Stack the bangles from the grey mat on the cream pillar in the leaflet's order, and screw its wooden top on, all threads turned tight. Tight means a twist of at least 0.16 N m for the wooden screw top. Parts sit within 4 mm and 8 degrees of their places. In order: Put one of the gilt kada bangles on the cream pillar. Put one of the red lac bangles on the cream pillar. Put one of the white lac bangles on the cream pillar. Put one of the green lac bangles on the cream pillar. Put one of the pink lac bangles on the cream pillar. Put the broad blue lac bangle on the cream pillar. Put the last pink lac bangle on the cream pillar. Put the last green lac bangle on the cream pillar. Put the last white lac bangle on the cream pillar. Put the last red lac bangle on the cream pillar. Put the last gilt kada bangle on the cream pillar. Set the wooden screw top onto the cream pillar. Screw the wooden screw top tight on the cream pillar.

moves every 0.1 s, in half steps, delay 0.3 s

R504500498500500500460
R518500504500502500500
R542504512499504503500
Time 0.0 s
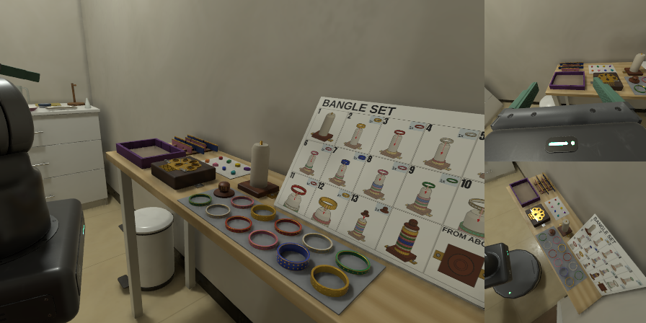C518 R369509433559525577579504438110e376419361

R570508518497508504500
R592512520498512505500
R604514518497514506500
R609518515497516506500
R610520508496518509500
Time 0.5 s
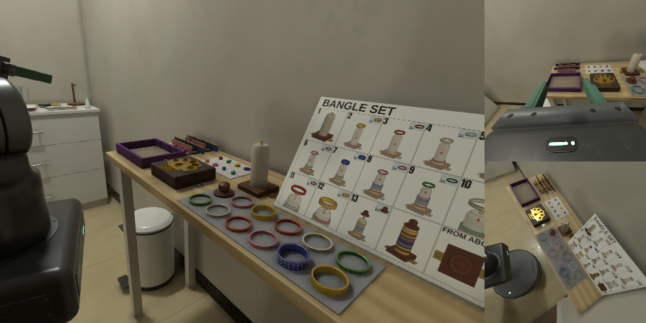C518 R380510436562527574576505435070e380418363

R610522504496520509500
R611524497496522509500
R611526492496522509500
R609528488494522510500
R610530486494524510500
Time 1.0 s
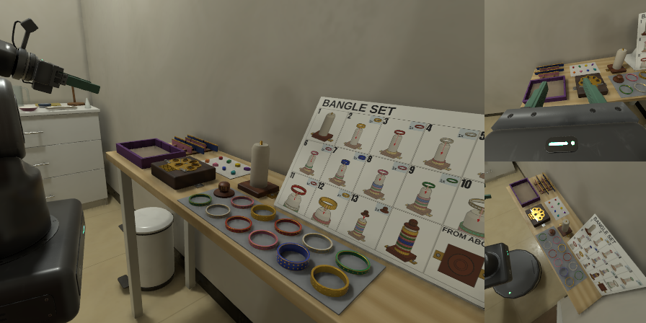C518 R408516439571534562564507423070e390416367

R608530482494524510500
R606530479494524510500
R604532475494526510500
R602534472494526510500
R601536468494524510500
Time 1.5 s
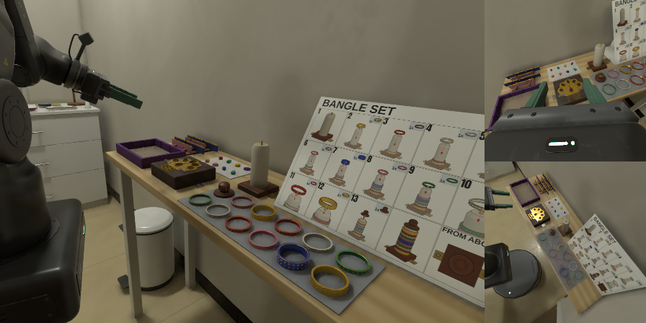C518 R437524436579544544545508411070e400417372

R601536465496524509500
R600536462496524509500
R597538461494524510500
R594538456494522510500
R593540454496520509500
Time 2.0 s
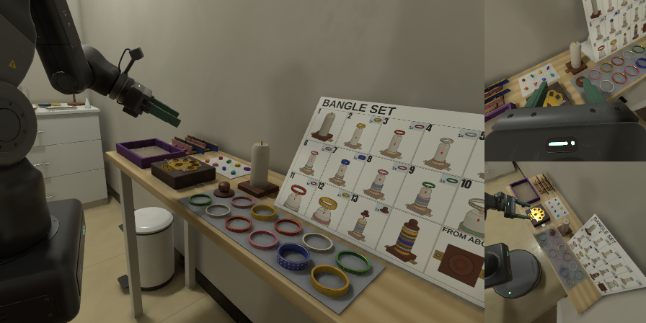C518 R462532429582552525525506403070e412418379

R591540450497520506500
R587542446497518506500
R583542443497516506500
R581542440497516506500
R578542437497512504500
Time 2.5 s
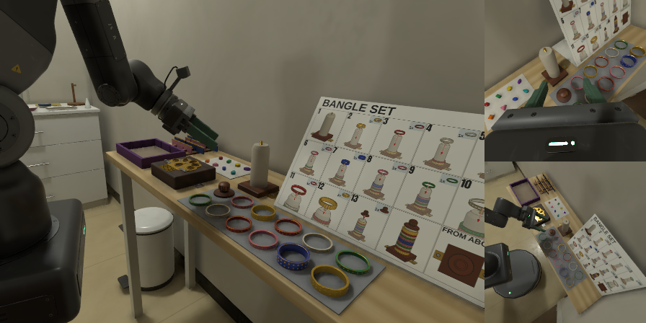C518 R489544416580560504503503400070e430423385

R575542436498506501500
R560536442498502501500
R542528456
R522516473
R507506487
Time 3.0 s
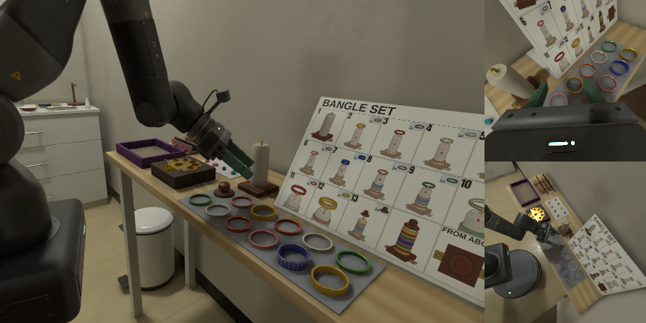C518 R510556399577563495493500400070e453430383

hold
hold
hold
hold
hold
R499496498
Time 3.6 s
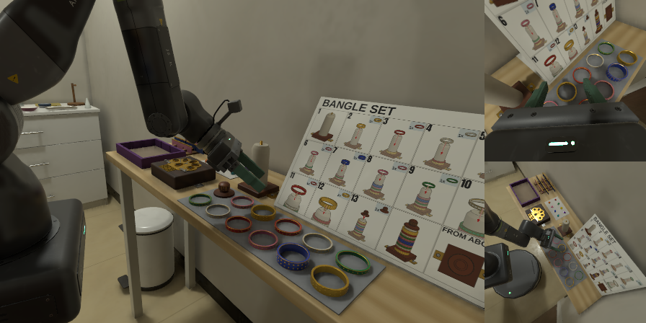C518 R515559395577563495493500400070e461433379

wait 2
R500502500
R509516500
R517532498
R517550498
R512560498
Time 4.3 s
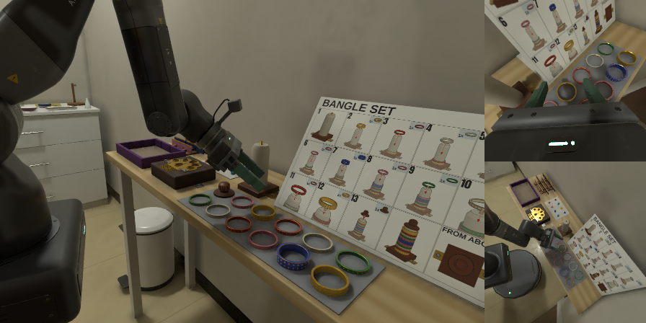C518 R515559394577563495493500400070e461433379

R506558499501502502500
R503546501
R499532498
R499522498
hold
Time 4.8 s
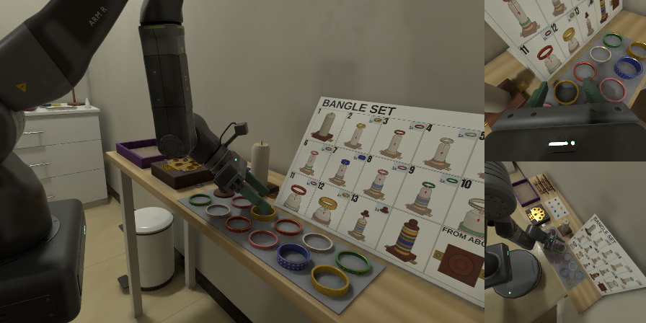C518 R519572394577564494493500400070e474444383

hold
hold
R497500499500500500482
hold
hold
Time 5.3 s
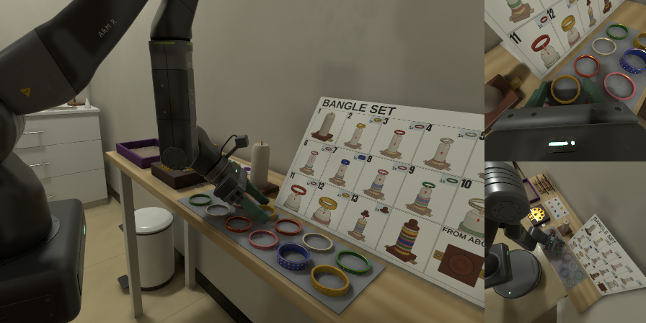C518 R519577394577564494492500400070e478449385

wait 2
R499498498502500499492
R500484500
R499460503
R498432513500496500500
R497408524499492498500
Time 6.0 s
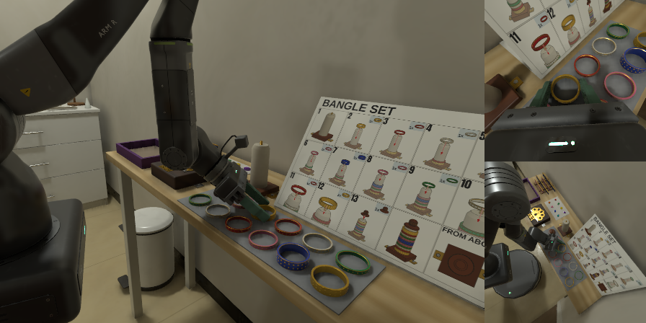C518 R519577394577564494492500400058e479449385

R497398538499488498500
R497398551500482500500
R498408566500478500500
R498418578500478500500
R498436591500480500500
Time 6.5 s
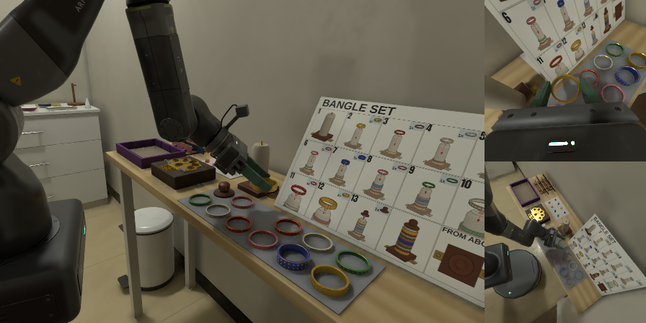C518 R519559399577563498498500400057e462434379

R496458601500482500500
R497484594500486500500
R498502573
R498508544
hold
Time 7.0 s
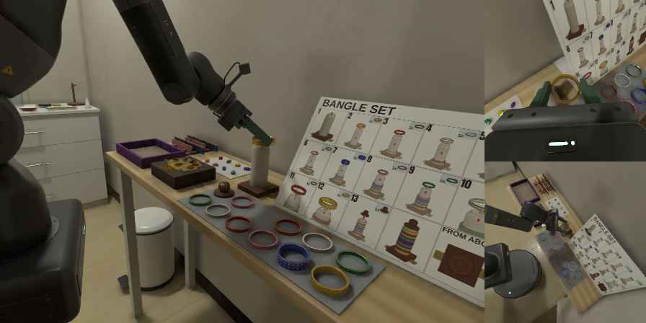C518 R518540422576564512516500401057e445425378

R498500501
hold
hold
hold
hold
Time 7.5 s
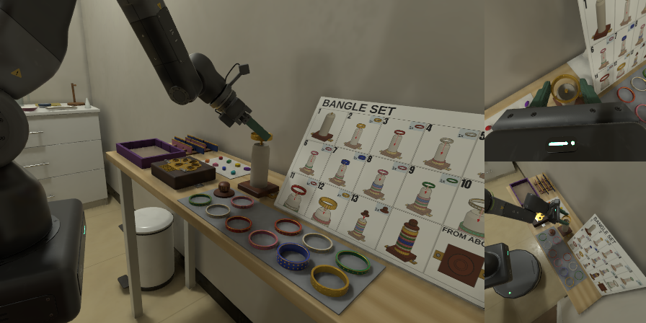C518 R518541432576564515519500402057e445427384

R501498497
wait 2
R498498496
hold
R499500498
R499514498
R499528498
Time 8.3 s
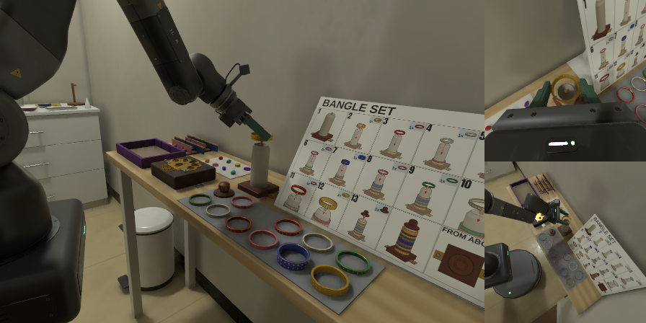C518 R518541432576564515519500402057e445427384

R499538498
R499542498
R497556499
R497568499
R499572498
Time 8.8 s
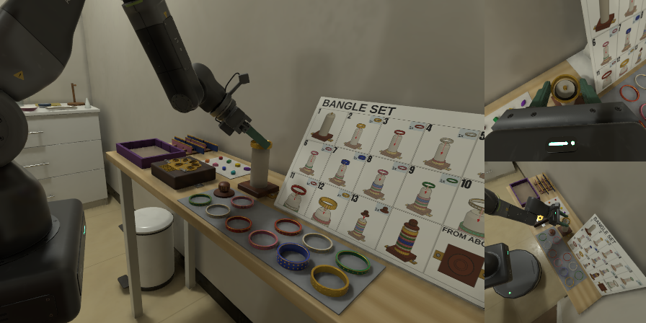C518 R518547432576564514519500402057e449430386

R499572498
R499566498
R499558498
R498540496
R497524499
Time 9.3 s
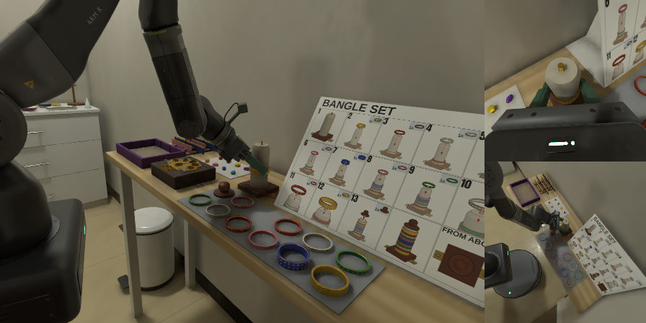C518 R518564432576564515519500402057e460441395

R497510499
hold
hold
hold
R499498498500500500512
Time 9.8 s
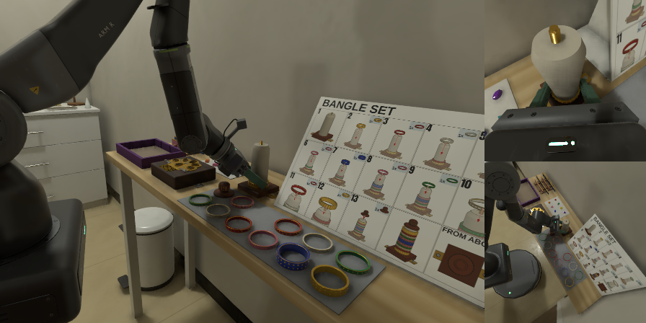C518 R518574432576564515519500402057e466449400

hold
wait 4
R490494494
R471484488
R453472470500502500500
R441464447500504500500
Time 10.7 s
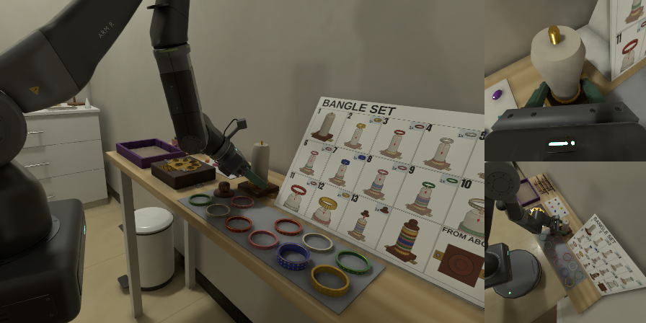C518 R518574432576564515519500402069e467449400

R442466424500510500500
R451472406500518500500
R461480394500524500500
R469486388501528497500
R477492386501528497500
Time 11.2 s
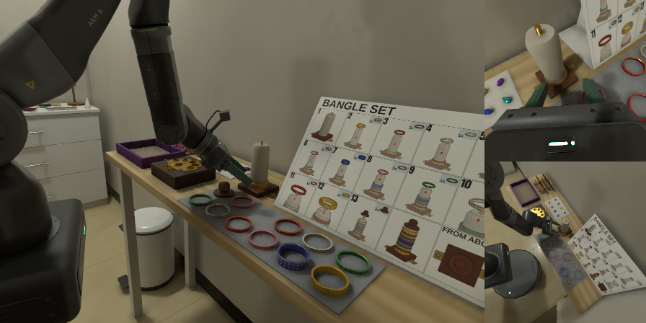C518 R508568424576564513517500401069e460441396

R481498386499526498500
R489504400500518500500
R494512427500510500500
R497512454
R497506481
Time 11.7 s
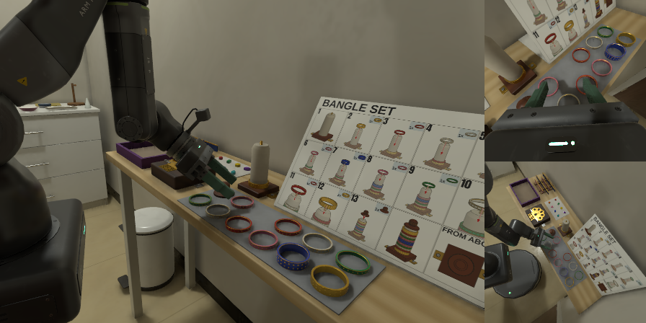C518 R499564396577563497495501400069e461437387

hold
hold
hold
hold
R519510497
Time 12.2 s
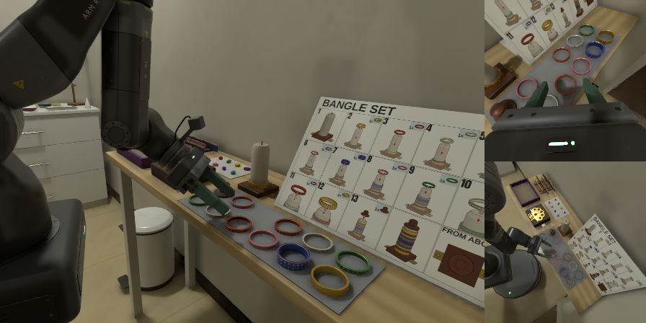C518 R497566382577563492489501401069e469439382

R537524497
R534538496
R521544498
R511538499
R504526498
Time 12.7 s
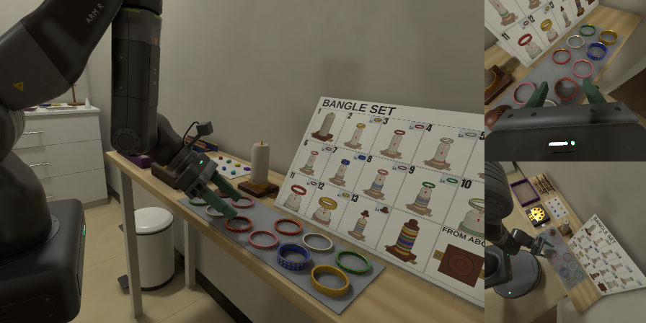C518 R502569382577563491488501401069e473442381

R499512498
hold
R498500501
hold
hold
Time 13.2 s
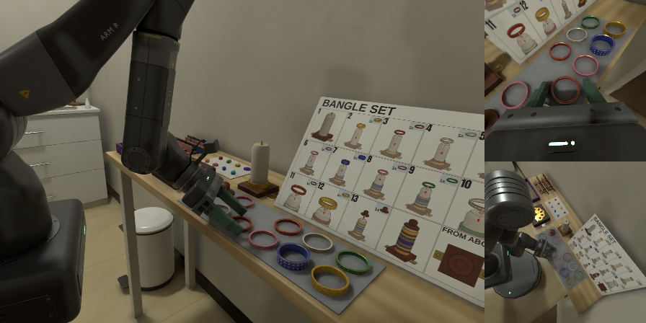C518 R504577382577563491488500401069e482452383

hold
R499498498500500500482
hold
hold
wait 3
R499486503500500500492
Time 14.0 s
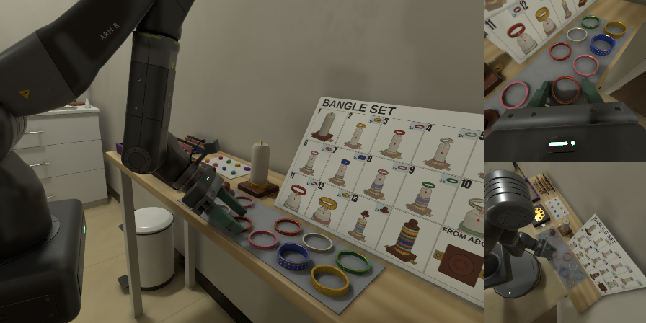C518 R504577382577563491489500401064e482452383

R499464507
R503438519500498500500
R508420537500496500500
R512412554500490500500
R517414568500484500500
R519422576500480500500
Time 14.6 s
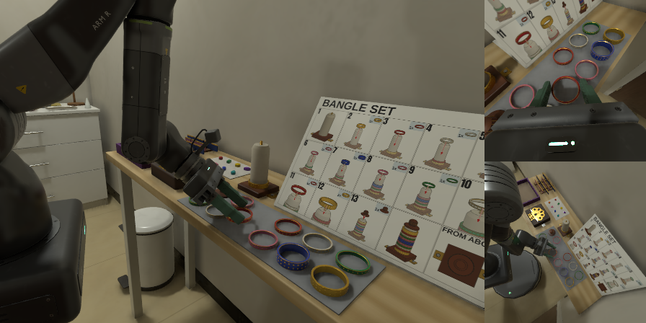C518 R505570384577563492489500401058e474443381

R522428581500478500500
R522436586502478499500
R523444592502480499500
R526456597500482500500
R527472599500484500500
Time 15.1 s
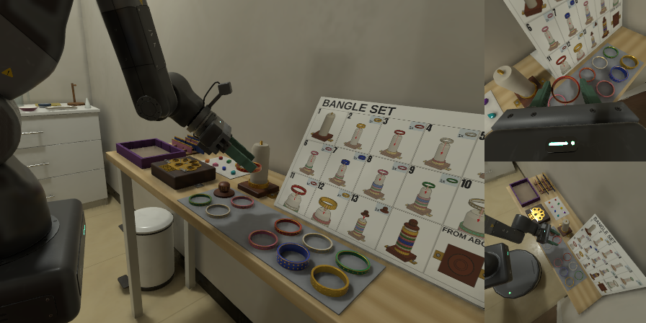C518 R510549402577563503503500400057e449425375

R523490587502488499500
R516506566
R510508540
R504504516
hold
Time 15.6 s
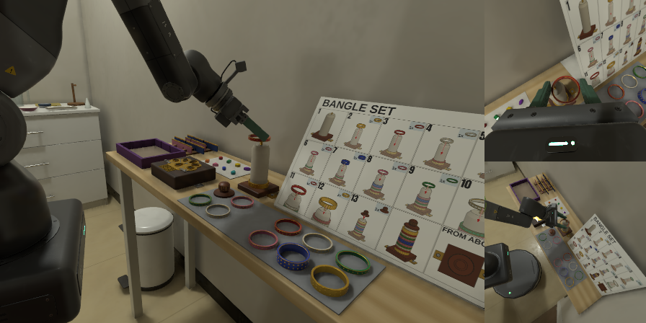C518 R517539427576563514518500402057e444425380

hold
hold
R498516496
R498534496
R499546498
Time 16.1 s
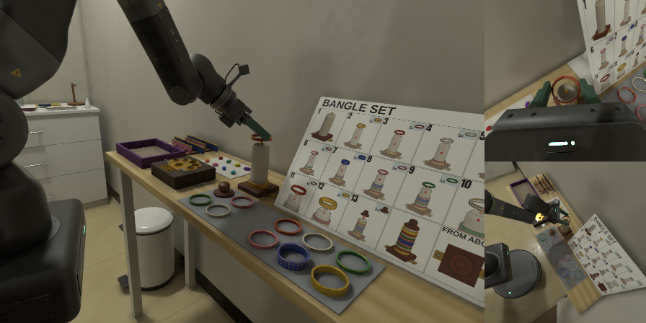C518 R518541432576563515519501402057e446427384

R500552500
R499566498
R499576498
R499578498500500500500
R499572498
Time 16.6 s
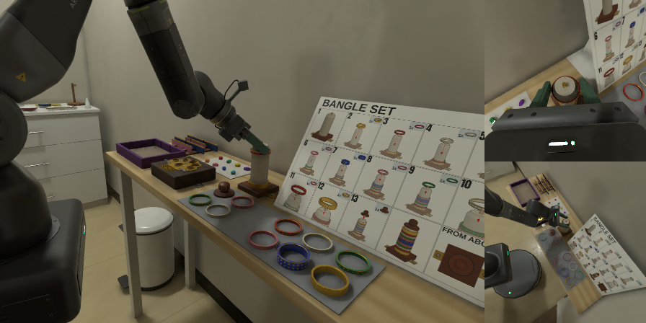C518 R518550432576563515519501402057e452432388

R499552498
R497532499
R496512497
hold
R499500498
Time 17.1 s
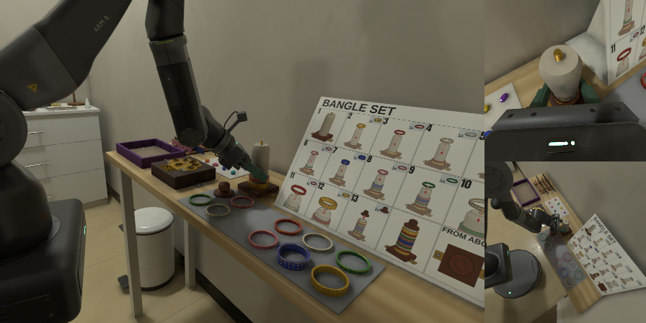C518 R518570432576563515519500402057e464445398

hold
R499500498500500500513
hold
hold
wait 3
R496496497
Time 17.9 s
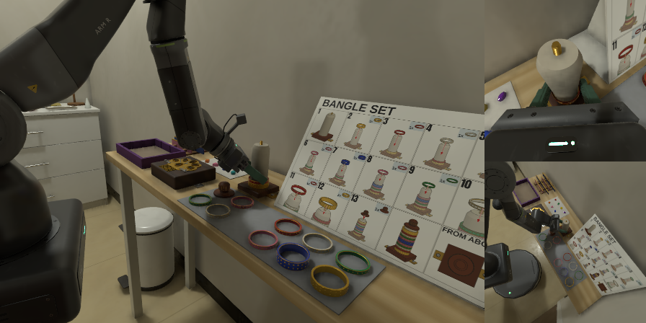C518 R518571432576563515519500402057e465446399

R483488493
R464480487
R444472470500502500500
R432470456
R427474441500506500500
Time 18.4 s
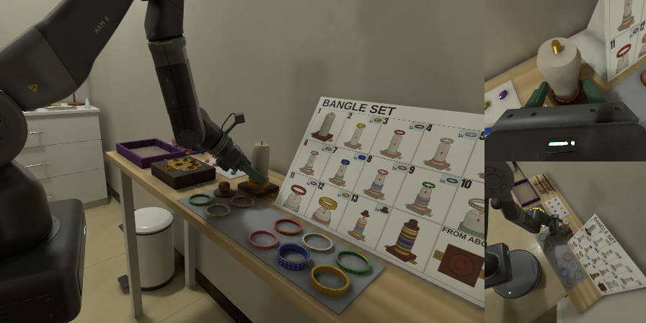C518 R516569431576563515519500402070e464446399

R429480429500510500500
R435488419500512500500
R441494413500512500500
R447502410498510501500
R453508414497510499500
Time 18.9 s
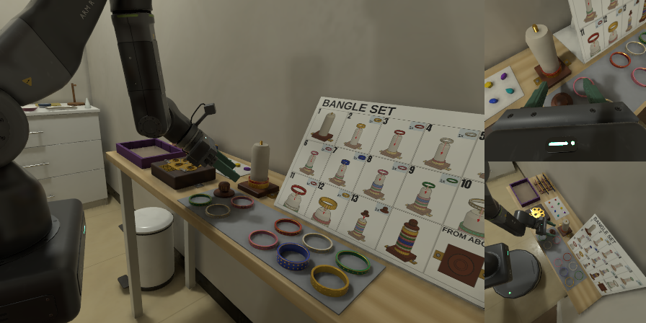C518 R498563417577563511514501401070e455437395

R465514433
R479516455500502500500
R490512476
hold
hold
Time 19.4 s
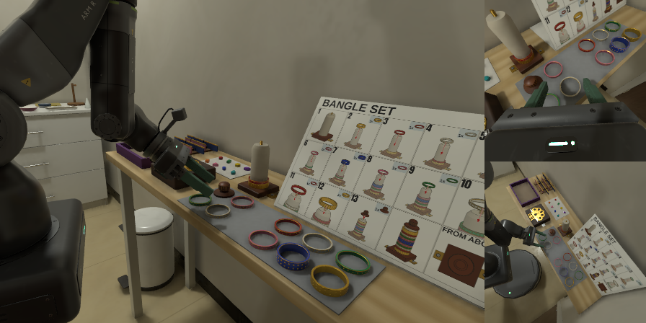C518 R486565397578563505507500400070e457438394

hold
R519510501
R538522503
R537538501
R522546500
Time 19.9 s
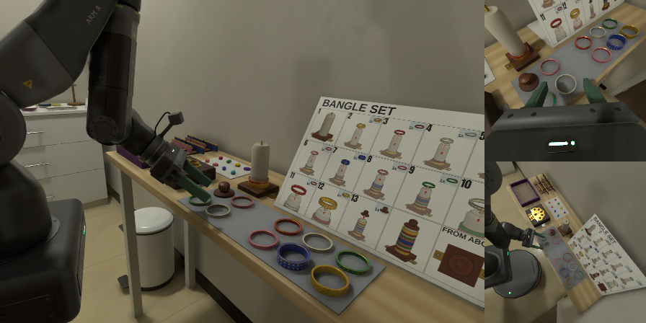C518 R485566395577563505507500400070e461440394

R510540502
R503526501
R499512498
hold
hold
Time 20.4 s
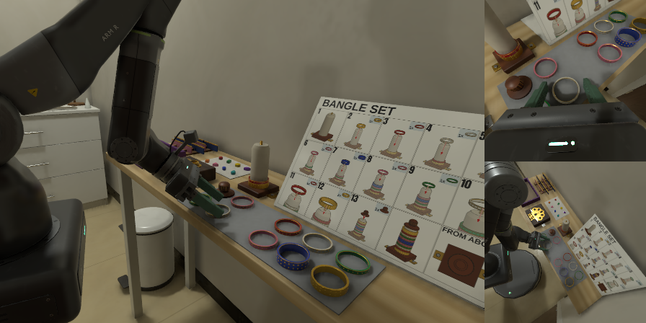C518 R492575396577563505506500400070e473451396

hold
R497498499500500500482
hold
hold
hold
hold
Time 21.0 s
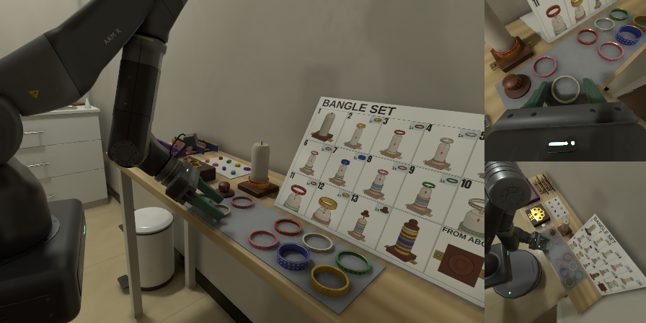C518 R492577396577563505507500400070e474453397

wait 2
R500500500500500500492
R501488502
R502466504
R508442512
R516424523
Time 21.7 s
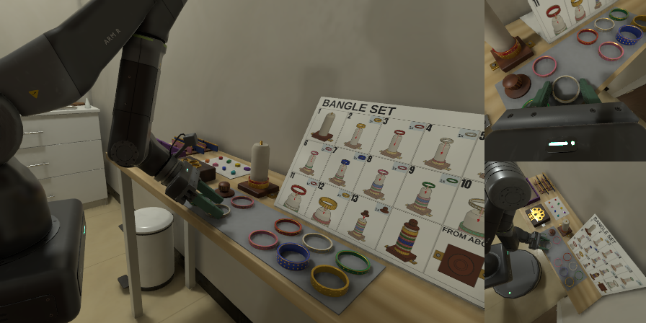C518 R492577396577563505507500400057e474453397

R526416536500496500500
R530416545500492500500
R536420551502492499500
R538424557502492499500
R542432564500490500500
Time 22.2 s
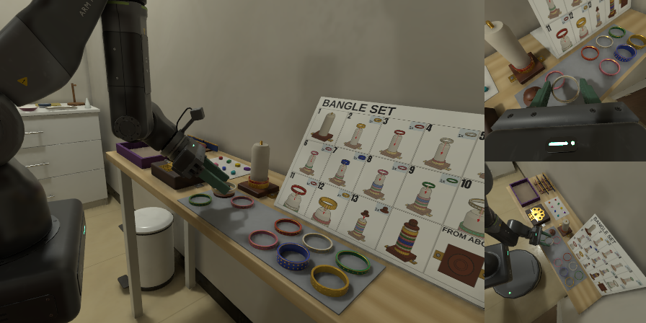C518 R496562401577563506508500400057e458434387

R547440568499490498500
R550454571499492498500
R552470574502494499500
R548488565
R535504550500498500500
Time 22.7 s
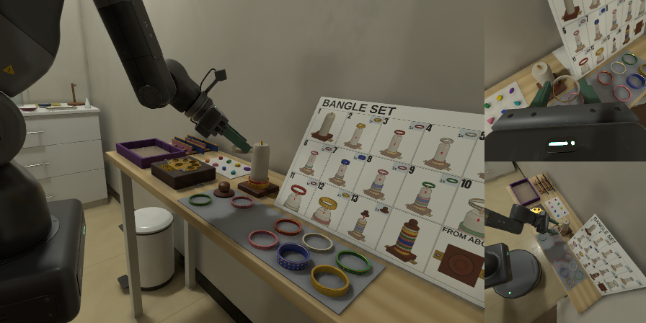C518 R507543417577563512516500401057e442423377

R519508528
R507504510
hold
hold
R499500498
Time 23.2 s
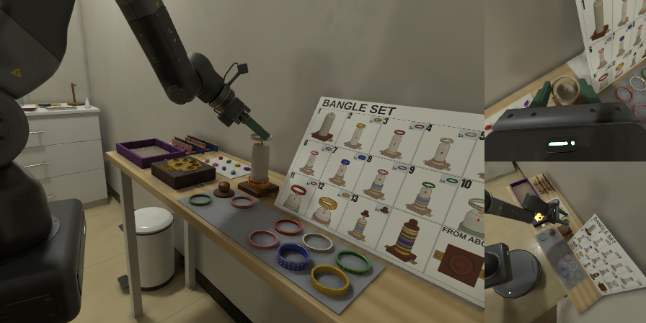C518 R518541432576563514519499402057e445427384

R499508498
R496522497
R496536497
R499544498
R499556498
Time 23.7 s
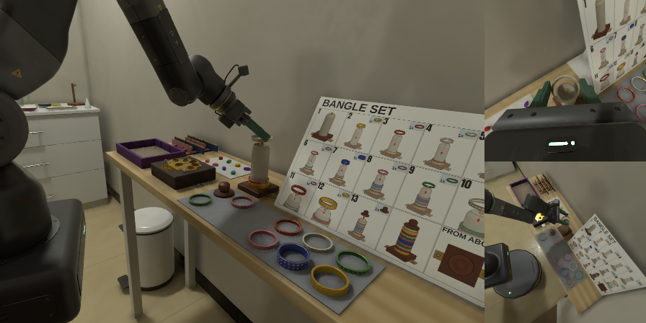C518 R518542432576563514519500402057e446427384

R499566498
R499574498
R499572498
R499560498
R499538498
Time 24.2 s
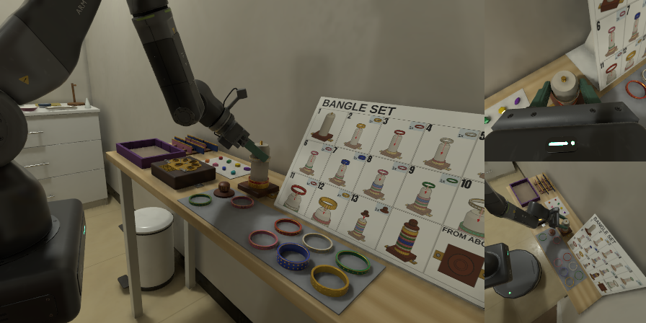C518 R518557432576563514519500402057e455435391

R497520499
hold
R499500498
hold
hold
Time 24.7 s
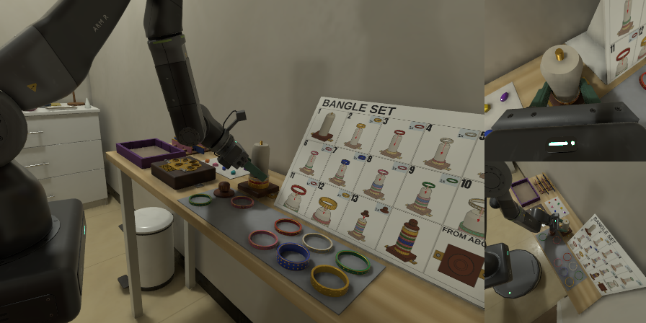C518 R518568432576563514519500402057e463445398

R499498498
hold
hold
hold
R499498498500500500513
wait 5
R491498496
R475494491
R454490481
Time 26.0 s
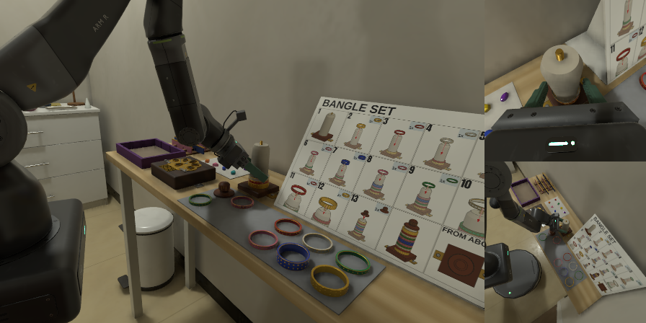C518 R518568432576563514519500402070e463445398

R432486470
R419484461500498500500
R413486455500496500500
R414490452500496500500
R415494449500494500500
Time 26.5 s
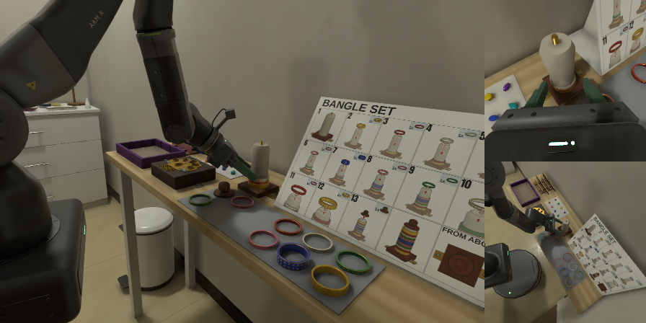C518 R509567429576563514519500402070e459442398

R414494448500494500500
R418498446500496500500
R428504452500496500500
R447510462
R466510477
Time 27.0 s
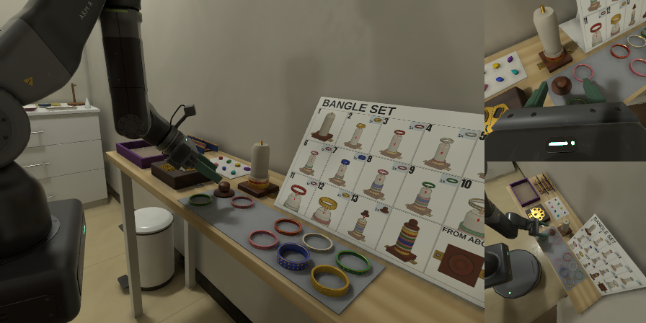C518 R488564418576563518523500403070e451437398

R486506489
R495502496
hold
hold
R518510504
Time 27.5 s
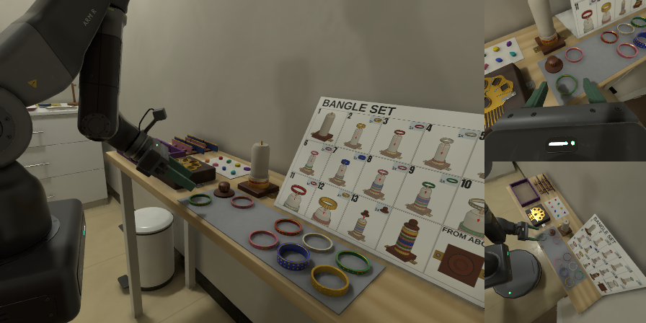C518 R473566408575563520525500403070e450441404

R535524507
R535540507
R523546506
R511538503
R502524499
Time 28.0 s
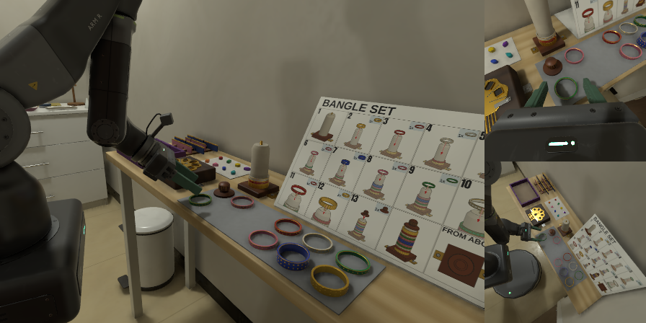C518 R477568409575563519525500403070e455443404

R499512498
hold
hold
hold
R499498498500500500482
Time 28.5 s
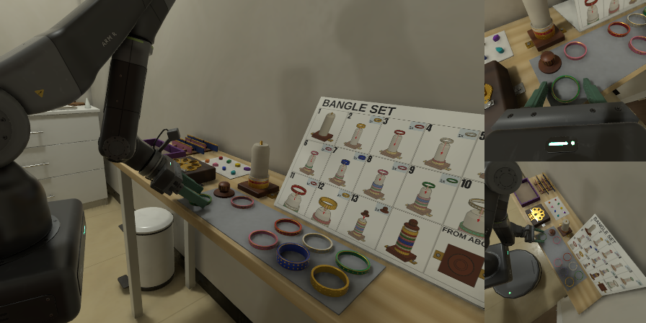C518 R480577410575563519525500403070e463454409

hold
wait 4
R500488500502500499493
R503468501502500499504
R513442507500500500500
R525424514
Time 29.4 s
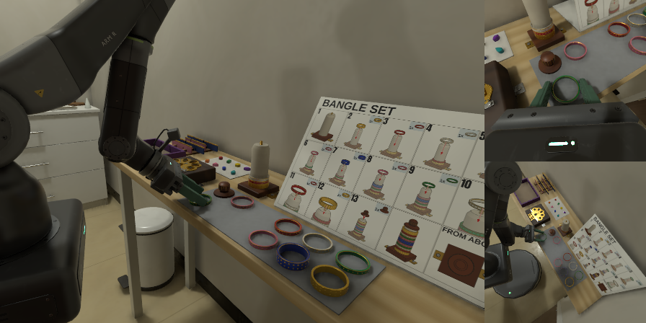C518 R480577410575563519525500403057e463453409

R538414521
R547416525
R554420530
R559426535
R563432539
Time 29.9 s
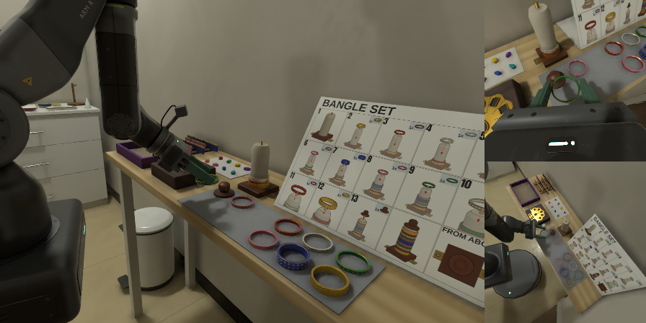C518 R485562413575563519525500403057e452435393

R569440541
R574454543
R578470545
R569488541
R551504530
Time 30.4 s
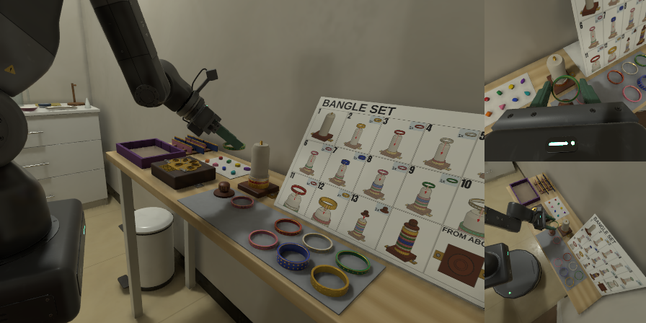C518 R500544422575563519525500403057e440423378

R530510518
hold
R500500500
hold
hold
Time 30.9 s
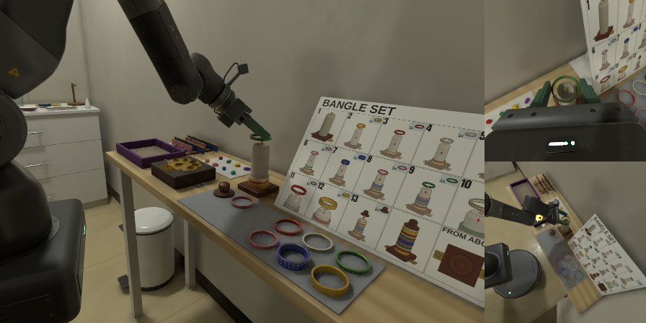C518 R517540432575563519525500403057e446426381

R499514498
R498528496
R499538498500498500500
R499544498
R499556498
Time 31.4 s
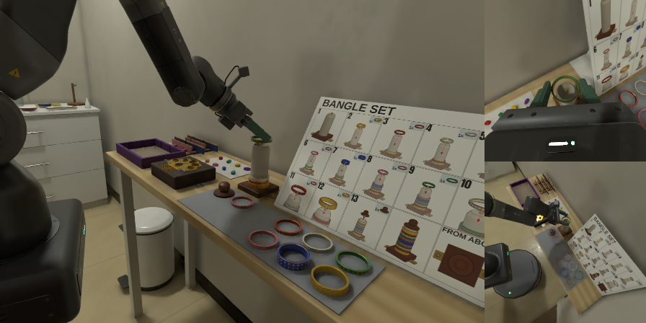C518 R518543432575563519525500403057e447427382

R499566498
R499568498
R497562499
R497544499
R499528498
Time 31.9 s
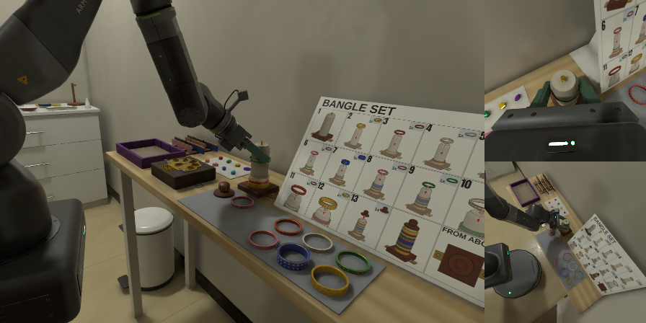C518 R518558432575563520526500403057e457435389

R499512498
hold
hold
R497500499500500500513
hold
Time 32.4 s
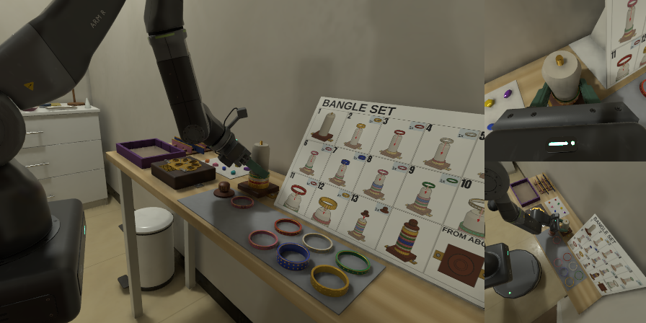C518 R518567432575563520526500403057e464443394

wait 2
R499498498
hold
R490494494
R473490487
R457486473500506500500
R448486457500516500500
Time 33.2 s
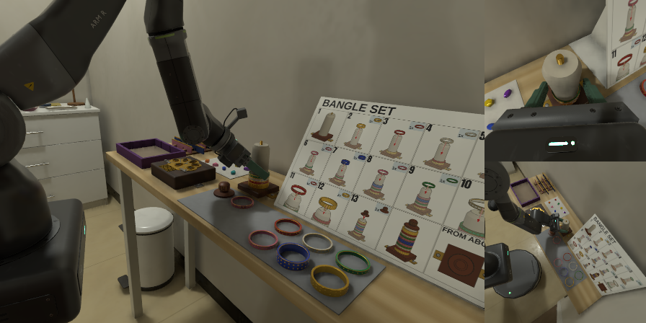C518 R518567432575563520526500403070e464443395

R453488448500526500500
R461492446500532500500
R466496443500534500500
R469500440500534500500
R473506444500528500500
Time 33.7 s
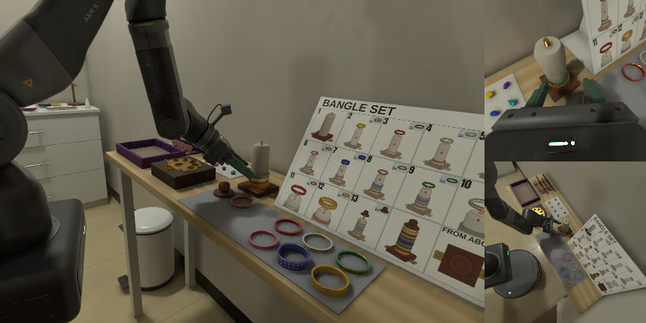C518 R508564424577563512516500401070e457439395

R481512454500518500500
R486512469500510500500
R494506485
R497502495
hold
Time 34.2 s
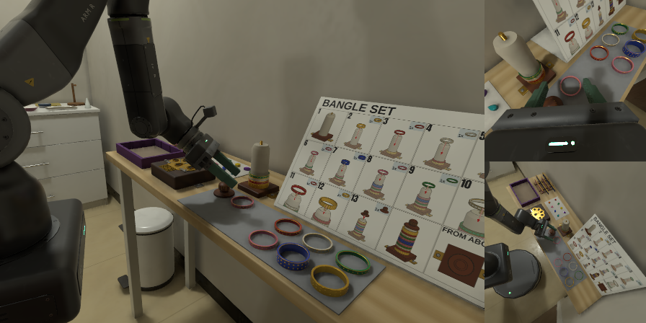C518 R500565410577563493490500400070e452439399

hold
R519510497
R536524495
R536538495
R523546497
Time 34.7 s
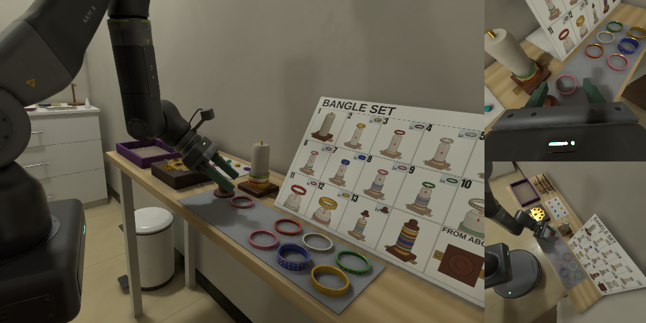C518 R500566409577563491489500401070e453439400

R512538498
R504526498
hold
hold
R499498498
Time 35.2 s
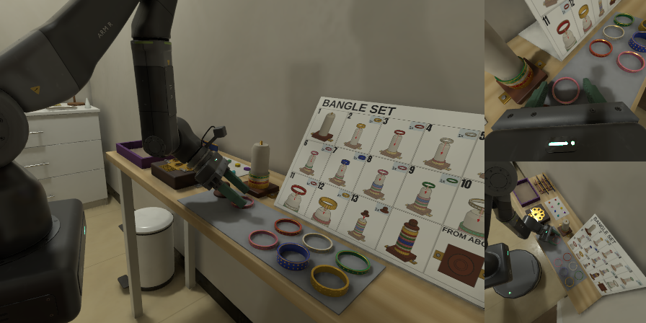C518 R507576408577563491489500401070e464448402

R499500498
R499500498500500500482
hold
hold
hold
hold
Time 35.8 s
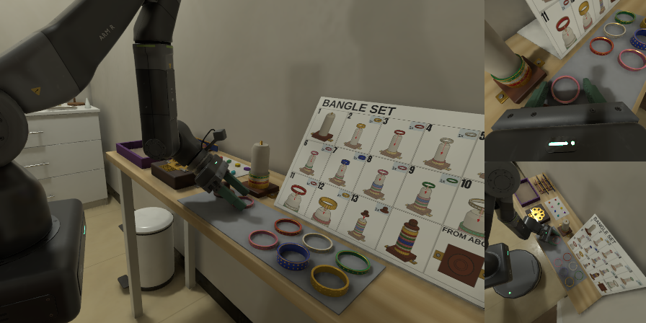C518 R507577408577563491489500401070e465450403

hold
R499494498
R499476498500500500492
R499452498
R499426503500494500500
R501408506499488498500
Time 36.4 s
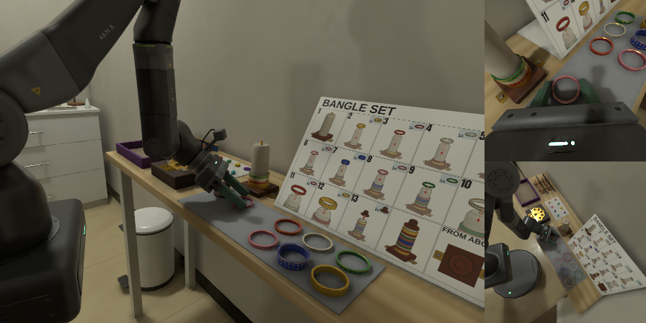C518 R507577408577563491489500401058e465450403

R505400513499482498500
R509400522500478500500
R518408538500476500500
R525422557502474499500
R533448573502476499500
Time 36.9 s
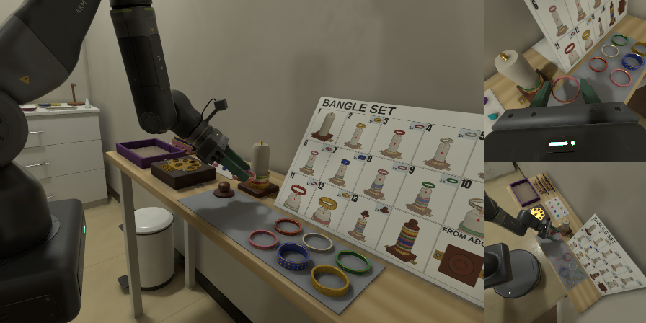C518 R507557410578563497497500400057e452433390

R539472579500482500500
R533492568500490500500
R523500549
R510502524
hold
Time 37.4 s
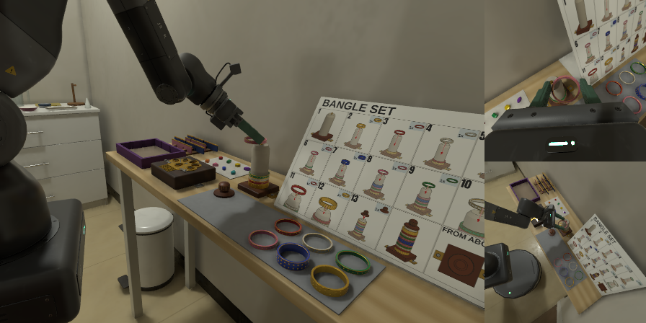C518 R513541423577563512516500401057e444425380

hold
hold
R499514498
R499528498
R501538497
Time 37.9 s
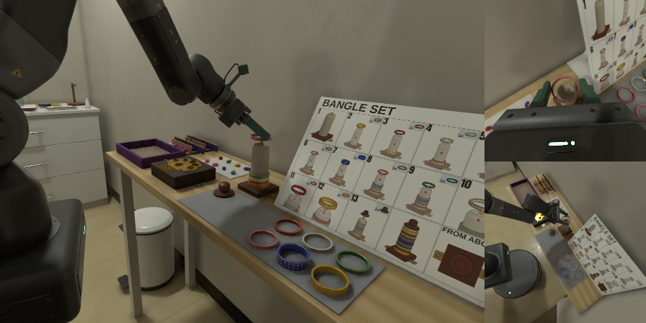C518 R518541432576563515519500402057e445427384

R499540498
R499552498
R499562498
R499562498
R499554498
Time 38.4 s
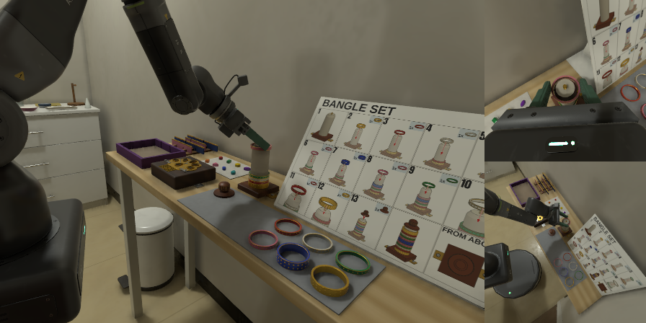C518 R518548432576563515519500402057e450431388

R497540499
R499524498
R498510496
R498502496501500502500
hold
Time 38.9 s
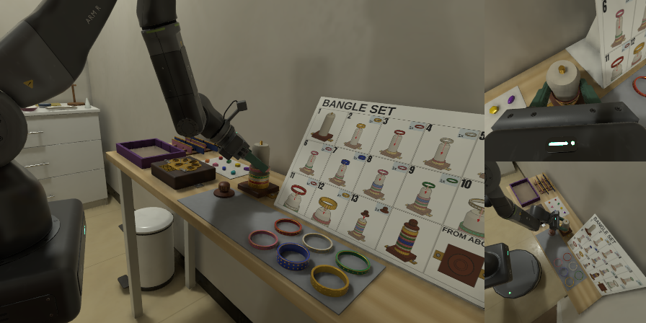C518 R518563432576563515519500402057e460441395

hold
R499498498500500500513
hold
hold
hold
hold
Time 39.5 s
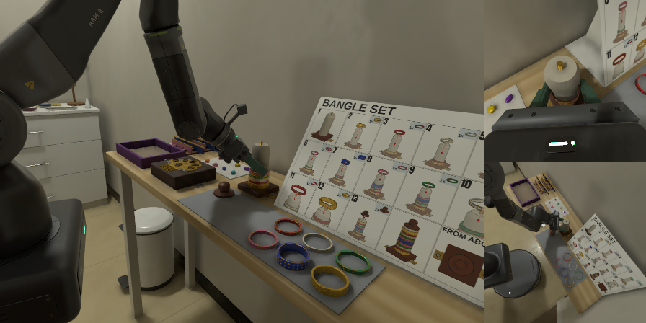C518 R518565432576563515519500402057e461441396

hold
R495498498
R477496490
R457492477
R446490449
R450490420500502500500
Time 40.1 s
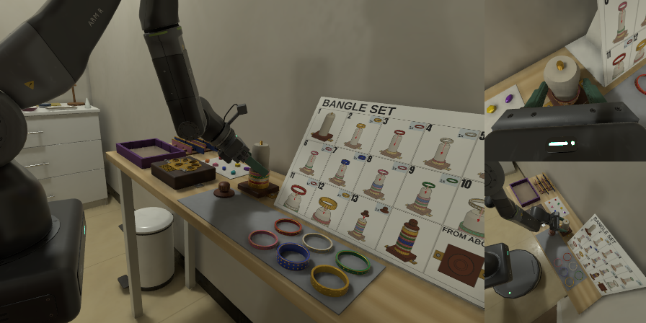C518 R518564432576563515519500402070e461441396

R469492397500510500500
R489494388499520498500
R507498384499530498500
R517500385500536500500
R523500389500538500500
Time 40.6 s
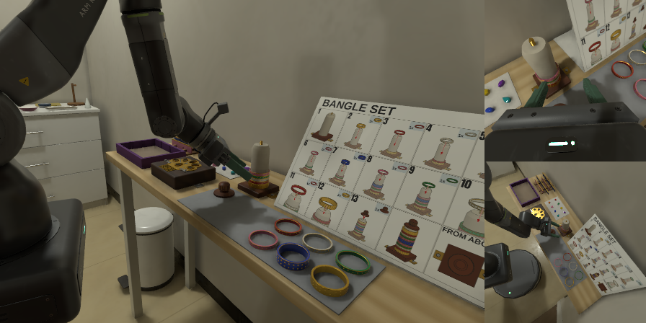C518 R507562416576563513516500401070e459436389

R527500391499538498500
R531502391499540498500
R535506389500538500500
R538508390500532500500
R540508396497526499500
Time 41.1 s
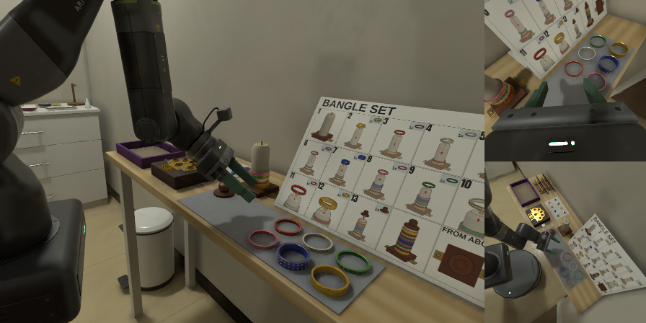C518 R510562390577563492489501401070e465436379

R534510417497516499500
R523512445
R510508472
R503502492
hold
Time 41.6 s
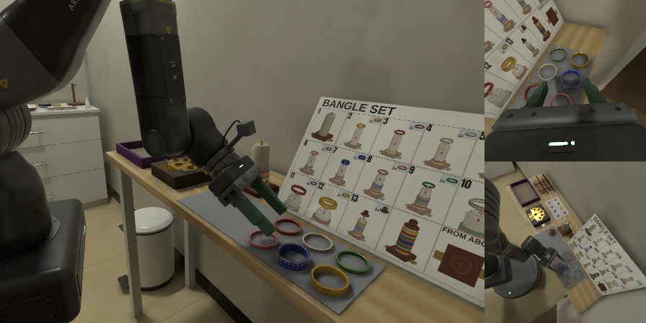C518 R520565360572563469461500408070e475438364

hold
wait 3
R498500501
hold
R498498501
hold
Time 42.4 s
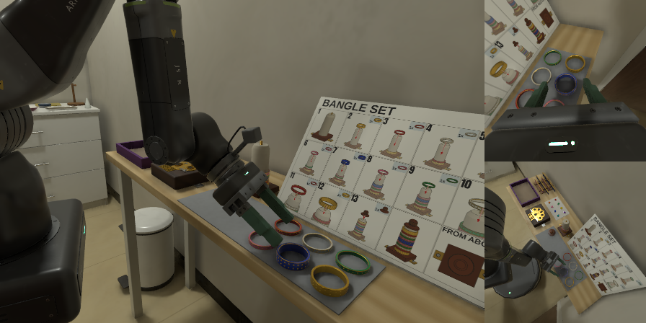C518 R522566356572562469460500408070e477439361

hold
R514510493
R531524486
R531538486
R518544491
R507538496
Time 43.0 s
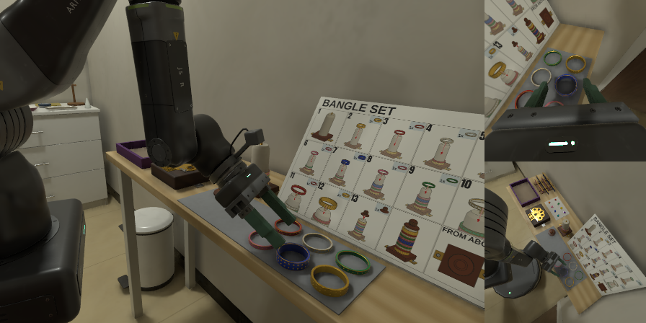C518 R524568356572562469460500408070e478440361

R502524499502500499500
R497510499
R497502499
hold
hold
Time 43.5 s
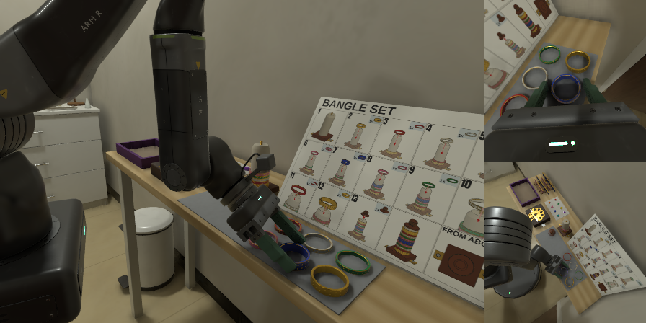C518 R528577354572563469460500408070e488449359

R497498499500500500482
hold
hold
hold
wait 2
R497488504500500500493
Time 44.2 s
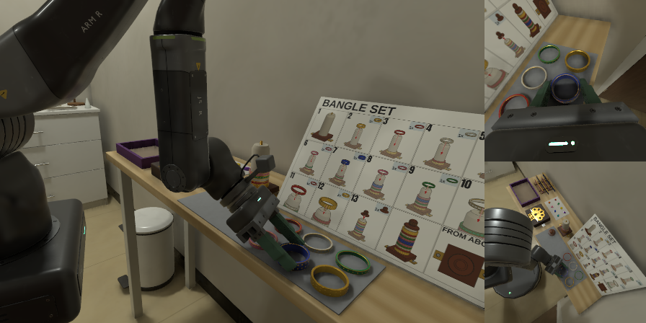C518 R528577354572563469460500408057e489450359

R497466511
R494444528
R492428549500498500500
R490422568500492500500
R488426581500484500500
R486434586499476498500
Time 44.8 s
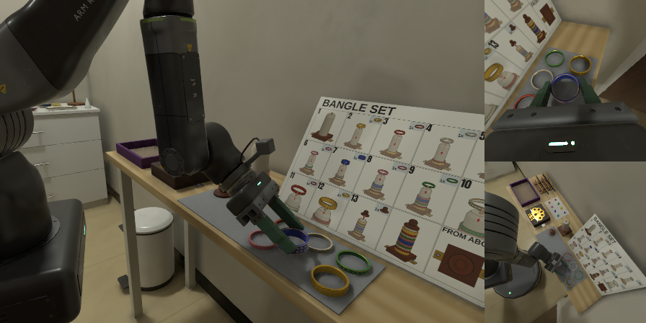C518 R528569358572563470461500408057e482444361

R486440591499472498500
R488444594500468500500
R488450599501466502500
R487454601502466499500
R485460602502468499500
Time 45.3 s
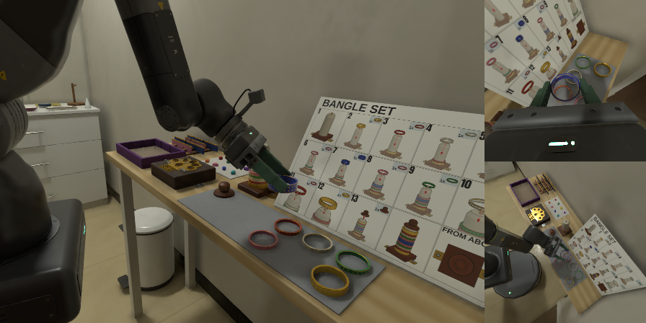C518 R525551381576562483478500402057e461429369

R485466605500470500500
R484474608500470500500
R483484606502476499500
R484494603502482499500
R486502591500490500500
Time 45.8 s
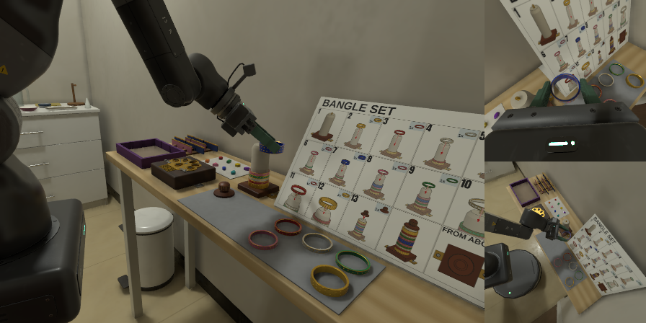C518 R521540408578563506508500400057e447424372

R489508566500496500500
R493508539
R497504515
hold
hold
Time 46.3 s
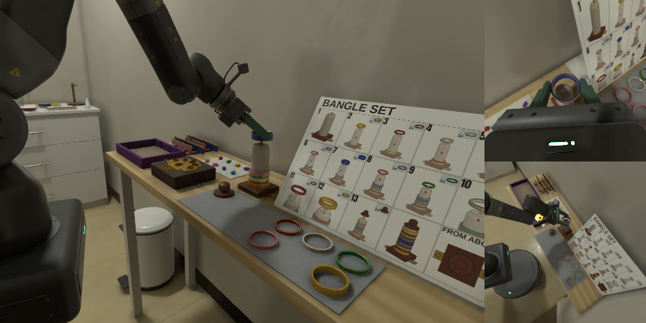C518 R518540431577563515519500402057e445426382

hold
hold
R500498496
hold
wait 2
R499516498
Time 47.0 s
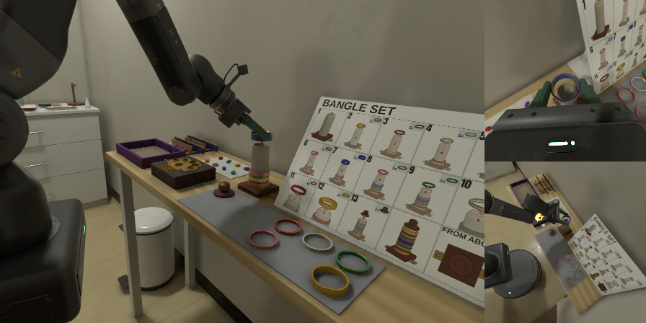C518 R518541432577562515519500402057e445427384

R499534498
R500548500
R498554501
R499564498
R499568498501498502500
R499554498
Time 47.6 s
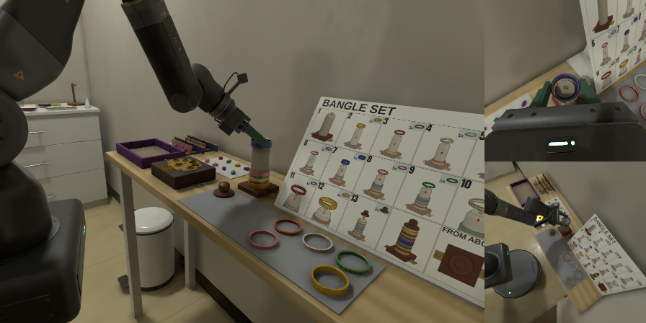C518 R518547432577562515519500402057e450430387

R497534499
R496514497
hold
hold
hold
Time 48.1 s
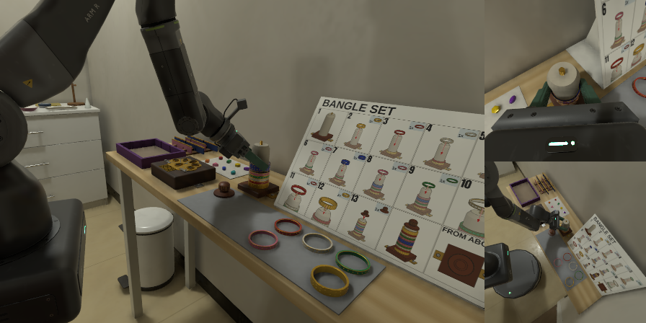C518 R518562432576563515519501402057e459440394

R499498498500500500513
hold
hold
hold
R496498497
R479496490
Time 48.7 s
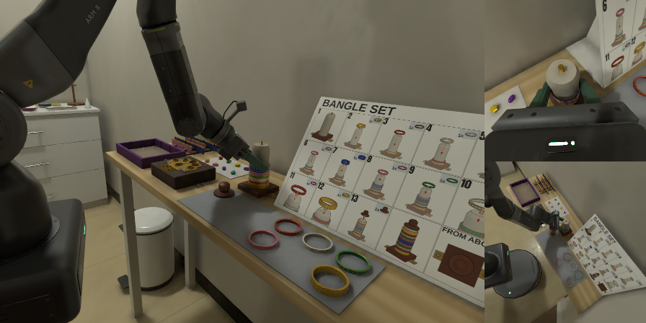C518 R518562432576563515519500402067e460440395

R459494481
R439492457502502499500
R435492432500504500500
R450494409500512500500
R470498394500524500500
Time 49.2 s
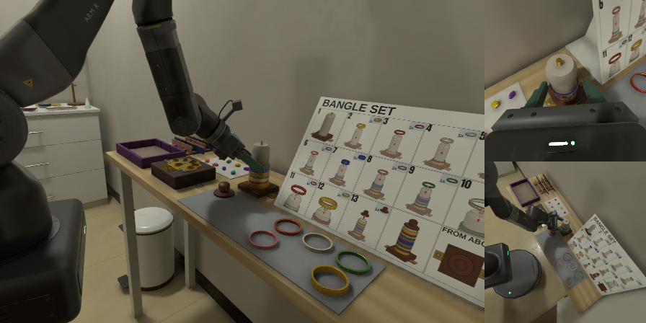C518 R515562431576563515519501402070e458439394

R487502385500532500500
R500504383498534501500
R511506382498536501500
R519508384498536501500
R522512387500532500500
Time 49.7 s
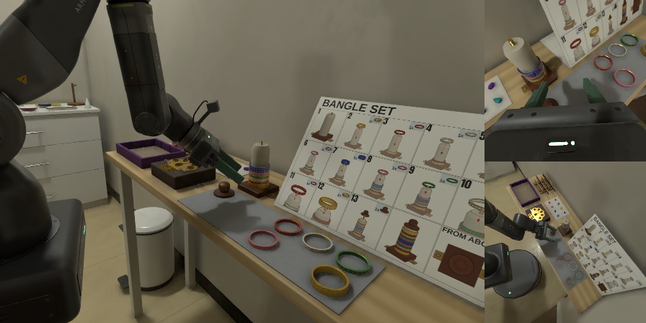C518 R502561407578563504504501400070e457435388

R526514394500526500500
R522516416500516500500
R516514444
R508510471
hold
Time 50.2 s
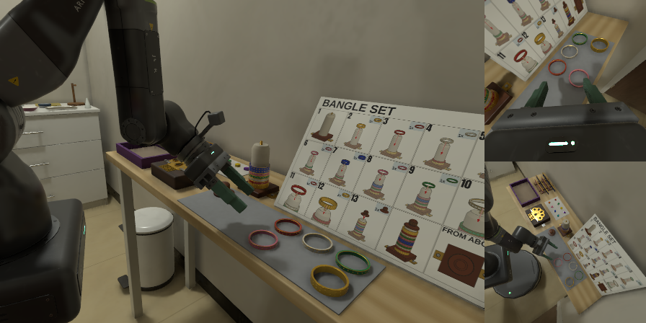C518 R507564377575563482476501403070e468436376

hold
hold
hold
hold
hold
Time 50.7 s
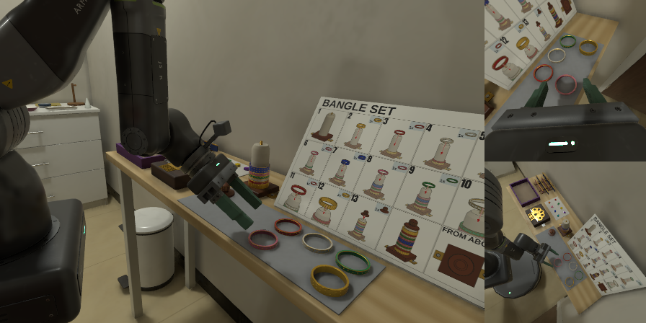C518 R509566369575563480473501404070e474439370

R498500501
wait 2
R500498500
hold
R508504498
R525516492
R533530490
R528542492
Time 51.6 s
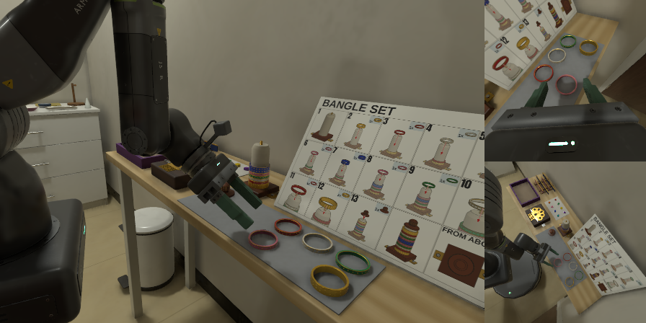C518 R510566370575563480473501404070e473439371

R516542496
R505532497
R499518498
R497508499
hold
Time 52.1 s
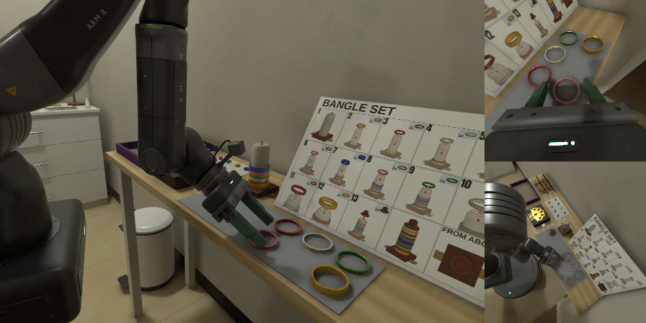C518 R516575368575563480473501404070e483447369

hold
hold
R498498501499502498482
hold
R498498501500500500500
hold
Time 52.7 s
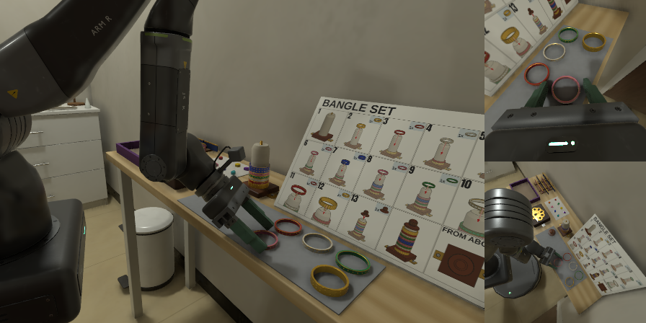C518 R516577368575563480473501404070e486450370

hold
hold
R496488502
R497466508500500500492
R499442523500498500500
R500424543500496500500
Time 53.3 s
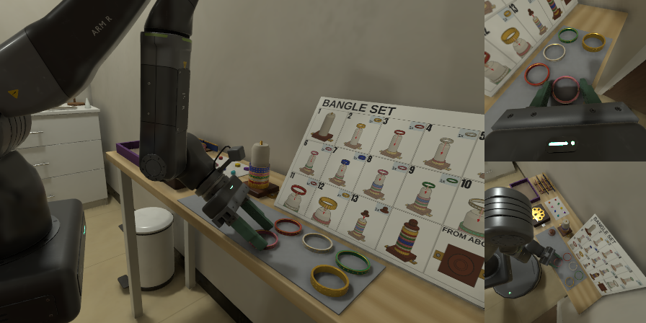C518 R516577368575563479473500404057e486450370

R500418561500490500500
R500422574500482500500
R502428582500478500500
R502434587500474500500
R502440591500472500500
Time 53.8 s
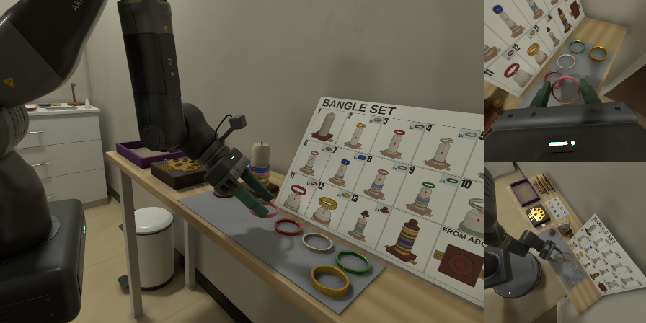C518 R516564375575563481475500403057e468435372

R501446594500470500500
R500454599502470499500
R502462603502472499500
R502474603500478500500
R502486603500484500500
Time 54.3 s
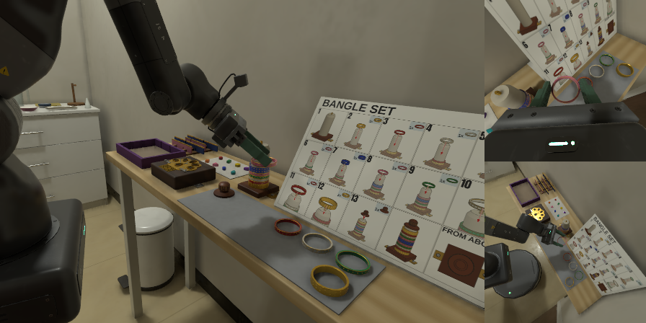C518 R517546398577563498497500400057e449424372

R500498590502488499500
R499508568
R500508538
R498504514500500500500
hold
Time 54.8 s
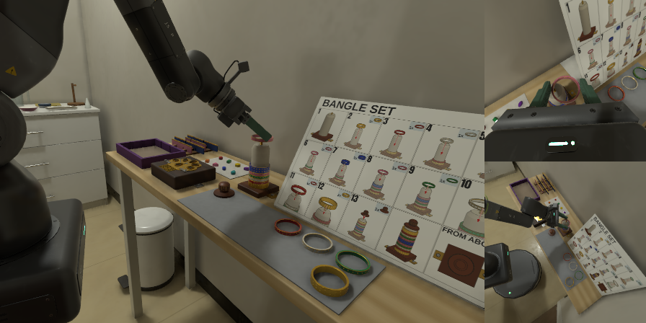C518 R518539425576563513517500402057e445425380

hold
R499498498
R499506498
R501520497
R501534497
R499540498
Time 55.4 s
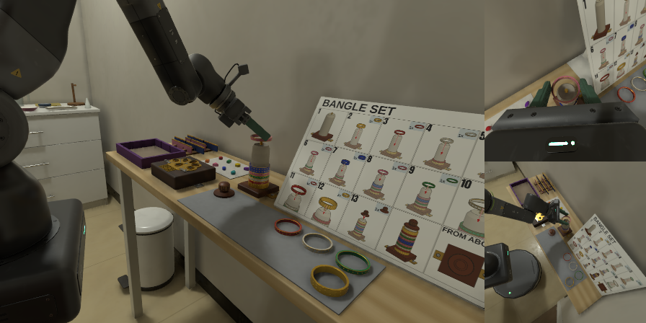C518 R518541432576563515519500402057e445427384

R499546498
R499554498
R499550498
R497536499
R499518498
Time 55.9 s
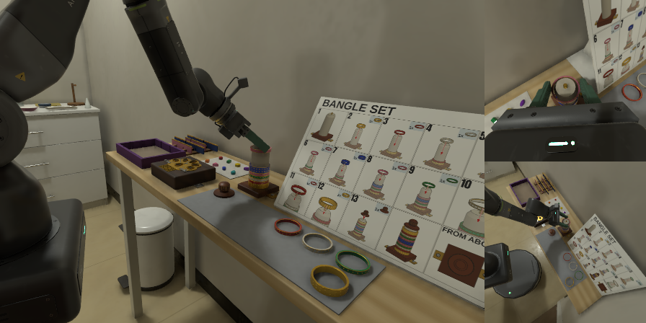C518 R518550432576563515519500402057e451432389

R498506496
hold
hold
hold
hold
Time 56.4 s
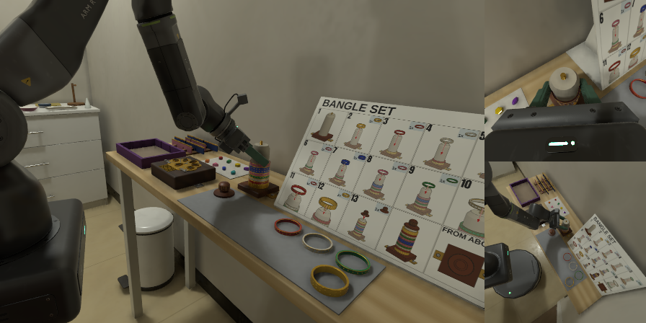C518 R518558432576563515519500402057e457437393

R499500498501500502510
R499500498501500502509
hold
hold
hold
hold
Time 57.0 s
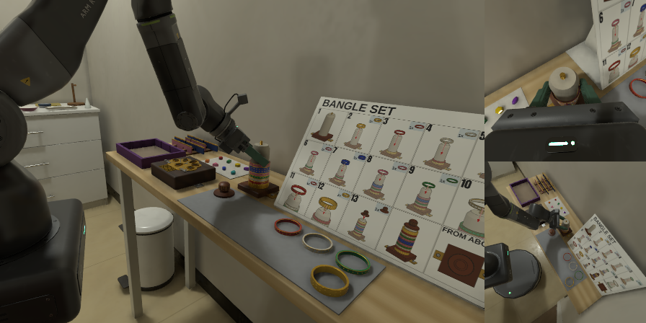C518 R518558432576563515519500402057e457437393

R495496498
R475496491
R452494477
R439492453
R443494426
R473500401499506498500
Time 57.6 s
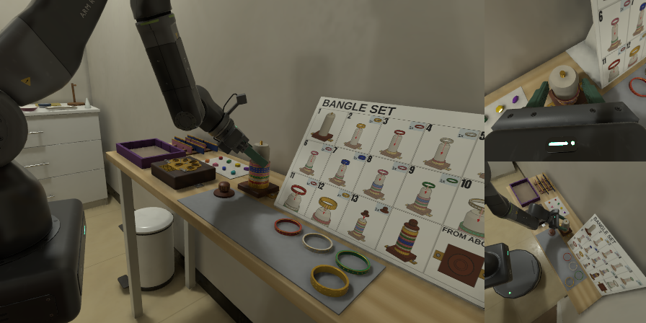C518 R516558432576564515519501402066e456436393

R508502390499512498500
R535506389499520498500
R548506394501526497500
R557508398501530497500
R563508400498532496500
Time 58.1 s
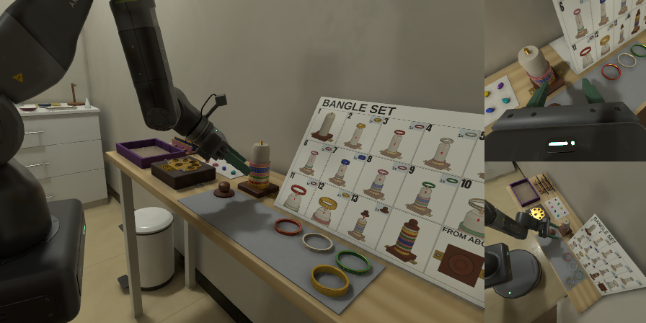C518 R507558411577563512515500401066e456432383

R566510402498532496500
R570510405498532496500
R574510408498532496500
R574510412498528496500
R573512415499522498500
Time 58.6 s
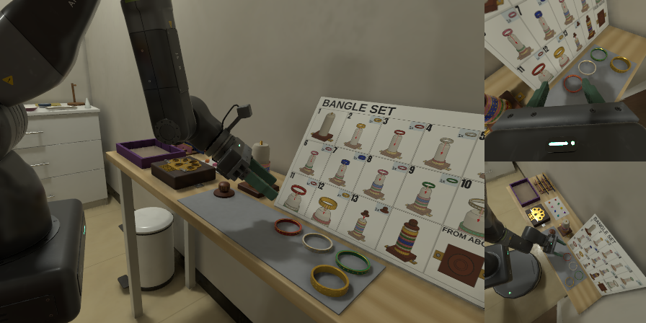C518 R522560384579561491489500401066e468435372

R571514420499518498500
R558516438
R540514459
R518506479
hold
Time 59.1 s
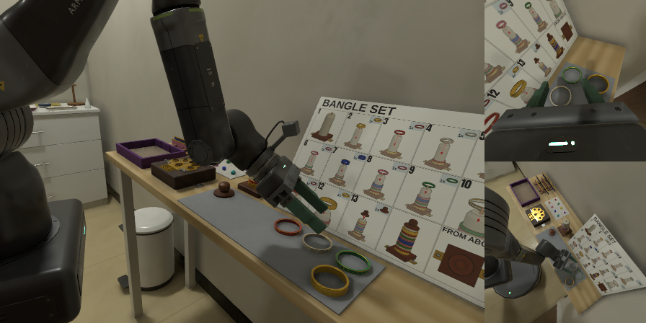C518 R542564361576559473466500406066e480441360

R498498501
hold
R502502499
R517510493
R530522489
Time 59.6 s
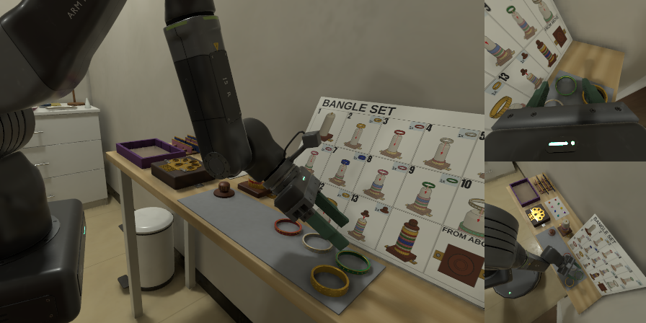C518 R548566355575559472465500406066e483443356

R528536490
R520544494
R508538498
R500526500502502499500
R497510499
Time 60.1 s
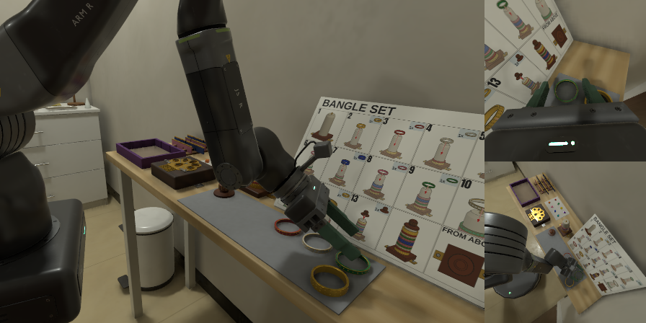C518 R553571353575559472465500406066e488448354

hold
hold
hold
R498498501500500500486
hold
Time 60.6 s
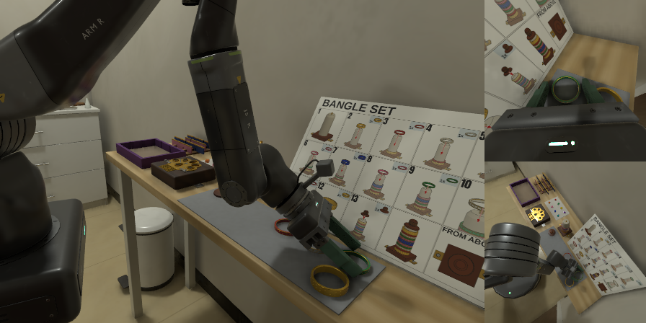C518 R554577353575559471464500407066e492454354

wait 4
R498496501499500498492
R495474507
R488450520500498500500
R477430543
R468422564500496500500
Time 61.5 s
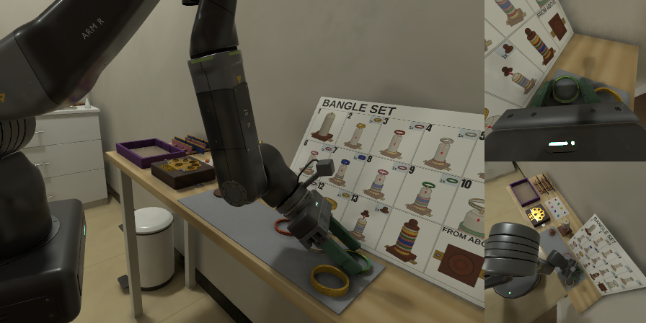C518 R554577353575559471464500407058e492454354

R462424578500488500500
R458432585500482500500
R457438590500476500500
R457442595500472500500
R456448597500470500500
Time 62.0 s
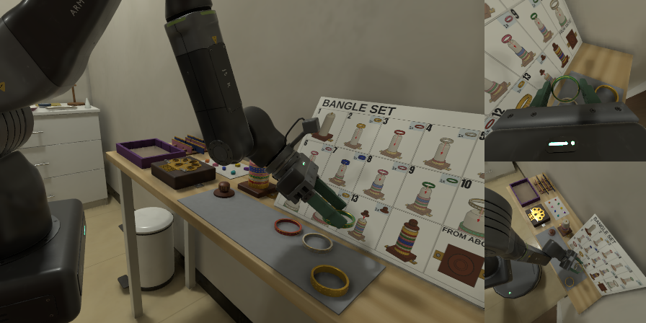C518 R549561364576559474467500406057e477440362

R455454600500470500500
R451460602500470500500
R450466603502470499500
R451472605502472499500
R451478605500476500500
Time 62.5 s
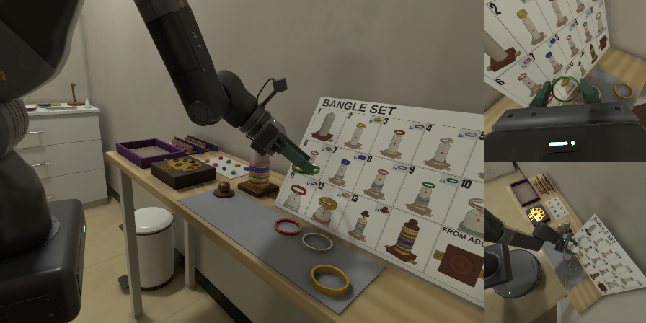C518 R538546389580559492490500401057e460429369

R451488605500480500500
R451498600501486502500
R460508579
R470510556502498499500
R485506528
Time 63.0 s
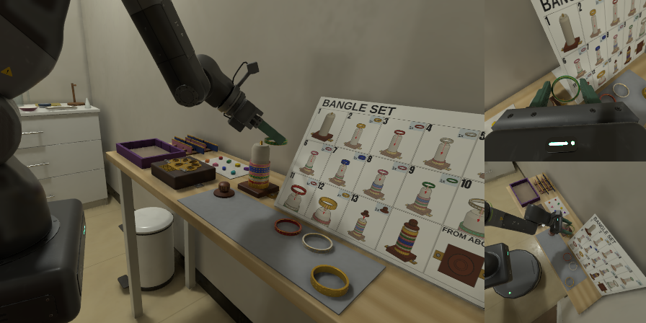C518 R524539419580559513516500401057e448426376

hold
hold
hold
hold
hold
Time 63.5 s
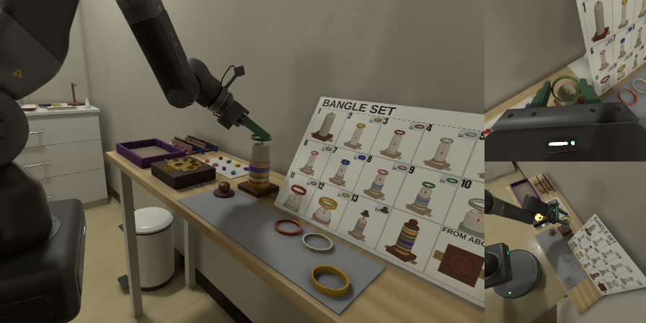C518 R518541433579559515519501402057e446428385

R498498496
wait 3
R499512498
R499528498
R501536497
R501538497
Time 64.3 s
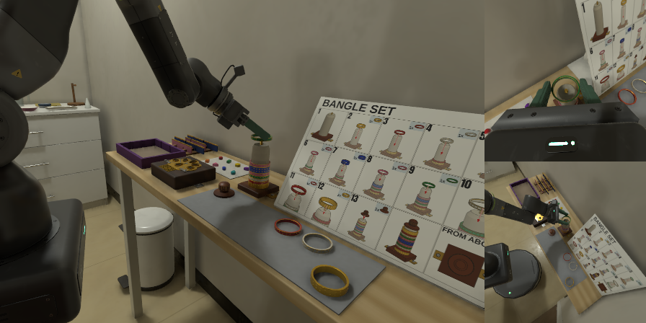C518 R518541432579559516519501402057e446428385

R499544498
R497546499
R497536499498498501500
R499522498
R498510496
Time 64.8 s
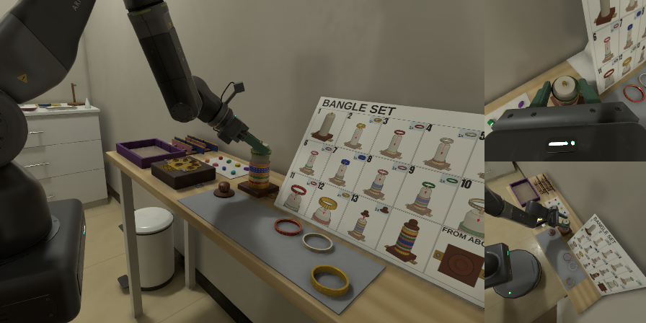C518 R518552432579559515519501402057e453433390

hold
hold
R499498498
R499498498502500499512
hold
hold
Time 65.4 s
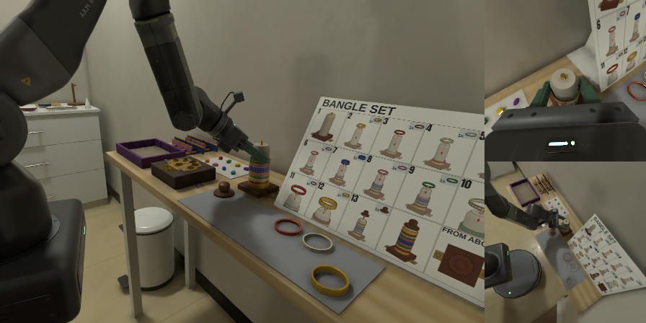C518 R518556432579559516520500402057e456437393

hold
hold
hold
R496498497
R480496492
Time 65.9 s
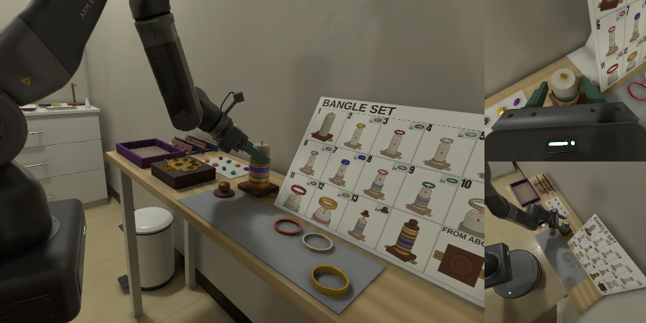C518 R518556432579559516520500402069e457437392

R460494480
R447490455
R451490428500502500500
R476494406500510500500
R504500394500518500500
R525504392499524503500
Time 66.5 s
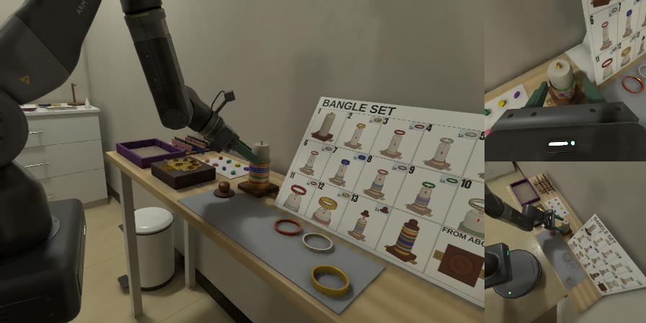C518 R512555429579559516520500402069e454434391

R538506395499530503500
R546508397500534500500
R550512402500536500500
R557516405498536501500
R559520411498532501500
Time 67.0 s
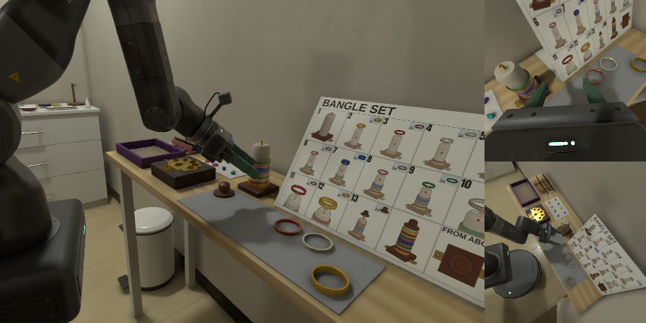C518 R511555404580560505506500400069e458431380

R563526418500528500500
R562530425500522500500
R551530446500512500500
R536526470
R519516488
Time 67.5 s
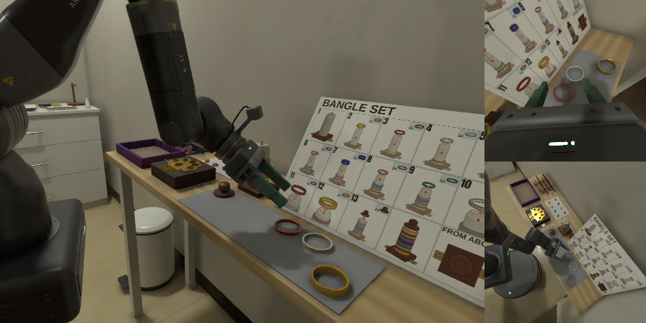C518 R527560377577560479473500404069e470436371

hold
R497498499
hold
hold
hold
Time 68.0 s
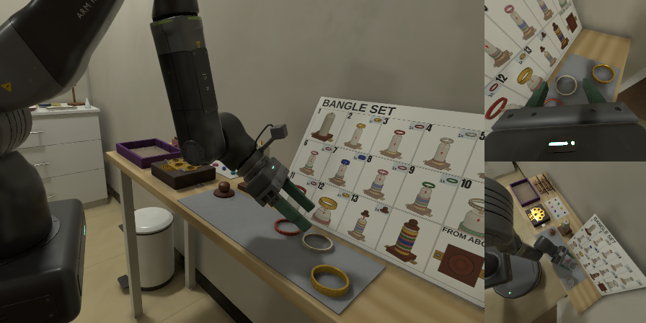C518 R536566369576560475468500405069e479442367

R498498501
hold
R498498501
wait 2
R515510494
R531524491
R532538488
R520544492
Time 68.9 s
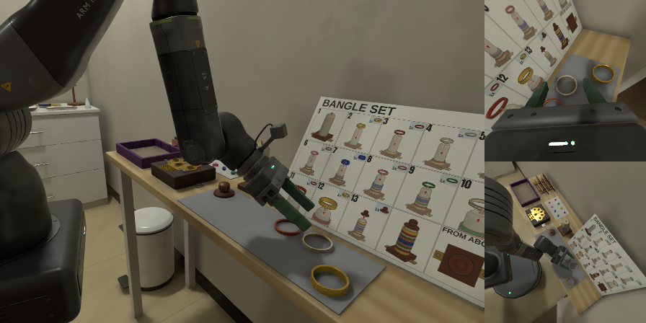C518 R536566369576560475468500405069e478442367

R509538495
R502526499
hold
hold
hold
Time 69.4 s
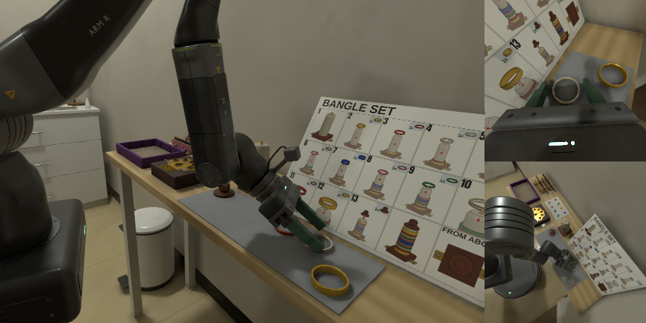C518 R542575367576560475468500405069e488451366

R498500501500500500482
hold
hold
hold
hold
hold
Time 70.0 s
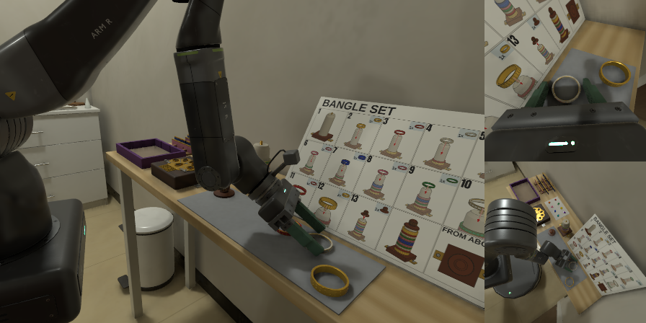C518 R542577367576560475468500405069e489452366

hold
R497498499500500500492
R496486502
R494462510
R489438526500498500500
R479422547500496500500
R473418566500490500500
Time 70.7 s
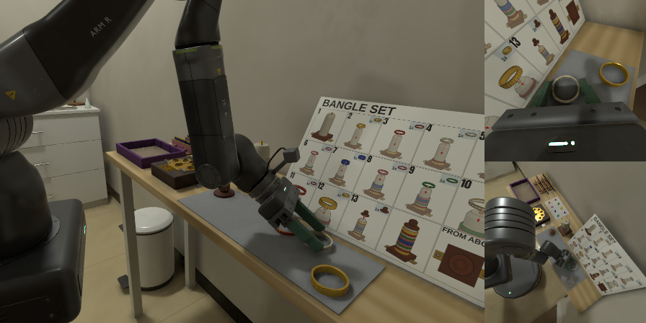C518 R542576367576560475468500405057e488451366

R470422576500482500500
R468428582500474500500
R466434587500470500500
R465442593500468500500
R465448597500468500500
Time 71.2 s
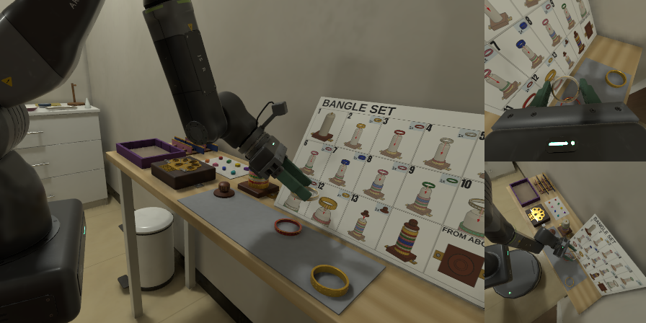C518 R537557381577561481476500403057e470436371

R461456599500468500500
R460462602502470499500
R459474603502476499500
R459488603500482500500
R464498591500488500500
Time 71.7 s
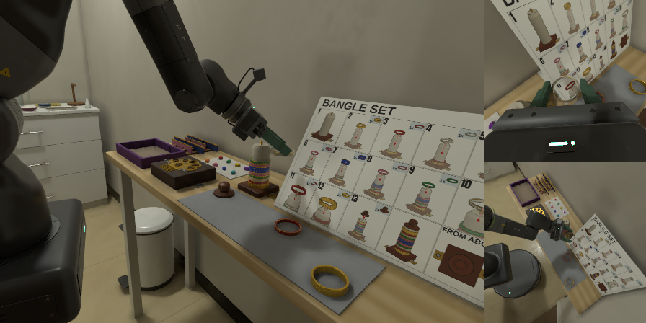C518 R527541408579561505507499400057e452426373

R472508567
R482508539
R492504515
hold
R501498497500498500500
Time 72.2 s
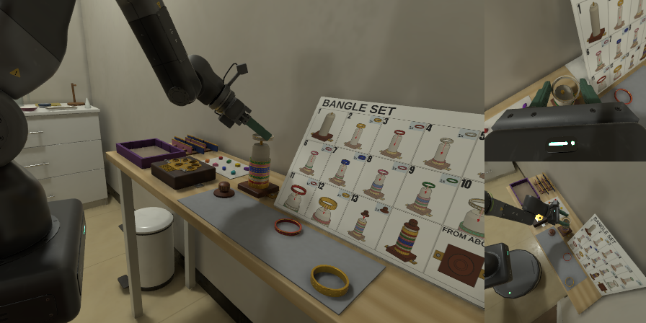C518 R518540430578561514518500402057e446427383

R499498498
hold
R499506498
R501518497502500499500
R501528497
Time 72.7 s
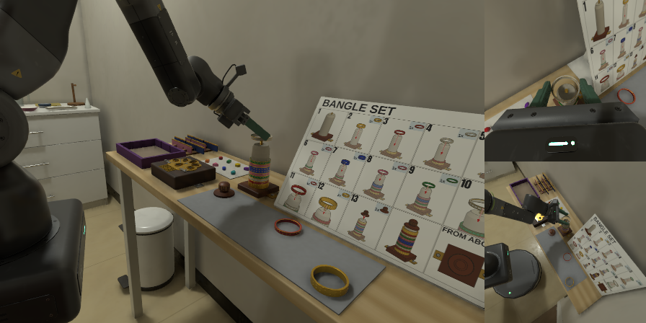C518 R518540433578561515519500402057e446427384

R498534496
R498536496
R499538498
R499534498
R497526499
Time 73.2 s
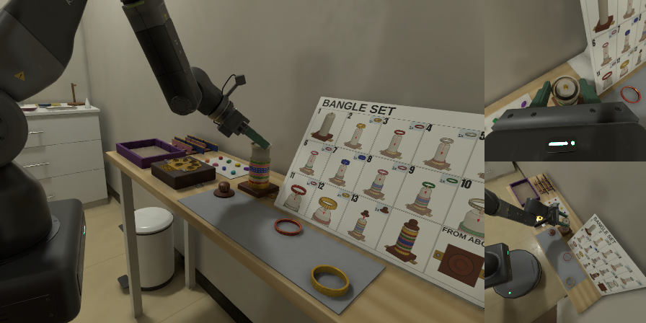C518 R518547432578560516519500402057e450430387

R499514498
hold
hold
hold
hold
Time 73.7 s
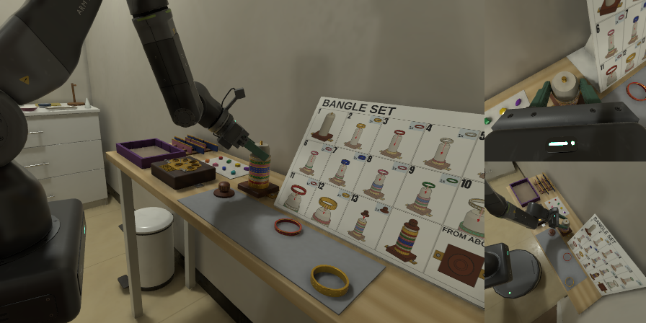C518 R518554432578560516519500402057e455435391

hold
R498498496
hold
hold
hold
R499498498500500500513
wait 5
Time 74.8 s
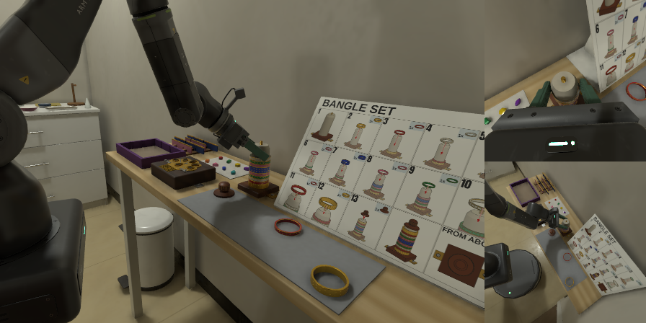C518 R518554432578560516519500402058e455435391

R486498494
R464496487
R448496464500502500500
R444498432500506500500
R465506406500514500500
R496516392500522500500
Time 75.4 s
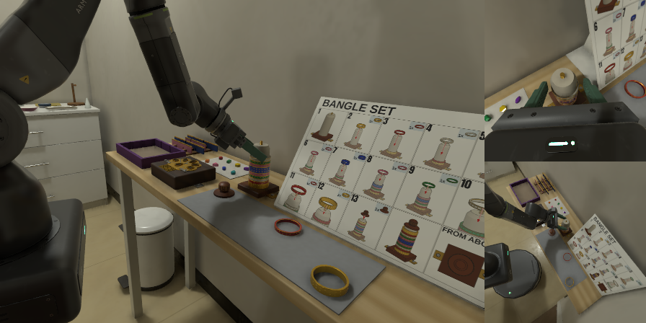C518 R516554431578560515519500402070e453434391

R524522386501530502500
R540526387499536503500
R550528393499536503500
R556530399498532501500
R552530414500522500500
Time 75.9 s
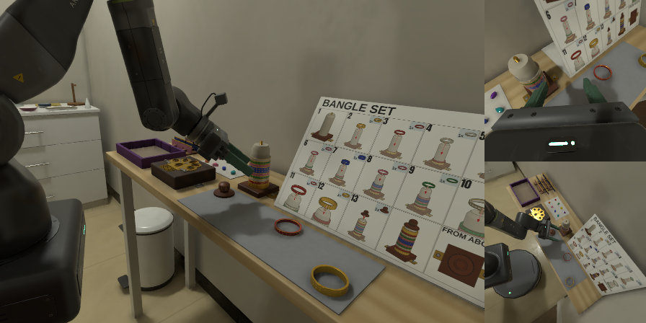C518 R509557407579561504504501400070e456433385

R540528439500512500500
R525520465
R509508486
hold
hold
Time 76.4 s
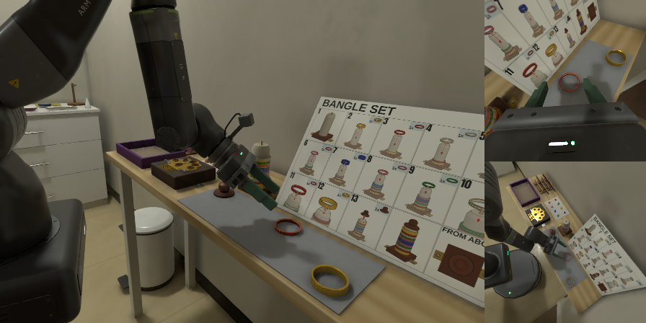C518 R522565383577562485481501402070e471439376

hold
hold
R498498501
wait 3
R518510495
R535524493
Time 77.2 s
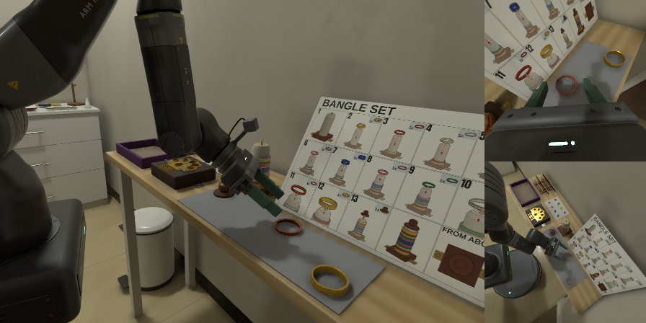C518 R524566382577562485480500402070e473440375

R533538494
R521544496
R510538497
R503526496
R497512499
hold
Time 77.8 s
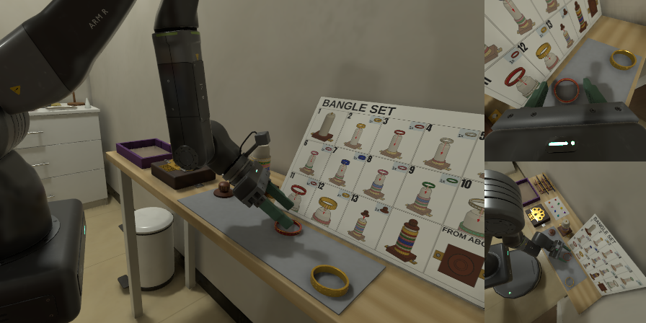C518 R530573381577562484480500402070e481447375

hold
hold
R500498500500500500482
hold
hold
R497500499
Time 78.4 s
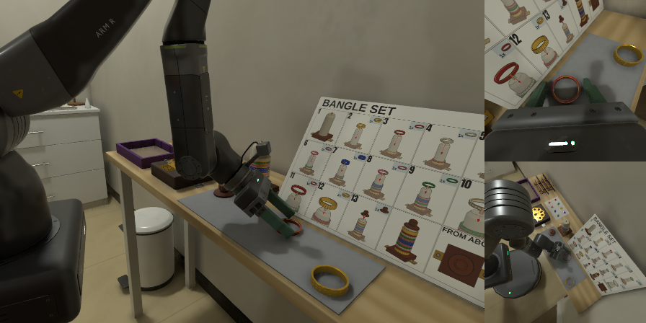C518 R530577381577562485480500402070e484451375

hold
hold
R496486502
R497462506500500500492
R493438522500498500500
R489420540500494500500
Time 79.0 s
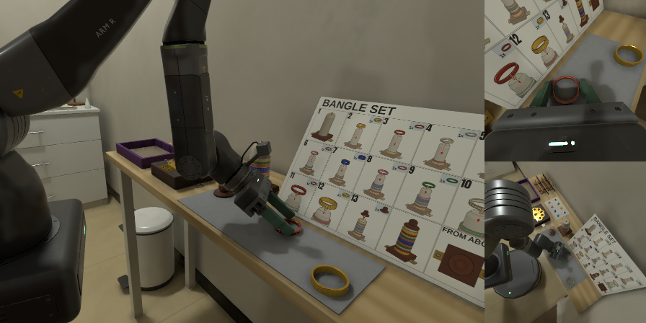C518 R530577381577562485480500402058e484451375

R484412556499488498500
R483414567499480498500
R482422577500474500500
R480428583500472500500
R476434589502472499500
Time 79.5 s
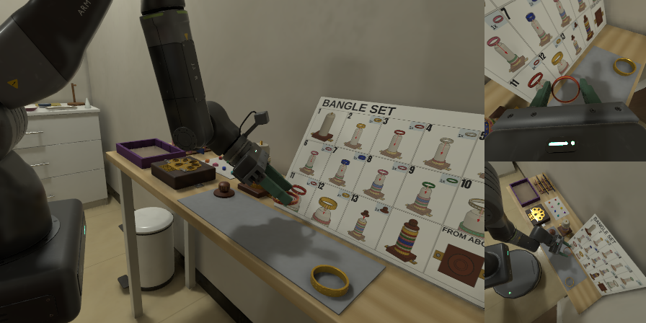C518 R528561389578562488485500401057e469437376

R475444594502474499500
R474458597500476500500
R476472601500480500500
R476490589500486500500
R480504566
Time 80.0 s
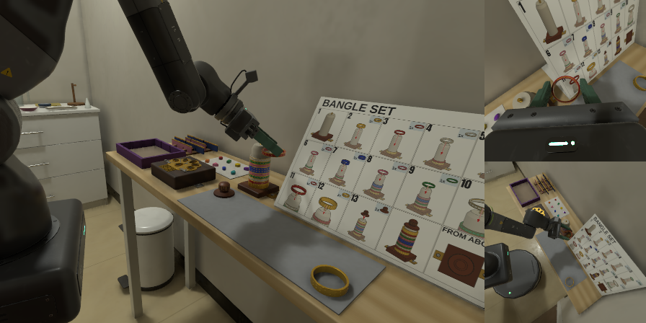C518 R524544409579561505507500400057e450426375

R489508540
R495504516
hold
hold
hold
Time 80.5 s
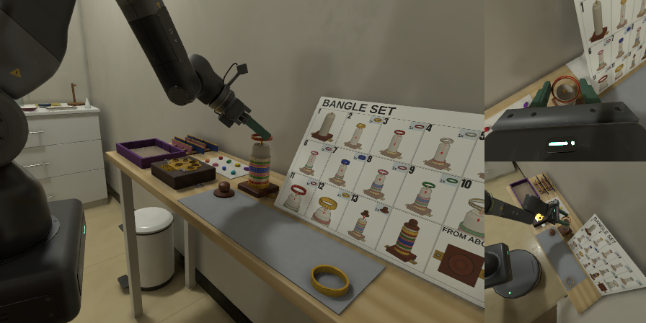C518 R518540431577562515519500402057e445427384

hold
hold
R500500496
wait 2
R499498498
hold
R499506498
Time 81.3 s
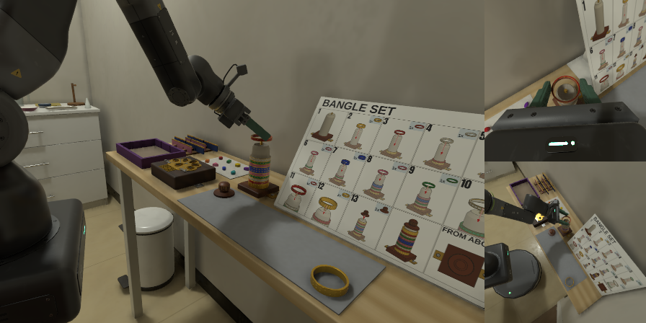C518 R518541432577561515519500402057e446427384

R500522500
R500536500
R500542500
R499540498
R499530498
R499518498
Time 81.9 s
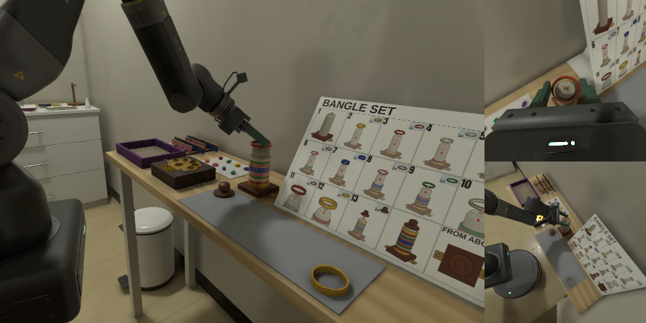C518 R518546432578561515519500402057e449430386

hold
hold
hold
R497498499503500501513
hold
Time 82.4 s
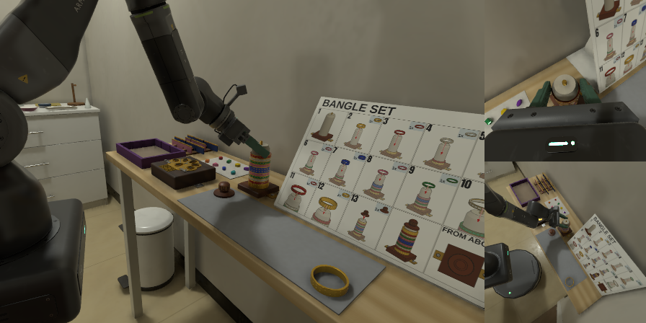C518 R518552432577561515519500402057e453434390

R498498496500500500500
hold
hold
hold
R491492496
R475480491
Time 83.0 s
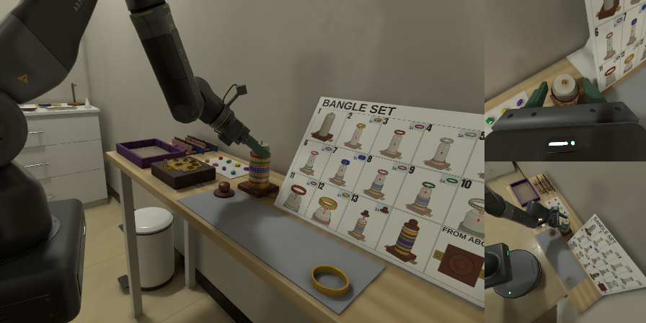C518 R518552432577562515519500402070e453434390

R460470471
R454462445
R463468420500502500500
R482482401500506500500
R503498393500514500500
R515510391500522500500
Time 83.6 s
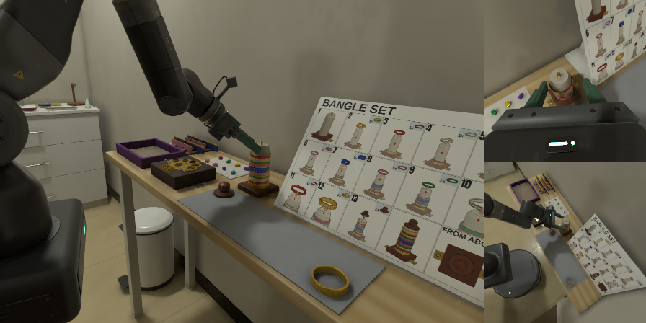C518 R512548428577562515519500402070e447428384

R524516390500528500500
R530520392500532500500
R533524395500536500500
R533526399497538499500
R534526401497538499500
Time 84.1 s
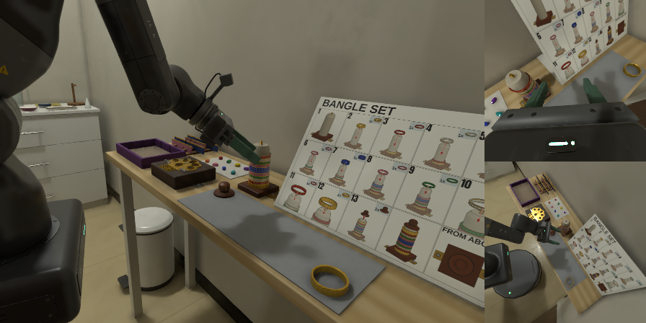C518 R511546399579561504505501400070e449424371

R537528402499536498500
R541532402499536498500
R541534402500534500500
R543536405500530500500
R542538408500522500500
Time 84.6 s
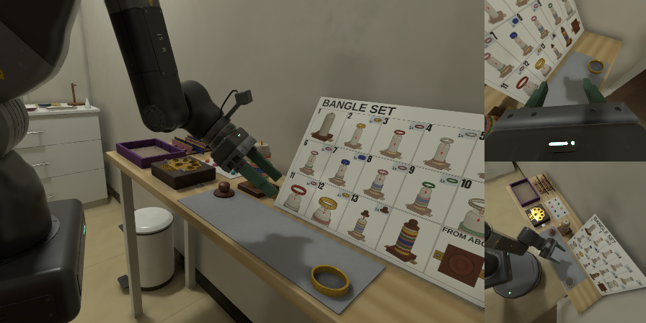C518 R521553372576561478472501404070e462429366

R536536423497514499500
R527530443
R516520469
R507508487
R499500498
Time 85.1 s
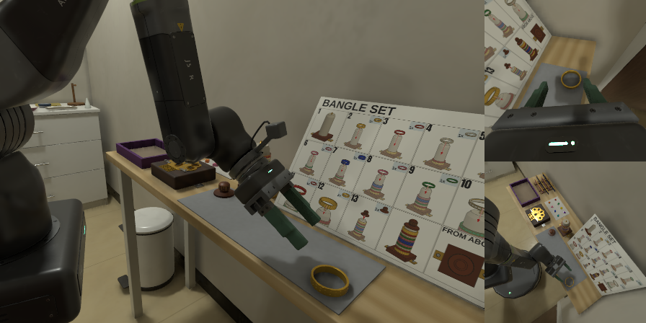C518 R531562349569561462452501412070e477438356

hold
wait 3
R496498502
hold
hold
R498498501
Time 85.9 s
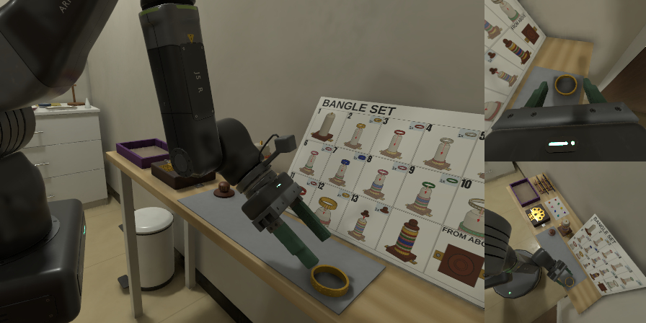C518 R534566343569561461450500413070e481441353

hold
R502500499
R515510490
R527522482
R527536483
R520544490502500499500
R508538494
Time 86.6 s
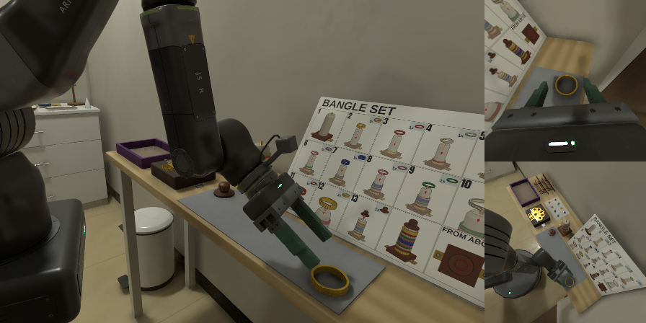C518 R535567343569561461450500413070e482442352

R501524497
R498510501
R498502501
hold
hold
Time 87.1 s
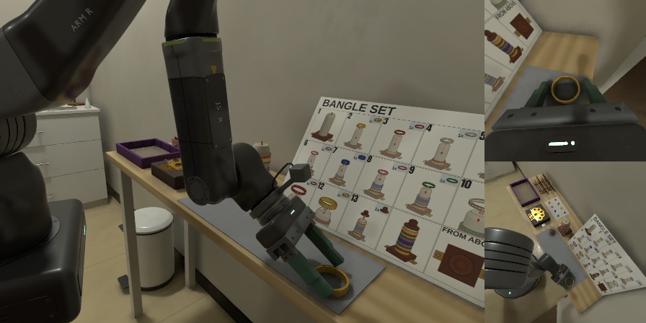C518 R540576340569561461450501413070e490451350

R498500501500500500482
hold
hold
hold
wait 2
R496484505500500500492
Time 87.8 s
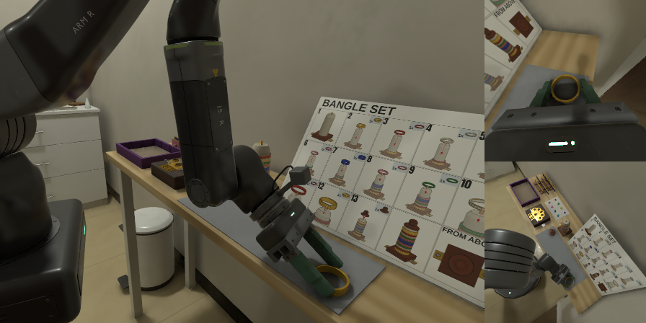C518 R540577340569561461450501413057e491451350

R495464512
R489442531
R483430554500498500500
R480428574500492500500
R479432585500486500500
R477438591500480500500
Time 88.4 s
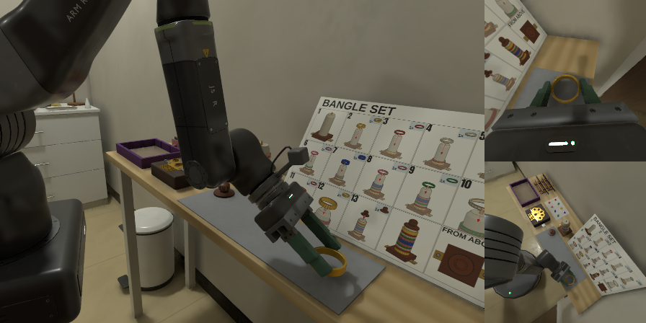C518 R539570343569561461450501413057e485445352

R477444595500472500500
R476448598500468500500
R476452601500466500500
R475458603500466500500
R475462603502466499500
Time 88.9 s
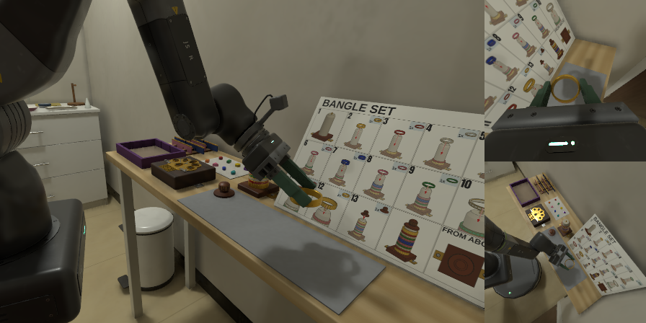C518 R533552368575561474467500406057e466432364

R474466606502466499500
R472470607500466500500
R472476607500468500500
R472482607502470499500
R472490607502476499500
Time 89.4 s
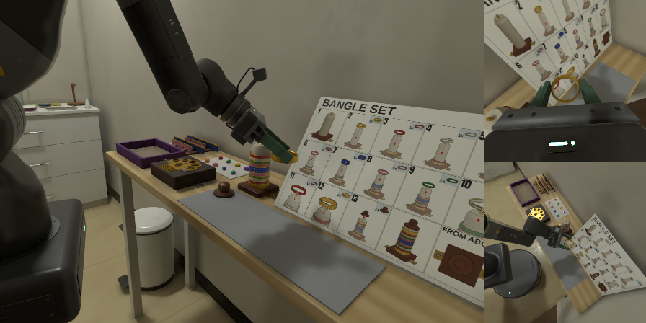C518 R527542396579561498497500400057e452425369

R474498606500484500500
R475506592501490502500
R481508568
R489506540
R495502516
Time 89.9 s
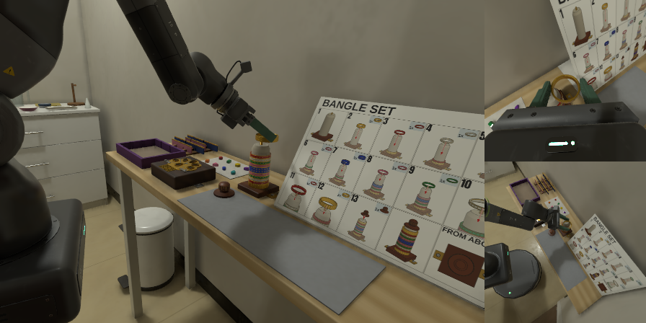C518 R520539425578561514518500402057e446425377

hold
hold
hold
hold
hold
R500498496
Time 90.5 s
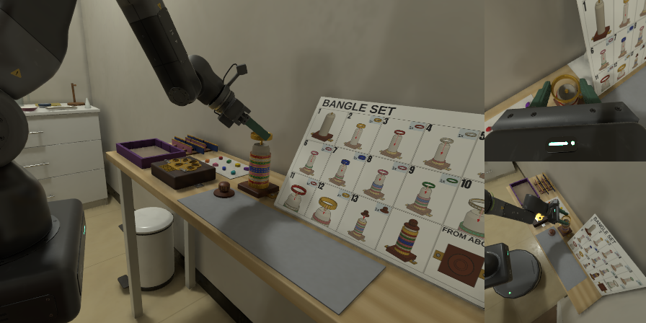C518 R518540433577561516519501402057e446427384

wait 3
R497514499
R497528499
R499536498499500498500
R499534498
R499528498
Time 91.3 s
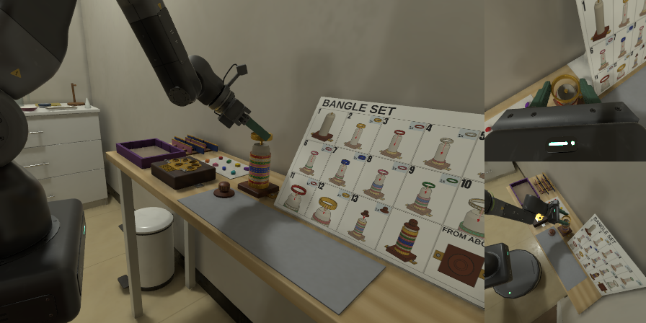C518 R518540432577561516519501402057e446428384

R499520498
hold
hold
hold
R499498498502500499511
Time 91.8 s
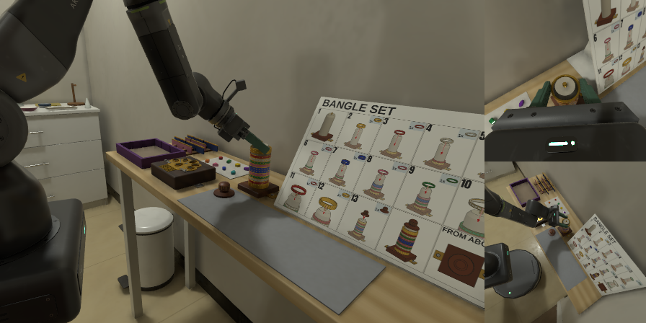C518 R518550432578561515519500402057e452432389

hold
hold
R497500499
hold
hold
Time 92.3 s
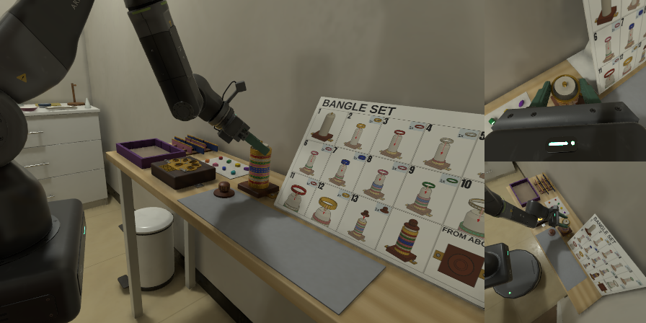C518 R518550432578560516519501402057e452433389

R488496495
R470494491
R457498486499502507500
R455506483498504517500
R459514483496504527500
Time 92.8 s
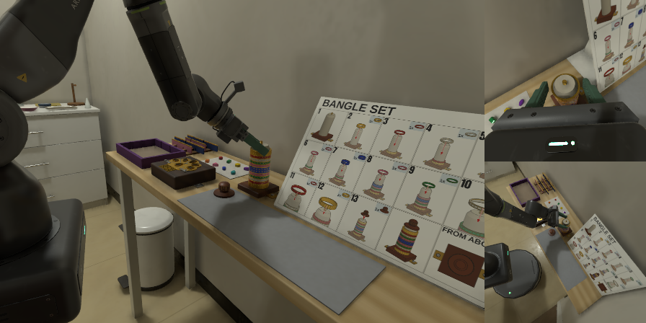C518 R516550432578560516519501402068e452432389

R465516484495504534500
R470518486495506534500
R476516488495506534500
R478516489494506532500
R479514490496506531500
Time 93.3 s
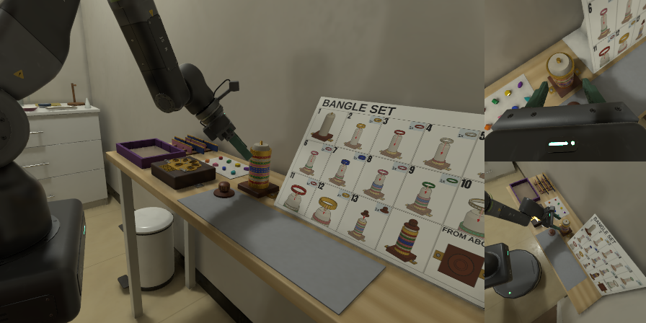C518 R507552428566574512516501401068e445428387

R481516490495506530500
R480518488496504531500
R476520488495504534500
R473520487493506535500
R474522489493506535500
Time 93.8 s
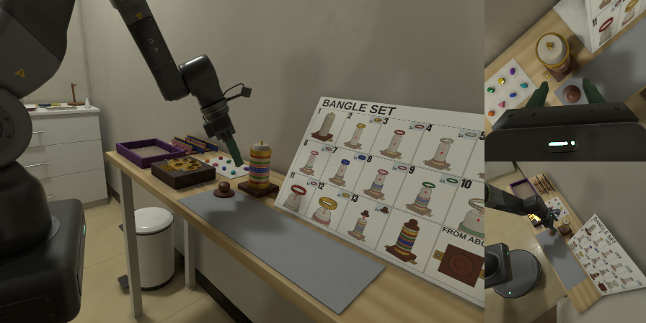C518 R501557426540591506511502401068e440427389

R476524488496506536500
R477524487497506533500
R483526489497504524500
R486526491498502514500
R492518493499500507500
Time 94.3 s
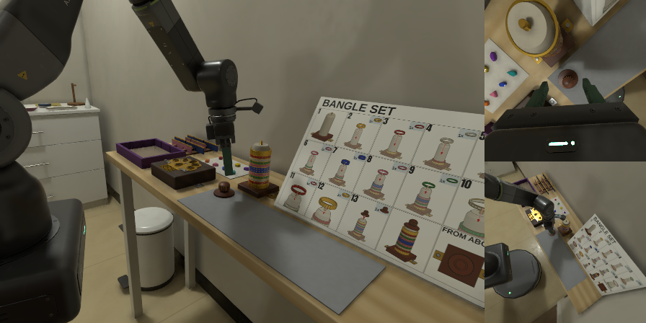C518 R495563424513599502506501400068e443430391

hold
hold
hold
R501520497500500500478
R502538499
R502540499
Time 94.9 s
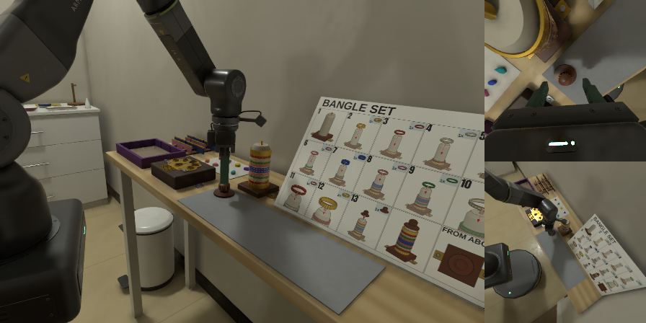C518 R492568422500600500504500400068e448433393

R499530498
R499516498
hold
hold
hold
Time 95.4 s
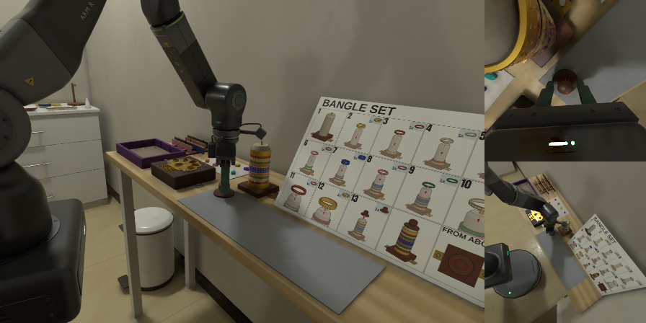C518 R493576422500600500504500400046e452437398

hold
hold
R499498498500500500475
hold
hold
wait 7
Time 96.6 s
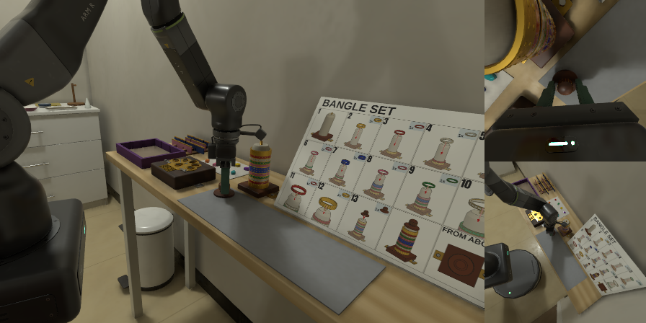C518 R493576422500600500504500400031e452438398

R499486498
R499466498
R503438501
R507414505
R515402508
R523402513
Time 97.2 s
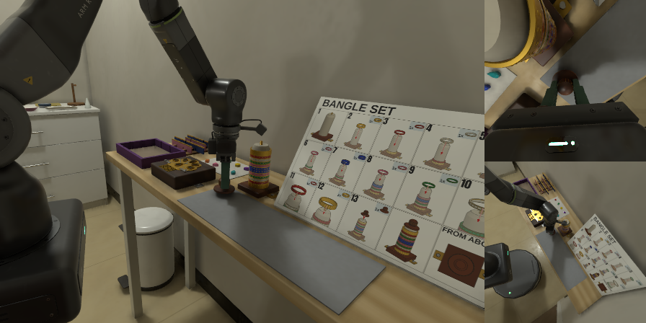C518 R493572422500600500504500400029e451436396

R533408521
R544416529
R547436530
R541462526
R527482517
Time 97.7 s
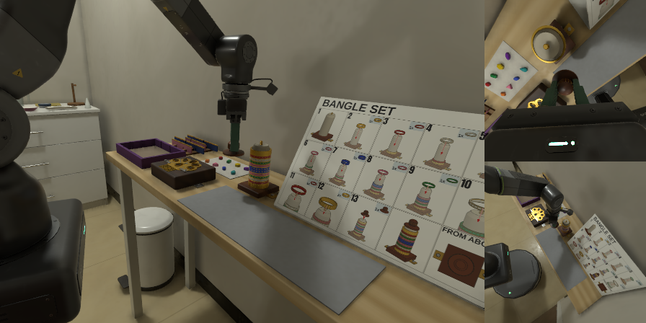C518 R499547426500600500504500400029e443427386

R513494507
hold
hold
R511498499
R525498501500502500500
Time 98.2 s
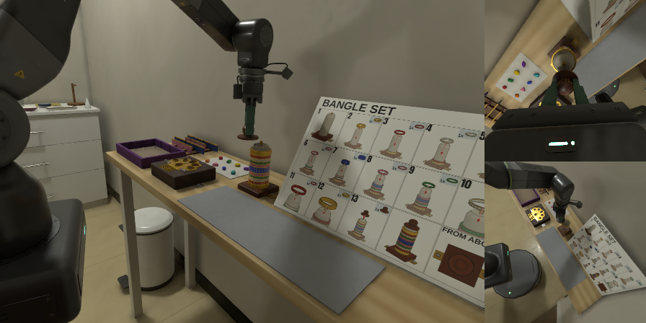C518 R507540432500600500504500400029e445428387

R534500500
R536502499
R527502500
R515502499
R506504499
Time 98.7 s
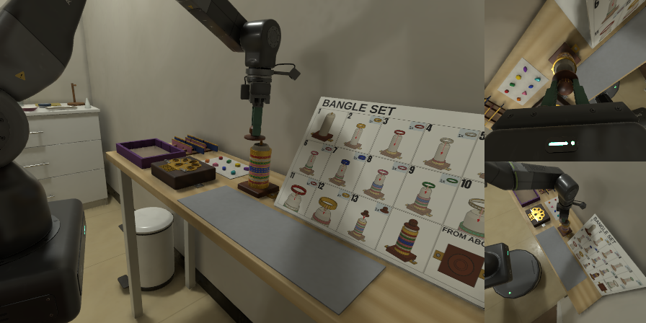C518 R513540432499600500504500400029e448430388

R502506499
R499506498
R498506496
R498506496
R499508498
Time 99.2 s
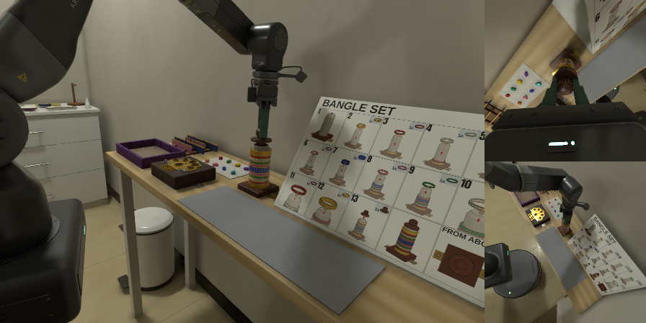C518 R516541432500600500504500400029e451432389

hold
hold
R497502499500530500500
R497502499500562500500
R497502499500586500500
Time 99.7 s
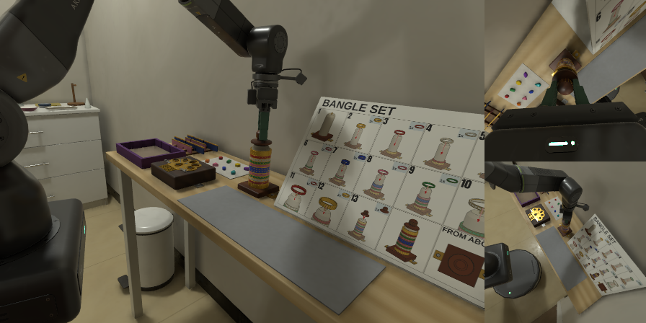C518 R516543432500600500504500400029e452433389

R497502499500600500500
R497502499500608500500
R497502499500608500500
R498502501500608500500
R498502501500608500500
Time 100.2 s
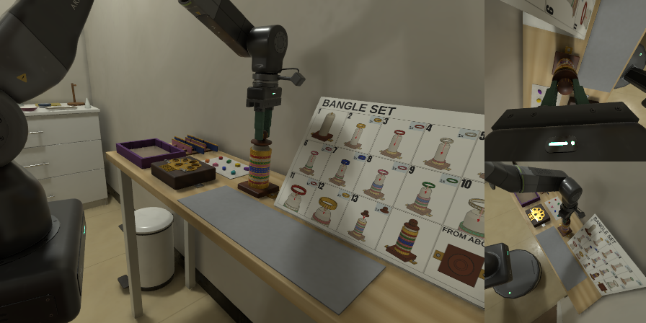C518 R516543432500600500449500414029e452433389

R498502501500608500500
R500504500500608500500
R500504500500608500500
R501504502500608500500
R501504502500608500500
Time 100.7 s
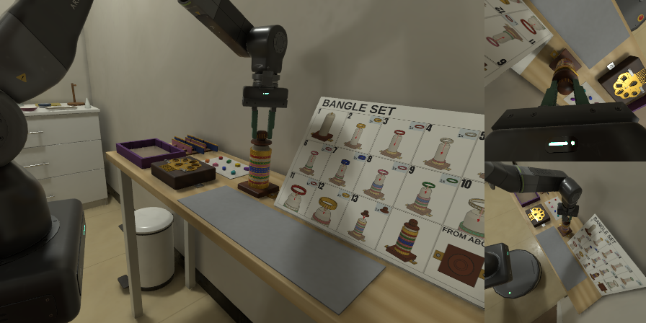C518 R516543432500600500400500505029e452432389

R501504502500608500500
R503504501500608500500
R503504501502608499500
R502504499501608497500
R502504499499608498500
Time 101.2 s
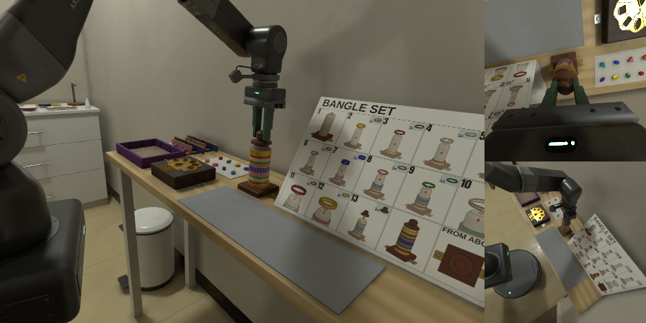C518 R516543432499600500449500586029e452433389

R502504499500608500500
R502504499500608500500
R502504499502608499500
R501504497502608499500
R501504497500608500500
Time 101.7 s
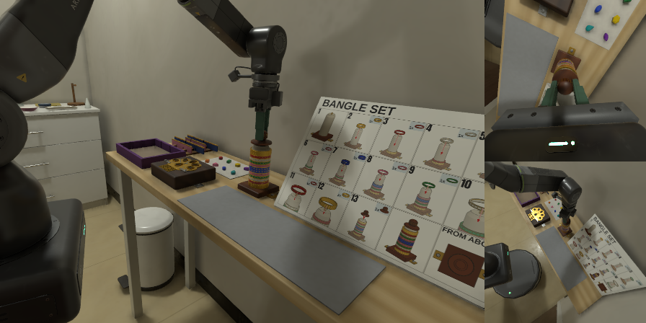C518 R516543432500600500535500594029e452433390

R501504497500608500500
R501504497500608500500
R501504497500606500500
R501504497499594498500
R501504497499578498500
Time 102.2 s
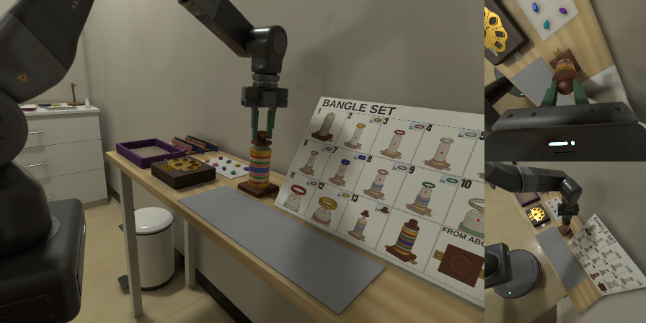C518 R516543432500600500599500513029e452433389

R501504497500546500500
R501504497500518500500
hold
hold
R499498498500500500490
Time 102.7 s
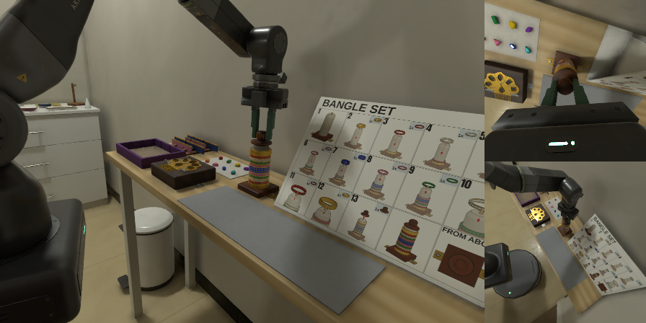C518 R516543432500600500587500450029e452433390

hold
hold
hold
R499498498500500500510
R499498498500500500509
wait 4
R499500498500498500500
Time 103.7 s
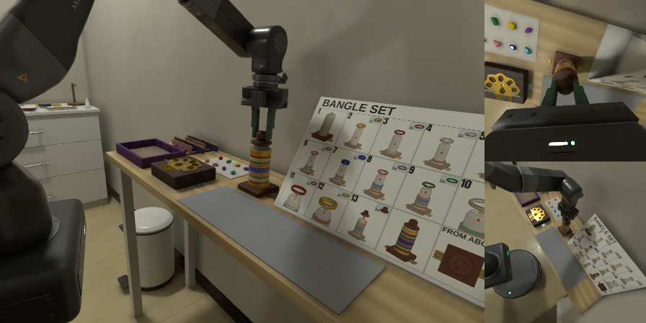C518 R516543432500600500586500450029e452433389

R499502498500474500500
R498504496500444500500
R498502496500416500500
R499500498500398500500
R499498498500390500500
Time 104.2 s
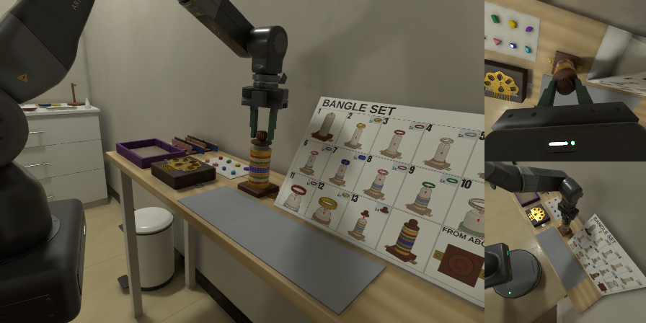C518 R516543432500600500590500456038e452433390

R499498498500390500500
R499498498500390500500
R499498498500388500500
R499498498500388500500
R499498498501390502500
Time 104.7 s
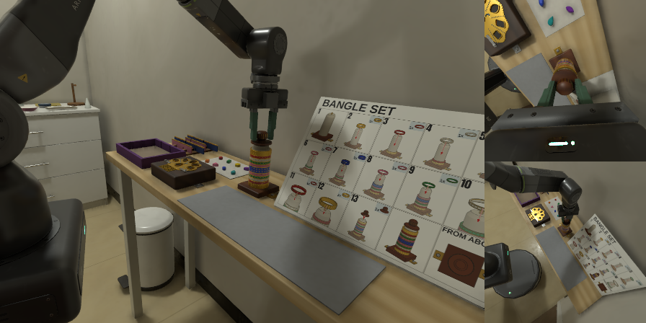C518 R516544432500600499594500535038e452433390

R499500498501390502500
R499500498500388500500
R498498496500388500500
R496498497500390500500
R499498498500390500500
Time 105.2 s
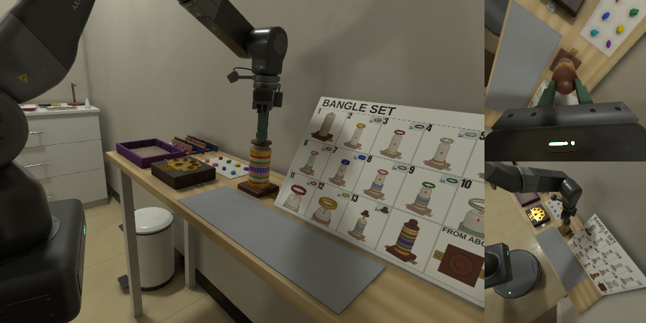C518 R516543432500600500519500598038e452433390

R499498498500388500500
R499498498500388500500
R499500498500388500500
R499498498500390500500
R499498498500390500500
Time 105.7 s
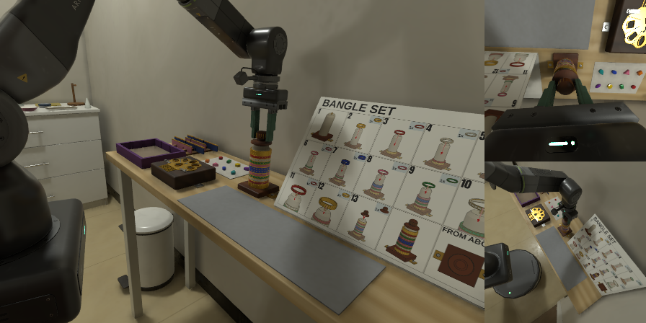C518 R516543432500600500419500559038e452433390

R499498498500388500500
R499500498500388500500
R499498498500390500500
R499498498500390500500
R497498499502400499500
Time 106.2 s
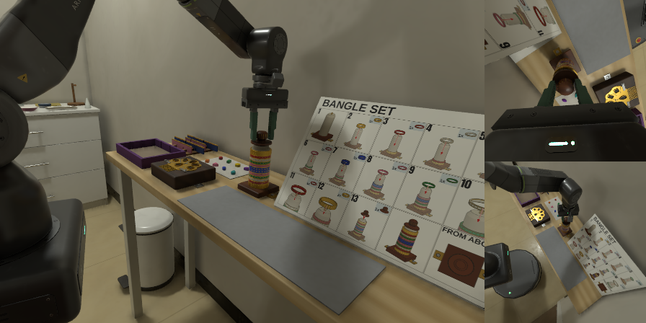C518 R516543432500600500408500461038e452433390

R497500499502414499500
R499498498500446500500
hold
R499498498500496500500
hold
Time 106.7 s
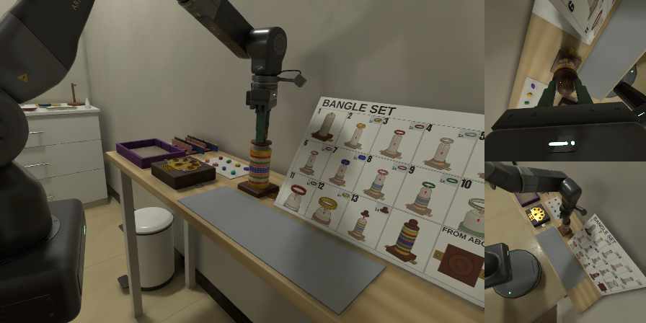C518 R516544432500600500470500404038e452433390

hold
R499498498500502500483
hold
hold
hold
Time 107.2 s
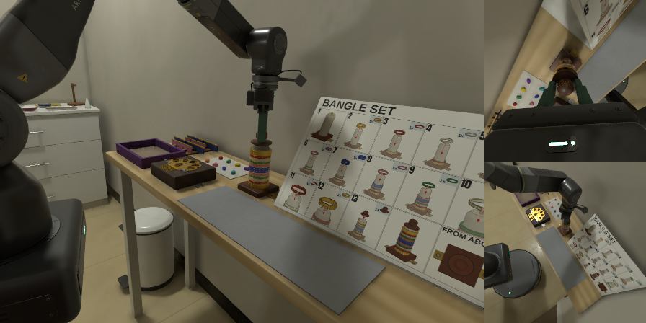C518 R516543432500600500487500401038e452433390

R499500498500502500500
R499500498500526500500
R499500498500556500500
R499500498500584500500
R499500498500602500500
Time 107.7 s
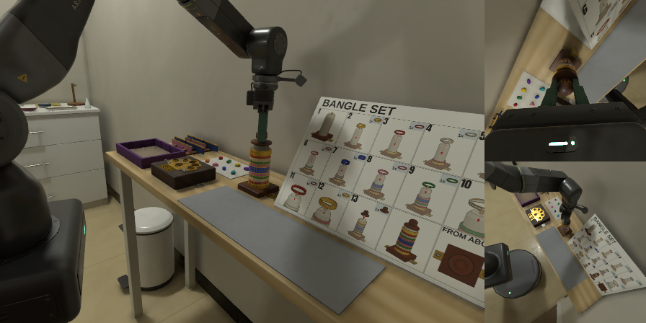C518 R516543432500600500484500401029e452433390

R499500498500610500500
R500500500500610500500
R500500500500610500500
R500500500500612500500
R500500500500612500500
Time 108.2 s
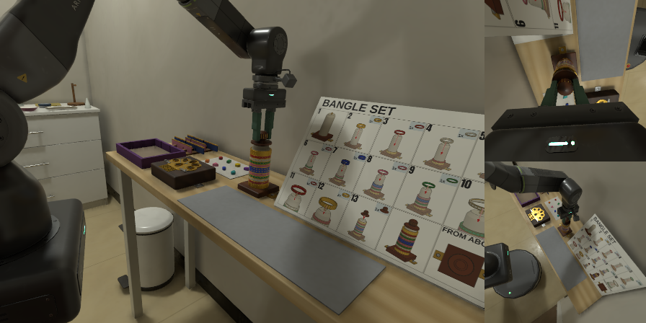C518 R516543432500600500421500439029e452433390

R500500500500612500500
R500500500499612498500
R500500500499612498500
R502500499502610499500
R502500499502610499500
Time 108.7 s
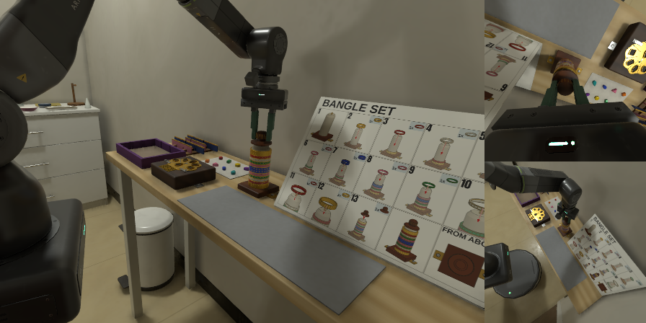C518 R516543432499600500407500537029e452433390

R502500499499612498500
R502500499499612498500
R502500499500612500500
R502500499500612500500
R502500499499610498500
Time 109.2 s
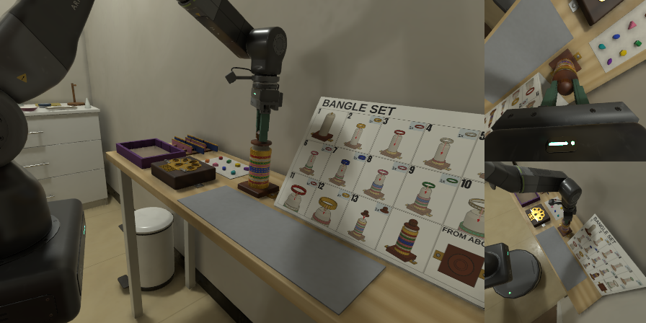C518 R516544432500600500494500600029e452433390

R501500497499610498500
R501500497500612500500
R501500497500612500500
R501500497499612498500
R501500497500610500500
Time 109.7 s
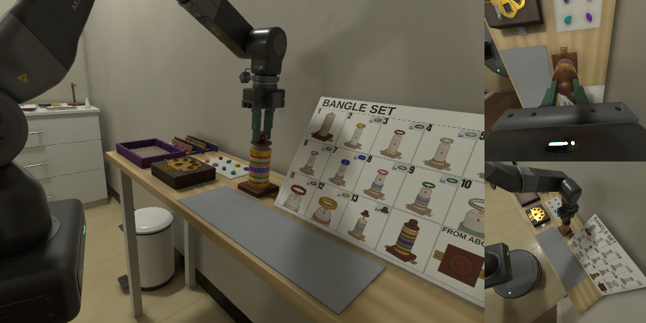C518 R516544432500600500582500557029e452433390

R501500497500600500500
R501500497499586498500
R501500497499554498500
hold
R501500497500504500500
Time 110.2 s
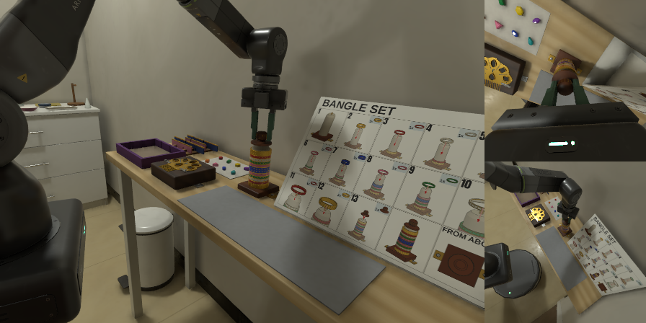C518 R516544432499600500596500471029e452433390

hold
hold
R499498498500500500500
hold
hold
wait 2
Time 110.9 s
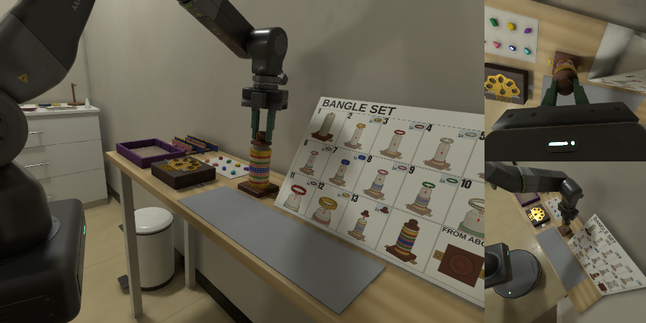C518 R516544432499600500586501448029e452433390

hold
hold
hold
hold
R499498498500500500510
R499498498500500500509
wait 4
R498500496500484500500
R498500496499454498500
R499500498501424497500
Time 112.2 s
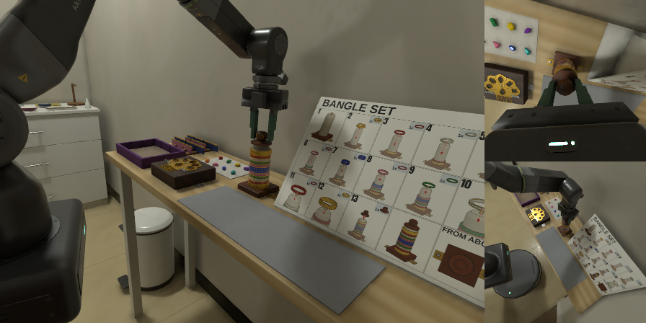C518 R516544432499600500586501448038e452433390

R499498498502404499500
R499498498500394500500
R499498498500390500500
R499498498500388500500
R499498498500388500500
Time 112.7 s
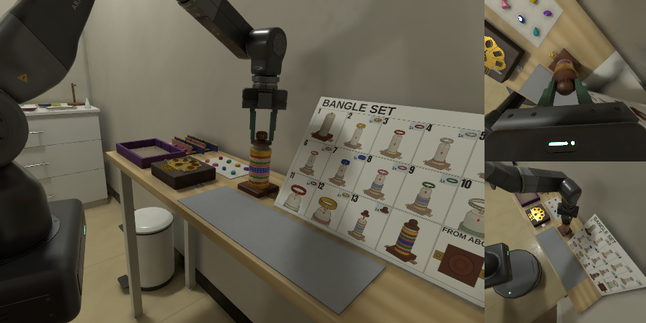C518 R516544432500600500600500506038e452433390

R499498498500388500500
R499498498498388501500
R499498498498390501500
R499500498500390500500
R499500498500388500500
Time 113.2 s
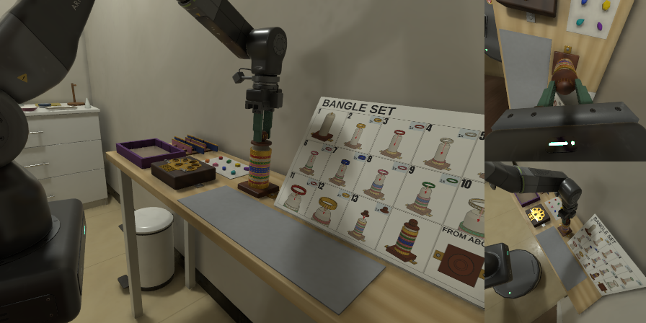C518 R516544432500600500546500589038e452433390

R498498496500388500500
R497498499500388500500
R499498498500390500500
R499498498500390500500
R499498498500388500500
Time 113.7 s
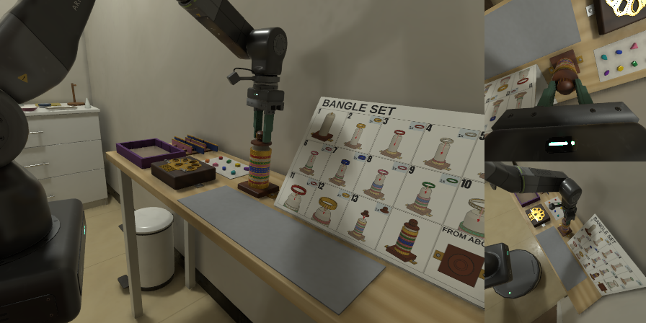C518 R516544432500600500448500585038e452433390

R499498498500388500500
R499500498500388500500
R499500498500390500500
R499498498500390500500
R499498498500388500500
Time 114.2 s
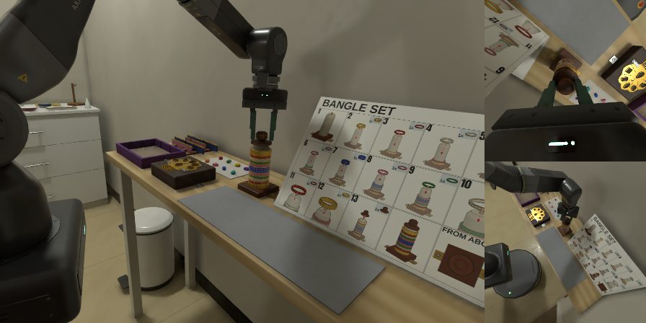C518 R516544432500600500400500499038e452433390

R499498498500388500500
R497498499500396500500
R496498497500408500500
R498498496500432500500
R499498498502466499500
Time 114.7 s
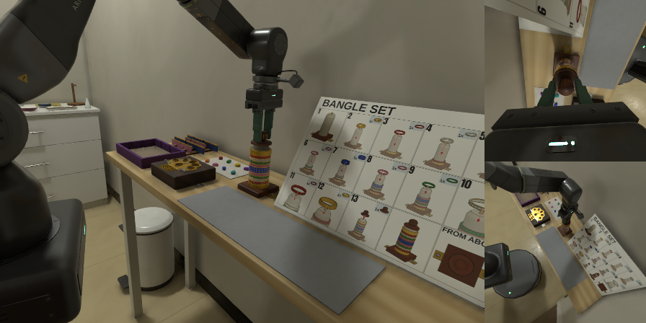C518 R516544432500600500449500414038e452433390

hold
R499500498500500500500
hold
R499498498500500500483
hold
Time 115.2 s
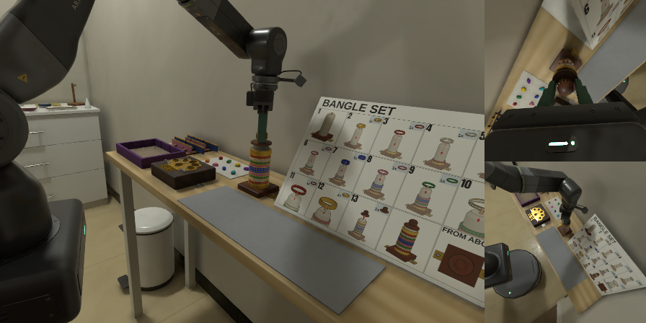C518 R516544432500600500487500401038e452433390

hold
hold
hold
hold
R499500498500516500500
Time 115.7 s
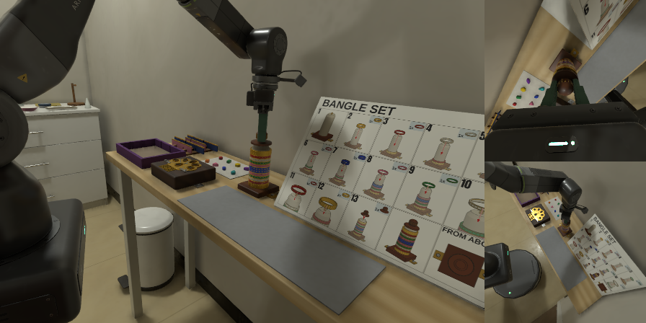C518 R516544432500600500487500401030e452433390

R499500498500546500500
R499500498500574500500
R499500498500596500500
R499500498500606500500
R499500498500610500500
R500500500500612500500
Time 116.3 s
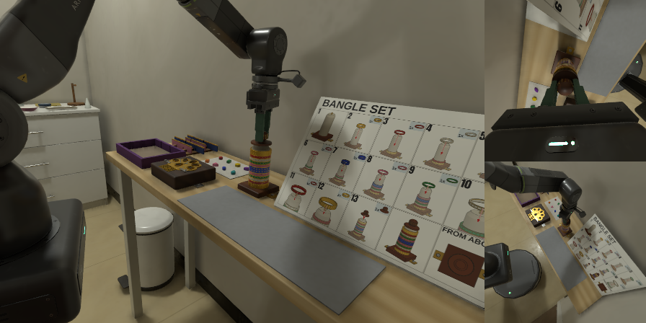C518 R516544432500600500458500409030e452433390

R500500500500612500500
R500500500500610500500
R500500500500610500500
R500500500500612500500
R500500500500612500500
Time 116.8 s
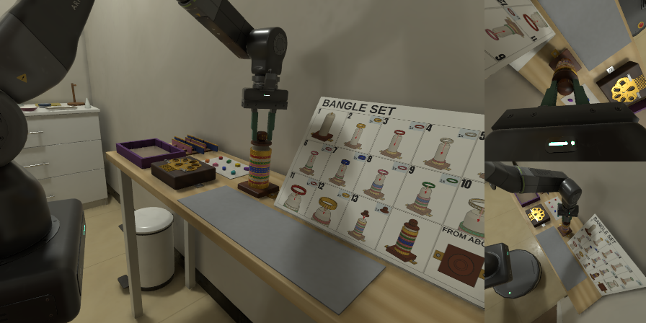C518 R516544432500600500400500498030e452433390

R502500499500612500500
R502500499500612500500
R502500499500612500500
R502500499500610500500
R502500499500610500500
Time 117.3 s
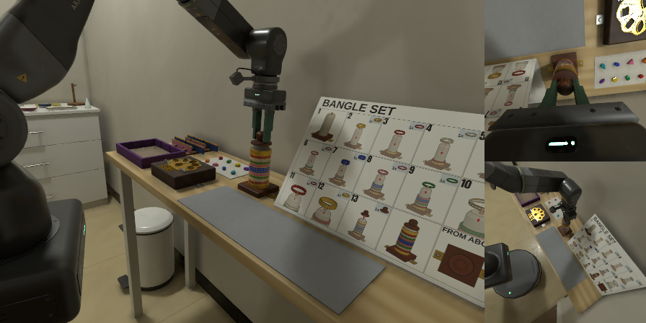C518 R516544432500600500447500585030e452433390

R502500499499612498500
R502500499499612498500
R502500499500612500500
R501500497500612500500
R501500497500610500500
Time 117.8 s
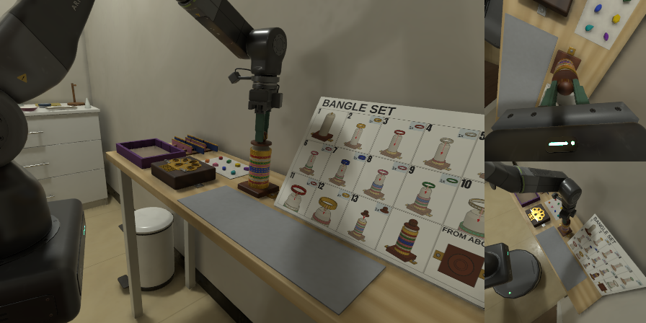C518 R516544432500600500545500589030e452433390

R501500497500610500500
R501500497500612500500
R501500497500606500500
R501500497500592500500
R501500497500568500500
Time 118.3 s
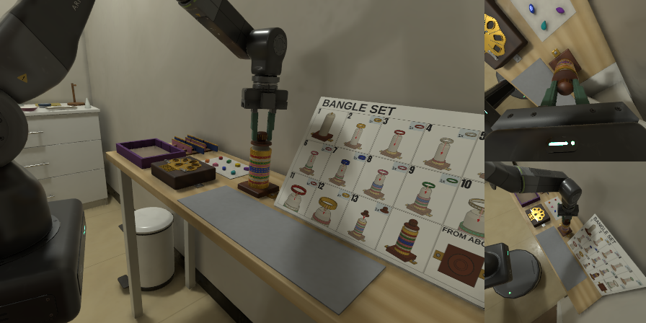C518 R516544432500600500598500518030e452433390

R501500497500534500500
hold
hold
R499498498500500500500
hold
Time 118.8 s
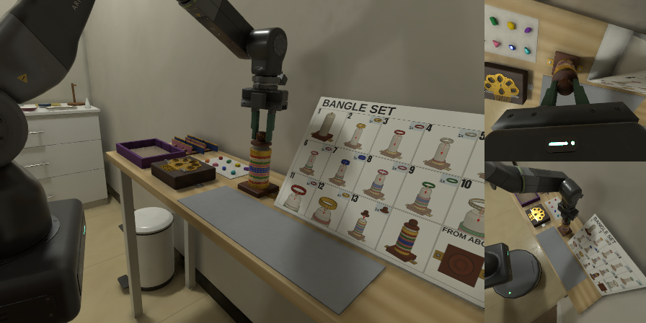C518 R516544432500600500586500449030e452433390

hold
hold
R499498498500500500510
R499498498500500500508
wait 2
R499498498500498500500
R498500496500476500500
R498500496500444500500
R499500498500418500500
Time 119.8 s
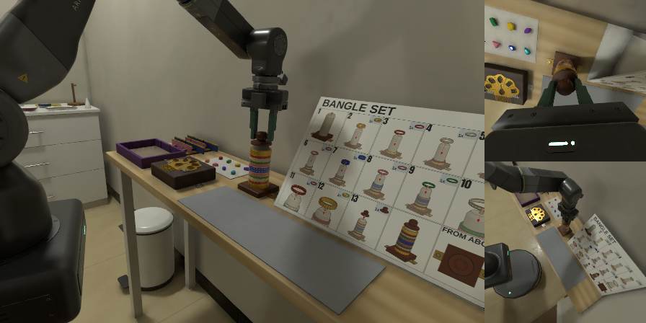C518 R516544432500600500586500449038e452433390

R499498498500400500500
R499498498500392500500
R499498498500388500500
R499498498500388500500
R499498498500390500500
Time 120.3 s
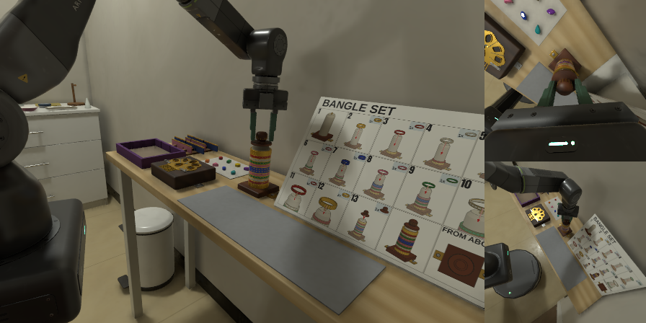C518 R516544432500600500599500512038e452433390

R499498498500390500500
R499500498500388500500
R499500498500388500500
R498498496500390500500
R498498496500390500500
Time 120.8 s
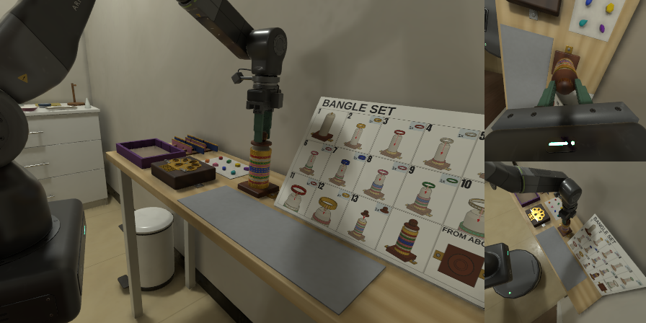C518 R516544432500600500541500591038e452433390

R499498498500388500500
R499498498500388500500
R499498498500390500500
R497498499500390500500
R497498499500388500500
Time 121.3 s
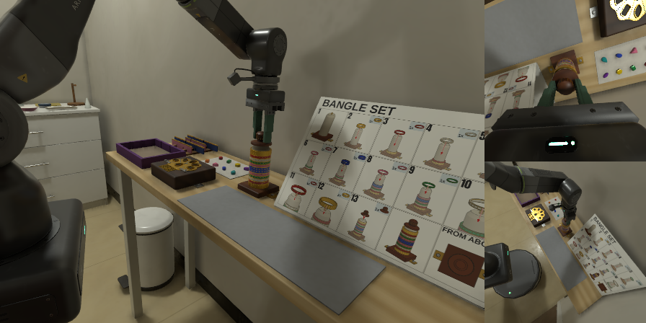C518 R516544432500600500442500582038e452433390

R499500498500388500500
R499500498500390500500
R499498498500390500500
R499498498500388500500
R499498498500388500500
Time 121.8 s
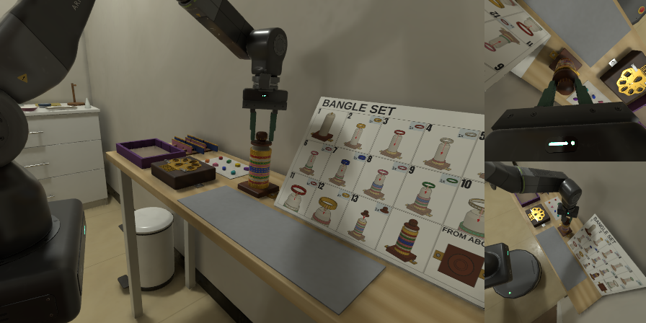C518 R516544432500600500400500493038e452433390

R499498498500390500500
R499498498500398500500
R499498498502412499500
R499500498502444499500
R498498496500476500500
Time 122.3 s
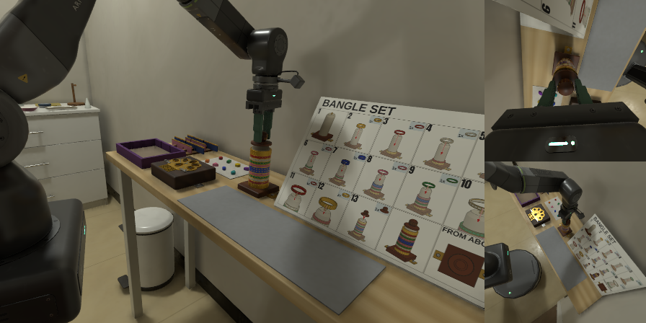C518 R516544432499600500454499411038e452433390

hold
hold
R499500498500502500484
hold
hold
hold
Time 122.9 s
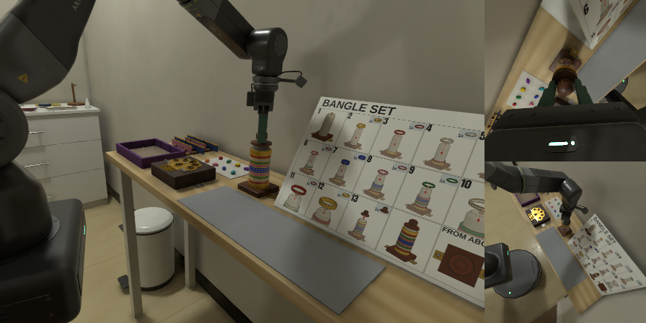C518 R516544432500600500487500401038e452433390

R497498499
R497498499502522499500
R499498498502554499500
R499498498500582500500
R499498498500600500500
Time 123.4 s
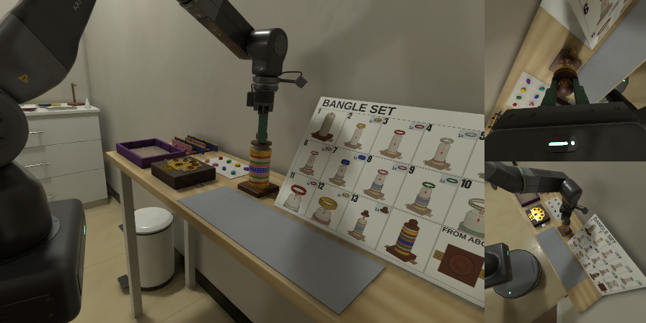C518 R516544432499600500486500401030e452433390

R499498498500610500500
R500498500500612500500
R500498500500610500500
R500498500500610500500
R500498500500612500500
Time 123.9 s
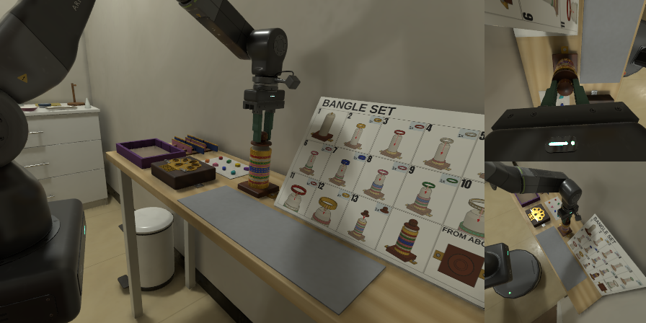C518 R516544432500600500422500437030e452433390

R500498500500612500500
R500498500500612500500
R500498500500612500500
R502498499500610500500
R502498499500610500500
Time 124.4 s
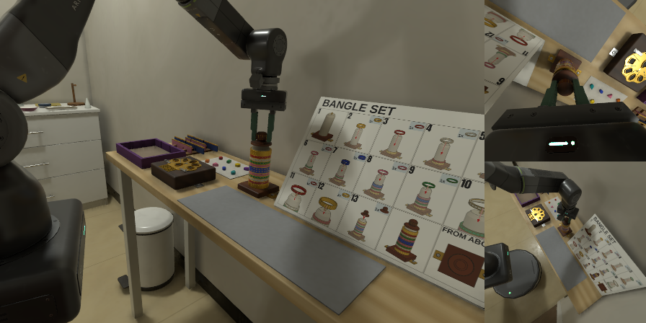C518 R516544432500600500403500525030e452433390

R502498499500612500500
R502498499500612500500
R502498499500612500500
R504498498499610498500
R504498498499610498500
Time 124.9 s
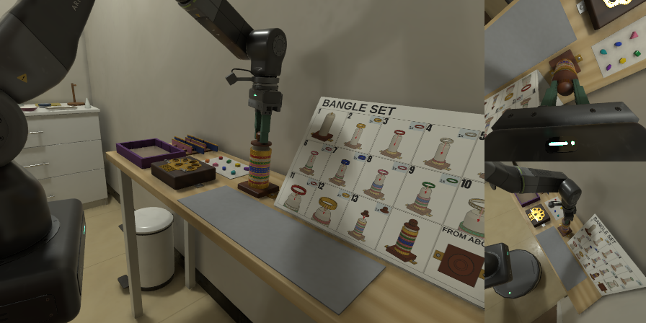C518 R516544432500600500481500598030e452433390

R503498496500612500500
R503498496500612500500
R503498496499612498500
R503498496499612498500
R501498497500610500500
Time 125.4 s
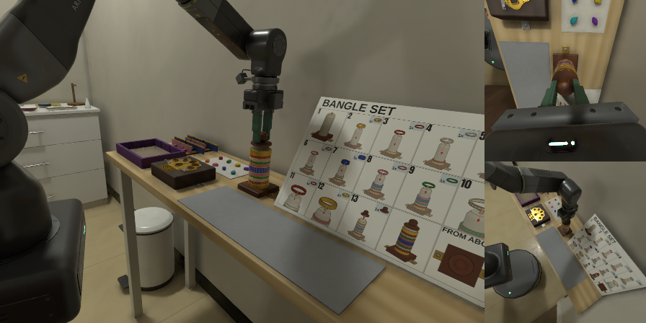C518 R516544432500600500574500567030e452433390

R500498496500600500500
R500498496500588500500
R500498496500558500500
R500498496500524500500
hold
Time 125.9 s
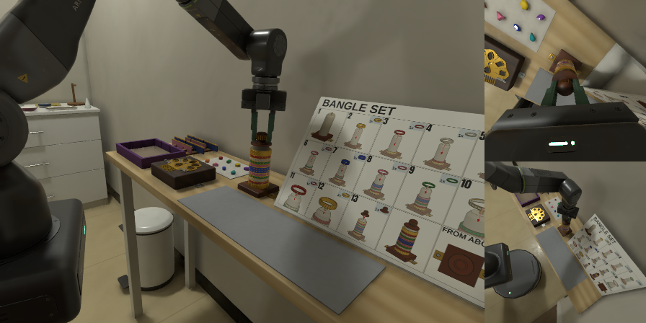C518 R516544432500600500596500474030e452433390

hold
R500498496500500500510
R500498496500500500508
hold
hold
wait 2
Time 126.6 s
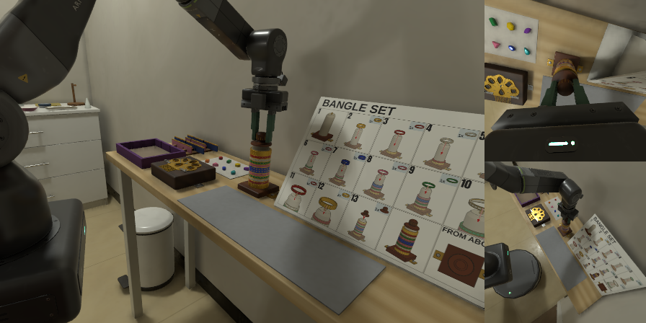C518 R516544432500600500586500449030e452433390

R497498499500490500500
R497498499500460500500
R499498498500430500500
R499498498500408500500
R499498498500396500500
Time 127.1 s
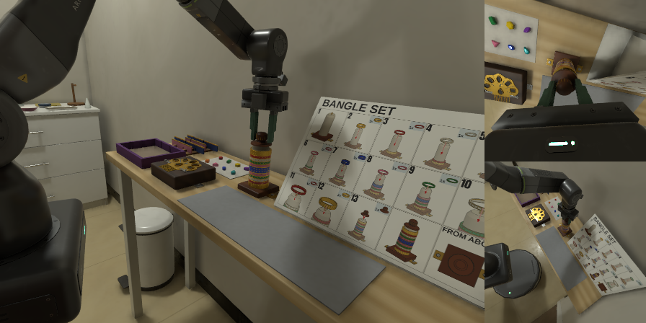C518 R516544432500600500587500451038e452433390

R499498498500390500500
R499498498500388500500
R499500498500388500500
R499500498500390500500
R499498498500390500500
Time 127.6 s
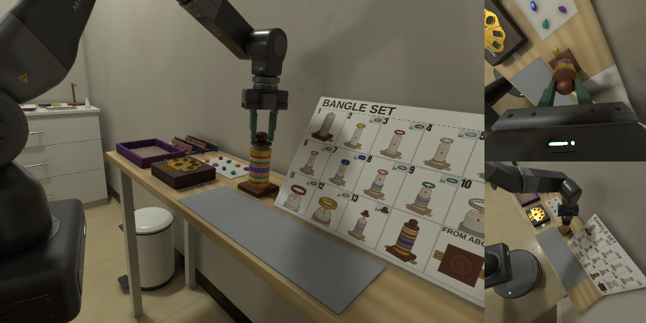C518 R516544432500600500595500532038e452433390

R499498498500390500500
R499498498500388500500
R499498498500388500500
R499498498500390500500
R498498496500390500500
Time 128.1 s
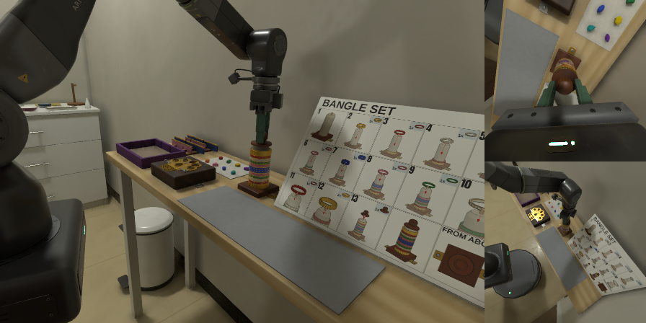C518 R516544432500600500531500595038e452433390

R498500496500390500500
R497498499500390500500
R497498499500388500500
R499498498500388500500
R499500498500390500500
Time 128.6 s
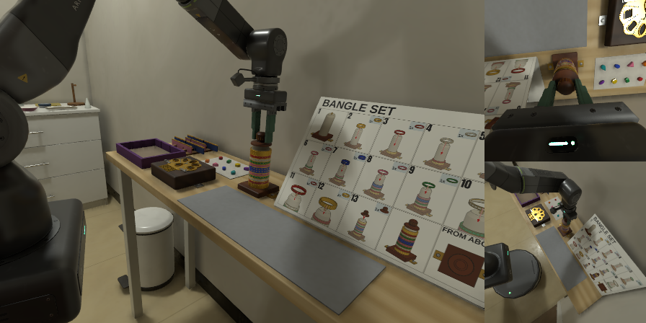C518 R516544432500600500428500569038e452433390

R499498498500390500500
R499498498500388500500
R499498498500388500500
R499500498500390500500
R499498498500394500500
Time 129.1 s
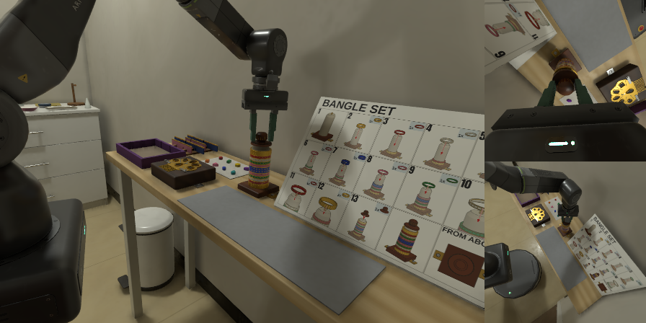C518 R516544432500600500404500474038e452433390

R499498498500406500500
R499498498502426499500
R499498498502460499500
R499498498500488500500
hold
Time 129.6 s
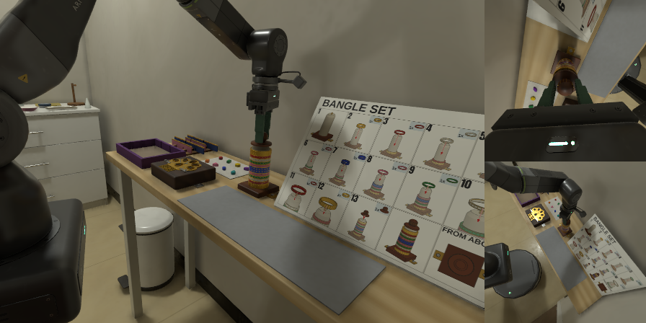C518 R516544432500600500461499408038e452433390

R497500499500500500500
R497498499500500500484
R499498498
hold
hold
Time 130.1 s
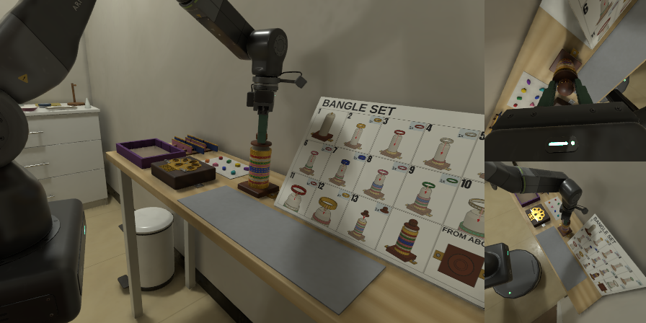C518 R516544432500600500485500401038e452433390

hold
hold
R499498498502510499500
R499498498502538499500
R499498498500568500490
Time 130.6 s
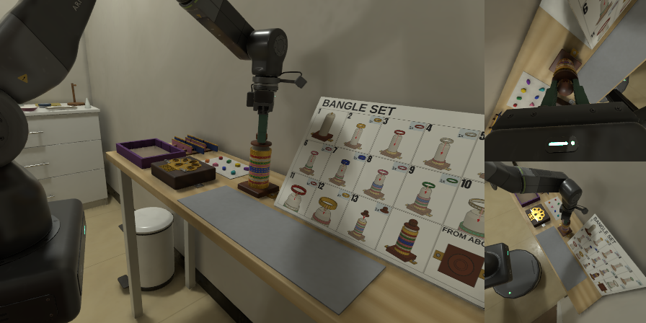C518 R516544432500600500485500401029e452433390

R497498499500592500500
R497498499500606500500
R497498499500610500500
R500498500500610500500
R500498500500610500500
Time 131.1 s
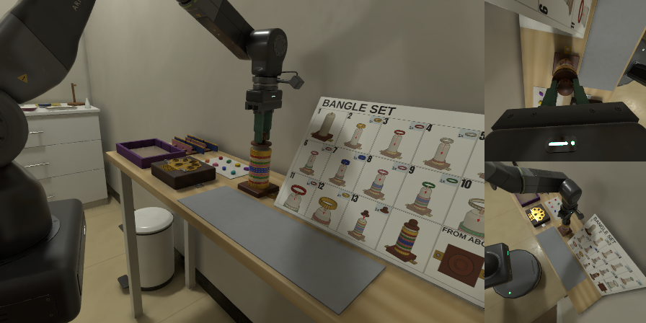C518 R516544432500600500444500417029e452433390

R500498500500612500500
R500498500500612500500
R500498500500612500500
R500498500500610500500
R501498502500610500500
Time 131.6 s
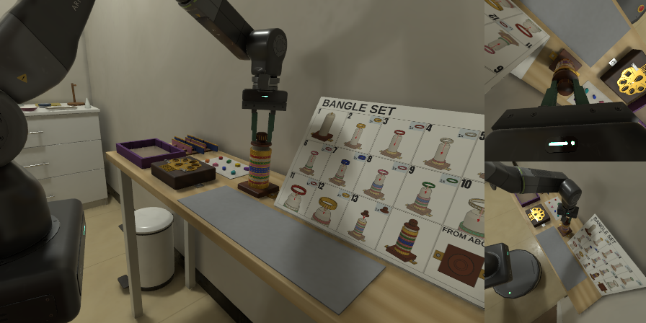C518 R516544432500600500401500515029e452433390

R503498501500612500500
R502498499502612499500
R502498499501610497500
R502498499499610498500
R502498499500612500500
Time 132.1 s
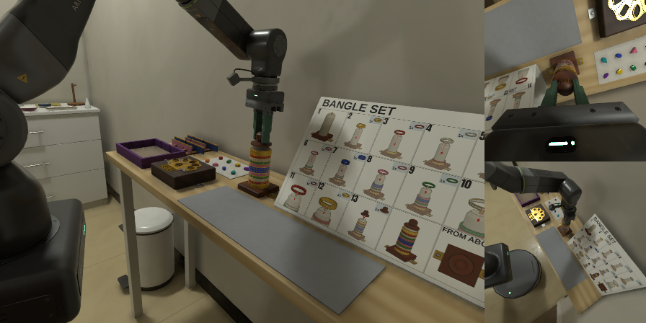C518 R516544432499600500462500593029e452433390

R504498498500612500500
R504498498499610498500
R503498496499610498500
R503498496499612498500
R503498496499612498500
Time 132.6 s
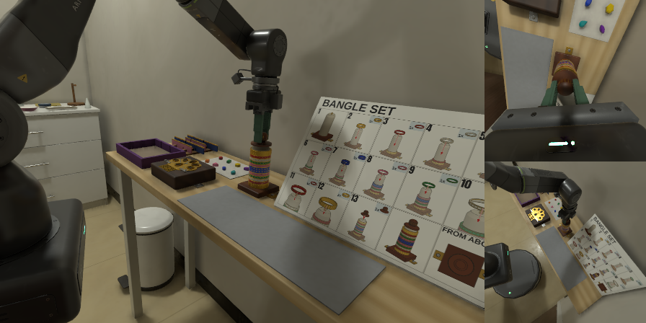C518 R516544432499600500560500580029e452433390

R501498497499612498500
R501498497500608500500
R501498497500596500500
R501498497502576499490
R501498497501542497500
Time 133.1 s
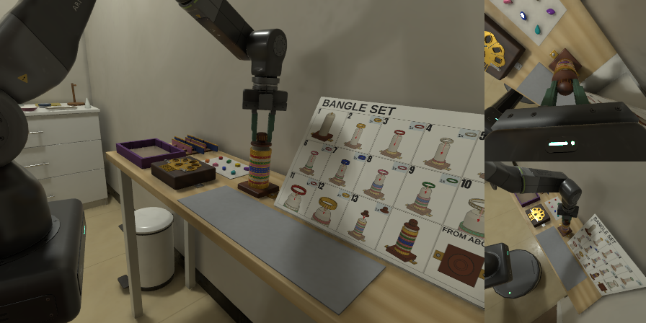C518 R516544432500600500600500491029e452433390

R501498497499516498500
hold
hold
hold
hold
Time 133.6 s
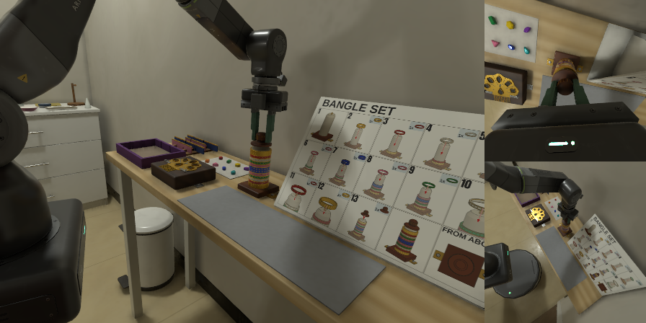C518 R516544432500600500586500449029e452433390

R501498497500500500540
R501498497500500500540
R501498497502500499540
R501498497502500499540
R499498498500498500535
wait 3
R498492496
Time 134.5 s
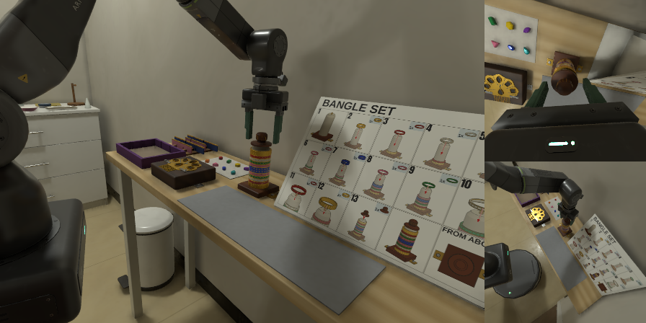C518 R516544432500600500586500449069e452433390

R498470496
R492446493
R481426485
R469418475
R456426462
R450442456
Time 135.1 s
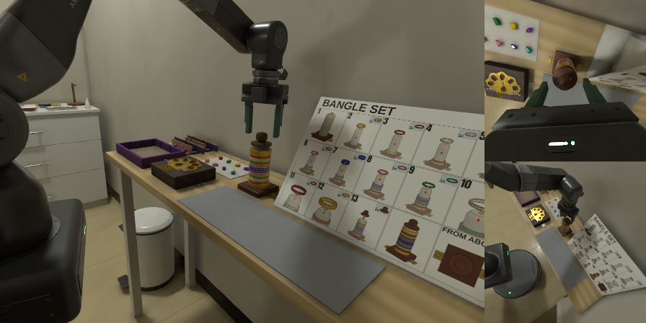C518 R516540432500600500586500450070e450431388

R452462460
R464478469
R480490483
hold
hold
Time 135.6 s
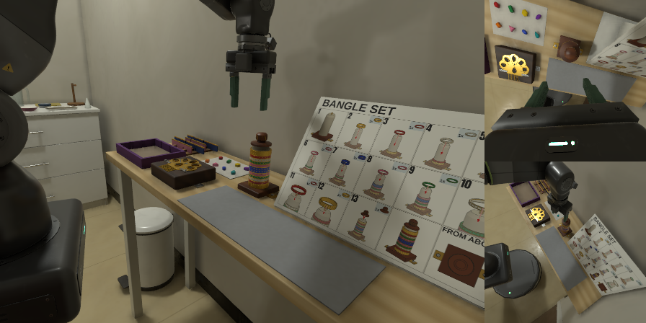C518 R505522423500600500586500450070e437421375

hold
hold
hold
hold
hold
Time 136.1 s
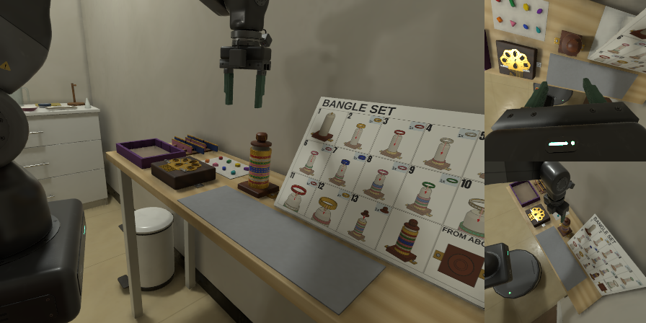C518 R503521421500600500586500450070e435420373

hold
hold
hold
hold
hold
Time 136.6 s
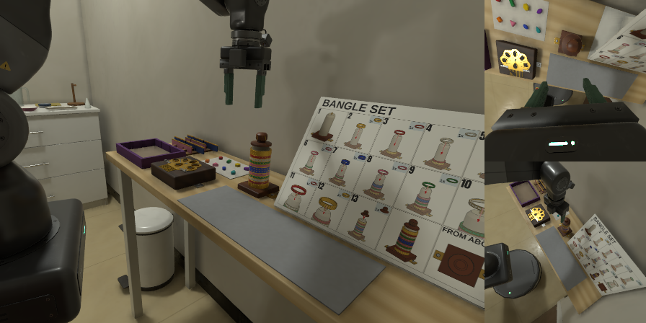C518 R503521421500600500586500450070e435420373

hold
hold
hold
hold
hold
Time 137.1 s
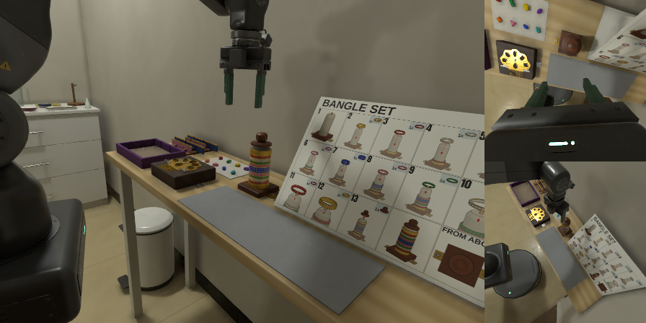C518 R503521421500600500586500450070e435420373

done
